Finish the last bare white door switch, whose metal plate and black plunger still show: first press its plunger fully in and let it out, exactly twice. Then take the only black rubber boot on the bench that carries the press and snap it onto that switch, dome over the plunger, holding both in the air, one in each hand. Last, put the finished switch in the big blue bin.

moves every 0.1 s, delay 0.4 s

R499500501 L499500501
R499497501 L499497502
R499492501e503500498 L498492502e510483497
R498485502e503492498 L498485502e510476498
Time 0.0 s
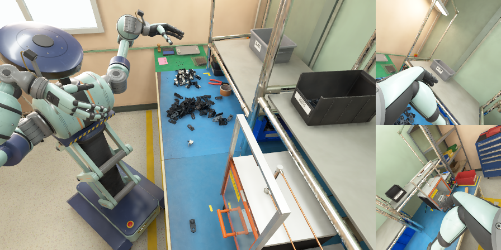C545 R428606387567544560555526420096t515488623i521606624m504606625r487607622e352623319 L486610511582541460456499410096t515512623i521394624m504394625r487393622e404635573

R498477502e503485498 L498478502e510468497
R498472501e504482499 L498473502e511465497
R499473501e504483499 L499473501e511465497
R499476501e503485498 L499476501e511467497
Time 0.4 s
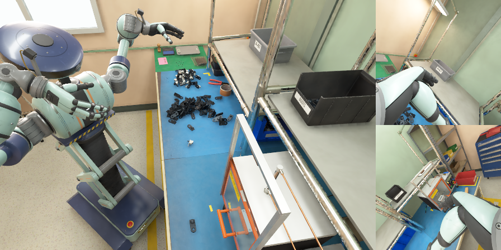C545 R428603387566544560555526420096t515488623i521606624m504606625r487607622e352621319 L486607511582541460456499410096t515512623i521394624m504394625r487393622e404632573

R499479501e503486498 L499479501e510469497
R498479501e503487498 L499479502e510469497
R498480502e503487497 L498480502e510470497
R498479502e503487497 L498480502e510470497
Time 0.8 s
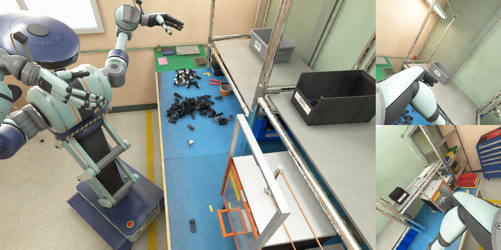C545 R428594387566544560555526420096t515488623i521606624m504606625r487607622e352613319 L486597511582541460456499410096t515512623i521394624m504394625r487393622e404624573

R499479501e503487497 L498480502e510469497
R499478501e503486497 L499479502e510468497
R499477501e503485498 L499478501e511467497
R498479502e503487497 L499479501e511469497
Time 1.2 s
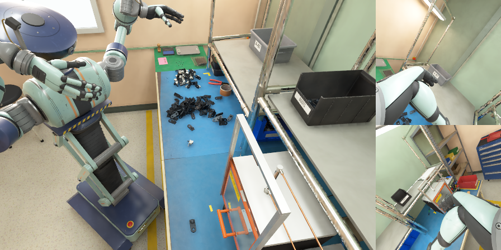C545 R428585387566544560555526420096t515488623i521606624m504606625r487607622e352604319 L486589511582541460456500410096t515512623i521394624m504394625r487393622e404615573

R498485502e503491496 L498485502e510473498
Re503498496 L498493502e510481498
hold
hold
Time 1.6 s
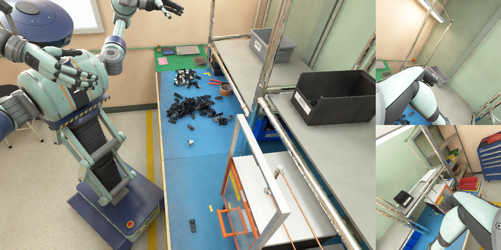C545 R428575387566544560555526420096t515488623i521606624m504606625r487607622e352593319 L486579511582541460456499410096t515512623i521394624m504394625r487393622e404604573

hold
hold
hold
Li499500500m500505500r500501500
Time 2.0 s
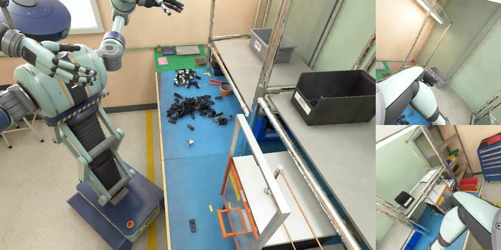C545 R428574387567544560555526420096t515488623i521606624m504606625r487607622e352591319 L486577511582541460456499410096t515512623i521394624m504394625r487393622e404602573

Li497500500m500529496r500518501
Li496500500m501553477r501547490
Li495500500m502551460r502562461
Lm502529456r502542450
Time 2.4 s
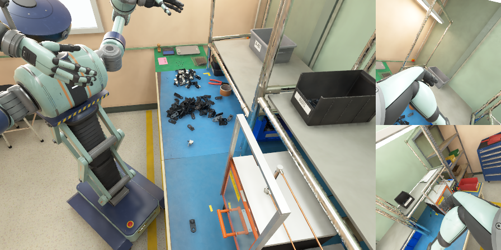C545 R428574387566544560555526420096t515488623i521606624m504606625r487607622e352591319 L486577511582541460456499410096t515512623i521394624m504394625r487393622e404603573

Lr502516459
Lm500501490
Lm500501497r500500493
hold
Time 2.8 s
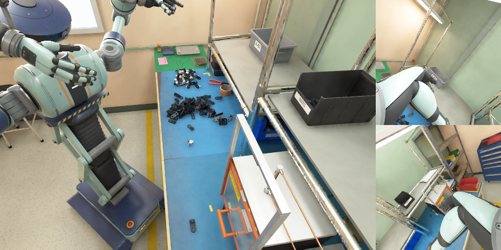C545 R428574387566544560555526420096t515488623i521606624m504606625r487607622e352591319 L486577511582541460456499410072t515512623i515395624m506455586r489458586e404602573

Rt514509502i501506498m500502500 Lr500500499
Rt545536498i502518491m500514497r499507498
Rt559565481i504527484m500523494r498516493
Rt540585461i504530477m500534485r496530483
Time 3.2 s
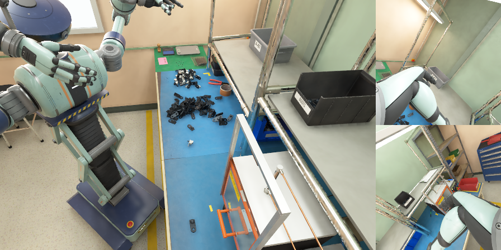C545 R428574387566544560555526420096t515488623i521606624m504606625r487607622e352591319 L486577511582541460456499410072t515512623i515395624m506456575r490460566e404602573

Rt500580454i503519484m501528484
Rt478551470m501520484r497519484
Rt481522489i501501498r499508492
Rt493503501i497492508m500499501
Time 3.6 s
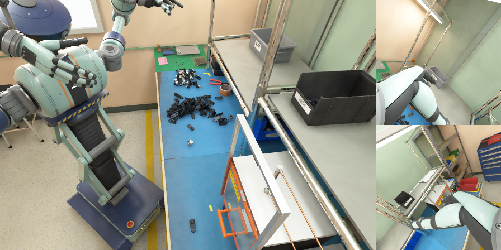C545 R428574387566544560555526420066t579551605i525633608m504632618r485625614e352591319 L486577511582541460456499410072t515512623i515395624m506457574r490460566e404602573

Rt496488509i491464524m499462521r500481514
Rt489474512i490432527m499413511r503435519
Rt478462507i495423514m501406473r506405488
Rt468456495i500449502m503439454r507424453
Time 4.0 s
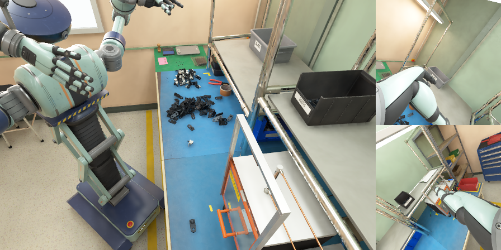C545 R428574387566544560555526420029t560601576i526639602m505651604r483643599e352591319 L486577511582541460456499410072t515512623i515395624m506457574r490460566e404602573

Rt477469494i501479497m502479465
Rt487483495i500496499m501496488
Rt493494498i500496499m500499493r500499493
Rt497499499r500501495
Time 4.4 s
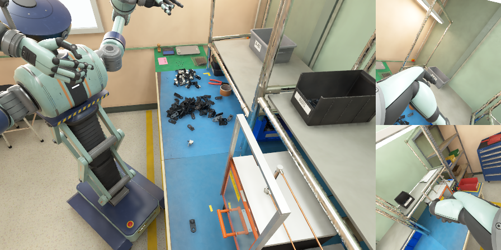C545 R428574387566544560555526420000t536563586i517556627m505548591r489545592e352591319 L486577511582541460456499410072t515512623i515395624m506457574r490460566e404602573

R499500501501500501500t497499499i500497499 L499501501500502500500t500497501i500508502
R500504500504500504500 L499506497501507499500t500494502i500512502
R501509500508499507500t499499499 L500511493503512498500t500491501i500513501
R502512499511499510500 L501514490504516498500t500490501i500511500
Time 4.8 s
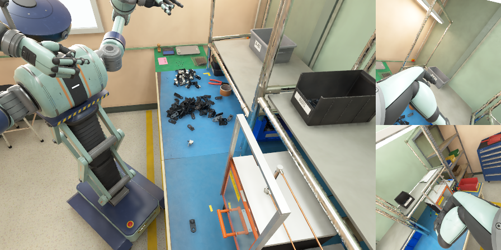C545 R428574387567544560555526420000t523545582i517550625m506544576r490539569e352591319 L486577511582541460456499410072t515512623i515395624m506457574r490460566e404602573

R503514499513499512500 L501515489504518498500t500490500i500510500
R503516498513498513500 L501515488505519498500t500490500i500510500
R503517498513498513500 L501515488505519499500t500490500i500511500
R502516498513499513500 L502515488504519499500t500490500i500511500
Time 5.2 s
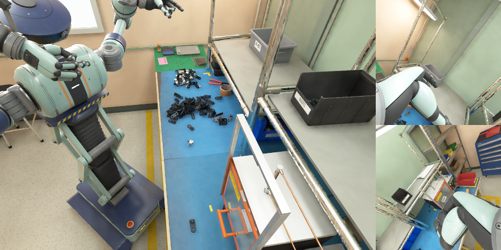C545 R429577387563544564553536423000t521545581i517548625m506544574r490540566e353592318 L486581508577541452446503416057t515504625i515409626m506457574r490460566e405608574

R502516499514499513500 L502516488504519498500t500491500i500505500
R502516499514499513500 L501517488504519498500t500491500i500504500
R503517498514500513500 L501516487504519498500t500499500i500503500
R502517498513500512500 L501515487504518498500t501487497i502518496m500500498r500500498
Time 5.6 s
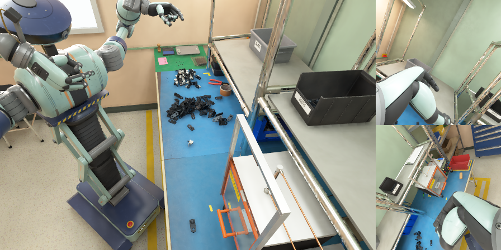C545 R430584386553541574544561435000t521544580i517548625m506544574r490540566e355599317 L487588501560544433423509437035t515490625i515424626m506457574r490460566e405624576

R502516499513500512500 L501515487505518497500t500499500i500501500m500499500r499500500
R502516499514500513500 L501516487505519498500t499498500i499495501m500500501r500500501
R502516499514500513500 L502516487504519498500r500500501
R502516499513501512500 L503516487504518498500t500499500
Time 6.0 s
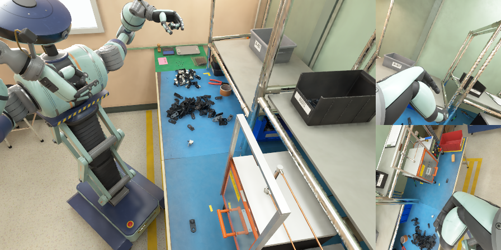C545 R431592385545535582531580449000t521544580i517548625m506544574r490540566e356605315 L487595494542546422409515461022t516482624i516432625m506457574r490460566e404632575

R502516499513501512500 L503517487505518498500t500499500
R502517499513501513500 L502518487505519498500
R502517499513501513500 L503519488504519497500
R502516499513501513500 L504521488505518497500
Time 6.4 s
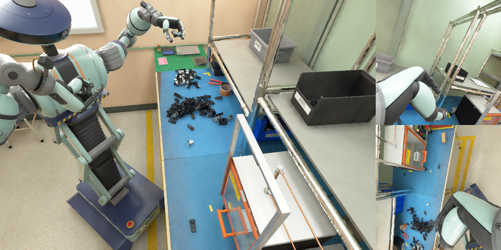C545 R432597384540526588517592465000t521544580i517548625m506544574r490540566e357611314 L488602489523550417403519484023t515480624i515428626m506457574r490460566e406636575

R502516499514502513500e503517500 L505523487505518497500
R501516499514502513500 L506524487505518497500
R501516499513502513500 L506526487505518497500
R501516499513503513500 L506528487505519497500e536496494
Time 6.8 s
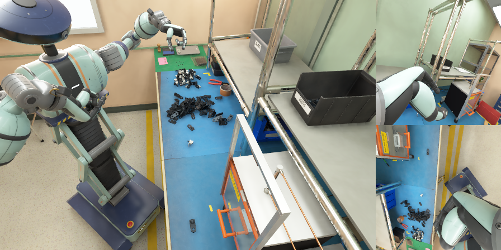C545 R434604384538517591498598483000t521544580i517548625m506544574r490540566e357618314 L488610483502555417403522512022t515479624i515427626m506457575r490460566e411639574

R501516500513503513500 L507529488505519497500e537495493
R501516500513503513500 L507531488506518496500e537492492
R501516500513502513500 L508533488506518496500
R501516499512502513500 L508534488505518496500
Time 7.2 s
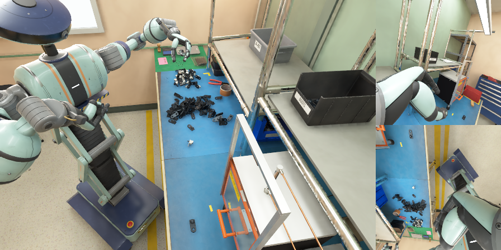C545 R435612383539505592477597505000t521544580i517548625m506544574r490540566e355626313 L491623476480562424413524542022t515479624i515427626m506457575r490460566e422640572

R501516499512503513500 L509535488505518496500
R501516500512503513500 L509537488506517495500
R501516500513503513500 L509538489506517495500
R501515500513503513500 L510540489505518495500
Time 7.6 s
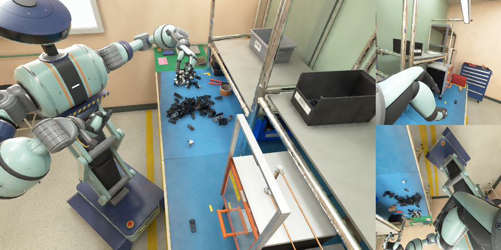C545 R436618382542496591461590522000t521544580i517548625m506544574r490540566e354631313 L493635472467568435426524563022t515479624i515427626m506457575r490460566e430640570

R500515499512504514500 L511542489505518495500
R500515499512504514500 L511542489506517495500
R501515500512503513500 L510542489506517495500
R501515501512503513500 L510542489506518495500
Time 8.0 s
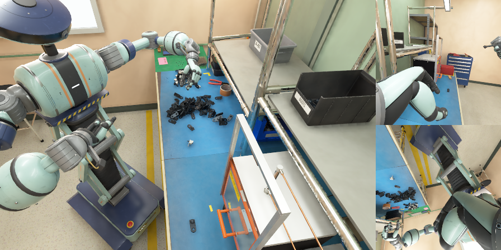C545 R437625382549488587445573541000t521544580i517548625m506544574r490540566e352640314 L498654466455576453450522584022t515479624i515427626m506457575r490460566e445633565

R501515500512503514500 L510543489505518494500
R500515500512504514500e505510504 L510543489505518494500e546491453
R500515500512504514500e500512504 L510544489506518495500e544500449
R500514500511504514500 L509545488506518495500e541508445
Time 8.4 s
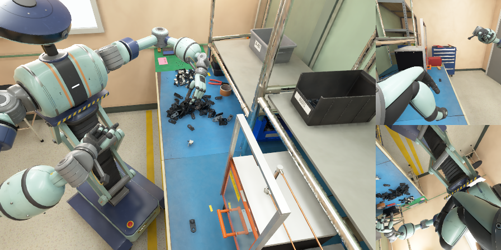C545 R438631381556484581435552555000t521544580i517548625m506544574r490540566e349646315 L502673462450582472474517595022t515479624i515427626m506457575r490460566e461625555

R500514499512504514500 L510544488505518494500e537513444
R500514500511504514500 L510543489505517494500e531522445
R500513501510503512500 L507537491505515495500
R500505501 L502519495503508498500
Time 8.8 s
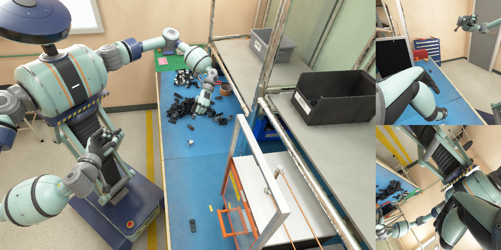C545 R439638381564483575430527566000t521544580i517548625m506544574r490540566e346650316 L507692458450586492501510599022t515479624i515427626m506457575r490460566e476624539

R499502501502500502500 L500505500
L499498503500500499500
hold
hold
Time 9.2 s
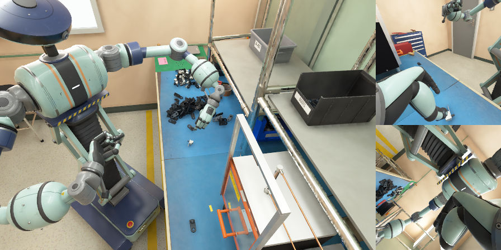C545 R440643380569484570430507571000t521544580i517548625m506544574r490540566e343654317 L510707454455589506522504598022t515479624i515427626m506457575r490460566e484630525

hold
hold
R498499502
R497498502 L497499502
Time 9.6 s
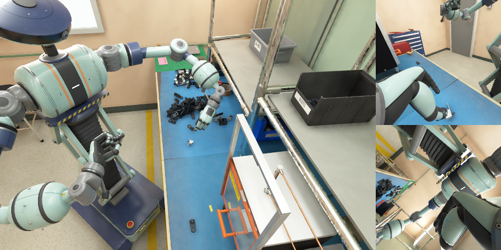C545 R440643380569484570430507571000t521544580i517548625m506544574r490540566e344654317 L511707455456589506522504598022t515479624i515427626m506457575r490460566e484630525

hold
hold
hold
R500505501504502505500 L503516496503507498500
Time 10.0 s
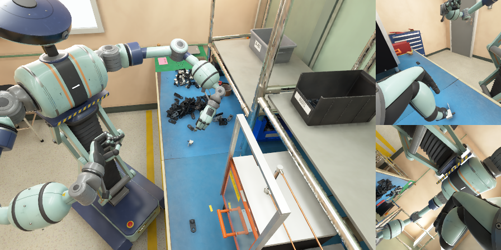C545 R440643380569484571430507571000t521544580i517548625m506544574r490540566e344654317 L511707455456589506522504598022t515479624i515427626m506457575r490460566e484630525

R500510501508503510500 L506533492505514496500
R500511500508503511500 L506535490505515497500
R500508499507502508500 L505528492503512497500
R499504500504501504500 L502515497502506498500
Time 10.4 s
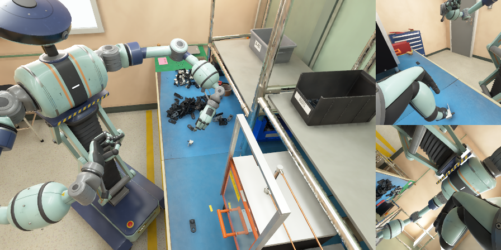C545 R440643380569484570430506571000t521544580i517548625m506544574r490540566e343654317 L511707455456589507522504597022t515479624i515427626m506457575r490460566e483630525

L498504501
L497498502500500499500
hold
hold
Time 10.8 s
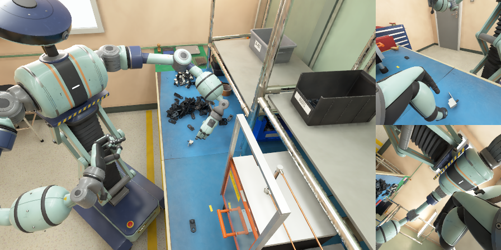C545 R441647379574486566433488573000t521544580i517548625m506544574r490540566e341657318 L514721452462590520541497591022t515479624i515427626m506457575r490460566e488637509

hold
hold
L495505501502500503500
L491513500503501507500
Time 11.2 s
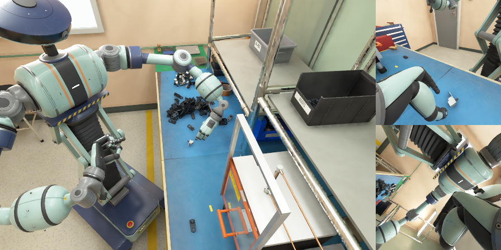C545 R440647380574487566433488573000t521544580i517548625m506544574r490540566e341657318 L514721452463591520541496591022t515479624i515427626m506457575r490460566e488637509

R499499501 L488520499504501510500e499534459
L486522499505500511500e495539459
L485522501504500509500
L485518503502501505500
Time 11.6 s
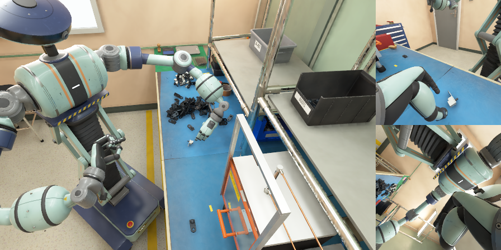C545 R440647380574487566433488573000t521544580i517548625m506544574r490540566e341657318 L512724452459588522541496591022t515479624i515427626m506457575r490460566e488640506

L488512505501500502500
L490509505
L493505503e496515485
hold
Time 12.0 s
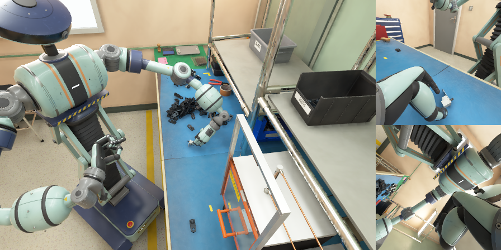C545 R441647380574487566433488573000t521544580i517548625m506544574r490540566e341657319 L507733452448581527542497591022t515479624i515427626m506457575r490460566e487650498

hold
hold
L495499502500502500500i500499499
L494499502500504500500t500498500i500503500
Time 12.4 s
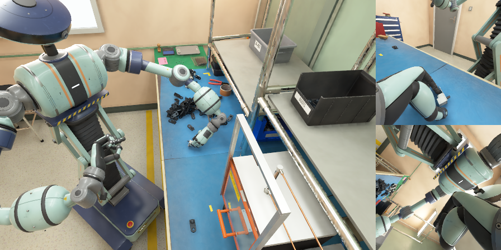C545 R440647380574487566433488573000t521544580i517548625m506544574r490540566e341657319 L505735452447581527542497591022t515479624i515428626m506457575r490460566e486652499

Lt500495500i500505500
L496498501501501499500t500495500
Lt500495500i500506500
Lt500496500i500506500
Lt500496500i500506500
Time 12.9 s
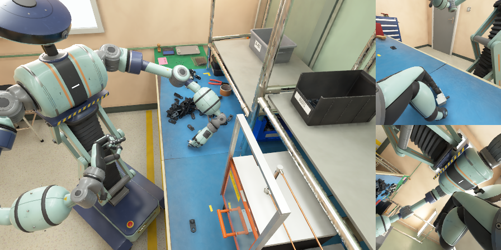C545 R440647380574487566433488573000t521544580i517548625m506544574r490540566e341657319 L505736453448581528545497589020t515478624i515429625m506457575r490460566e486653499

Lt500496500i500507500
Lt500496500i501508500
Lt500497499i501507498
Lt501488496i502514495m500500498r500500498
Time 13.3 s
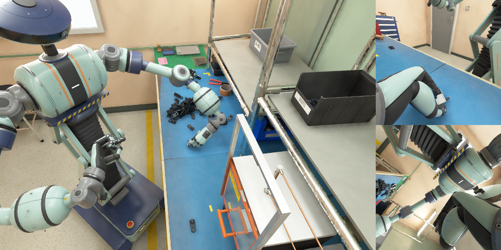C545 R440647380574486566433488573000t521544580i517548625m506544574r490540566e341657319 L505735453449581529545497589013t515473624i515433626m506457574r490460566e486653499

Lt502480493i503519492m500500497r500500497
Lt501487496i501511496m500500497r500500497
Lt501490497i501509497m500500497r500500497
Lm500500497r500500497
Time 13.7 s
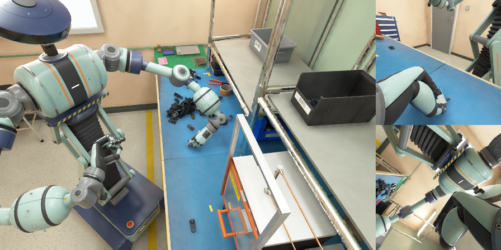C545 R440647380574486566433488573000t521544580i517548625m506544574r490540566e341657319 L505735452449581529545497589009t515471625i516437627m506457574r490460566e486652499

Lm500500497r500500497
Lm500500497r500499497
hold
R499500501 L497497501m500500497r500499497
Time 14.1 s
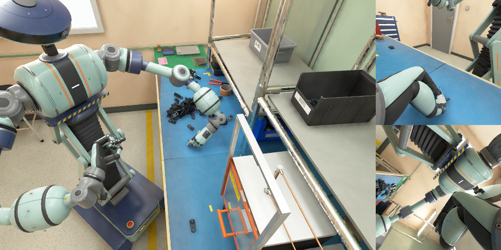C545 R440647380574487566433488573000t521544580i517548625m506544574r490540566e341657319 L505736453449581529545496589008t515470624i515438625m506456571r490460562e486653499

R499503501502501503500 L497488501
R499506501505502507500 L497477500t501490498m500500497r500499498
R499509500508503511500 L495468493498497502500
R500512500510503513500 L489466483497494504500
R501514500511504514500 L484470471496490506500m500499498r500499499e502496495
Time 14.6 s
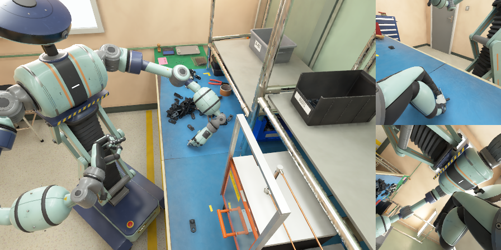C545 R441647380574487566433488573000t521544580i517548625m506544574r490540566e341658319 L504735453449581529545496589008t515470624i515438626m507456566r490458557e486652500

R501513500511504514500 L480476464495488508500e501502491
R501514499512504515500 L478479458493486509500e499510491
R501513499511504515500 L477481459493486509500t501488496i502512496e496517493
R501513500511504515500 L476481459493486510500t501486496i502514496e495520493
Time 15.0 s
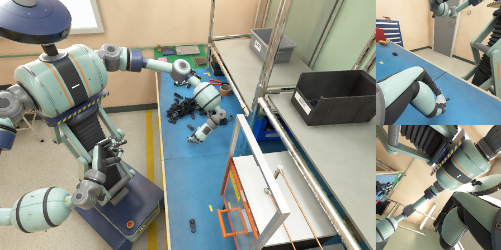C545 R441651379578491562438471573000t521544580i517548625m506544574r490540566e338660319 L503724449446580525541499591008t515470624i515438626m507456564r490458556e487647505

R500513501511504514500 L476480458493486510500t502484495i503516495e494522492
R500514500511504514500 L476481458494485509500t502482494i503518493e493524492
R501513500511504515500 L476481458494485509500t502480493i503520492e492524492
R501513500511504515500 L476481458493486509500t502479493i503521492e492525489
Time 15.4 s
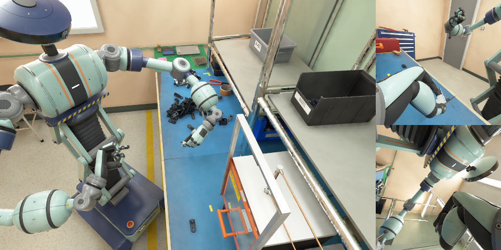C545 R442658378583500556453445569000t521544580i517548625m506544574r490540566e334663321 L493714429432573505521512597009t515470624i515438625m507455562r490457555e485649509

R501513500511504514500 L476481458493486509500e491527487
R501513499511504514500 L477482459493486509500e491525485
R502512499511504515500 L478482461494486509500e492521484
R502513500511504515500 L481485468495488507500e494518484
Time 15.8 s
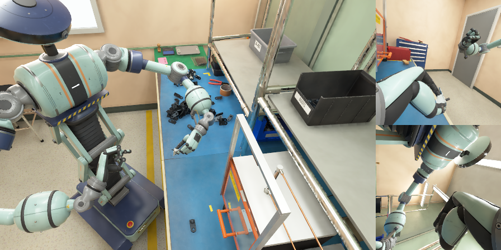C545 R443664378585508552468428562000t521544580i517548625m506544574r490540566e332665322 L485707413425564487501521598008t515470624i515438625m507455562r490457555e482655510

R503514500510504514500 L484488475496491505500t502482494i503518494e493518484
R507519502510504514500 L491494487497495503500t501489497i502511497e494514486
R514523504510503513500 L496497496t501491498i502509498e498507488
R523529508507502509500 Li502510497e500504489
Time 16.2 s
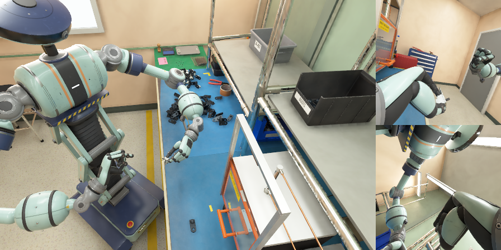C545 R444670377585518550488414551000t521544580i517548625m506544574r490540566e329667324 L475699394422552466478528593008t515470624i515438625m507455562r490457555e479664509

R529532510503501504500
R526526510500501501500
R519519508 L499499501
R509509505
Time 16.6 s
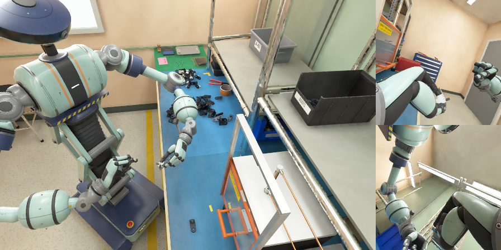C545 R448678378583528549509408537000t521544580i517548625m506544574r490540566e329670326 L471695387422546457469531590008t515470624i516437626m507455562r490457555e476668507

hold
hold
hold
R501502504499503499500
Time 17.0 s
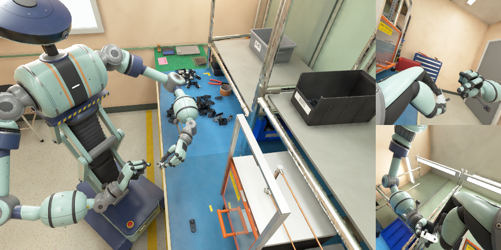C545 R459690382582529549513407535000t521544580i517548625m506544574r490540566e341678332 L472696387422546457469531590009t515470624i516438626m507455562r490457555e476668507

R502504508498507498500
R504506512497509497500
R505506511496509497500
R506506509497506498500
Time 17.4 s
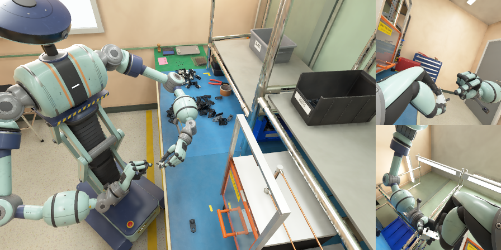C545 R459690382582530549513407535000t521544580i517548625m506544574r490540566e341678331 L471696387422546457469531590009t515470624i516438626m507455562r490457555e476668507

R507505506499503498500
R508505503
R508505502i500499500
Ri500499500 Lt504488497i501511497
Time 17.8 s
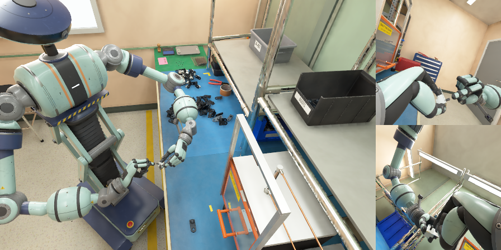C545 R462693385588528537514408538000t521544580i517548625m506544574r490540566e339685338 L472696387422546457469531590009t515470624i516438626m507455562r490457555e476668507

Lt505486496i502514496
Lt505483495i502516495
Lt505481494i503518494
Ri500501500 Lt505479493i503521492
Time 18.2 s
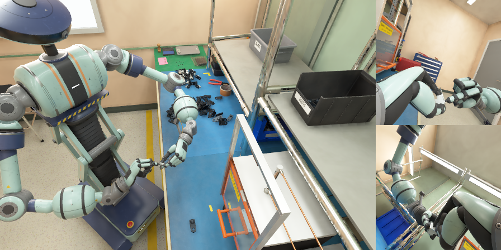C545 R465695386589527536513408537000t521544580i517548624m506544574r490540566e342687340 L472696387423547457469531590009t513470624i516438626m507455562r490457555e476668507

R497498501
R493495500i500499500
R489493499i500500501
R487492499
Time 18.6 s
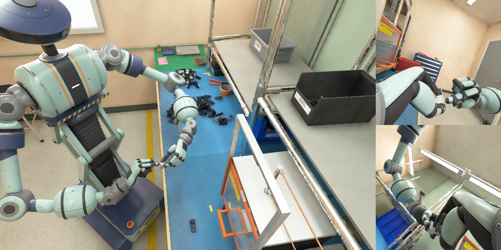C545 R465695386589527536513408538000t521544580i517547624m506544574r490540566e342687340 L472696387423547457469531590008t514469624i515438626m507455562r490457555e476668507

R488493500 Lt502485495i502514495
R491494500 Lt501491497i502509497
R495496500
Lt500491498
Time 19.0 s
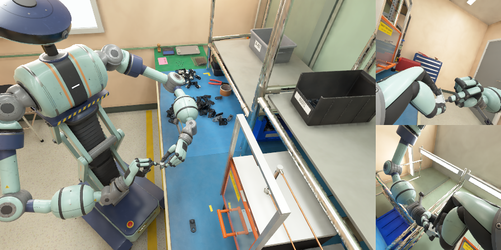C545 R463693386589527535513408538000t521544580i517548625m506544574r490540566e339686339 L472696387422546457469531590008t516469624i515438626m507455562r490457555e476668507

hold
hold
R500500502502502499500
R502502503504504497500
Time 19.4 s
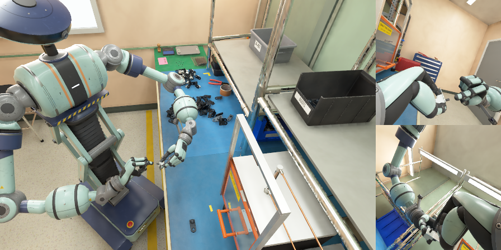C545 R460692385589527536513408538000t521544580i518547624m506544574r490540566e336685338 L472696387422546457469531590008t517470624i516438626m507455562r490457555e476668507

R504505503505505496500
R505506503505506496500
R506505503
R507504503502502499500
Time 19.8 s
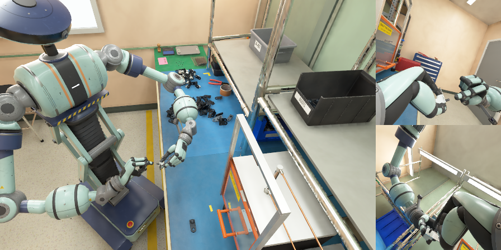C545 R460692385590526535513407536000t521544580i518547624m506544574r490540566e336688341 L472696387422546457469531590009t516470624i516438625m507455562r490457555e476668507

R508504502
R507504502
R504502501 Lt502488497i501512497
Ri499502501 Lt503486496i502514496
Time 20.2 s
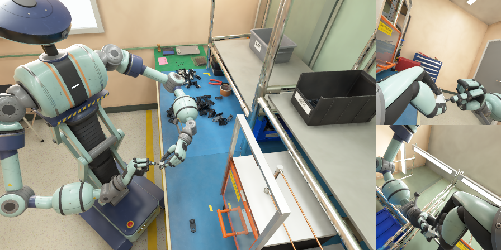C545 R463694386593520530511405530000t521544580i518547624m506544574r490540566e338693347 L472696387422546457469531590009t516470624i516438625m507455562r490457555e476668507

Lt504484495i503517494
Lt504483494i503519493
Lt505480493i504522492
R501501501
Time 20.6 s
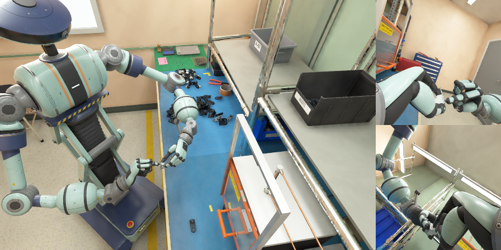C545 R465695386593519530511405529000t521544580i518546624m506544574r490540566e340693348 L472696387423547457469531590008t514469624i515437626m507455562r490457555e476668507

R502502502
hold
Ri500499500
Ri500501500
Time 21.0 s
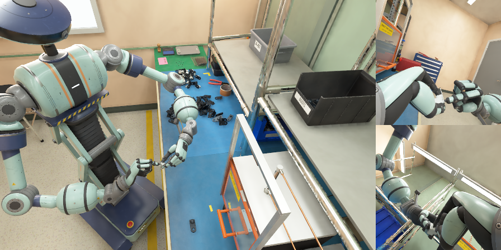C545 R465695386593519530511405529000t521544580i517548625m506544574r490540566e340693348 L472696387423547457469531590007t514468624i516437626m507455562r490457555e476668507

Lt508481493i501522491
R499499500i500501500
R493496500i499502501
R484492499
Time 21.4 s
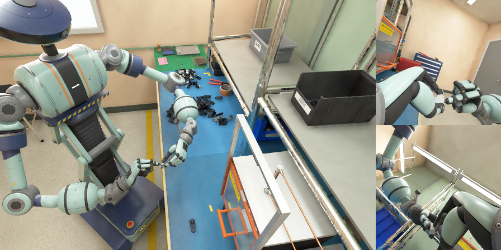C545 R466696387593519530511405529000t521544580i517548624m506544574r490540566e340693348 L472696387423547457469531590007t513468623i518437626m507455562r490457555e476668507

R474486498i499503501
R468483497 Lt504483495i501518494
R469483498i500501500 Lt501490497i500512496
R475487499i500499500 Lt500492498i500509497
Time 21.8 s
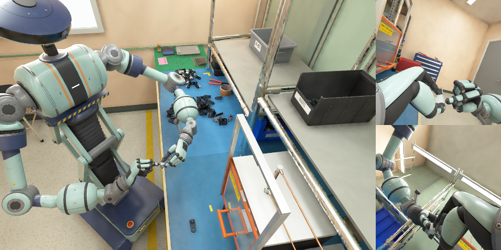C545 R465695386593519530511405529000t521544580i517546624m506544574r490540566e339693348 L472696387423547457469531590007t515468623i517437626m507455562r490457555e476668507

R486492499
R495497500 Lt499491498
hold
hold
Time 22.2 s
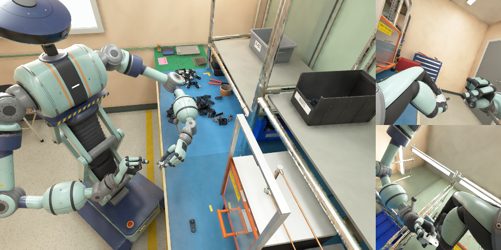C545 R454689385593520530511405529000t521544580i517548625m506544574r490540566e328690345 L471696387422546457469531590008t519469624i516438626m507455562r490457555e476668507

Ri500501500
Rt500500507i499509502
Rt498493528i498523504 Lt498490498
Rt496469542i498543502
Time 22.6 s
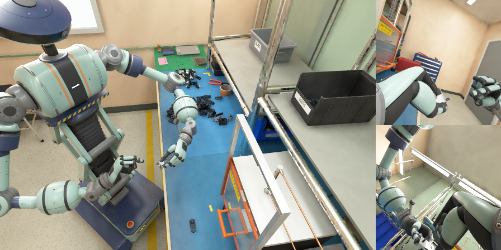C545 R450687385593520530511405529000t521544580i517548624m506544574r490540566e324689344 L472696387422546457469531590009t519470624i515438625m507455562r490457555e476668507

Rt495451534i499542499
R498499501t497453514i500533495
Rt499475500
Rt499489497
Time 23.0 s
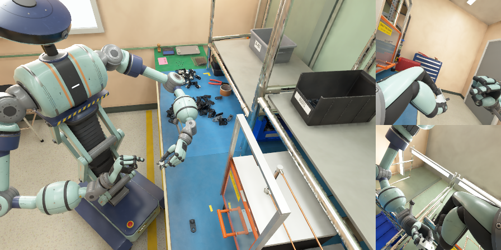C545 R450687385593520530511405529000t520541600i516564628m506544574r490540566e325689344 L472696387422546457469531590009t517470624i515438625m507455562r490457555e476668507

hold
hold
Rt500499500
hold
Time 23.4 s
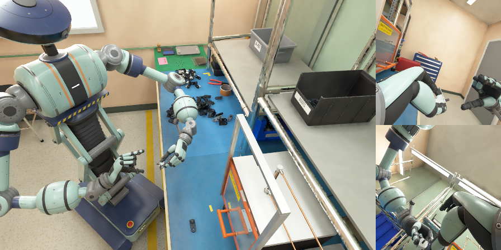C545 R450687385593520530511405529065t516492624i515601625m506544574r490540566e324689344 L472696387422546457469531590009t516470625i515438625m507455562r490457555e476668507

hold
hold
R507502494498502504500t500502500i500499500
R515505486497504508500t500505501i500496500
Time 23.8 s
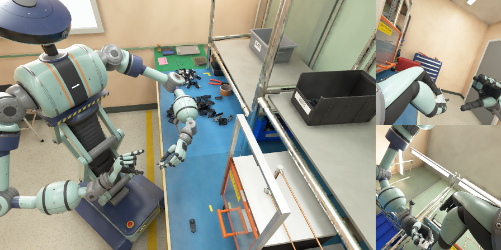C545 R450687385593520530511405529070t515488623i515601625m506544574r490540566e324689344 L472696387422546457469531590009t516470625i515438625m507455562r490457555e476668507

R522508479496506512500t500507501i500494500
R526510476495507514500t500509501i500494499
R528510474494508515500t500510500
R529510474494508516500t500511500
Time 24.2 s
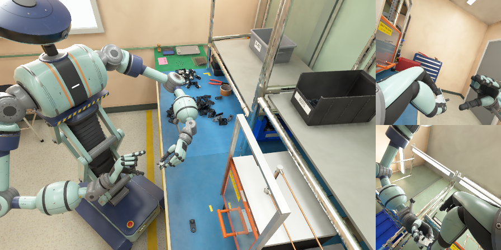C545 R453689382593525527517406531064t515491624i515596627m506544574r490540566e326688343 L471696387422546457469531590009t516470625i515438625m507455562r490457555e476668507

R529511474494508516500t500511500i500497499
R529511474494509516500t500511500i500493500
R528511475494509516500t500511500i500491500 Lt499490497
R527511477494508516500t500510500i500490500
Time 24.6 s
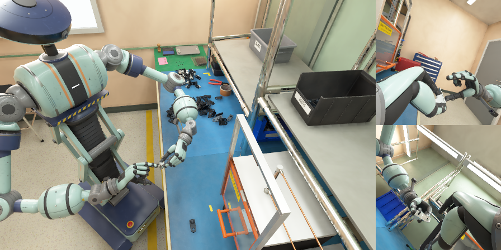C545 R464694372588544516537413534050t515501624i515589626m506544574r490540566e331686339 L472696387422546457469531590009t516470625i515438625m507455562r490457555e476668507

R525510480494508516500t500499500i500499500
R524511483494508516500t501511498i501487498m500500498r500500499
R522512485494508516500t500499500i500498500m501500500r499500500
R521512487494508516500t500501500i500497500m500500501r500500501e542482500
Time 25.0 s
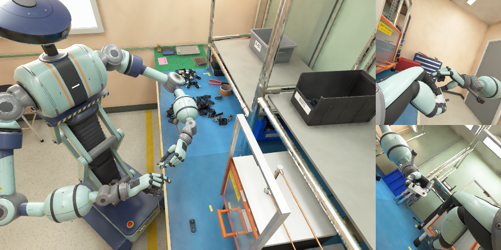C545 R477700359575566500562430535030t515516624i515580626m506544574r490540566e346678332 L472696387422546457469531590008t515470624i515437625m507455562r490457555e476668507

R518512490495508516500t500508499i500492499m500500501r500499500
R517512493495508516500t502526494i503475493m500500497r500500497
R516512495494508516500t500499500i499500500m500500499r500501500
R515512496494508516500t499490502i498511502m500500501r500500501
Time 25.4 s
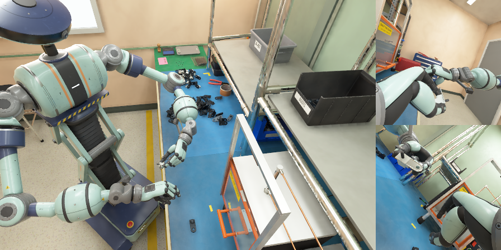C545 R487706351557581486580449532025t515519624i516574625m506544574r490540566e359671330 L472696387422546457469531590008t515470624i515437625m507455562r490457555e476668507

R515513497494508516500
R514513497494507516500
R514513497494507516500
R513512496495507515500
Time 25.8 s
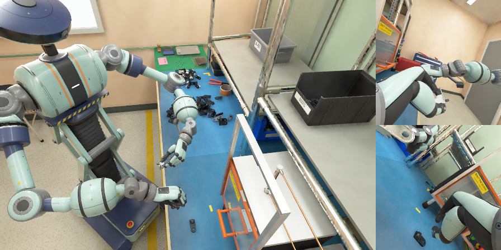C545 R493712348538589475591469527009t516529623i516564624m506544573r490541565e370667332 L472696387422546457469531590008t515470624i515437625m507455562r490457555e476668507

R510510498496506512500
R506506499496505509500
R501503500
hold
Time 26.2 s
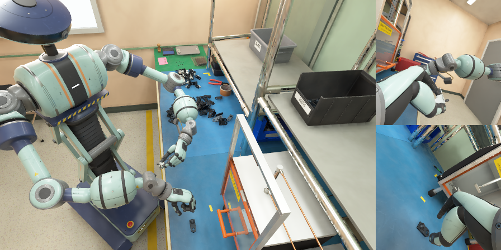C545 R498718345513593465598493518024t515520624i515573625m506544574r490540566e385662338 L472696387422546457469531590008t515470624i515437625m507455562r490457555e476668507

R497499500500500500500
R498498501
hold
R499501502
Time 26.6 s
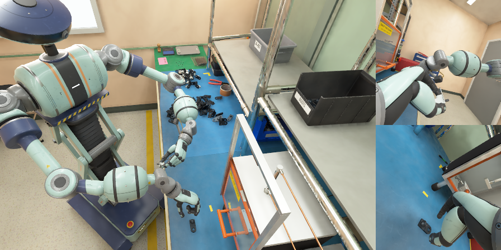C545 R501721344501592461599504513024t515520624i515573625m506544574r490540566e395659345 L472696387422546457469531590008t515470624i515437625m507455562r490457555e476668507

R500511503
R502522504500499500500
R503528503
R502527501500499500500
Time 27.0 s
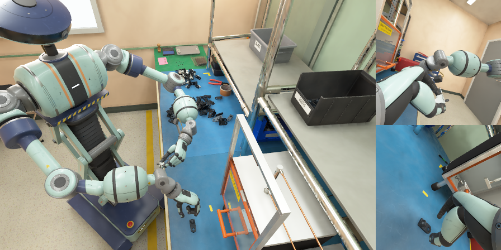C545 R501721344501592461599504513024t515520624i515573625m506544574r490540566e395659345 L472696387422546457469531590008t515470624i515437625m507455562r490457555e476668507

R499521499
R497515497
R496507498
hold
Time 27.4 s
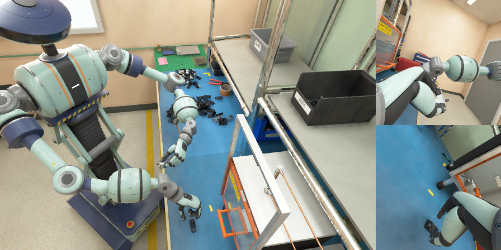C545 R503732344501592461599504514024t515520624i515573625m506544574r490540566e398662352 L472696387422546457469531590008t515470624i515437625m507455562r490457555e476668507

hold
Ri500502501
Rt500503500i500500501
Rt500506500i500497501
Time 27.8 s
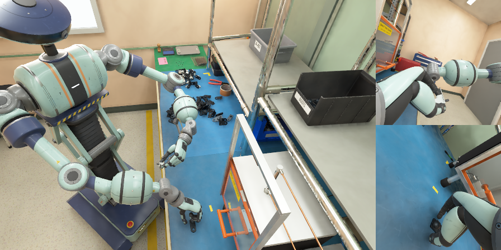C545 R504735343502592461599503514023t515520624i515573625m506544574r490540566e399664354 L471695387422546457469531590008t515470624i515437625m507455562r490457555e476668507

Ri500495500
Rt500505500i500493500
Rt500505500i500493500
Rt500504500i501492500
Rt500504500i501490499
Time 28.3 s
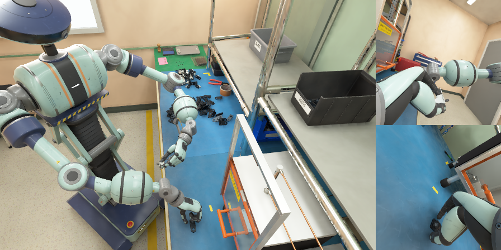C545 R504735343503592461599503514019t515524624i515571626m506544574r490540566e399664354 L471696387422546457469531590008t515470624i515437625m507455562r490457555e476668507

Rt500504500i501489499
Rt500504500i502489499
Rt500505500i502489499
Rt500503499i501491498
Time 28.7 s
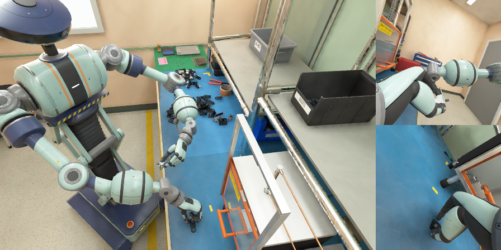C545 R504735343503592461599503514011t515530624i514568627m506544574r490540566e399664354 L471696387422546457469531590008t515470624i515437625m507455562r490457555e476668507

Rt501509497i503485495m500500498r500500498
Rm500500497r500500497
Rt501507498i502489497m500500497r500500497
Rm500500497r500501497
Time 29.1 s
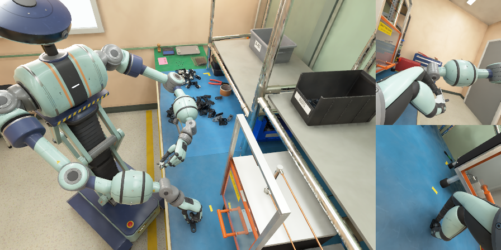C545 R504735343503592461599503514007t515532625i515564627m506544574r490540566e399664354 L471696387422546457469531590008t515470624i515437625m507455562r490457555e476668507

Rm500500497
hold
hold
R494490501
R493478501
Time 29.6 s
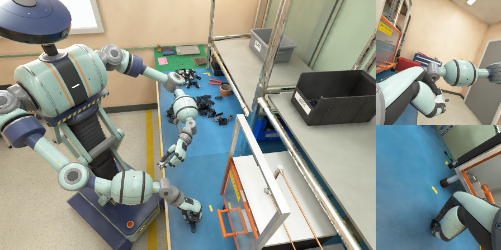C545 R504735343503592461599503514005t515533624i515562626m506544569r490541561e399664354 L471696387422546457469531590008t515470624i515437625m507455562r490457555e476668507

R491466505500499497500t501508498e496490484
R486464509500499494500t501509497i501490497m500500498r500501498
R481464512499498492500i501491497m500500497r500501497
R476466516499497489500t501511497i501489496m500500497
R472468519499497487500t501512496i502487495m500500497r500501497
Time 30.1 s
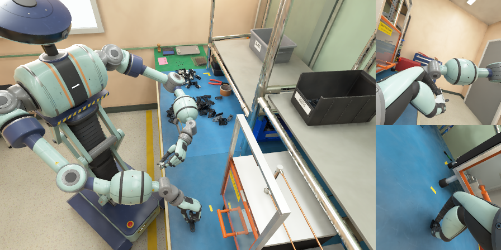C545 R504732343502592461599504514005t515532624i516560626m506544569r490541561e398663352 L472696387422546457469531590008t515470624i515437625m507455562r490457555e476668507

R467466522500497485500t501514496i502486495
R463462525500496482500t502515495m500501498
R461462527499495481500t502516495i502485495e462512486
R461464527499495481500t503517494i503484494
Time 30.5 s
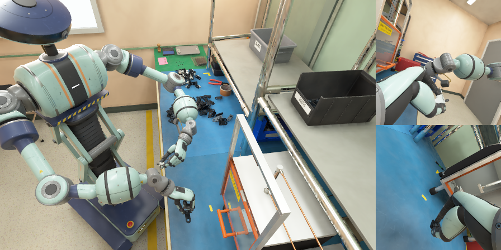C545 R496715348517590460598489517004t515533624i516560626m507544566r490542558e383663337 L472696387422546457469531590008t515470624i515437625m507455562r490457555e476668507

R462469527499496481500m500500499
R462475526499496481500r500500499
R462482526499496481500
R462487526498495481500e462522510
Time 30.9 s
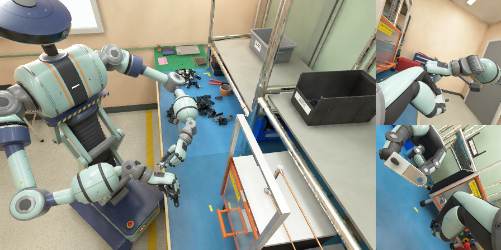C545 R484702357538584461592468522003t515534624i516559626m507545564r490543557e369667331 L472696387422546457469531590008t515470624i515437625m507455562r490457555e476668507

R463492527498495481500e461523514
R463495527499495481500e460525520
R464497526499496481500e459525525
R464498526499496481500e459523528
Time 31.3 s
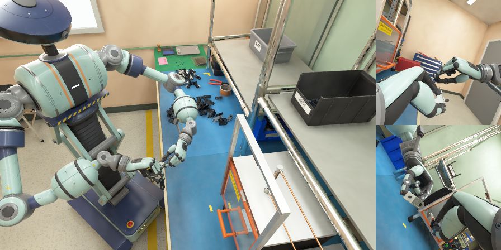C545 R469689367562570464578444527003t516535624i516559626m507545563r490543556e352676331 L472696387422546457469531590008t515470624i515437625m507455562r490457555e476668507

R476503525499496483500
R494510523498496486500
R511514517499498491500t502514495
R520513509t502509497i501489496
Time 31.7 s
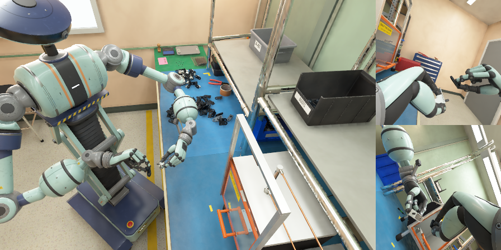C545 R455685378580550467559426532003t516535623i516559626m507545563r490543556e333686339 L472696387422546457469531590008t515470624i515437625m507455562r490457555e476668507

R517508504t501506499i500493498
R507503502t502507498
Rr500500501
Rm500500501
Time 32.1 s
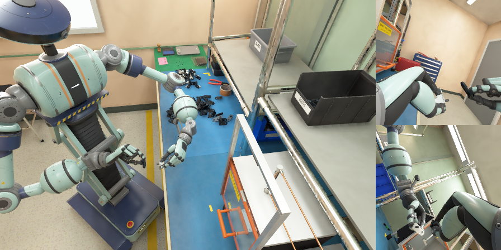C545 R451687387590532471541416536003t516535624i516559626m507545563r490543556e325695351 L471696387422546457469531590008t515470624i515437625m507455562r490457555e476668507

hold
hold
R502501500498498498500
R505504500495495497500
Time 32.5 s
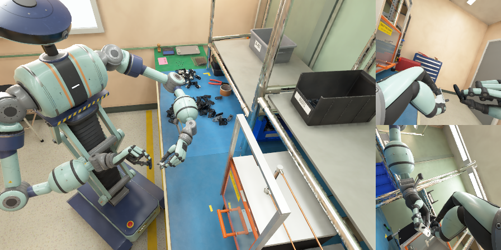C545 R456690387590531471541416536004t516533624i515560626m507545563r490543556e329696353 L472696387422546457469531590008t515470624i515437625m507455562r490457555e476668507

R507506500494493496500
R508506501493493496500 Lt501490497i501509498
R507506501494494496500t500507498
R505504501495495497500
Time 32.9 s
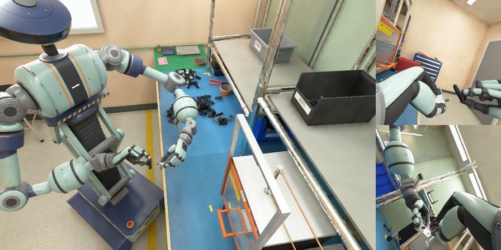C545 R456690388591530471540416537004t517533624i515560626m507545564r490543556e329696353 L472696387422546457469531590008t515470624i515437625m507455562r490457555e476668507

R502502501
hold
hold
hold
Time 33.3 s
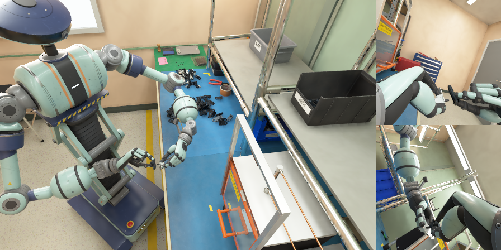C545 R460692388595522477531418548004t517533624i515560626m507545564r490543556e333693348 L472696387422546457469531590008t515469624i515437626m507455562r490457555e476668507

hold
R500499501500502502500
R501499501500503503500
R503500502501503504500
R504501502500502503500
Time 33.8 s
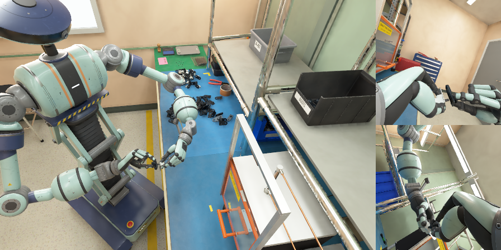C545 R461693388596521479529418550006t516532624i515561626m507545564r490543556e335692347 L472696387422546457469531590008t515469624i515436626m507455562r490457555e476668507

R504501502500501502500
R503501501500501501500
R501501501
R499501501
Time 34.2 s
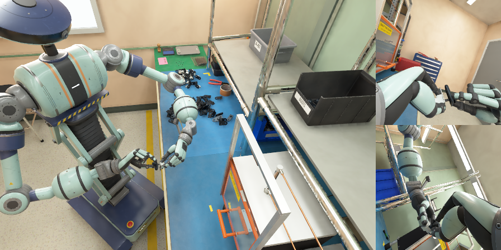C545 R462693388594525476533419549006t516532624i515561626m507545564r490543556e334694349 L472696387422546457469531590008t515469624i515436626m507455562r490457555e476668507

R499500502
R499499503
R500497502
R500496501
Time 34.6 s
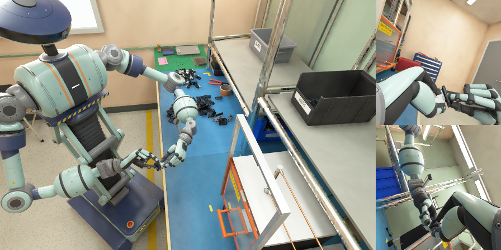C545 R463694388593526475536420548006t516532624i515561626m507545564r490543556e335696351 L472696387422546457469531590008t515469624i515436626m507455562r490457555e476668507

R500497499
R499499499
R500501500503501500500
R502501502506503501500
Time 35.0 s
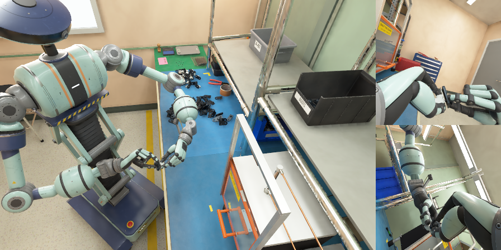C545 R463694388593526475536420548006t516532624i515561626m507545564r490543556e335696352 L472696387422546457469531590008t515469624i515437626m507455562r490457555e476668507

R503501503506503501500
R503501502502501500500
R502501501497499499500
R500500500493497499500
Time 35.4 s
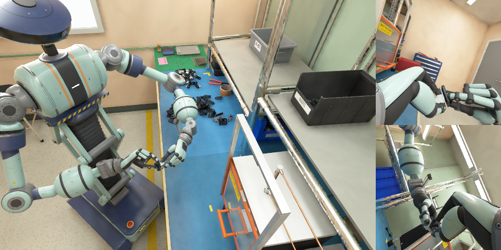C545 R464694388593527475536419545006t516532624i515561626m507545564r490543556e335697353 L472696387422546457469531590008t515469624i515436626m507455562r490457555e476668507

R499500500490495499500t500510497i502489497 Lt502489497i502513496
R499500501489495499500t499512497i502487496m500500499 Lt503487496i503515495
R499500501491496500500t499508498i502491497 Lt502491497i502511497
R500500501495498500500t499509498i502489497 Lt502490497
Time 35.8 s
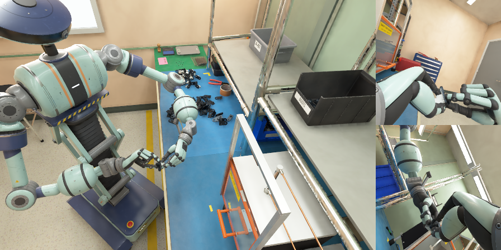C545 R465695388593528474537418543006t516532624i515561626m507545564r490543556e336697354 L472696387422546457469531590008t514469624i515436626m507455562r490457555e476668507

R500499501503501500500t499511497i502488496r500500499
R500499501508504501500t499512496i502486495 Lt503487496i501513496
R500499501507503501500t499514496i502484495 Lt504485495i502515495
Rt500515495i503482494 Lt504483495i503517495
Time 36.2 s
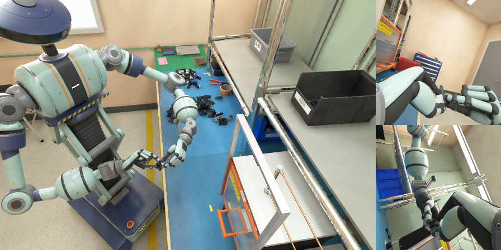C545 R465695388594523477533425557006t516533624i515562626m507545563r490543556e337694348 L472696387422546457469531590008t514470624i516437626m507455562r490457555e476668507

Rt500517494i503481493 Lt504481494i503519494
Lt504480493i504521492
R499499501t500512496i502485495 Li504522492
R498498501501501500500t500504499i501495499
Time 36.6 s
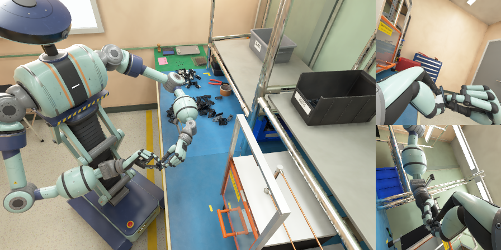C545 R465695388593526476535421550005t516533624i515562626m507545563r490543556e337696351 L472696387422546457469531590008t514469624i515437626m507455562r490457555e476668507

Rt500499500i500501500
R498498501
R498498500t500499500
R497498500t500499500i500501500 Lt503483494i501518493
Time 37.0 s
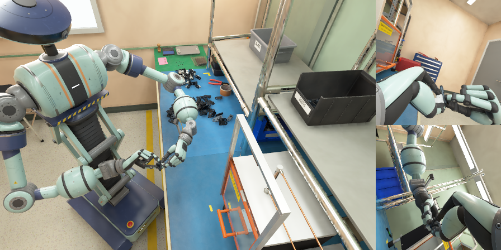C545 R465695388593526476535421550005t516533624i515562626m507545563r490543556e337696351 L472696387422546457469531590007t515468624i517437626m507455562r490457555e476668507

Rt500497500i500502500 Lt502490497i500512496
R498496498t499494500i499506499m500499503r500499503 Lt502492498i500510497
R499494495t499495500i499504499m500500504r500498506
R500494492t500498500i500501499m500497505r500497507
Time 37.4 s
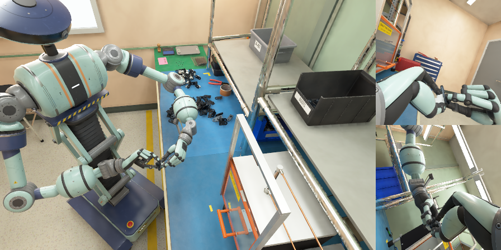C545 R465695388593526475535420549008t516532624i515564626m507545563r490543556e336696352 L471696387422546457469531590007t516468624i517437626m507455562r490457555e476668507

R500495492m500499506r500499506 Lt500490497
Rm499500504r500500504
R499498499m499501504r500500503
Rm500501503
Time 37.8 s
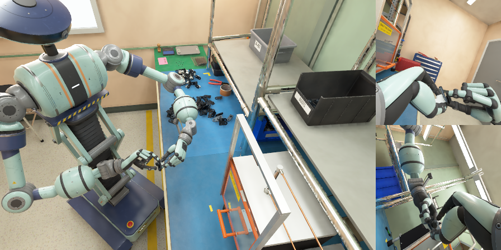C545 R465693386593526475535420549015t515526624i514569625m507544566r490541560e336695350 L471696387422546457469531590008t517470624i515437626m507455562r490457555e476668507

Rt500503500i500497500m500501503
Rt499506500i500494500
Rt500504500i501491500
Rt499504500i500496500m500500501
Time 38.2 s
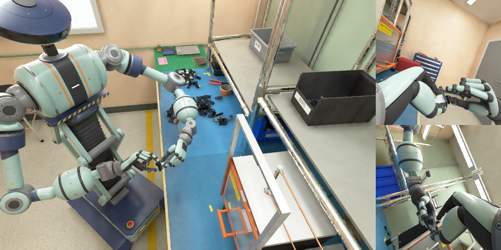C545 R465693384593526475535420549014t515527624i515568625m506543572r490540566e335694349 L472696387422546457469531590008t517470624i515437626m507455562r490457555e476668507

Rt500503500i500495500
Rt500504500i500497500
Rt500503499i500497499
Rt502515495i503485494m500500498r500501498
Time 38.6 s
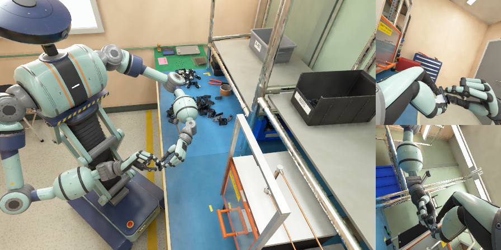C545 R465693384593526475535420549006t515531624i516561625m506544574r490540566e335694349 L472696387422546457469531590008t517470624i515437626m507455562r490457555e476668507

Rt500501500i500500501m500499500r500501500 Lt499490497
Rt501507498i501494498m500500499r500500499
Rt500499500i499500500m500500497r500500497
Rt500497501i500502500m500500501r500500501
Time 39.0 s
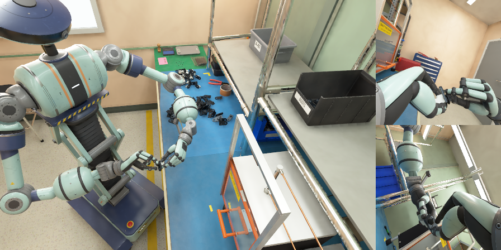C545 R465693384593526475535420549000t515536624i516556625m506544574r490540566e335694349 L472696387422546457469531590008t517470624i515437626m507455562r490457555e476668507

Rt499496502i499505502m500500502r500500502
hold
hold
hold
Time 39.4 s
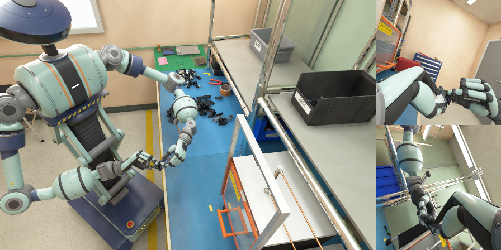C545 R465693384593526475535420549000t516540623i517553624m506544572r490541563e335694349 L472696387422546457469531590008t515469624i515437626m507455562r490457555e476668507

hold
R499500501
R499501501
R502502502
R506502502
R509503502
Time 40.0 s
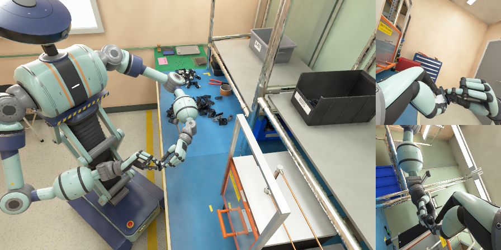C545 R465693384593526475535420549000t515536625i516558626m506544574r490541566e335694349 L472696387422546457469531590008t515469624i515437626m507455562r490457555e476668507

R511505502 Lt502488497i502512497
R514507503 Lt503487496i503515495
R515508503 Lt504485496i503517495
R516509503t503500500 Lt503484495i503520493
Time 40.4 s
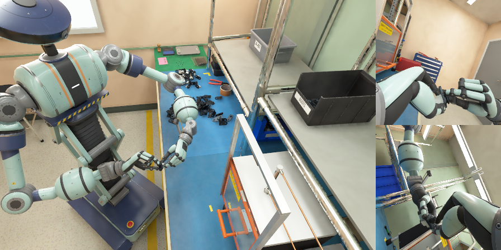C545 R466694384593526475535420549000t515536625i516558626m506544574r490541566e337695350 L472696387423547457469531590008t514469624i515437626m507455562r490457555e476668507

R515509502i501495498 Lt504482494i504522492
R514510501t502503499i501493498 Lt506481494i504523491
R511504501t502505499i501492498 Lt504481494
R505503502i501495499 Lt507481494i504521492
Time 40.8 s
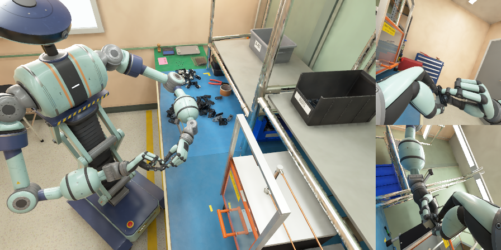C545 R471695385594525475534420549004t514534625i515562627m506544574r490541566e342695351 L474697387423547456467530590007t511468623i515437626m507455562r490457555e476668507

R501502502500500501500
R496500501
R491497501m500500504
R486495500
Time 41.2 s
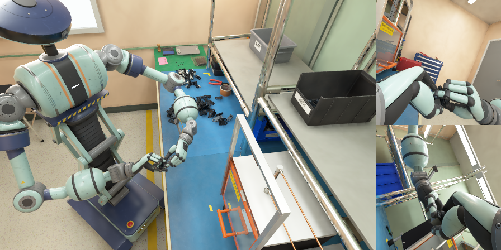C545 R476698385593526475535420549000t516536624i516557625m506543572r490541566e346695352 L473696387423547457468531590007t510469623i515438625m507455562r490457555e476668507

R482493499t500503499m499500504
R479491500i500497499 Lt505479493
R479490500i500496499
R481490500t499504499m500500499
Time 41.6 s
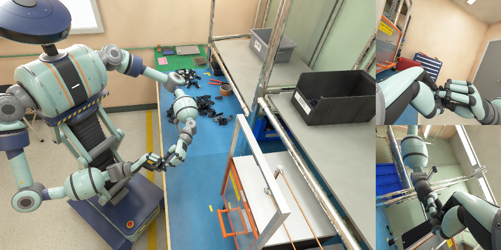C545 R473697385593527475536420548000t516536625i516557625m506543573r490541566e344695352 L472696387422547457469531590008t512469624i517439625m507455562r490457555e476668507

R485493499i500492498
Rt499504499i500492498m501500498 Lt503482494i501517494
R497498501t499501500i500495499 Lt503488497i500511497
R499498501t500498500i500498499 Lt503491498i500509498
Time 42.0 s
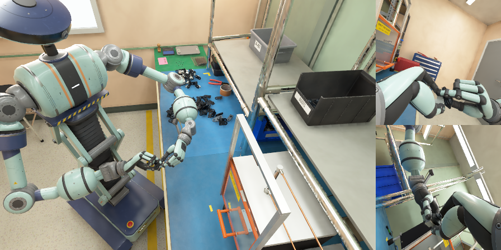C545 R466694384593527475536420548002t516535625i516560626m506543576r490541566e336695350 L471696387422546458469531590008t513469624i517438625m507455562r490457555e476668507

Ri500499500
Ri499501500
Ri499503501 Lt501490497i501510497
R499500502i499503501
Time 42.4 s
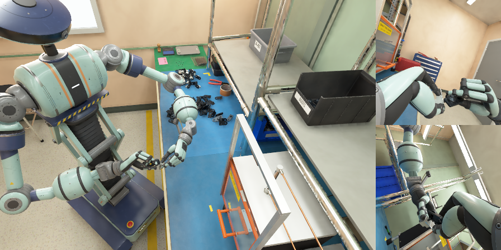C545 R464693384593527475536420548000t515538624i516554625m506543574r490541566e335694349 L472696387422546457469531590008t513469624i516438626m507455562r490457555e476668507

hold
Ri500501500
hold
Ri500501500
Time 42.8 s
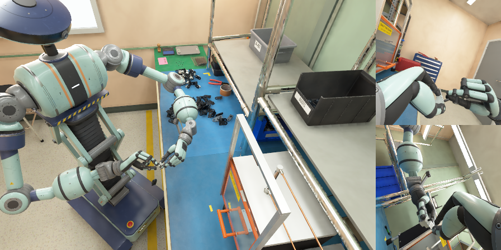C545 R464693384593526475536420548000t515536624i516555625m507543574r490541566e335694349 L472696387422546457469531590008t514470624i515437626m507455562r490457555e476668507

R499499501 Lt500490498
hold
hold
R494497502t500498501i500502500
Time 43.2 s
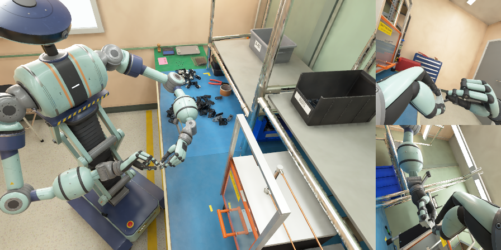C545 R464693384593527475536420548000t515537624i516557626m507543574r490541566e335694349 L472696387422546457469531590008t514470624i515438626m507455562r490457555e476668507

R488495504t500495501i499505500
R482494506t500492501i499508500
R478493507t500490500i499510500
R477493507t500489500i500511500
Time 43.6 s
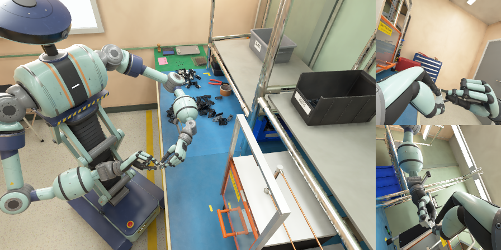C545 R464693384593526475536420548000t515536624i516558626m507543574r490541566e334694349 L472696387422546457469531590008t513470624i515438626m507455562r490457555e476668507

R479493507t500491500i500509500
R483495506i500505500 Lt500490497i502510497
R487496504
R492497503
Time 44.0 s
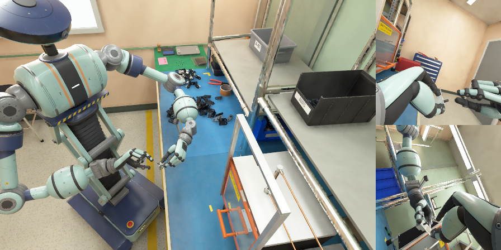C545 R456691387593527475536420548016t515525625i515569626m507543574r490541566e327694349 L472696387422546457469531590008t512470624i515438626m507455562r490457555e476668507

hold
R499499501
hold
R499501500t500504500i500498500 L500500503501500499500
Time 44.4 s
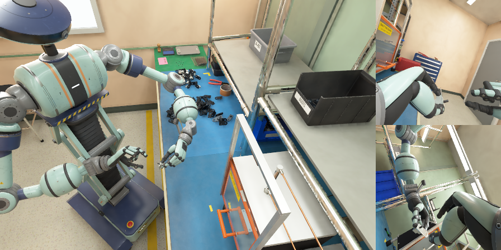C545 R450689388593527475536420548024t515520625i515574626m507543574r490541566e323693349 L472696387422546457469531590008t511470624i516438626m507455562r490457555e476668507

R499508494498501503500t500506499i500496499 L504503512502501497500
R498517486496503506500t501513497i501489498m500500498r500500498 L510506524504503494500
R496524479494503509500t500501500i500499500m499500500r500499500 L516510536506505490500
R495528476493502511500t500505499i500496499m500500499r500500499 L519511542508506488500
R493530473493502512500t499495501i499503501m500500501r500500501 L520513545509506488500
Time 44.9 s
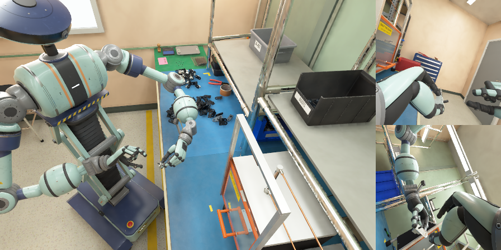C545 R450689388593527475536420548023t515521625i515573626m507543574r490541566e323693349 L472696387423547458469531590008t511470624i516438626m507455562r490457555e476668507

R491530472493502512500t500496501 L520513544509507488500t502489497i501510497e505485508
R488530472494501513500t500495501 L520514545508507488500t502490497i501509497e505485506
R487529472494500513500i500501500 L520513544508507488500t502489497i501510497
R485527473494500512500 L519514544509506488500t502490497i501509497
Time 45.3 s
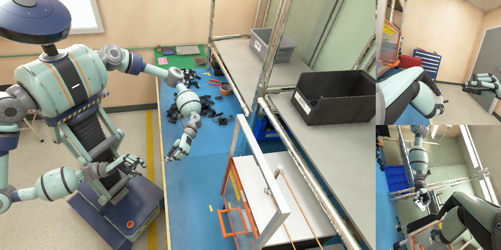C545 R449699380589535470546429553013t515528624i516568625m506543574r490540565e320690346 L478700400427559466478526594008t511470624i516438626m507455562r490457555e477663514

R482528473495499512500 L519515545509506488500
R480527473495499513500 L519516545508506488500
R478526474496498513500e500479481 L518518543508507488500t502491498
R476525474497498512500e498480484 L518524540508506489500
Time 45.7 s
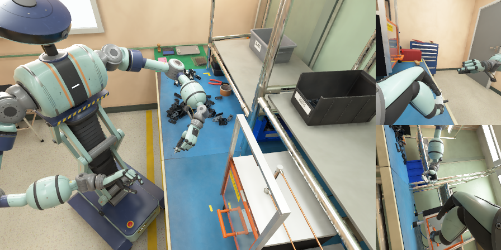C545 R445712368581547465559444558017t515524625i515570625m506543574r490540566e316683340 L487707419436575481491518598008t511469624i516438626m507455562r490457555e478655522

R473525476498497512500e496483488 L515529535507505490500
R471524478500497512500e494486492 L510533526505504493500
R469524481501496511500e493489495 L506533517503503495500
R466524486503496511500e490494500 L503526509502501497500
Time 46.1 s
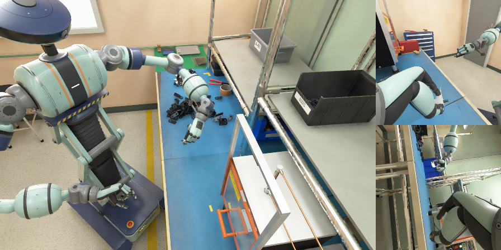C545 R435726355571560462567461563018t515524625i515570625m506543574r490540566e312673332 L497716440451587498504505600008t511469624i515437626m507455562r490457555e477651529

R465525490504496511500 L502517506501500498500
R464525497506495510500 L500513505501501498500
R464524502507495510500e490505509 L500510505t502493498i501507498
R464525508508496510500e493505508 L500506503t500497499i500502499
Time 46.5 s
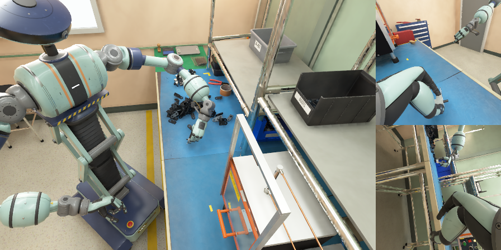C545 R423736346562571466569472567018t515524625i515570625m506543574r490540566e305667330 L502730450459591506509498600008t511470624i515437625m507455562r490457555e476653528

R465524511508496510500e497504505 Lt500501500i500499500
R467524515509496510500
R468522518509496510500 Lt500501500
R468521520508496510500 Lt500502500i500499500
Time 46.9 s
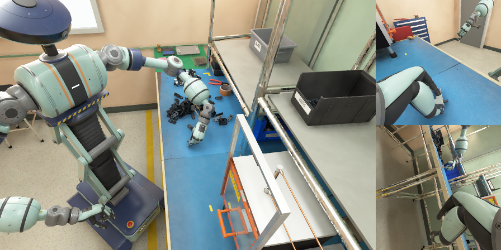C545 R410746345554581475568476569018t515524625i515570625m506543574r490540566e299667333 L503735452461592507509496599008t511470624i515437625m507455562r490457555e476655527

R468520521508496510500 Lt500504500i500497500
R468519522508496510500 Lt501508500i500491500m500501503r500501503
R468519523508495511500 L498498501t502511501i499488500m500501506r500503506
R469517524508496511500 L498489501t503510501i499488500r500502507
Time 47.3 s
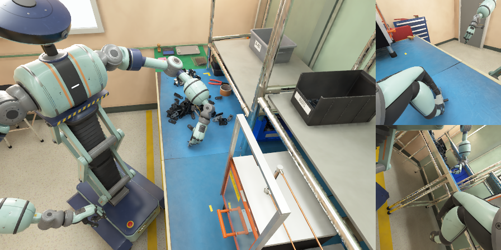C545 R395757353541591491567477570018t515524625i515570625m506543574r490540566e296667336 L503735452461592507510496599010t512471624i516436625m507455562r490457555e476655527

R469516524507496511500 L499477501t502503501i499494500m500500506r500501506
R467516524507496511500 L499462502500499500500t501498500i500501500m500500506r500500504e506485501
R467515524507496511500 L498452502499498501500i500504500r500500503
R467514525507496512500 L498446505497494502500m500500503
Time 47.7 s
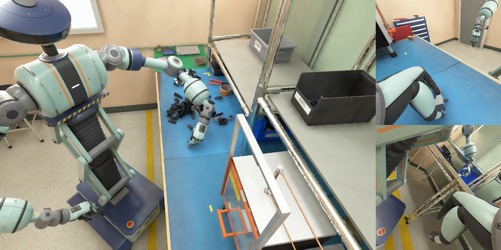C545 R383764362529596502566478572018t515524625i515570625m506543574r490540566e295666336 L503735452461592507510496599020t513478624i516429625m507456565r490458558e476655527

R467513525506495512500 L497444508495490503500
R467513525505495512500 L497443511494487504500
R467512524505495512500 L496443511493486504500
R466511523505496513500 L496443511492486505500
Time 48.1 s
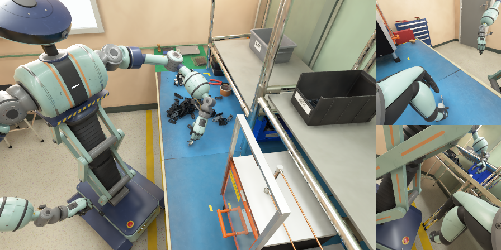C545 R369771372513598513565481573018t515524625i515570625m506543574r490540566e296667336 L503722452460592506508497600024t515480624i515426625m507457573r490459565e476648532

R466509522504496512500 L496443511492486505500
R471507519503496510500 L496444511493486505500
R477506515502496509500 L496443512493485505500
R487503508 L496444512492485505500
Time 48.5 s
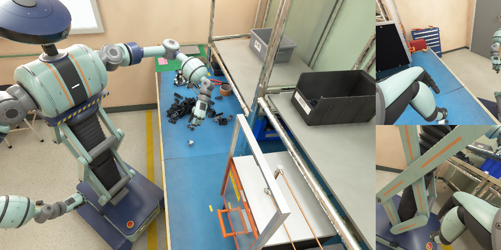C545 R353777384492597522563487577018t515524625i515570625m506543574r490540566e298669336 L502695455456589490488506599023t515480624i515427625m507457574r490459566e468633547

R495501503 L496444512492485504500
L495445512492486504500e484487511
L495443512492486505500
L494445512493486505500
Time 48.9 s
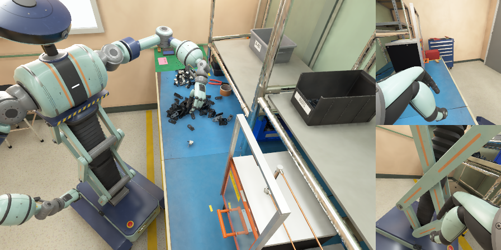C545 R341780391477594525560493580018t515524625i515570625m506543574r490540566e299671337 L501671459454584471467514593023t515480624i515427625m507457574r490459566e459619557

L495448511493486505500
L495455510494489504500
L496466507495492503500e499503501
L497481505497495501500e506507498
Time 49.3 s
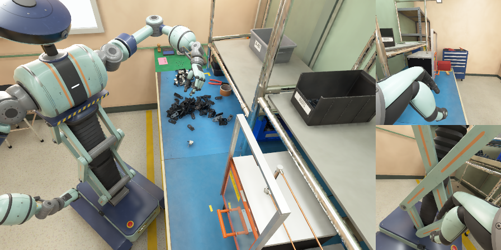C545 R341780391477594525560493580018t515524625i515570625m506543574r490540566e299671337 L500651462457578455450520584023t515480624i515427625m507457574r490459566e449612563

hold
L499500502500500500500
hold
hold
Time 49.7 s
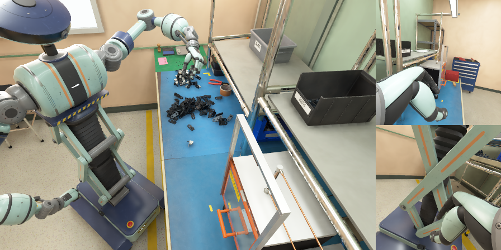C545 R341780391477594525560493580018t515524625i515570625m506543574r490540566e299671337 L499632465461572442435523572023t515480624i515427625m507457574r490459566e439607567

R499502501 L498502501
R499506501e502509501 L499506501e515510494
R499510501e502514501 L499510502e515516494
R499514501e502518500 L499515502e515522494
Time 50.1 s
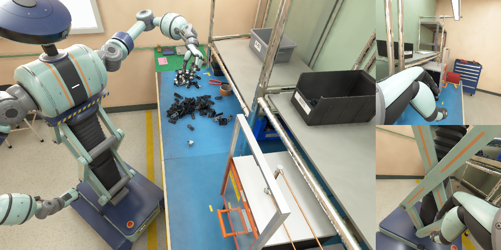C545 R341780391477594525560493580018t515524625i515570625m506543574r490540566e299671337 L499630465462571441434524571023t515480624i515427625m507457574r490459566e438608568

R499517500e504520499 L498517501e515524494
R499522500e505524500 L498522501e515525494
R500525500e505527501 L498525502e514525494
R500525501e505528501 L499526502e514526494
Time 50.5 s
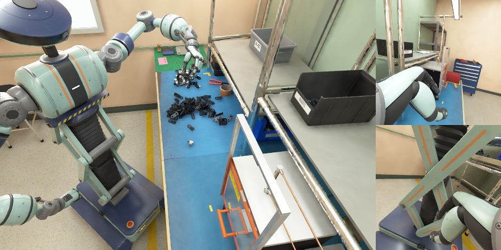C545 R341783391477594525560493580018t515524625i515570625m506543574r490540566e298675337 L499633465462571441434524571023t515480624i515427625m507457574r490459566e439612568

R499523501e504526500 L499523502e514528494
R499521500e504524499 L499521501e514527494
R499521500e504524499 L498521501e514526494
R500521500e504524499 L498521501e514526494
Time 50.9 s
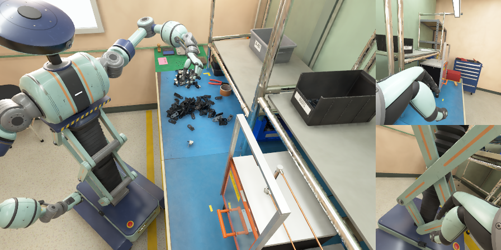C545 R341793391477594525560493580018t515524625i515570625m506543574r490540566e299685338 L499643465462571441434524571023t515480624i515427625m507457574r490459566e439620568

R500521500e504524500 L499520502e514526495
R499520500e504523500 L499520502e514525495
R499519501e504522500 L499519501e513523495
R499519501e504522499 L498519501e513523495
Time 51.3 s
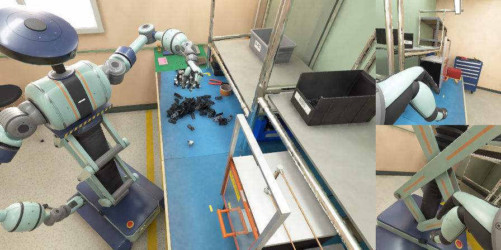C545 R341803391477594525560493580018t515524625i515570625m506543574r490540566e299694338 L499653465462571441434524571023t515480624i515427625m507457574r490459566e439630568

R500519501e504522499 L498519501e513524495
R500518500e503522499 L498519502e513524495
R499519500e503523499 L499520502e513525495
R499521500e503524500 L499521502e513526495
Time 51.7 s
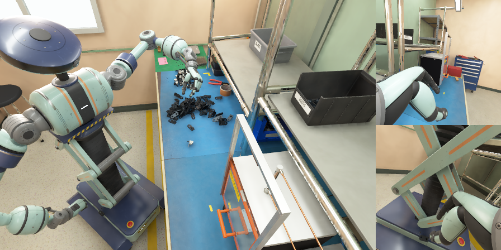C545 R341810391477594525560493580018t515524625i515570625m506543574r490540566e299701338 L499660465462571441434524571023t515480624i515427625m507457574r490459566e439636568

R499521500e504523500 L499520501e513526495
R500520501e504523500 L498520501e513524495
R500518501e503522499 L498519501e513523495
R500520500e503523499 L499520501e513524495
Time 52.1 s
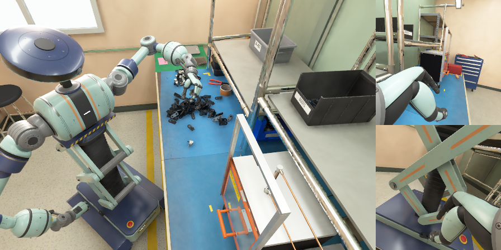C545 R341819391477594525560493580018t515524625i515570625m506543574r490540566e299709338 L499669465462571441434524571023t515480624i515427625m507457574r490459566e439645568

R499521500e503524499 L499521501e513526495
R499523500e504526500 L499523501e513527495
R499522501e504524500 L499522502e512526495
R500520501e504523500 L499520502e512525495
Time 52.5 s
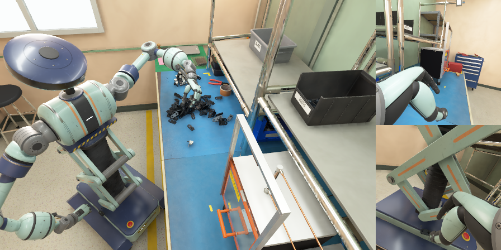C545 R341828391477594525560493580018t515524625i515570625m506543574r490540566e299720338 L499678465462571441434524571023t515480624i515427625m507457574r490459566e439656567

R500520500e503523500 L498520501e512524495
R499520500e503523500 L498521501e512525495
R499521500e503523500 L498521501e512525495
R500520500e503523500 L499519501e512524495
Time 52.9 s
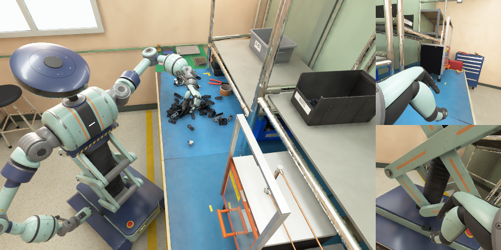C545 R341838391477594525560493580018t515524625i515570625m506543574r490540566e299729338 L499688465462571441434524571023t515480624i515427625m507457574r490459566e439665567

R500521500e503524500 L499521501e512524495
R499519501e503522499 L499519501e512525495
R499515501e502519497 L499515501e512524495
R500511500e502515497 L499511502e512520495
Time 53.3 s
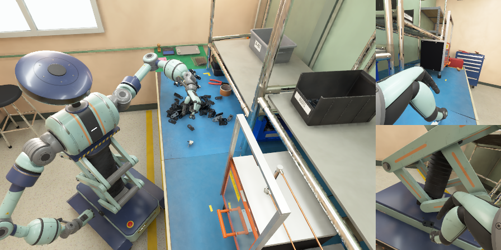C545 R341845391477594525560493580018t515524625i515570625m506543574r490540566e299736338 L499695465462571441434524571023t515480624i515427625m507457574r490459566e439672567

R500507500e502510499 L499507502e511513495
hold
L498501501
hold
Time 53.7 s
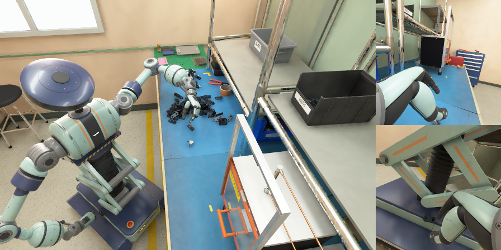C545 R341854391477594525560493580018t515524625i515570625m506543574r490540566e299745337 L499704465462571441434524571023t515480624i515427625m507457574r490459566e439682567

hold
hold
R500504502503501503500 L499500501
R500508503506502506500
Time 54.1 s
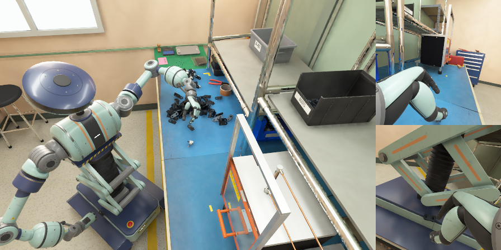C545 R341855391477594525560493580018t515524625i515570625m506543574r490540566e298746337 L499705465462571441434524571023t515480624i515427625m507457574r490459566e439683567

R502513504509503508500
R502515504511504510500
R502516505512504511500
R502517505512504511500
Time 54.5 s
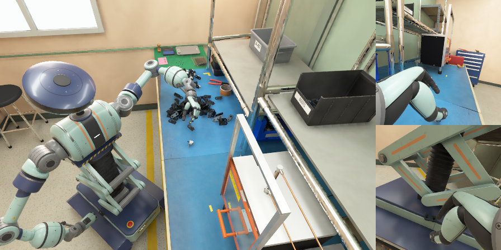C545 R341857392473592530561492579018t515524625i515570625m506543574r490540566e300748338 L499705465462571441434524571023t515480624i515427625m507457574r490459566e439683567

R503518506512503511500
R504518507512503511500
R506518511511503510500
R509519515509503509500
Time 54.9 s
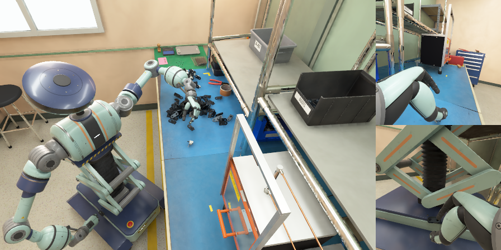C545 R341863394462580546567489574018t515524625i515570625m506543574r490540566e307758343 L499705465462571441434524571023t515480624i515427625m507457574r490459566e439683567

R512515518505502505500
R513511520
R510508516
R508506512
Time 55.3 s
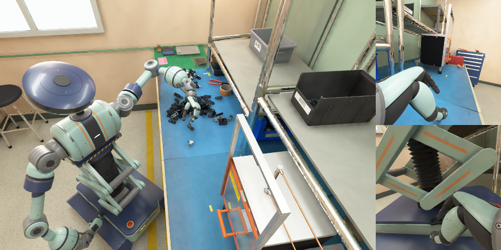C545 R343870399454566560572487569018t515524625i515570625m506543574r490540566e319770353 L499705465462571441434524571023t515480624i515427625m507457574r490459566e439683567

R505503506
hold
hold
hold
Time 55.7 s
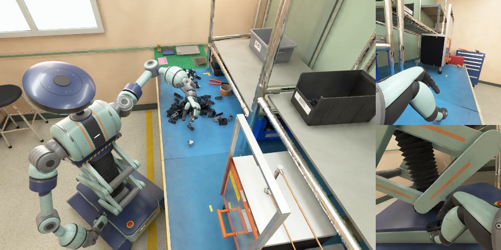C545 R348874406454564561572487568018t515524625i515570625m506543574r490540566e325774359 L499705465462571441434524571023t515480624i515427625m507457574r490459566e439683567

R501500503499498502500
R504502506499495504500
R507503508498493505500
R506505507498493505500
R503506505499495503500
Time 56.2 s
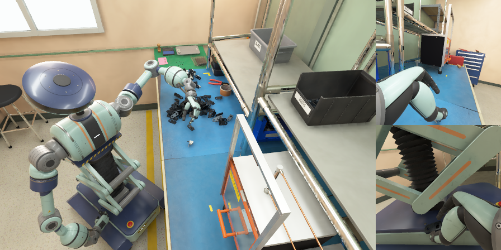C545 R349874406454564561572488568018t515524625i515570625m506543574r490540566e326774359 L499705465462571441434524571023t515480624i515427625m507457574r490459566e439683567

R502507502
R499505501499499501500
R500502501
R499500500
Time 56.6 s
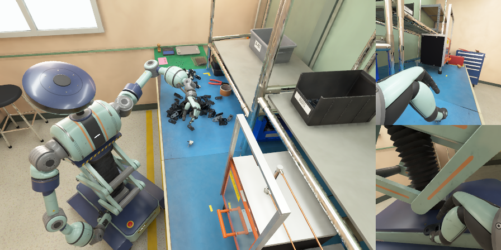C545 R350876408445562556567494574018t515524625i515570625m506543574r490540566e332776361 L499705465462571441434524571023t515480624i515427625m507457574r490459566e439683567

hold
hold
R500499501
hold
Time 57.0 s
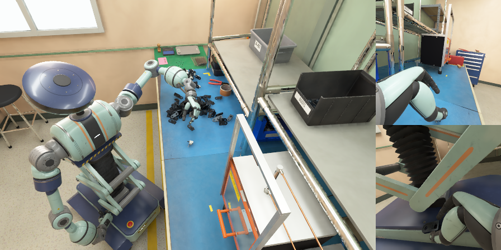C545 R351878409442561554565495576018t515524625i515570625m506543574r490540566e336777364 L499705465462571441434524571023t515480624i515427625m507457574r490459566e439683567

Rt500503500i500499500
Rt500506500i500495500
Rt500506500
Rt500505500i500495500
Rt500505500i500495500
Rt500503499i500497499
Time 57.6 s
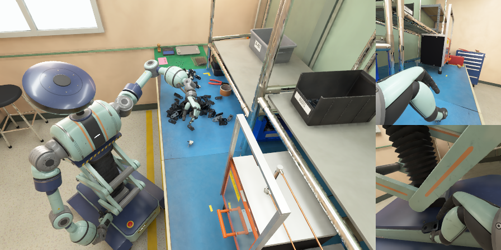C545 R351879409442561554565495576015t515526625i515568625m506543574r490540566e336777364 L499705465462571441434524571023t515480624i515427625m507457574r490459566e439683567

Rt501507498i501493498m500500498r500500498
Rt501511496i502489496m500500497r500500497
Rm500500497r500500497
Rt501511497i502489497m500500497r500500497
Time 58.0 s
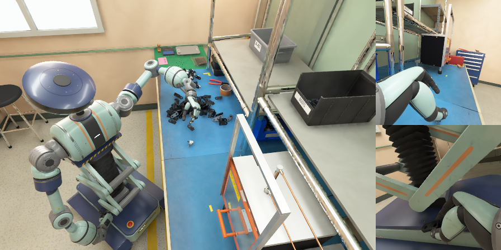C545 R351879409442561554565495576009t515530625i515565626m506543574r490540566e336777364 L499705465462571441434524571023t515480624i515427625m507457574r490459566e439683567

Rt501511497m500500497r500500497
Rt501511497m500500497r500500497
Rt501511497i501490497m500500497r500501497
R499498500m500500497r500501497
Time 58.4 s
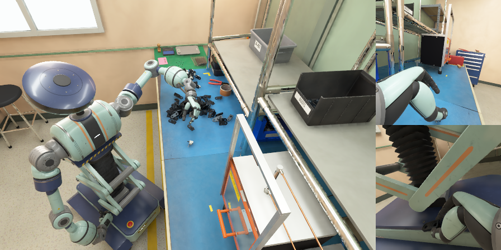C545 R351879409442561554565495576006t515532624i516563625m507544571r490540562e336777364 L499705465462571441434524571023t515480624i515427625m507457574r490459566e439683567

R498495498t501511497i501490497m500500497
R496490496m500500497r500501498
R495488493
R493487489m500501498r500501499
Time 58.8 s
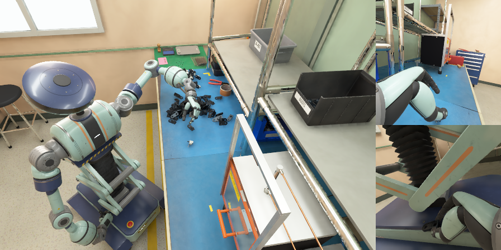C545 R351879409442561554565495576006t515532624i516562625m507544567r490541559e336777364 L499705465462571441434524571023t515480624i515427625m507457574r490459566e439683567

R491486485
R489485481
R490482480
R493479480
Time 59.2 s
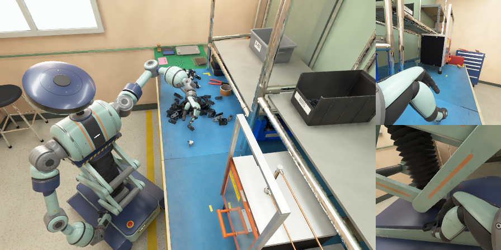C545 R349874406442562554565495576005t515533624i516562625m507544564r490542556e331774358 L499705465462571441434524571023t515480624i515427625m507457574r490459566e439683567

R495478482
R497479484
R498482489
R499486492
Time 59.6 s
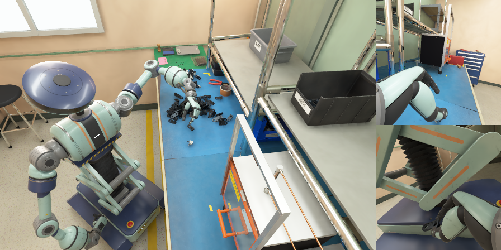C545 R345867398442562554565495576006t515533624i516562625m507545563r490543556e324769350 L499705465462571441434524571023t515480624i515427625m507457574r490459566e439683567

R499493496
hold
hold
hold
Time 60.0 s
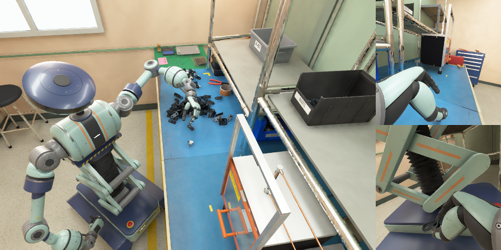C545 R344860392442562554565495576006t515533624i516562625m507545563r490543556e320763344 L499705465462571441434524571023t515480624i515427625m507457574r490459566e439683567

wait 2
R500497500 L499497501
R500493500e503497501 L499494501e511498495
R499489500e504492502 L499489501e511492495
R499485501e505487503 L498485501e511487496
R499481501e505484502 L498482501e511484496
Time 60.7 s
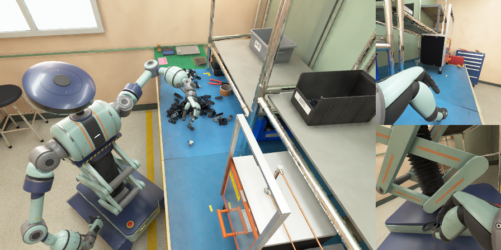C545 R344860392442561554565495575006t515533624i516562625m507545563r490543556e320763343 L499705465462571441434524571023t515480624i515427625m507457574r490459566e439683567

R500477501e504481501 L499478502e512483495
R499474500e503478499 L499474502e512482495
R499472500e502477498 L499472501e512481495
R499476500e503479500 L499476501e512481495
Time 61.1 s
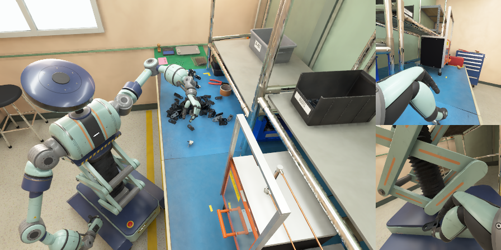C545 R344855392442561554565495575006t515533624i516562625m507545563r490543556e319757343 L499700465462571441434524571023t515480624i515427625m507457574r490459566e439677567

R500478501e505482502 L499479501e512482495
R500478501e505481501 L499479501e512483495
R500478500e505481501 L498479501e512483495
R499479500e505482501 L498478501e512483495
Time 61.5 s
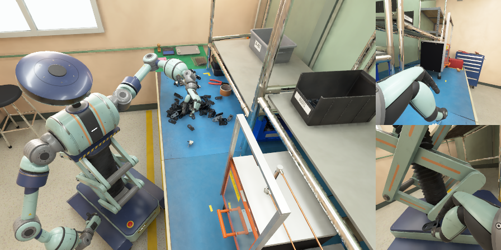C545 R344844392442561554565495575006t515533624i516562625m507545563r490543556e318746342 L499689465462571441434524571023t515480624i515427625m507457574r490459566e439667567

R499480501e506483502 L499479501e512483495
R499478501e505481501 L499478502e513483495
R500478500e506481502 L499480502e513483495
R500478500e506481502 L499478501e513482495
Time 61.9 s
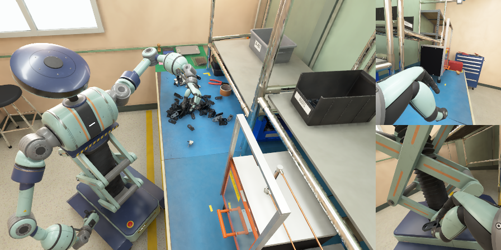C545 R345835392442561554565495575006t515533624i516562625m507545563r490543556e318738342 L499681465462571441434524571023t515480624i515427625m507457574r490459566e439659567

R500477501e505480501 L498477501e513481495
R499477501e505481501 L498478501e513482495
R499477500e505480501 L498478502e513482495
R499478500e506481502 L499478502e513481495
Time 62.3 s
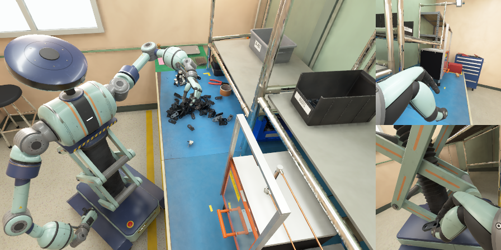C545 R344827392442561554565495575006t515533624i516562625m507545563r490543556e318731342 L499673465462571441434524571023t515480624i515427625m507457574r490459566e439652567

R499478501e506481501 L499478501e513481495
R499479501e506482502 L499480501e514483494
R500476501e505480501 L498477501e514482495
R500476500e506480501 L498476502e513481495
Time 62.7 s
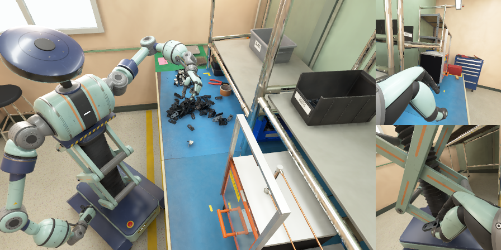C545 R344816392442561554565495576006t515533624i516562625m507545563r490543556e318719342 L499662465462571441434524571023t515480624i515427625m507457574r490459566e439640568

R499478501e506481501 L498477502e513481494
R499479501e506482501 L499479502e514482494
R500479501e506482502 L499480501e514484494
R499478500e506481501 L499478501e514484494
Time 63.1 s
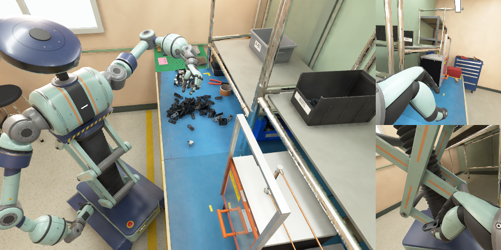C545 R344808392442561554565495575006t515533624i516562625m507545563r490543556e318712342 L499654465462571441434524571023t515480624i515427625m507457574r490459566e439633567

R499477500e506481501 L498478501e514482494
R499477500e506480501 L498478502e514482494
R500478501e507481502 L498478502e514482494
R499479501e508482503 L499479502e515482494
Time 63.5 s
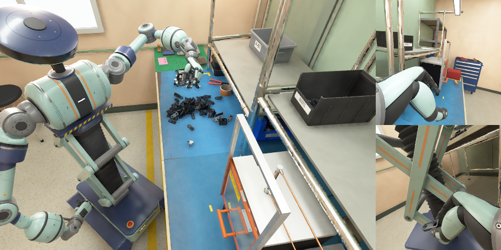C545 R344800392442561554565495575006t515533624i516562625m507545563r490543556e318703342 L499645465462571441434524571023t515480624i515427625m507457574r490459566e439624568

R499483501e510484505 L499483501e514482494
R499487501e509488504 L499487501e514487494
R499491501e508494503 L498492502e514494494
hold
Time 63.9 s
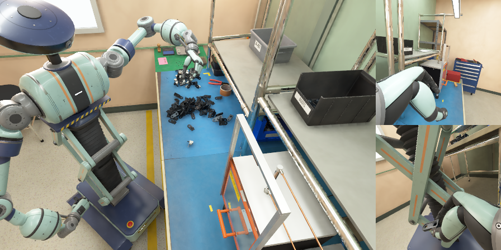C545 R344790392442561554565495575006t515533624i516562625m507545563r490543556e318694342 L499636465462571441434524571023t515480624i515427625m507457574r490459566e439615568

hold
hold
hold
hold
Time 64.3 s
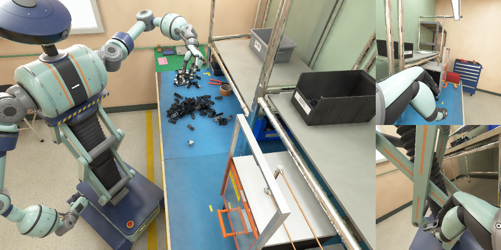C545 R344785392442561554565495575006t515533624i516562625m507545563r490543556e319688344 L499630465462571441434524571023t515480624i515427625m507457574r490459566e438607568

R505497496500502495500
R510495491499504490500
R514493488498506486500
R517493486497507484500
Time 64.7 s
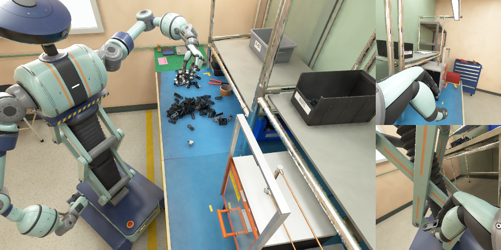C545 R344785392442561554565495576006t515533624i516562625m507545563r490543556e319688344 L499630465462571441434524571023t515480624i515427625m507457574r490459566e438608568

R518493485497508483500
R518493485496508483500
R519492485495508483500
R520491485495507484500
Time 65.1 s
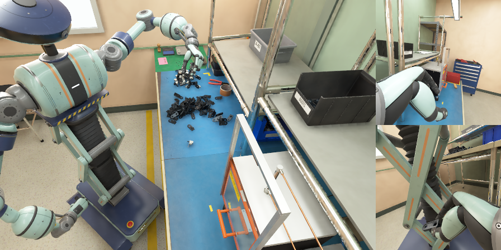C545 R350783388456570556569486571006t515533624i516562625m507545563r490543556e316686342 L499630465462571441434524571023t515480624i515427625m507457574r490459566e438608568

R520491484495507484500
R521491484494508484500
R520490484494508484500
R521489484493508484500
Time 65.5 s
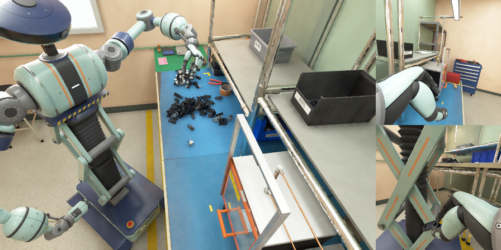C545 R359781381481581555572474565006t515533624i516562625m507545563r490543556e310683341 L499630465462571441434524571023t515480624i515427625m507457574r490459566e438608568

R523488484493508485500
R524487483492508485500
R525486483492509485500
R525484482491509486500
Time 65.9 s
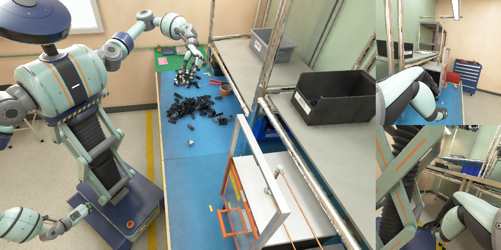C545 R370777373509588547571461559006t515533624i516562625m507545563r490543556e304680342 L499630465462571441434524571023t515480624i515427625m507457574r490459566e438608568

R527481482491509486500
R528479482491510487500 L499501501
R529477483490510487500 L500509500501504499500
R531475482489510488500 L502519498502507498500
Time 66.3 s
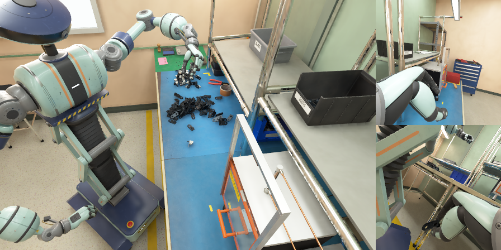C545 R382772365532588534569453555006t515533624i516562625m507545563r490543556e300680344 L499630465462571441434524571023t515480624i515427625m507457574r490459566e438608568

R533471481489511489500 L504527497503510498500
R534467482489511490500 L505531496504511497500
R534464483489511492500 L504533496504512497500
R535461484489511493500 L504535496504513496500
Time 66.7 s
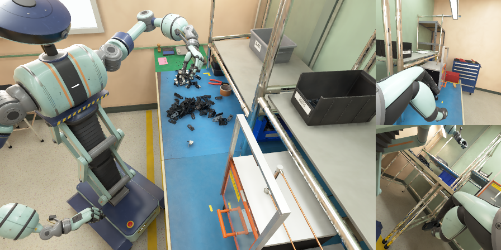C545 R394764357550585518568449553006t515533624i516562625m507545563r490543556e297679346 L499633465460572443437524574023t515480624i515427625m507457574r490459566e440608567

R534460486489511495500 L505535496504513496500
R535458487490510496500 L505537495504514496500
R536459490490509498500 L505537495504514497500
R538459492491509499500 L505536495504513497500
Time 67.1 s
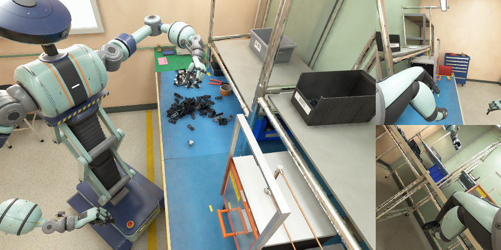C545 R409750349561579496570449550006t515533624i516562625m507545563r490543556e295680348 L501646463455576453450522584023t515480624i515427625m507457574r490459566e448613564

R538461494492508500500 L504534496504512496500
R538463495492508501500e546484467 L503534496504512496500
R540466497491507503500e551488473 L504534496504513496500
R545467501492506504500 L504535495504514496500
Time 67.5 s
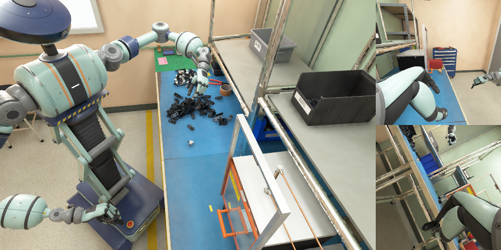C545 R425733343562575476574453548006t515533624i516562625m507545563r490543556e299677342 L504662461450580467469519593023t515480624i515427625m507457574r490459566e459620557

R548471502492505505500 L504536495504513497500
R551473504492505505500 L504537495504513497500
R553478506492505505500 L504536495504513496500
R555483508492505506500 L504535495504513496500
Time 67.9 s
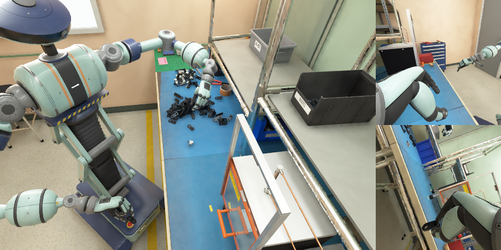C545 R444717340556572459581462544006t515533624i516562625m507545563r490543556e320669327 L506679460450585483490514598023t515480624i515427625m507457574r490459566e469630547

R556489510491504507500t502511497 L504535495504513496500
R555496510490504507500 L504535495504513496500
R554506512490504507500 L503536495504513496500
R552515513490504507500e568500533 L503535496504513496500e516519457
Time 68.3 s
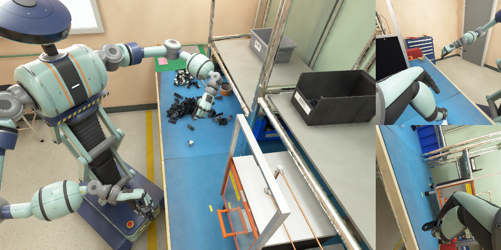C545 R463709341548571449586472542006t515533624i516562625m507545563r490543556e339668324 L508692458451587495507509599023t515480624i515427625m507457574r490459566e474636540

R547523513489504506500e563501540 L503533496504513497500
R543527513488504505500 L503530496503512496500
R534527511490503504500 L501527496503510497500
R524523509492502503500 L500523498503508497500
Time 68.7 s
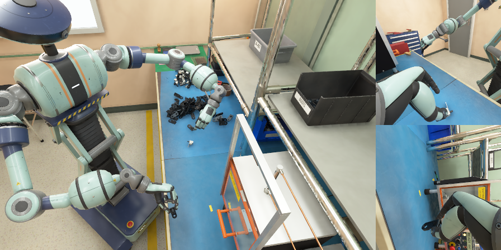C545 R489711345536567435591490540006t516533624i516562625m507545563r490543556e373668334 L511710456457590511528502596023t515480624i515427625m507457574r490459566e480646525

R512514505495501502500 L499513499502505498500
R502506503
hold
hold
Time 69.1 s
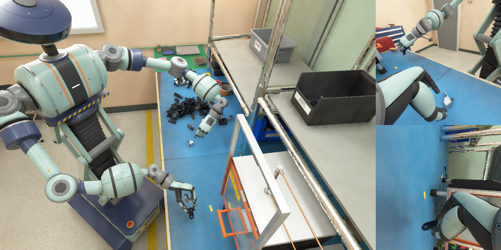C545 R505721349528558424593502536006t516533624i516562625m507545563r490543556e392670350 L513722454462590521543497590023t515480624i515427625m507457574r490459566e483651515

hold
hold
R499502501 L496506497501500503500
R498506501 L493512494503500507500
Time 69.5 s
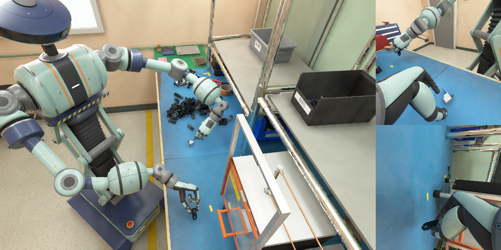C545 R506722349528557423593503536006t516533624i516562625m507545563r490543556e393670353 L513723454464591522544496590023t515480624i515427625m507457574r490459566e483652514

R498510501 L489518492504499510500
R498512501 L488519492505499510500
R497510505503500501500 L487519495504499508500
R495508510505500502500 L487516499503500505500
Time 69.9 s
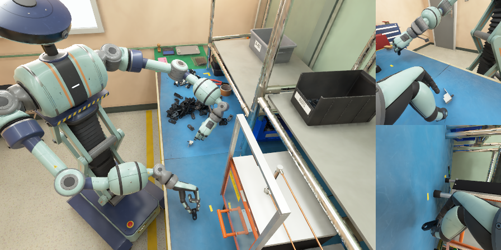C545 R506724350528558423593503536006t516533624i516562625m507545563r490543556e393671353 L512726453459588524544496590023t515480624i515427625m507457574r490459566e483654509

R494507510506500502500 L488512503501500502500
R494509510506500503500 L489509504
R495510507506500503500 L493505504
R496510506506500502500t500511497
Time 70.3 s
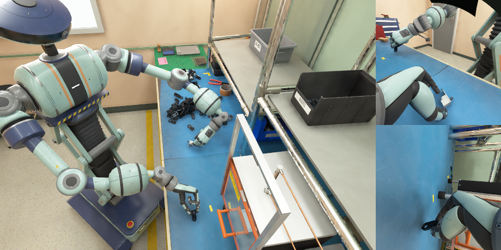C545 R505729351527561425593503536006t516533624i516562625m507545563r490543556e393672355 L507734451449581528544497590023t515480624i515427625m507457574r490459566e483660499

R497508504505500502500
R498506503504500502500 L496502502501500500500
Lt500498500
Lt501492499i501507499m500500499r500500499
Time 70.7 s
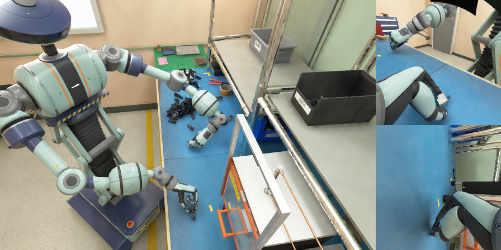C545 R504733354525567430593503536005t516533624i516562625m507545563r490543556e393673356 L506736451448581528544497590023t515480624i515427625m507457574r490459566e482661500

Ri501490497 Lt501485497i501513498m500500497r500500497
Lt501485497i501515497
Rt501507498i501492498 Lt500507501i499495501m499500502r500500502
Rt500503499i500498499 L496499504t499512502i498491502m499500502
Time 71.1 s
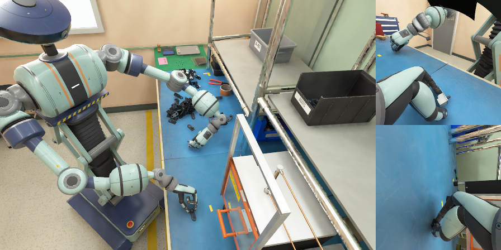C545 R503735355523571433593503536003t515535624i516561624m507545563r490543556e393674356 L506736451448581528543497590022t515479624i515428625m507457574r490459566e482661499

Rt500499500i500501500 L495498504500499499500t500503501i499497501m500500502
Lt501488498i501508499m500500499r500500498
Rt500499500i500501500 Lt501478495i502517495m500500497r500500497
L496499501501500500500t501479494i502520494r500500497
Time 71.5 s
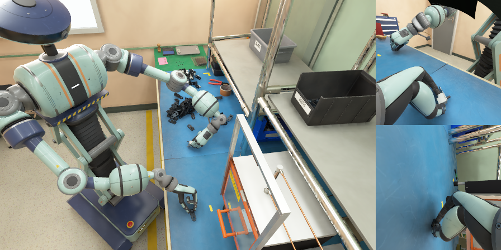C545 R503735355524571433593503536004t515534624i516561625m507545563r490543556e393674356 L505736452448581528544497590016t515476624i516432625m506457574r490459566e482661500

R498499501501500500500t500497500i500503500 Lt501489497i501512497m500500497r500500497
R498498500504500501500t500490500i500508500m500499503r500499503 Lt501495499i501506499m500500497r500500497
R499497499508501503500t500490500i500509500m500499505r500499505 Lm500500497r500500497
R499496498512503505500i500505500m500498507r500499505 Lm500500497r500499497
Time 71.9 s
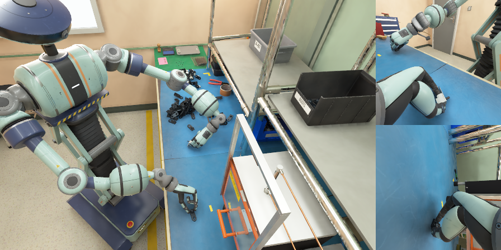C545 R503735355523571433593503536006t515533624i515563625m507545563r490543556e393674356 L505736452448581527543497590007t515468623i516436624m506457572r490459564e482661502

R499496499515504506500m500500506r500499505 Lm500500497r500499497
R499498499516504506500i500500501m500500506r500499505 Lt501492498i501507498m500500497r500499497
R499500499516503506500
R498501499513502505500 Lm500499498r500499498
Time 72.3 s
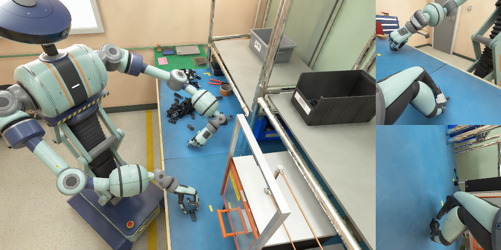C545 R503735355521576439593503535019t515524624i515571625m507543567r490542560e393673355 L505736452448581528543496590008t515469624i516436625m506457568r490459560e482661501

R497501499509502504500
R496502500505501502500
R496502501
hold
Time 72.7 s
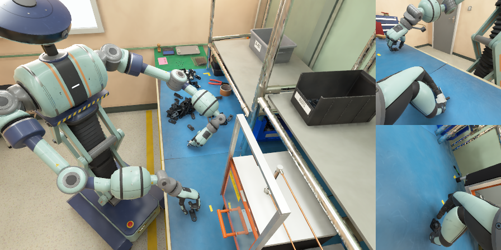C545 R504735354511589456595504531020t515522624i515572626m507543574r490540565e396669355 L505736452448581528543496590008t515469624i516436625m506457565r490458557e482661501

hold
Ri500501500
hold
L498499500
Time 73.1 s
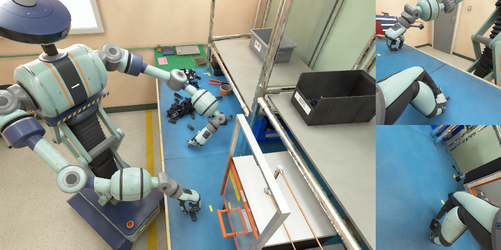C545 R504735354509592462595503530020t515522624i515571625m507543574r490540566e397667355 L505736452448581528543496590008t515469624i516436625m506456563r490457555e482661501

hold
hold
Ri500501500
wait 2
R496500501499499501500
R496500500499498501500t500501500i500500501
Rt500504500i500496500
Ri500495500
Ri500494500
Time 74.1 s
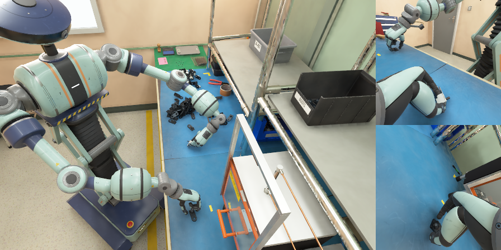C545 R504735354509592462595503530020t515522624i515571625m507543574r490540566e397667355 L505736452448581528543496590008t516469624i516436625m506456563r490457555e482661501

R496500501t500503501i500494500
Ri501493500
Rt500504500i501492499
Rt500505500i501492500
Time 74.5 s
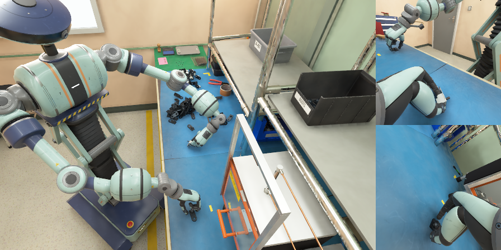C545 R504735354509592462595504532017t515525624i515570626m507543574r490540566e397667354 L505736452448581528543496590008t516469624i516436625m506456563r490457555e482661501

Rt500505500i501493500
Rt500499500
Rt500506498i501491497
Rt501513496i502486495m500500497r500500497
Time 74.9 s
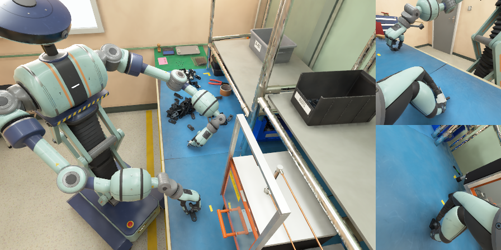C545 R504735354509592462595504532010t515529625i515564626m507543574r490540566e397667354 L505736452448581528543496590008t516469624i516436625m506456563r490457555e482661501

Rt501510497i502491496
Rt501510497i502491497m500500497r500500497 Lt502490498i501509498m500499499
Rt501510497i502490496m500500497r500500497 Lt501492498i500507498
Rt501511497i502488496m500500497
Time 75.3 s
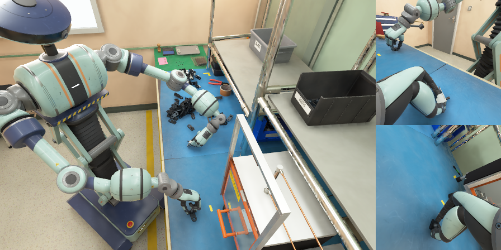C545 R504735354509592462595504532008t515530625i515561626m507543574r490540566e397667354 L505736452448581528543496590008t516469624i516436625m506456563r490457555e482661501

Rt501512497i502486496m500500497r500501497
R496498502 L498498501t501489497i501510497
R496491502t501514496i502484495m500500497r500501498 L498489501t502487496i502512497
R497482502500499500500i502486495r500501498e507490498 L497477500500499500500t501489497i501510497
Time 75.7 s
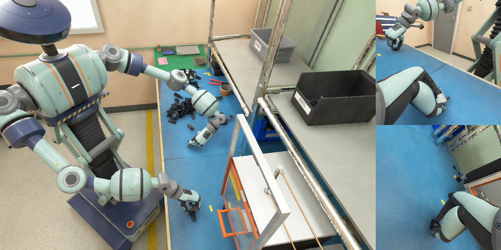C545 R504735354509592462595504532005t515532624i516560625m507543569r490541561e397667354 L505736452448581528543496590009t516469624i516436625m506455563r490457555e482661501

R496471503501499498500t501508497i501492497m500500497r500501498 L497469493499496502500t501493498i501507498e506490496
R494466506502498495500t502507498i501494498m500501498r500501498 L498467485497492504500e505492490
R490468510503496491500 L499473476496487507500e503499482
R487474513505495488500 L498482472496484509500i501508498
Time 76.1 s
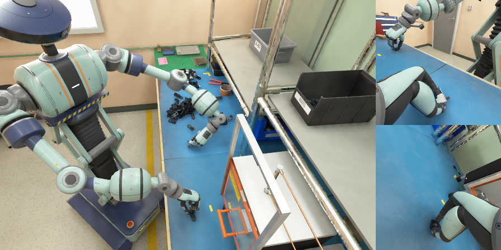C545 R504734354509592462595504532004t515532624i516559625m507543566r490542558e396666352 L505733452448581528543496590008t516468624i515436625m506455563r490457555e482659504

R484480516506494487500t501509498i501492497 L497488470496484509500t500491498i501509498
R485480516506494487500t502510497i502490497m499501499 L498488470495484509500t500492498i501508498
R484481517506494486500t502512496i502488496 L497488470495483509500
R485482517506494486500t502514496i502487496 L497488470496483509500t501492498i502509498
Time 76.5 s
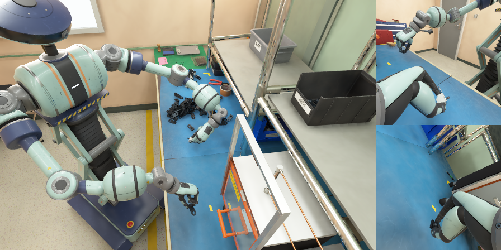C545 R502721356519592465593494536005t515532624i516559625m507544564r490543556e388666343 L505722444439577517530503595009t516469624i515436625m506455563r490457555e483657505

R484482517506493486500t502515495i502485494 L497487470496483509500t501493498i501508498
R485482516506493486500t502513496i502487495 L497488470495484508500
R485482516506494486500t502515495i502485494 L497488470495483508500t501492498i501509498
R486482516506494487500 L497488470496483509500t501489497i502511497e498508489
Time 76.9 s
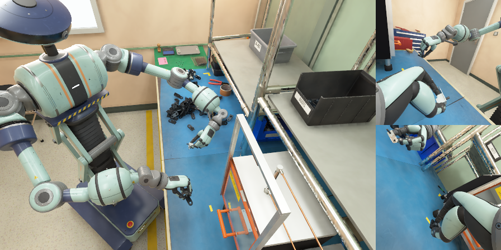C545 R498714362537589474588475541005t515532624i516559625m506545563r490543556e379670339 L504717431429570499509510599008t515468624i515436625m506455562r490457555e482659504

R485482516506494486500t502514496i502487495 L497488471496483509500t501491498i502509498e497509489
R485482516506493486500t501509498i501492498 L497488470495483508500t501493498i501508498e494515488
R485483517506493486500t502507498i501494498 L496489470495483508500e493517488
R486483517506494486500t502506498 L496489471496484509500t501491497i501510497e492518487
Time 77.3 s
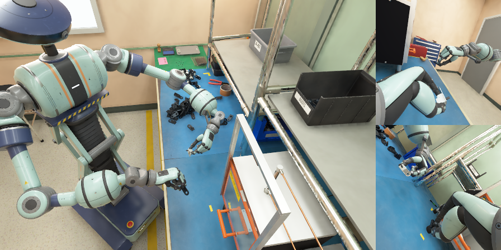C545 R493706369556581486577455545004t515533624i516558625m506545563r490543556e368676337 L504712417423560478484516597008t516469624i515436625m506455562r490457555e480663505

R486483517506494486500 L497490475496486508500t501493498i501508498e492517486
R488485517505494487500m500499501 L497492481497489506500e494514485
R498493520504495489500 L498495490
R508504521504496492500
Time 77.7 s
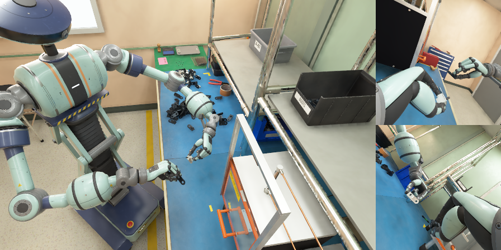C545 R487697376574567500560435547005t516532624i516559625m506545563r490543556e358681338 L503707402425547453456517588008t516469624i515436625m506455562r490457555e477668507

R513509518 Lt500493498
R512510513 L499499501499499500500
R506506507500500499500
hold
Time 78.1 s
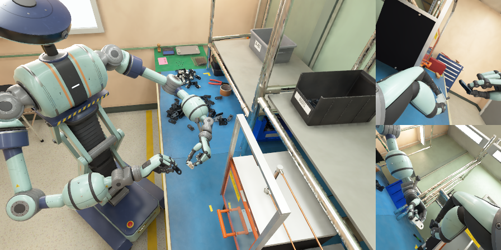C545 R485692383584553510544422545005t516532624i516559625m506544564r490543556e357685341 L502704394428540443444516581008t516469624i515436625m506455562r490457555e475671506

hold
hold
hold
hold
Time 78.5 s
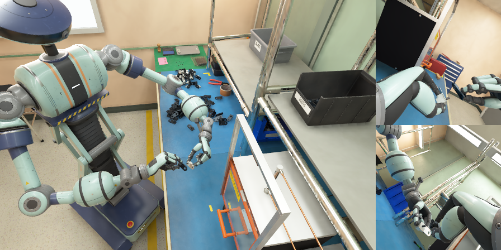C545 R490695387585551512541421545005t516532624i516559625m506544564r490543556e360687345 L503704394429539442443517581008t515469624i515436625m506455562r490457555e474672507

L498499502
hold
R499499502
hold
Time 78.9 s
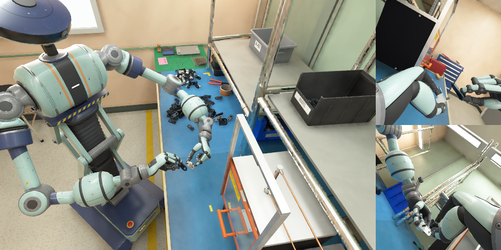C545 R489695387585551512541421545005t516532624i516559625m506544564r490543556e360687345 L503704394429539442444517581008t515469624i515436625m506455562r490457555e474672507

hold
hold
R501501504499501501500
R504502506
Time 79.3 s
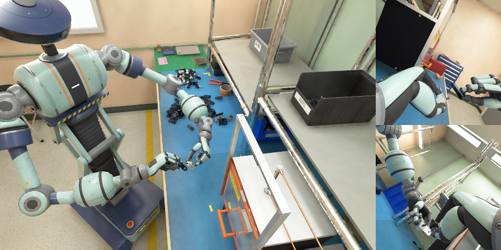C545 R490695387585551512541421545005t516532624i516559625m506544564r490543556e360687345 L503704394429539442444517581008t515469624i515436625m506455562r490457555e474672507

R507503509498501501500t500507498i501494498
R508503509497502501500
R506503509498502501500
R504503507
hold
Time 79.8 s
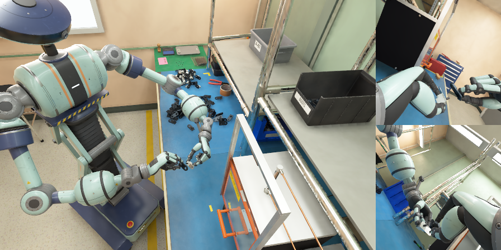C545 R491696389585552511542421545005t516532624i516559625m506544564r490543556e362688347 L502704394429539442444517581008t515469624i515436625m506455562r490457555e474672507

hold
R499499501499500500500
hold
R499499502500500500500
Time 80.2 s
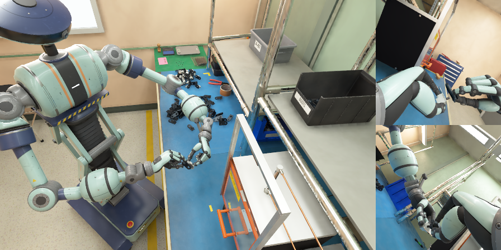C545 R494698391584553508544423546005t516532624i516560625m506544564r490543556e364689350 L503704395429539442444517581008t515469624i515436625m506455562r490457555e474672507

R500501503501501501500
R502503504502502501500
R503504505
R503503504
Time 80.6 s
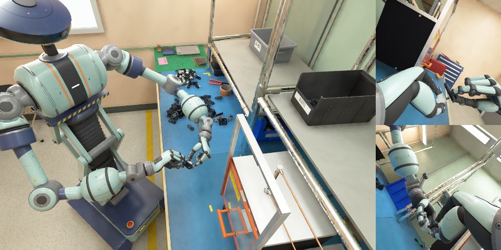C545 R494698391584553507544423547006t515531624i516560625m506544564r490543556e365689350 L503704394429539442444517581008t515469624i515436625m506455562r490457555e474672507

R501502502
hold
hold
R498498503
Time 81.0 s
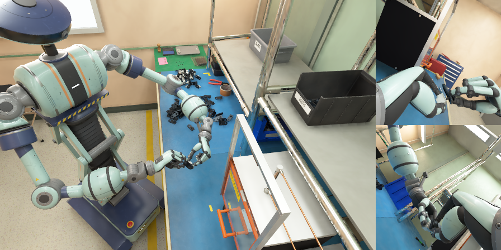C545 R496699392584554507546423545007t515531624i516561625m506544564r490543556e366691353 L503704395429539442444517581008t515469624i515436625m506455562r490457555e474672507

R499497503
hold
R500498500
R500500500501500501500
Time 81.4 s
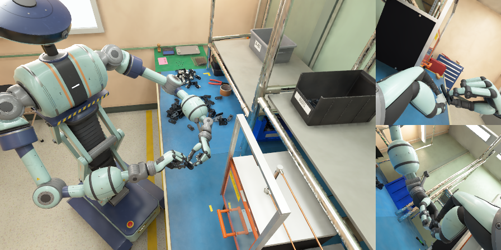C545 R496700392584554507546423545007t515531624i516561625m506544564r490543556e366691354 L503704394429539442444517581008t515469624i515436625m506455562r490457555e474672507

R500501501503503502500
R500501503505505503500
R500502505504504502500
R501502505
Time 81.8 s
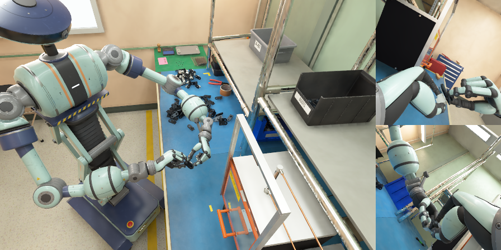C545 R496699392584554507546423545007t515531624i516561625m506544564r490543556e366691354 L503704395429539442444517581008t515469624i515436625m506455562r490457555e474672507

R501502503498498499500
R500500501495495497500
R499500500493493496500t502509498i501491498 Lt502492498i501510497
R498500501492493495500t502508498i501492498 Lt502493499i501508498
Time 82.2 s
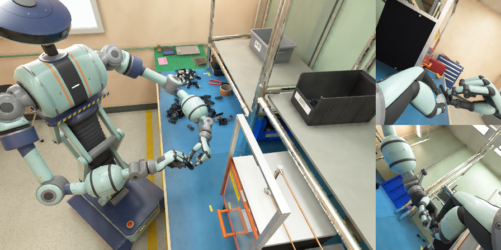C545 R497700393583556506550422538007t516531624i516561625m506544564r490543556e365694358 L503704394429539442444517581008t515469624i515436625m506455562r490457555e474672507

R498500502494494496500t501509498i501491497 Lt503492498i502509497
Rt501510498i502489497m500501499 Lt502493498i501508498
R499500502502502502500t500509498i501491498 Lt503491498i501508498
R500500502505505504500t501511497i502490497 Lt503488497i501510497
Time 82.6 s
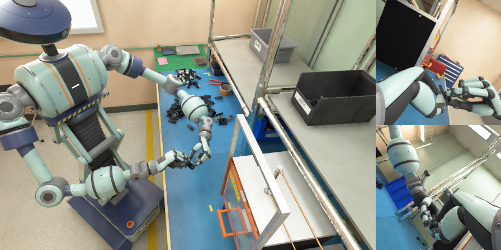C545 R497701393585553507544423547007t516531624i515561626m506544564r490543556e368689352 L503704394429539442443517581008t514469624i515436625m506455562r490457555e474672507

R500500503505504503500t501512497i502487496 Lt503487496i502513496
Rt501514496i502486495 Lt503485495i502515495
R499500502t501516495i502484494 Lt504483494i503517494
Rt502517495i503483494 Lt504482494i504519493
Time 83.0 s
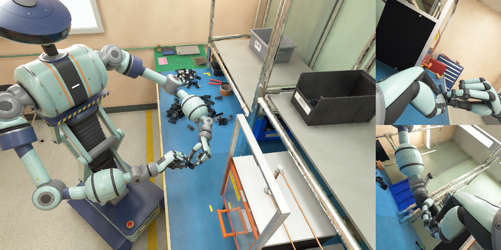C545 R497701393585552508541424550007t517531624i515561626m506545563r490543556e368688351 L503704395429539442443517581009t514469624i515436625m506455562r490457555e474672507

Rt501513496i502487496 Li503519493
R498499501t501504499i501496499
R497498501t500499500i500501500
hold
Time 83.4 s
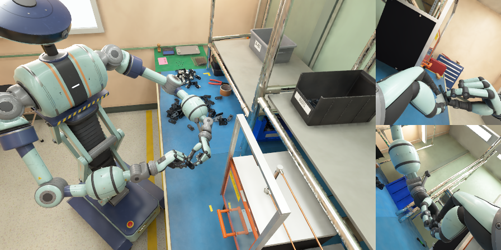C545 R497701393584554507545423545007t516531624i516560626m506545563r490543556e367691354 L503704395429539442443517581007t515468624i515436625m506455562r490457555e474672507

R498499501t500499500i500501500 Lt503485495i503515495
R498498501t500499500 Lt502491498i502509498
R498498500t500497500i499503500 Lt502493498i501507498
R500497497499500499500t500495500i499504500 Lt501493498
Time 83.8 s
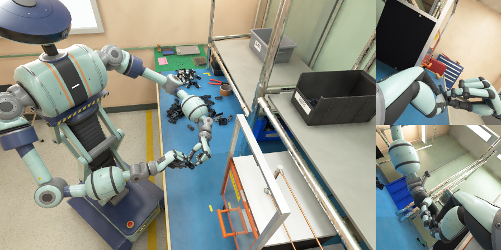C545 R497700393584554507545423545009t516530624i516562626m506545563r490543556e367691354 L502704395429539442444517581008t515468624i515437625m506455562r490457555e474672507

R501497494499499499500t500497500i499504500m500500502r500499501
R503497493t500499500m500501504r500499505
R503497493t499501500m500499505r500499505
R502498496i500500499m500498508r500499506
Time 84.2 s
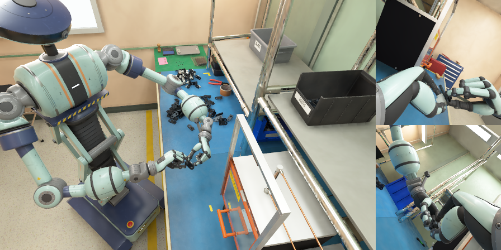C545 R497700393584554507545423545011t516528624i515563626m506545563r490543556e367690353 L502704394429539442444517581008t516469624i516436625m506455562r490457555e474672507

R500498499r500499505
Rm500500505r500499504
Rt500502500i500498500m500500503
Rt500505500i500496500
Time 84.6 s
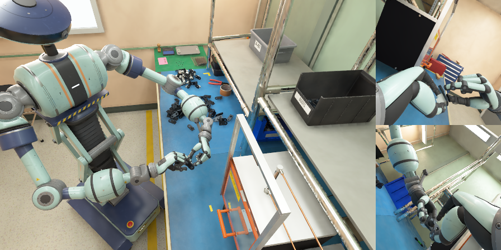C545 R498699389584553507544423546015t515526624i515567626m506545567r490542561e368687350 L503704394429539442444517581009t516469624i515436625m506455562r490457555e474672507

Rt500505500
Rt500505500i501495500
Rt500504500i501496500
Rt500504500i501496500
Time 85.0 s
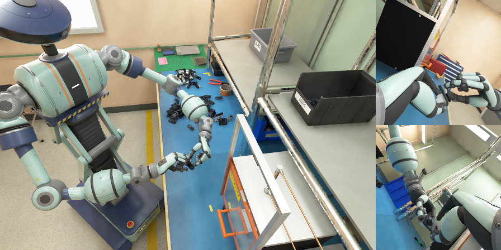C545 R499699389584553507544423546013t515527624i515567625m506543574r490540566e369687350 L502704395429539442444517581009t516469624i515436625m506455562r490457555e474672507

Rt500504500i500496500
Rt500504500i500496500
Rt500504499i500496499
Rt501516494i502485494m500500498r500500498
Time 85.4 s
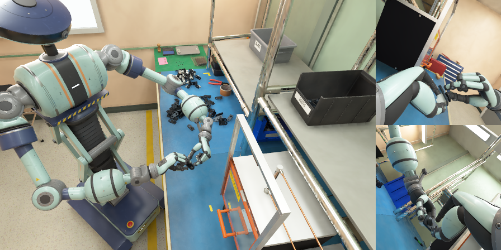C545 R499699389584553507544423546004t515533624i516561625m506543574r490540566e369687350 L503704394429539442444517581009t516469624i515436625m506455562r490457555e474672507

Rt500501500i500499500m500501500r500500501 Lt499493498
Rt501509497i502492497m500500499r500500499
Rt500502499i500498499m500500497r500500497
Rt500496501i499503501m500500501r500500501
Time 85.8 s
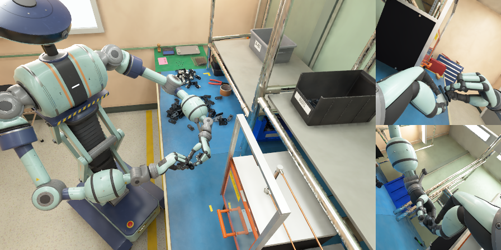C545 R499699389584553507544423546000t515537624i516557625m506543574r490540566e369687350 L503704394429539442444517581009t516469624i515436625m506455562r490457555e474672507

Rt500500501i499501500m500500501r500500501
Rt500501500m500500499r500500499
Rt501511496i502491496m500500497
R498499502t502518492i503483493m500500497r500500497
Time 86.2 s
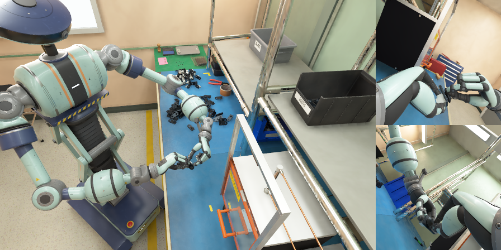C545 R499699389584553507544423546000t515542623i517553624m506543572r490540564e369687350 L503704394429539442444517581009t515469624i515436625m506455562r490457555e474672507

R497500503t501514494i502487495m500500497r500500497
Rt501504499i501496499m500500497
Rt500498501i500502501m500500497r500500497
Rt500498500m500500497r500501498
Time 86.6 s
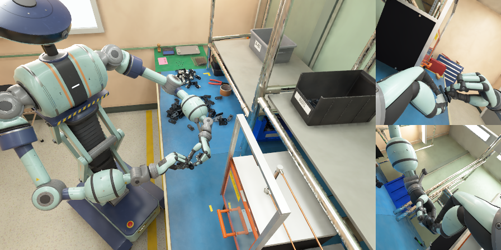C545 R499699389584553507544423546000t515542623i517553623m506544571r490540563e369687350 L503704394429539442444517581009t515469624i515436625m506455562r490457555e474672507

Rt500495501i499504502m500500506r500500506
R500499502i499503501r500499506
R502501502t500497501r500500506
R504503504r500500502
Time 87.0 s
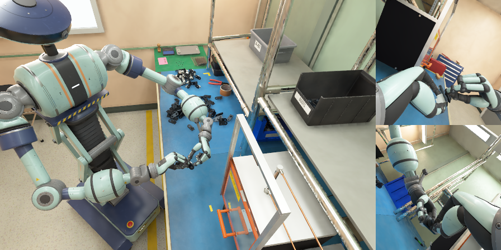C545 R498699389584553507544423546000t515541624i517554625m507544567r490540559e368688350 L503704394429539442444517581009t515469624i515436625m506455562r490457555e474672507

R504504505m500500501
R504505506t500501500i500499500 Lt502491498i502509498
R504505506 Lt502489497i502511497
R503505505t501501500i500498500 L495497499500501500500t502486496i502513496
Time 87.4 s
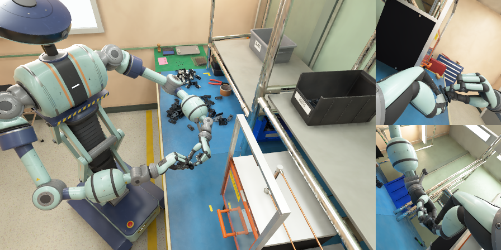C545 R499700389584553507544423546000t515537624i516557626m507544573r490540566e369687351 L503704394429539442444517581009t515469624i515436625m506455562r490457555e474672507

Rt502501500 Lt502484495i502515495
Lt502483494i503517494
L494495498t502481494i503519494
Rt503501500
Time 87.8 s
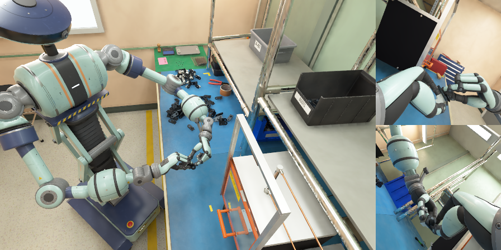C545 R501701390585553507544423546000t514537624i516557626m507544574r490540566e371688352 L503705395429540442443516580009t515469624i515436625m506455562r490457555e474671507

R498502502i500497499
R495499501
R494497499t504501500
R494497499t503502500
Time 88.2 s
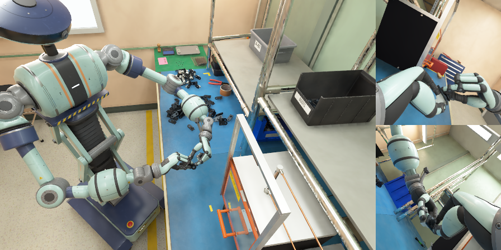C545 R501701391585553507544423546000t514537624i516557626m507544574r490540566e371688352 L504705395429540442443516581008t515468624i515436625m506455562r490457555e474671507

R495497500i501497498
Lt503484495i503516495
R499500502 Lt502491497i502509497
R501502504 Lt501493498i501507498
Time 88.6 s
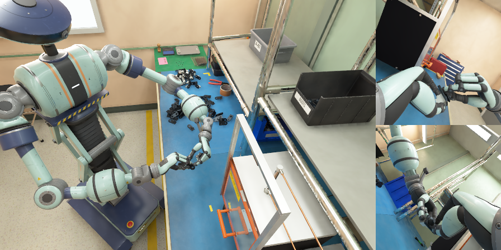C545 R499700390585553507544423546000t516537625i516556626m507544574r490540566e369687351 L503704395429540442444516581008t515468624i515436625m506455562r490457555e474671507

R502505505t500503499 Lt501492498i501508498
R503507506t500506498 Lt502489497i502510497
R503509508t500511496i501492497m500500497r500500498 Lt502486496i502513496
R504511509t501516495i502486495r500500497 Lt502484495i502515495
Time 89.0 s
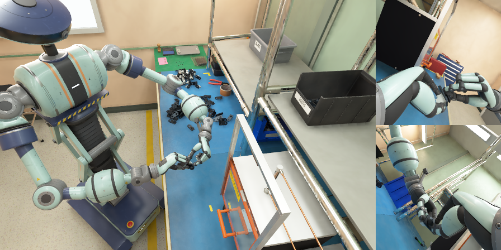C545 R499700389584553507544423546000t516537625i516557625m507544574r490540566e369687350 L502704395428540442444516581008t515469624i516436625m506455562r490457555e474671507

R504511508t503520492i503481492m500500497r500500497 Lt503482494i503516495
R504511507t504521492i504478491m500500497r500500497 Lt503481493i503518493
R503510507t505518493i504479492m500500497r500500497 Li503518494
Rt505516494i504480492m500500497r500500497
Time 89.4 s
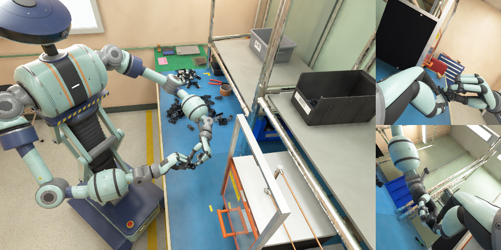C545 R501702391585552507544423546000t513539624i516559625m507544573r490540565e370688352 L503705395429540442443516581008t515469624i515437625m506455562r490457555e474671507

Rt505514495i503481493m500500497r500500497
Rt505512496i502483494m500500497r500501497
Rt505511496i502484494m500500497
R501507504t505510497i502485495m500500497r500501498
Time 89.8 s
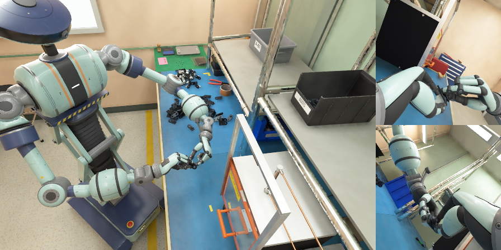C545 R501703392585552507543422546000t511541623i516561626m507544569r490540561e371689354 L504706396430541442442515580008t514469624i515437624m506455562r490457555e474671507

R500504503t505509497i502486495m500500497r500501498
R499501501m500501498
R497498500r500502499
R496496499t505511496i503485495
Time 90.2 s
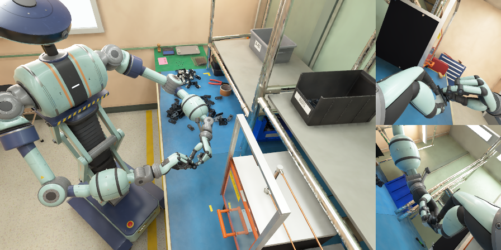C545 R501703392585552507543422546000t511541623i515561626m507544565r490541558e371689354 L504706396430541442442515580008t513468623i515436625m506455562r490457555e474671507

R496495498t505513495i503483494
R496494498t504515494i503482493
R495495499
R496496499t503514495i502486495
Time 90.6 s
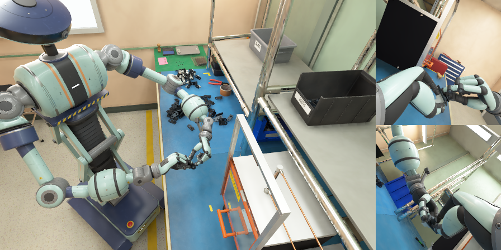C545 R500701391585553507544423546000t512540624i516560626m507545563r490543556e370688353 L503705395429540442443516581008t514468623i515436625m506455562r490457555e474671507

Rt503513495 Lt502485495i503516495
Rt502510496i501492497 Lt501491498i502509497
Rt501495502i500503502m499498512r500497511 Lt500494499i501508498
hold
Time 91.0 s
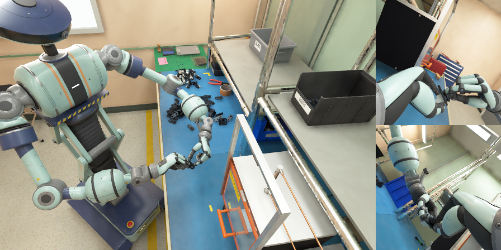C545 R499700389584553507544423546000t514542623i517552623m507545563r490544555e369688351 L502704394428539442444516581007t514468623i515436625m506455562r490457555e474671507

Rt501491501i499507501r500497507 Lt501492498i501507498
Rt500490500i498509500m500501502r500500502
R498499501t500489500i499511500
Rt500491500i499509500
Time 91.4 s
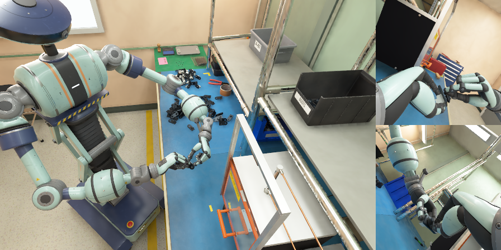C545 R499699389584553507544423546000t515540624i517555626m506543572r490540564e369687350 L502704394428539442444516581009t514469624i515436625m506455562r490457555e474671507

R498499502t500494500
hold
R498499502
hold
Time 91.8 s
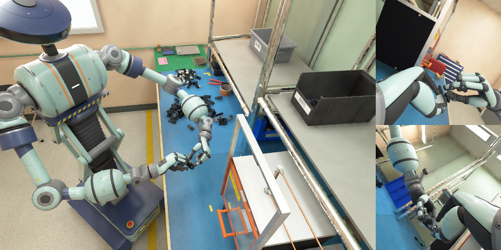C545 R499699389584553507544423546012t515528624i515566626m506544574r490540566e369687350 L502704394428539442444516581009t514469624i516436625m506455562r490457555e474671507

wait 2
R498499503499500501500
R496499505498501502500
R495500508498502503500
R495501510498503504500
R496501510498503504500
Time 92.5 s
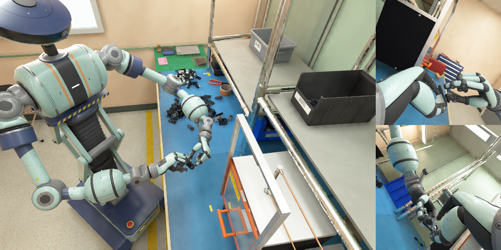C545 R499699389584553507544423546016t515525624i515568625m506544574r490540566e368687350 L502704394428540442444516581009t514469624i516436625m506455562r490457555e474671507

R497501510498503503500
R498502508499502502500
R499502505
hold
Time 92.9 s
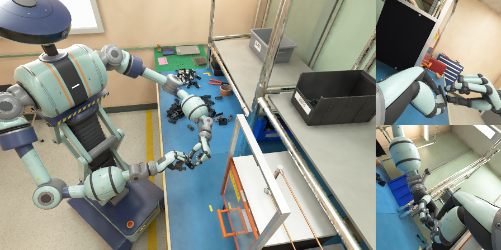C545 R497700391582557503549427547016t515525624i515568625m506544574r490540566e367691354 L502704394428540442444516581009t514469624i516436625m506455562r490457555e474671507

hold
hold
Rt500504500i500496500
Rt500505500i500495500
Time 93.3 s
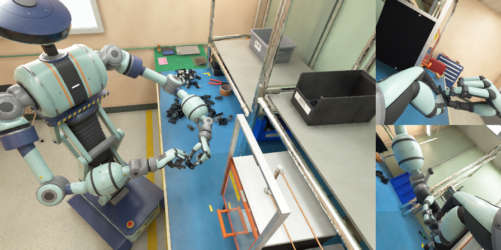C545 R497701394580559500552429547016t515525624i515568625m506544574r490540566e367692357 L502704395428540442444516581009t514469624i516436625m506455562r490457555e474671507

Rt500505500i500495500
Rt500504500i500494500
Rt500504500i500499500
Rt500499500i500498499
Rt500505498i501492497m500500499r500500499
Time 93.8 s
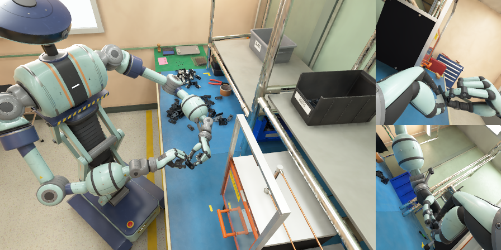C545 R497701394581559500552429547010t515529624i515565626m506544574r490540566e367692357 L502704395428540442444516581009t514469624i516436625m506455562r490457555e474671507

Rt501508498i502489497m500500497r500500497
hold
R498498501t501509498m500500497r500500497
R497497501t501510497i502490497m500500497r500500497
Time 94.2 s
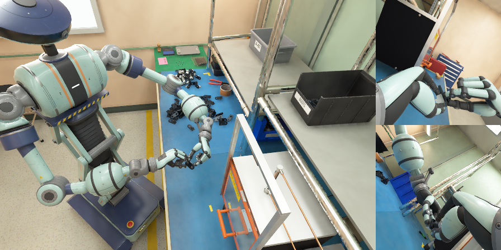C545 R497701394581559500552429547008t515530624i515562625m506544574r490540566e367692357 L502704394428540442444516581009t514469624i516436625m506455562r490457555e474671507

R497497501t501512496i502488496m500500497r500500497
R497497501t501513496i502487496m500500497r500500497
R497496501t501513496i502485495m500500497r500501498
Rt501514496i502485495m500500497r500501498 Lt502491497i501508498
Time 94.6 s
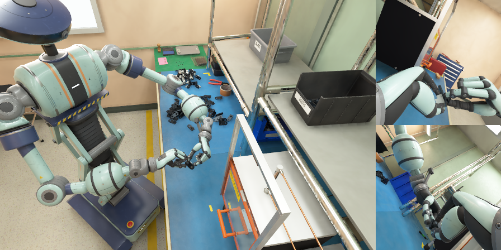C545 R497701393580559500552429547006t515531624i516561625m506544570r490540562e367692356 L502704394428539442444516581009t514469624i516436625m506455562r490457555e474671507

R498499501t501509497i501492497m500500497 Lt502492498i500507498
Rr500501499
Rt501510497i501491497
Rt501510497i501490497r499501499
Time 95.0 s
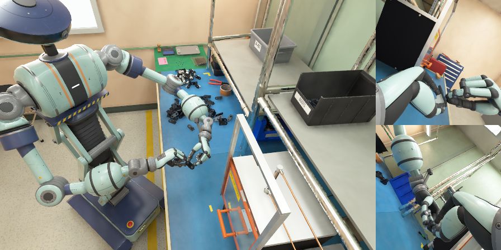C545 R496700393581559500552429547000t516536623i517555624m506544567r490541559e367692356 L503704395428540442444516581009t514469624i516436625m506455562r490457555e474671507

Rt500505498i500495498
Rt500499500i500500499r500499500
Rr501499501
Rt500499500i500501500
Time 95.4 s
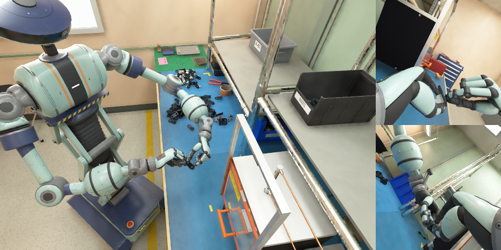C545 R496700393581559500552429547000t516537623i517556624m506544565r490542558e366692356 L502704395428540442444516581008t514469624i515436625m506455562r490457555e474671507

Rt500499500i500501500
Ri500502500
Rt500496500i500504501
Rt500497500i500505501
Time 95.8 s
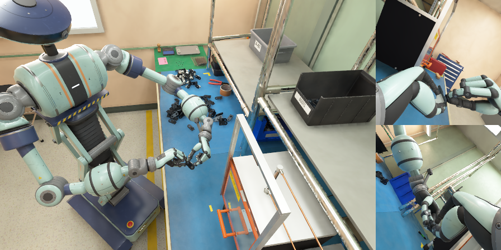C545 R496700393581559500552429547000t515535623i516557624m506544564r490542558e366692356 L502704394428540442444516581008t514468624i515436625m506455562r490457555e474671507

hold
Rm500500501r500500501
Rt500498501i499502500m500498503r500499504
Rt500497501i499503500m500499507r500499505
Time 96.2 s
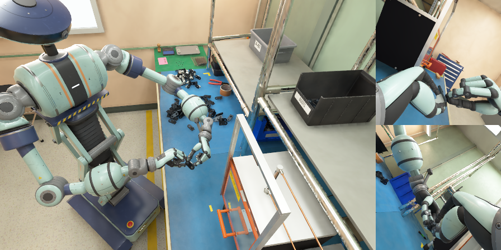C545 R496700393580559500552429547005t515532623i517561624m506544564r490542558e366692356 L502704394428539442444516581008t514469624i515436625m506455562r490457555e474671507

Rt500497501i499503501m500500506r500499505
R499501502t500497501m500501504r500500504
R500502502m500500502
R501503503t500499500m500500502
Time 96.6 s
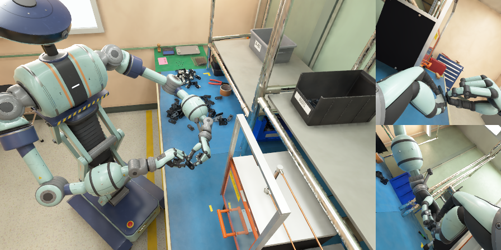C545 R496700393581559500552429547007t515531624i516563625m506543567r491541561e366692356 L502704394428539442444516581008t514469624i515436625m506455562r490457555e474671507

R501503503m500500502
R501503503i499500500
R500502502m500501501 Lt500493498i501508498
R499501502
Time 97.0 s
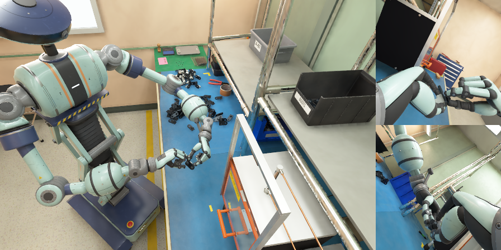C545 R497701393580559500552429547012t515527625i515566626m506543572r490541565e367692356 L502704394428540442444516581008t514469624i515436625m506455562r490457555e474671507

hold
Rt500501500i501497500
Rt500505500i501493500
Ri501495500
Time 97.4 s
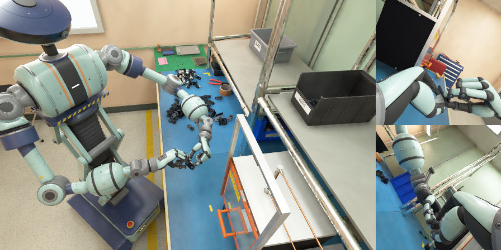C545 R497702394581559500552429547013t515527624i515566626m507544574r490541566e367692357 L502704394428540442444516581008t514469624i515436625m506455562r490457555e474671507

Rt500504500i500499499
Rt500504499i501492498
Rt501511496i502484495m500500497r500500498
Rt502518494i504478492r500500497
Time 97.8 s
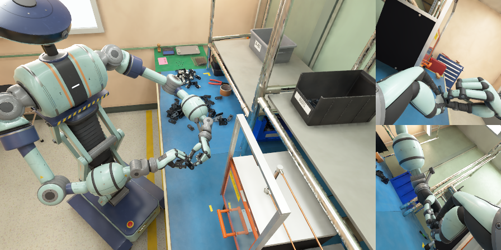C545 R497702394581559500552429547009t515530624i515564626m507544574r490541566e367693357 L502704394428540442444516581008t513469624i515436625m506455562r490457555e474671507

Rt502519494i504478492m500500497 Lt502492498i502509498
Rm500500497r499500497 Lt502489497i502511497
R498499501m500500497r499500497 Lt503487496i502513496
R497498500m500500497 Lt503485495i502515495
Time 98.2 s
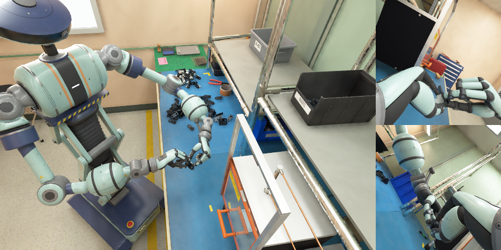C545 R497702394581559500552429547007t515531624i516562626m507544572r491541564e367693357 L502704394428540442444516581008t513469624i515436625m506455562r490457555e474671507

R497497500m500500497r500501497 Lt504483494i503517494
R497497500 Lt504481494i503519494
R497497500m500500497r500501497
R497497500
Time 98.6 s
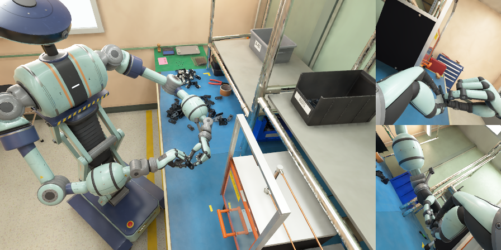C545 R497701394581559501552429547005t516532624i517561626m507544568r490541560e367693357 L502704394428539442444516581008t513468623i515436625m506455562r490457555e474671507

R497497501
Rm500501498r500501499
hold
hold
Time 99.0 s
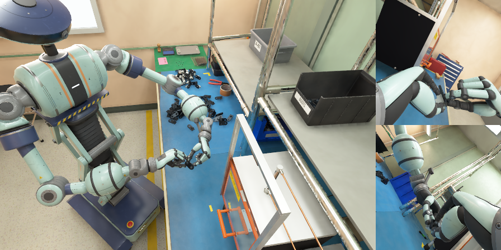C545 R497701393580559500552429547005t516533624i518561626m507544565r490542557e367692356 L502704394428539442444516581007t514468624i516436625m506455562r490457555e474671507

R499499501t501509497i500490497
R500500501t499500500i500499500m500499501r500499500
Rt500499500i501500500
Ri501500500
R499499502t500499500i500500499
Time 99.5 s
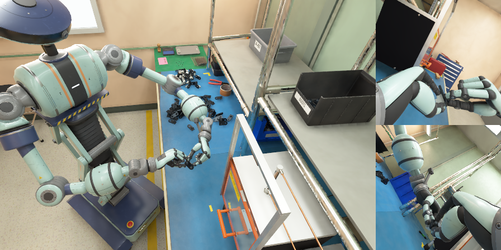C545 R496701393580559500552429547005t516533624i518561626m507545563r490543556e367692356 L502704394428539442444516581007t514468624i516436625m506455562r490457555e474671507

R498498502t500499500i500500499 Lt501489496i502513495
R491493502t500495500i500504500r500500501 Lt501494498i501508497
R482487502t499493500i498507500m500500505r500499505 L499499503
R474481502t499495500m500499507r500499505 L501499509503497499500i501507498
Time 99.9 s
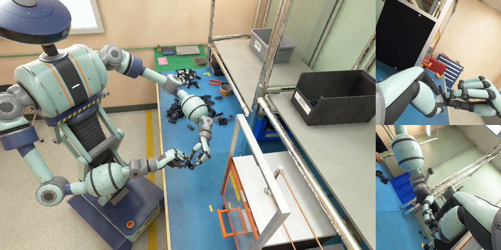C545 R497701393580559500552429547008t516531624i518563626m507544564r490542556e367692356 L502704394428539442444516581007t514467624i516436625m506455562r490457555e474671507

R471478502i498503500m500499507r500499506 L503500517506493499500
R473480502i499500500m500500505r500499505 L506500526509489501500
R479484502m500501503 L507501530510487503500
R487491502m500500502r500500502 L508501532509486503500
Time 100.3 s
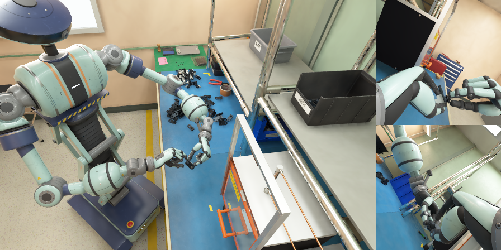C545 R494699393580559500552429547014t516527624i517567626m507544565r490542558e364693355 L503704395428539442444516581009t514469624i516436625m506455562r490457555e474671507

L507502532509485504500
Rr500500501 L508501532507484505500
L509500533506483505500e501477520
Rm499501501 L508501532505483504500
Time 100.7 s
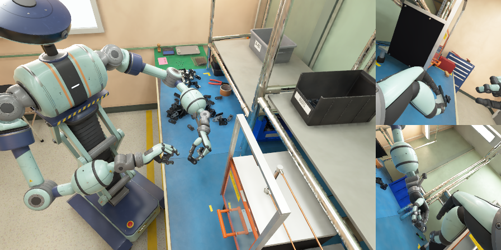C545 R483691393581559500552429547017t515524624i515570626m507543573r490540565e356694353 L505704403436546438433507574008t514469624i516436625m506455562r490457555e474665519

L509500532504482504500
L509499532502482504500
L511499533500482504500
R499499501 L512499534499482504500
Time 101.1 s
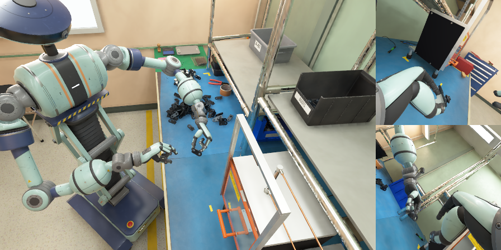C545 R482690393580559500552429547017t515524624i515570626m507543574r490540566e355694352 L510706418450549429416493554008t514469624i516436625m506455562r490457555e473652535

L513499534499482504500
L514497536498482503500
L515497536496482502500
L515497537495482501500
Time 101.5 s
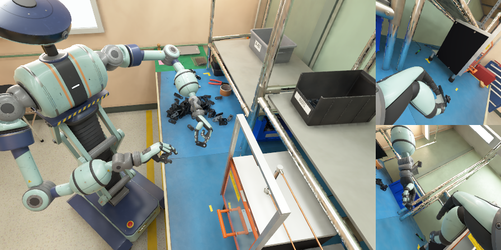C545 R482690393581559500552429547018t515524624i515570626m506544574r490540566e356694352 L515705429465549420407488534008t514469624i516436625m506455562r490457555e470644542

L516496538495483501500
L516494539494483500500
L517493541493483499500
L517492543492483498500t501491498i501508498
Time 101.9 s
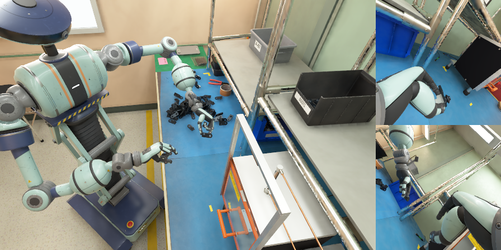C545 R482690393581559501552429547018t515524624i515570626m506544574r490540566e356694352 L522704442485545412402484509008t514469624i516436625m506455562r490457555e467637548

L517490544491484498500t501492498i501507498
L516490546490484497500
L516489548490484496500t501493498i501508498
L515487550489485494500t501492498i501509498
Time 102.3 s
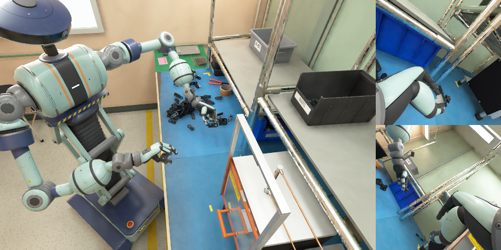C545 R482690393581559500552429547018t515524624i515570626m506544574r490540566e356694352 L530701457507537408403483486008t514469624i516436625m506455562r490457555e463631553

L514485551489487493500t501493498i501508498
L511485552489488492500t501492498i501509498
L509484552489489491500t501493498i501508498
L507483553488491490500t501490497i501510497
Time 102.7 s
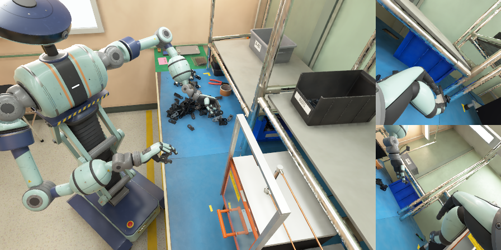C545 R482690393581559500552429547018t515524624i515570626m506544574r490540566e356694352 L538697476530524408407483466008t514469624i516436625m506455562r490457555e460626556

L505481553488493489500t501493498i501508498
L501481551489496489500
L498481548490498488500t501492498i501509498
L495484539492499490500i501508498
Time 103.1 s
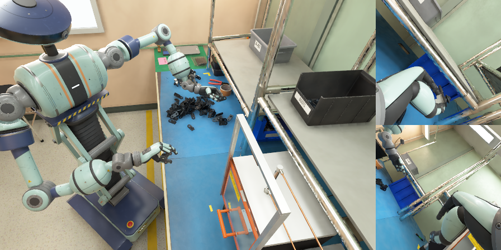C545 R482690393581559500552429547018t515524624i515570626m506544574r490540566e356694352 L544690497547505412413486453008t514469624i516436625m506455562r490457555e458622558

L495488528494500492500i501509497
L496493515i501508497
L498497506499500498500i501507498
hold
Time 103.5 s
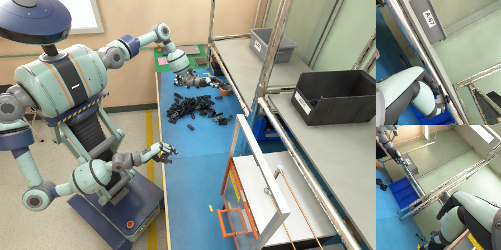C545 R482690393581559500552429547018t515524624i515570626m506544574r490540566e356694352 L546680521552481416414493449008t514469624i516436625m506455562r490457555e457621558

Lt502492498
L499500500
R498504501e506500497 L499505500e502512498
R498512501e506508497 L499512501e502520498
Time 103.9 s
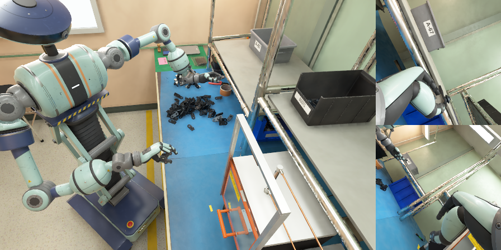C545 R482690393581559500552429547018t515524624i515570626m506544574r490540566e356694352 L545678526550476417414496449008t514469624i516436625m506455562r490457555e457622558

R499521501e507516497 L498521501e502527498
R499526502e507520497 L499526501e503532498
R499525502e506519496 L499525500e503532498
R499523501e507518496 L499522500e503529498
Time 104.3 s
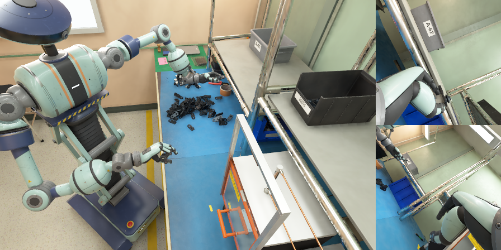C545 R482691393580559501552429547018t515524624i515570626m506544574r490540566e355696353 L545679526550476417414496449008t514469624i516436625m506455562r490457555e458624558

R499522501e507518496 L499521500e502528498
R498520501e507517496 L498520501e502527498
R498516501e507516495 L499517501e501525499
R499508501e508511495 L499509501e500517500
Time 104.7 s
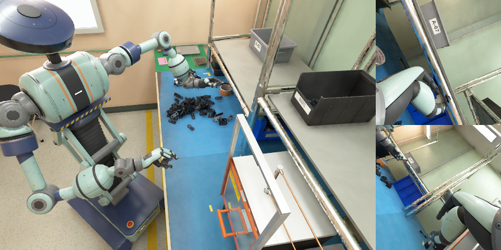C545 R482702393581559500552429547018t515524624i515570626m506544574r490540566e355706353 L545690526550475417414496449008t514469624i516436625m506455562r490457555e458635558

Lt500493498i501508498
hold
hold
hold
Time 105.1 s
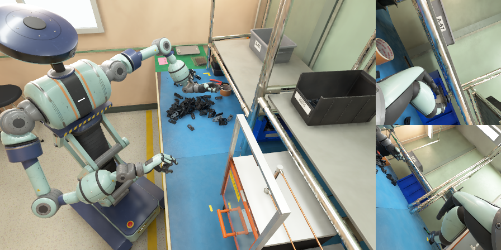C545 R482710393580559501552429547018t515524624i515570626m506544574r490540566e355714352 L545698526550476417414496449008t514469624i516436625m506455562r490457555e458643558

L508499499499500500500
L518498498499499500500
L526497498499498499500
L531496500498497499500
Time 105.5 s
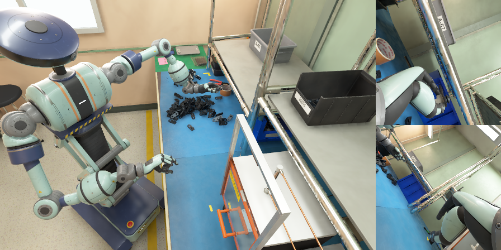C545 R482710393581559500552429547018t515524624i515570626m506544574r490540566e356714352 L545698526550475417414496449008t514469624i516436625m506455562r490457555e457642558

L535495501498495499500
L536493502499494499500t502491498i501510497
L534491503499494499500t502488497i501512496
L532488503500494499500t502486496i502514495
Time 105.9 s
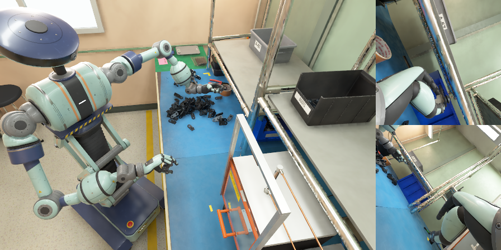C545 R482710393581559500552429547018t515524624i515570626m506544574r490540566e356714352 L553697525551474418415496448008t514469624i516436625m506455562r490457555e459647557

L527488502501495499500t502484495i503516495
L521490502501496499500t502482494i503518494
L511494501500497500500t502484495i502515495
Lt502491498i501509498
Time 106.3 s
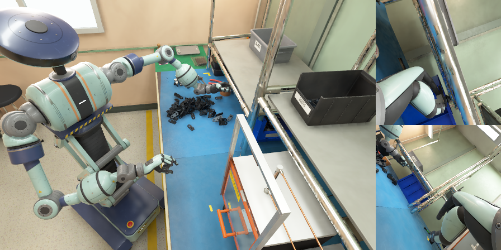C545 R482710393580559500552429547018t515524624i515570626m506544574r490540566e356714352 L567695526556472422418496443008t514468624i515436625m506455562r490457555e462653554

L498499501500499500500t502493498i501507498
L498499501
hold
hold
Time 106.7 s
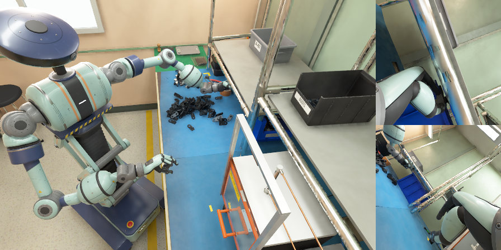C545 R482710393580559500552429547018t515524624i515570626m506544574r490540566e356714352 L577691526560472425422497438008t514468624i515437625m506455562r490457555e464656551

hold
hold
L497499500
hold
L498499500
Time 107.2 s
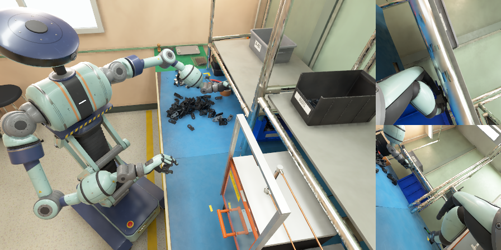C545 R482710393580559500552429547018t515524624i515570626m506544574r490540566e356714352 L577691526561472426422497437008t514469624i516436625m506455562r490457555e464656551

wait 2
L503497501501499499500
L507494500501498498500
L511492500501497497500
L514491500502496498500t503490498i501509498
L516490500503495500500t506488497i502511497
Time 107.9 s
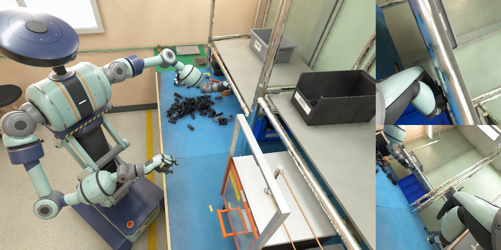C545 R482710393581559500552429547018t515524624i515570626m506544574r490540566e356714352 L577691526561472426422498437008t514469624i516436625m506455562r490457555e464656551

L516493499504495503500t504490498i501509498
L516496497506494504500t502493498i501508498
L517497496508494504500
L516497495509493501500t500493498
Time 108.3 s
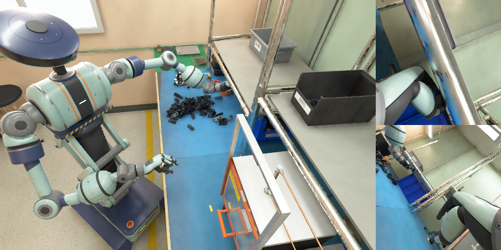C545 R482710393580559500552429547018t515524624i515570626m506544574r490540566e356714352 L582689526563472427425501434008t512469624i515436625m506455562r490457555e466659549

L514496494511492497500
L512496494511493495500
L509496494510494495500
L504497497506496497500
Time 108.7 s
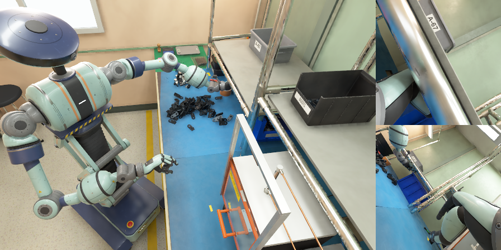C545 R482710393581559500552429547018t515524624i515570626m506544574r490540566e356714352 L590688525570481431430504429008t515469624i515436625m506455562r490457555e468660546

hold
hold
hold
Lt501495499i501506499
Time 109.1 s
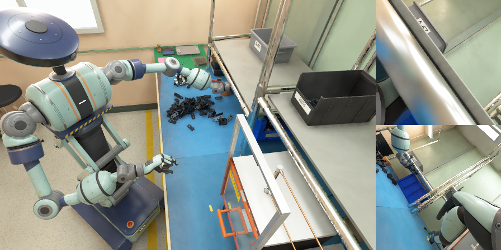C545 R482710393580559500552429547018t515524624i515570626m506544574r490540566e356714353 L597687523575487435438519424008t514469624i515436625m506455562r490457555e471664541

L497499500t500498500i500502500
Lt500501500i500499500
hold
Lt500501500i500499500
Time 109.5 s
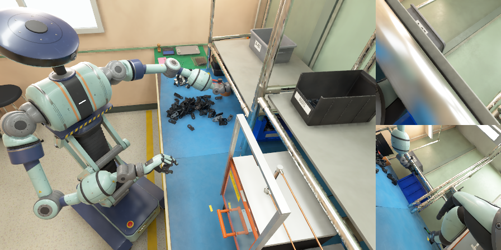C545 R482710393581559500552429547018t515524624i515570626m506544574r490540566e356714353 L597687523576488436439521423008t514469624i516436625m506455562r490457555e472665540

Lt500501500i500499500
Lt500503500i500497500
Lt501508500i500493500m500501503r500501503
Lt501509500i500492500m500502507r500502506
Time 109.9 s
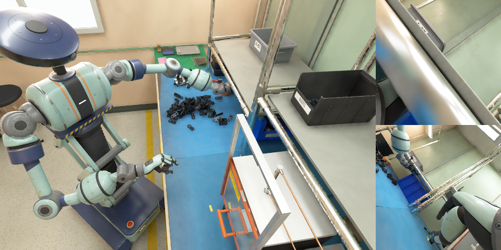C545 R482710393581559500552429547018t515524624i515570626m506544574r490540566e356714352 L597687522576488436439521423011t514470624i515434625m506455562r490457555e472665540

Li500495500m500502507r500502508
Lm500501507
Lm500500505r500500504
hold
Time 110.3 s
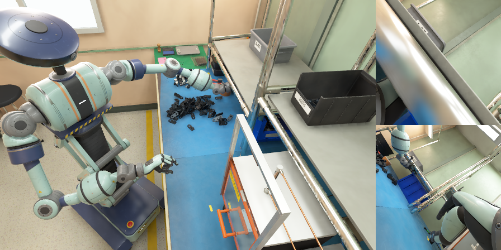C545 R482710393581559500552429547018t515524624i515570626m506544574r490540566e356714352 L597687522576488436439521423018t514476624i515429625m506456564r490458557e472665540

Lt501501500r500500502
hold
Lt500501500
Lm500500501
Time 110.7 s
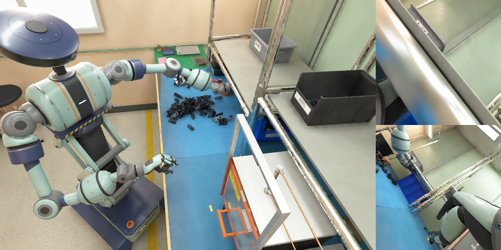C545 R482710393581559500552429547018t515524624i515570626m506544574r490540566e356714352 L597687522576488436439521423024t515480624i515426625m506457573r490460565e472665540

L497499500499500500500
L494500502496502501500
L490501504493504503500
L485501507491506505500
L482502507489507505500
L480502507490507502500
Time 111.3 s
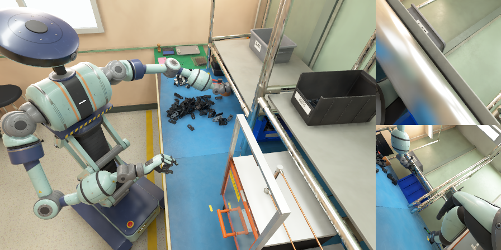C545 R482710393580559500552429547018t515524624i515570626m506544574r490540566e356714352 L597687522576487436438519424025t515481624i515426625m506457574r490460566e472665540

L479503505491507499500
L477503504492507496500
L475504502494507496500
L471508502495507499500
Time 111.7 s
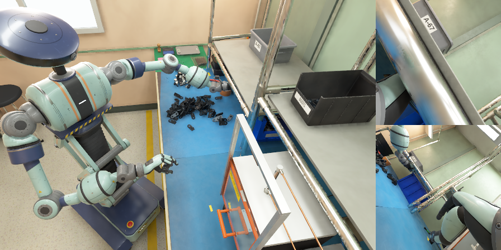C545 R482710393581559500552429547018t515524624i515570626m506544574r490540566e356714352 L590688525570482432431505428025t515481624i515426625m506457574r490460566e468660546

L468511501496508502500
L465513500497508502500
L462513499498507502500
L461512498499506501500
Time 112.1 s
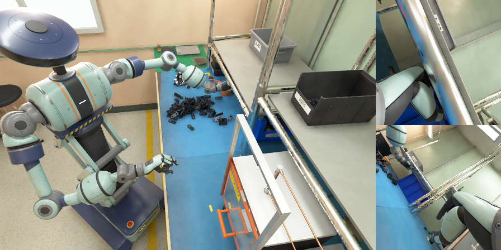C545 R482710393580559501552429547018t515524624i515570626m506544574r490540566e356714352 L582689526564473428425501434025t515481624i515426625m506457574r490460566e466659549

L462509498501506501500
L463506499501506501500
L465503500502505501500
L468502501501504500500
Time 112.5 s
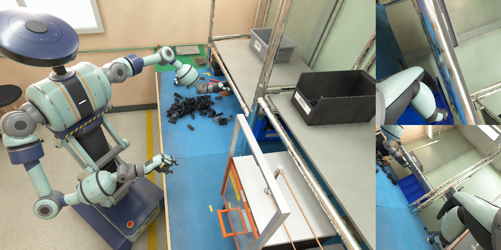C545 R482710393581559500552429547018t515524624i515570626m506544574r490540566e356714352 L567695526557472423419495441025t515481624i515426625m506457574r490460566e462653554

L472502502501503500500
L479502502
L487501502
L493500501
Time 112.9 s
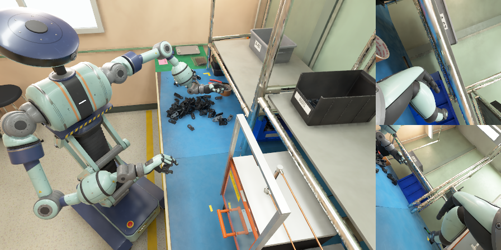C545 R482710393581559500552429547018t515524624i515570626m506544574r490540566e356714352 L552697525552475419415495447025t515481624i515426625m506457574r490460566e459646557

hold
hold
hold
hold
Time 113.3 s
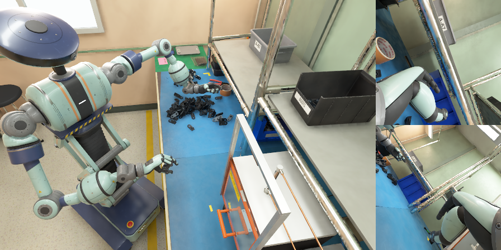C545 R482710393581559500552429547018t515524624i515570626m506544574r490540566e356714352 L545698526551475417414495449025t515481624i515426625m506457574r490460566e458642558

L492496495500504500500
L485493488500509500500
L479490482501512500500
L476489480501514500500
L478490481500513500500
L483492486500510499500
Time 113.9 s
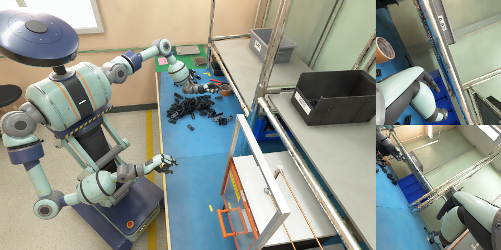C545 R482710393580559500552429547018t515524624i515570626m506544574r490540566e356714352 L543698525549475416413495451025t515481624i515426625m506457574r490460566e458641558

L490495492
L496498498500502500500
hold
hold
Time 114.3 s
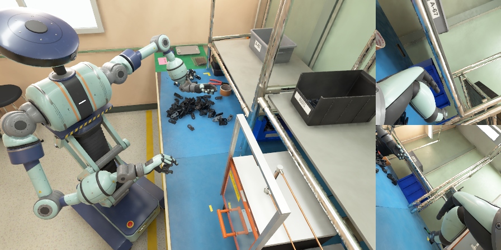C545 R482710393581559500552429547018t515524624i515570626m506544574r490540566e356714352 L534694517533476409406495467025t515481624i515426625m506457574r490460566e456636559

hold
L499499501
hold
L500499502
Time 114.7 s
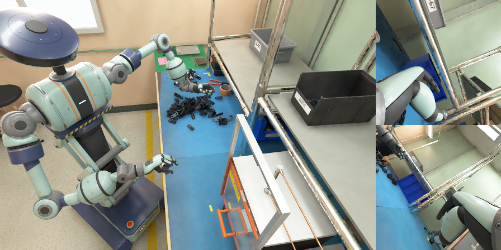C545 R482710393581559500552429547018t515524624i515570626m506544574r490540566e356714352 L532693515529476407404495471025t515481624i515426625m506457574r490460566e456635559

hold
hold
hold
hold
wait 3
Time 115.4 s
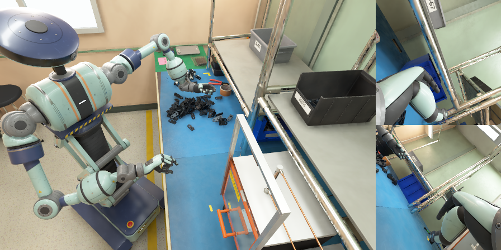C545 R482710393581559500552429547018t515524624i515570626m506544574r490540566e356714352 L532692515529475407404495472025t515481624i515426625m506457574r490460566e456635559

hold
hold
hold
hold
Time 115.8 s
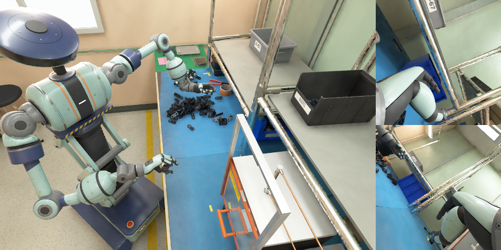C545 R482710393581559500552429547018t515524624i515570626m506544574r490540566e356714352 L532692515529475407404495471025t515481624i515426625m506457574r490460566e456635559

hold
hold
hold
hold
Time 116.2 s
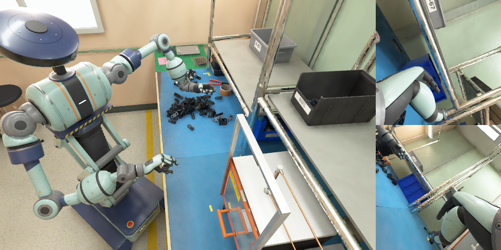C545 R482710393581559500552429547018t515524624i515570626m506544574r490540566e356714352 L532693515529475407404495471025t515481624i515426625m506457574r490460566e456635559

done
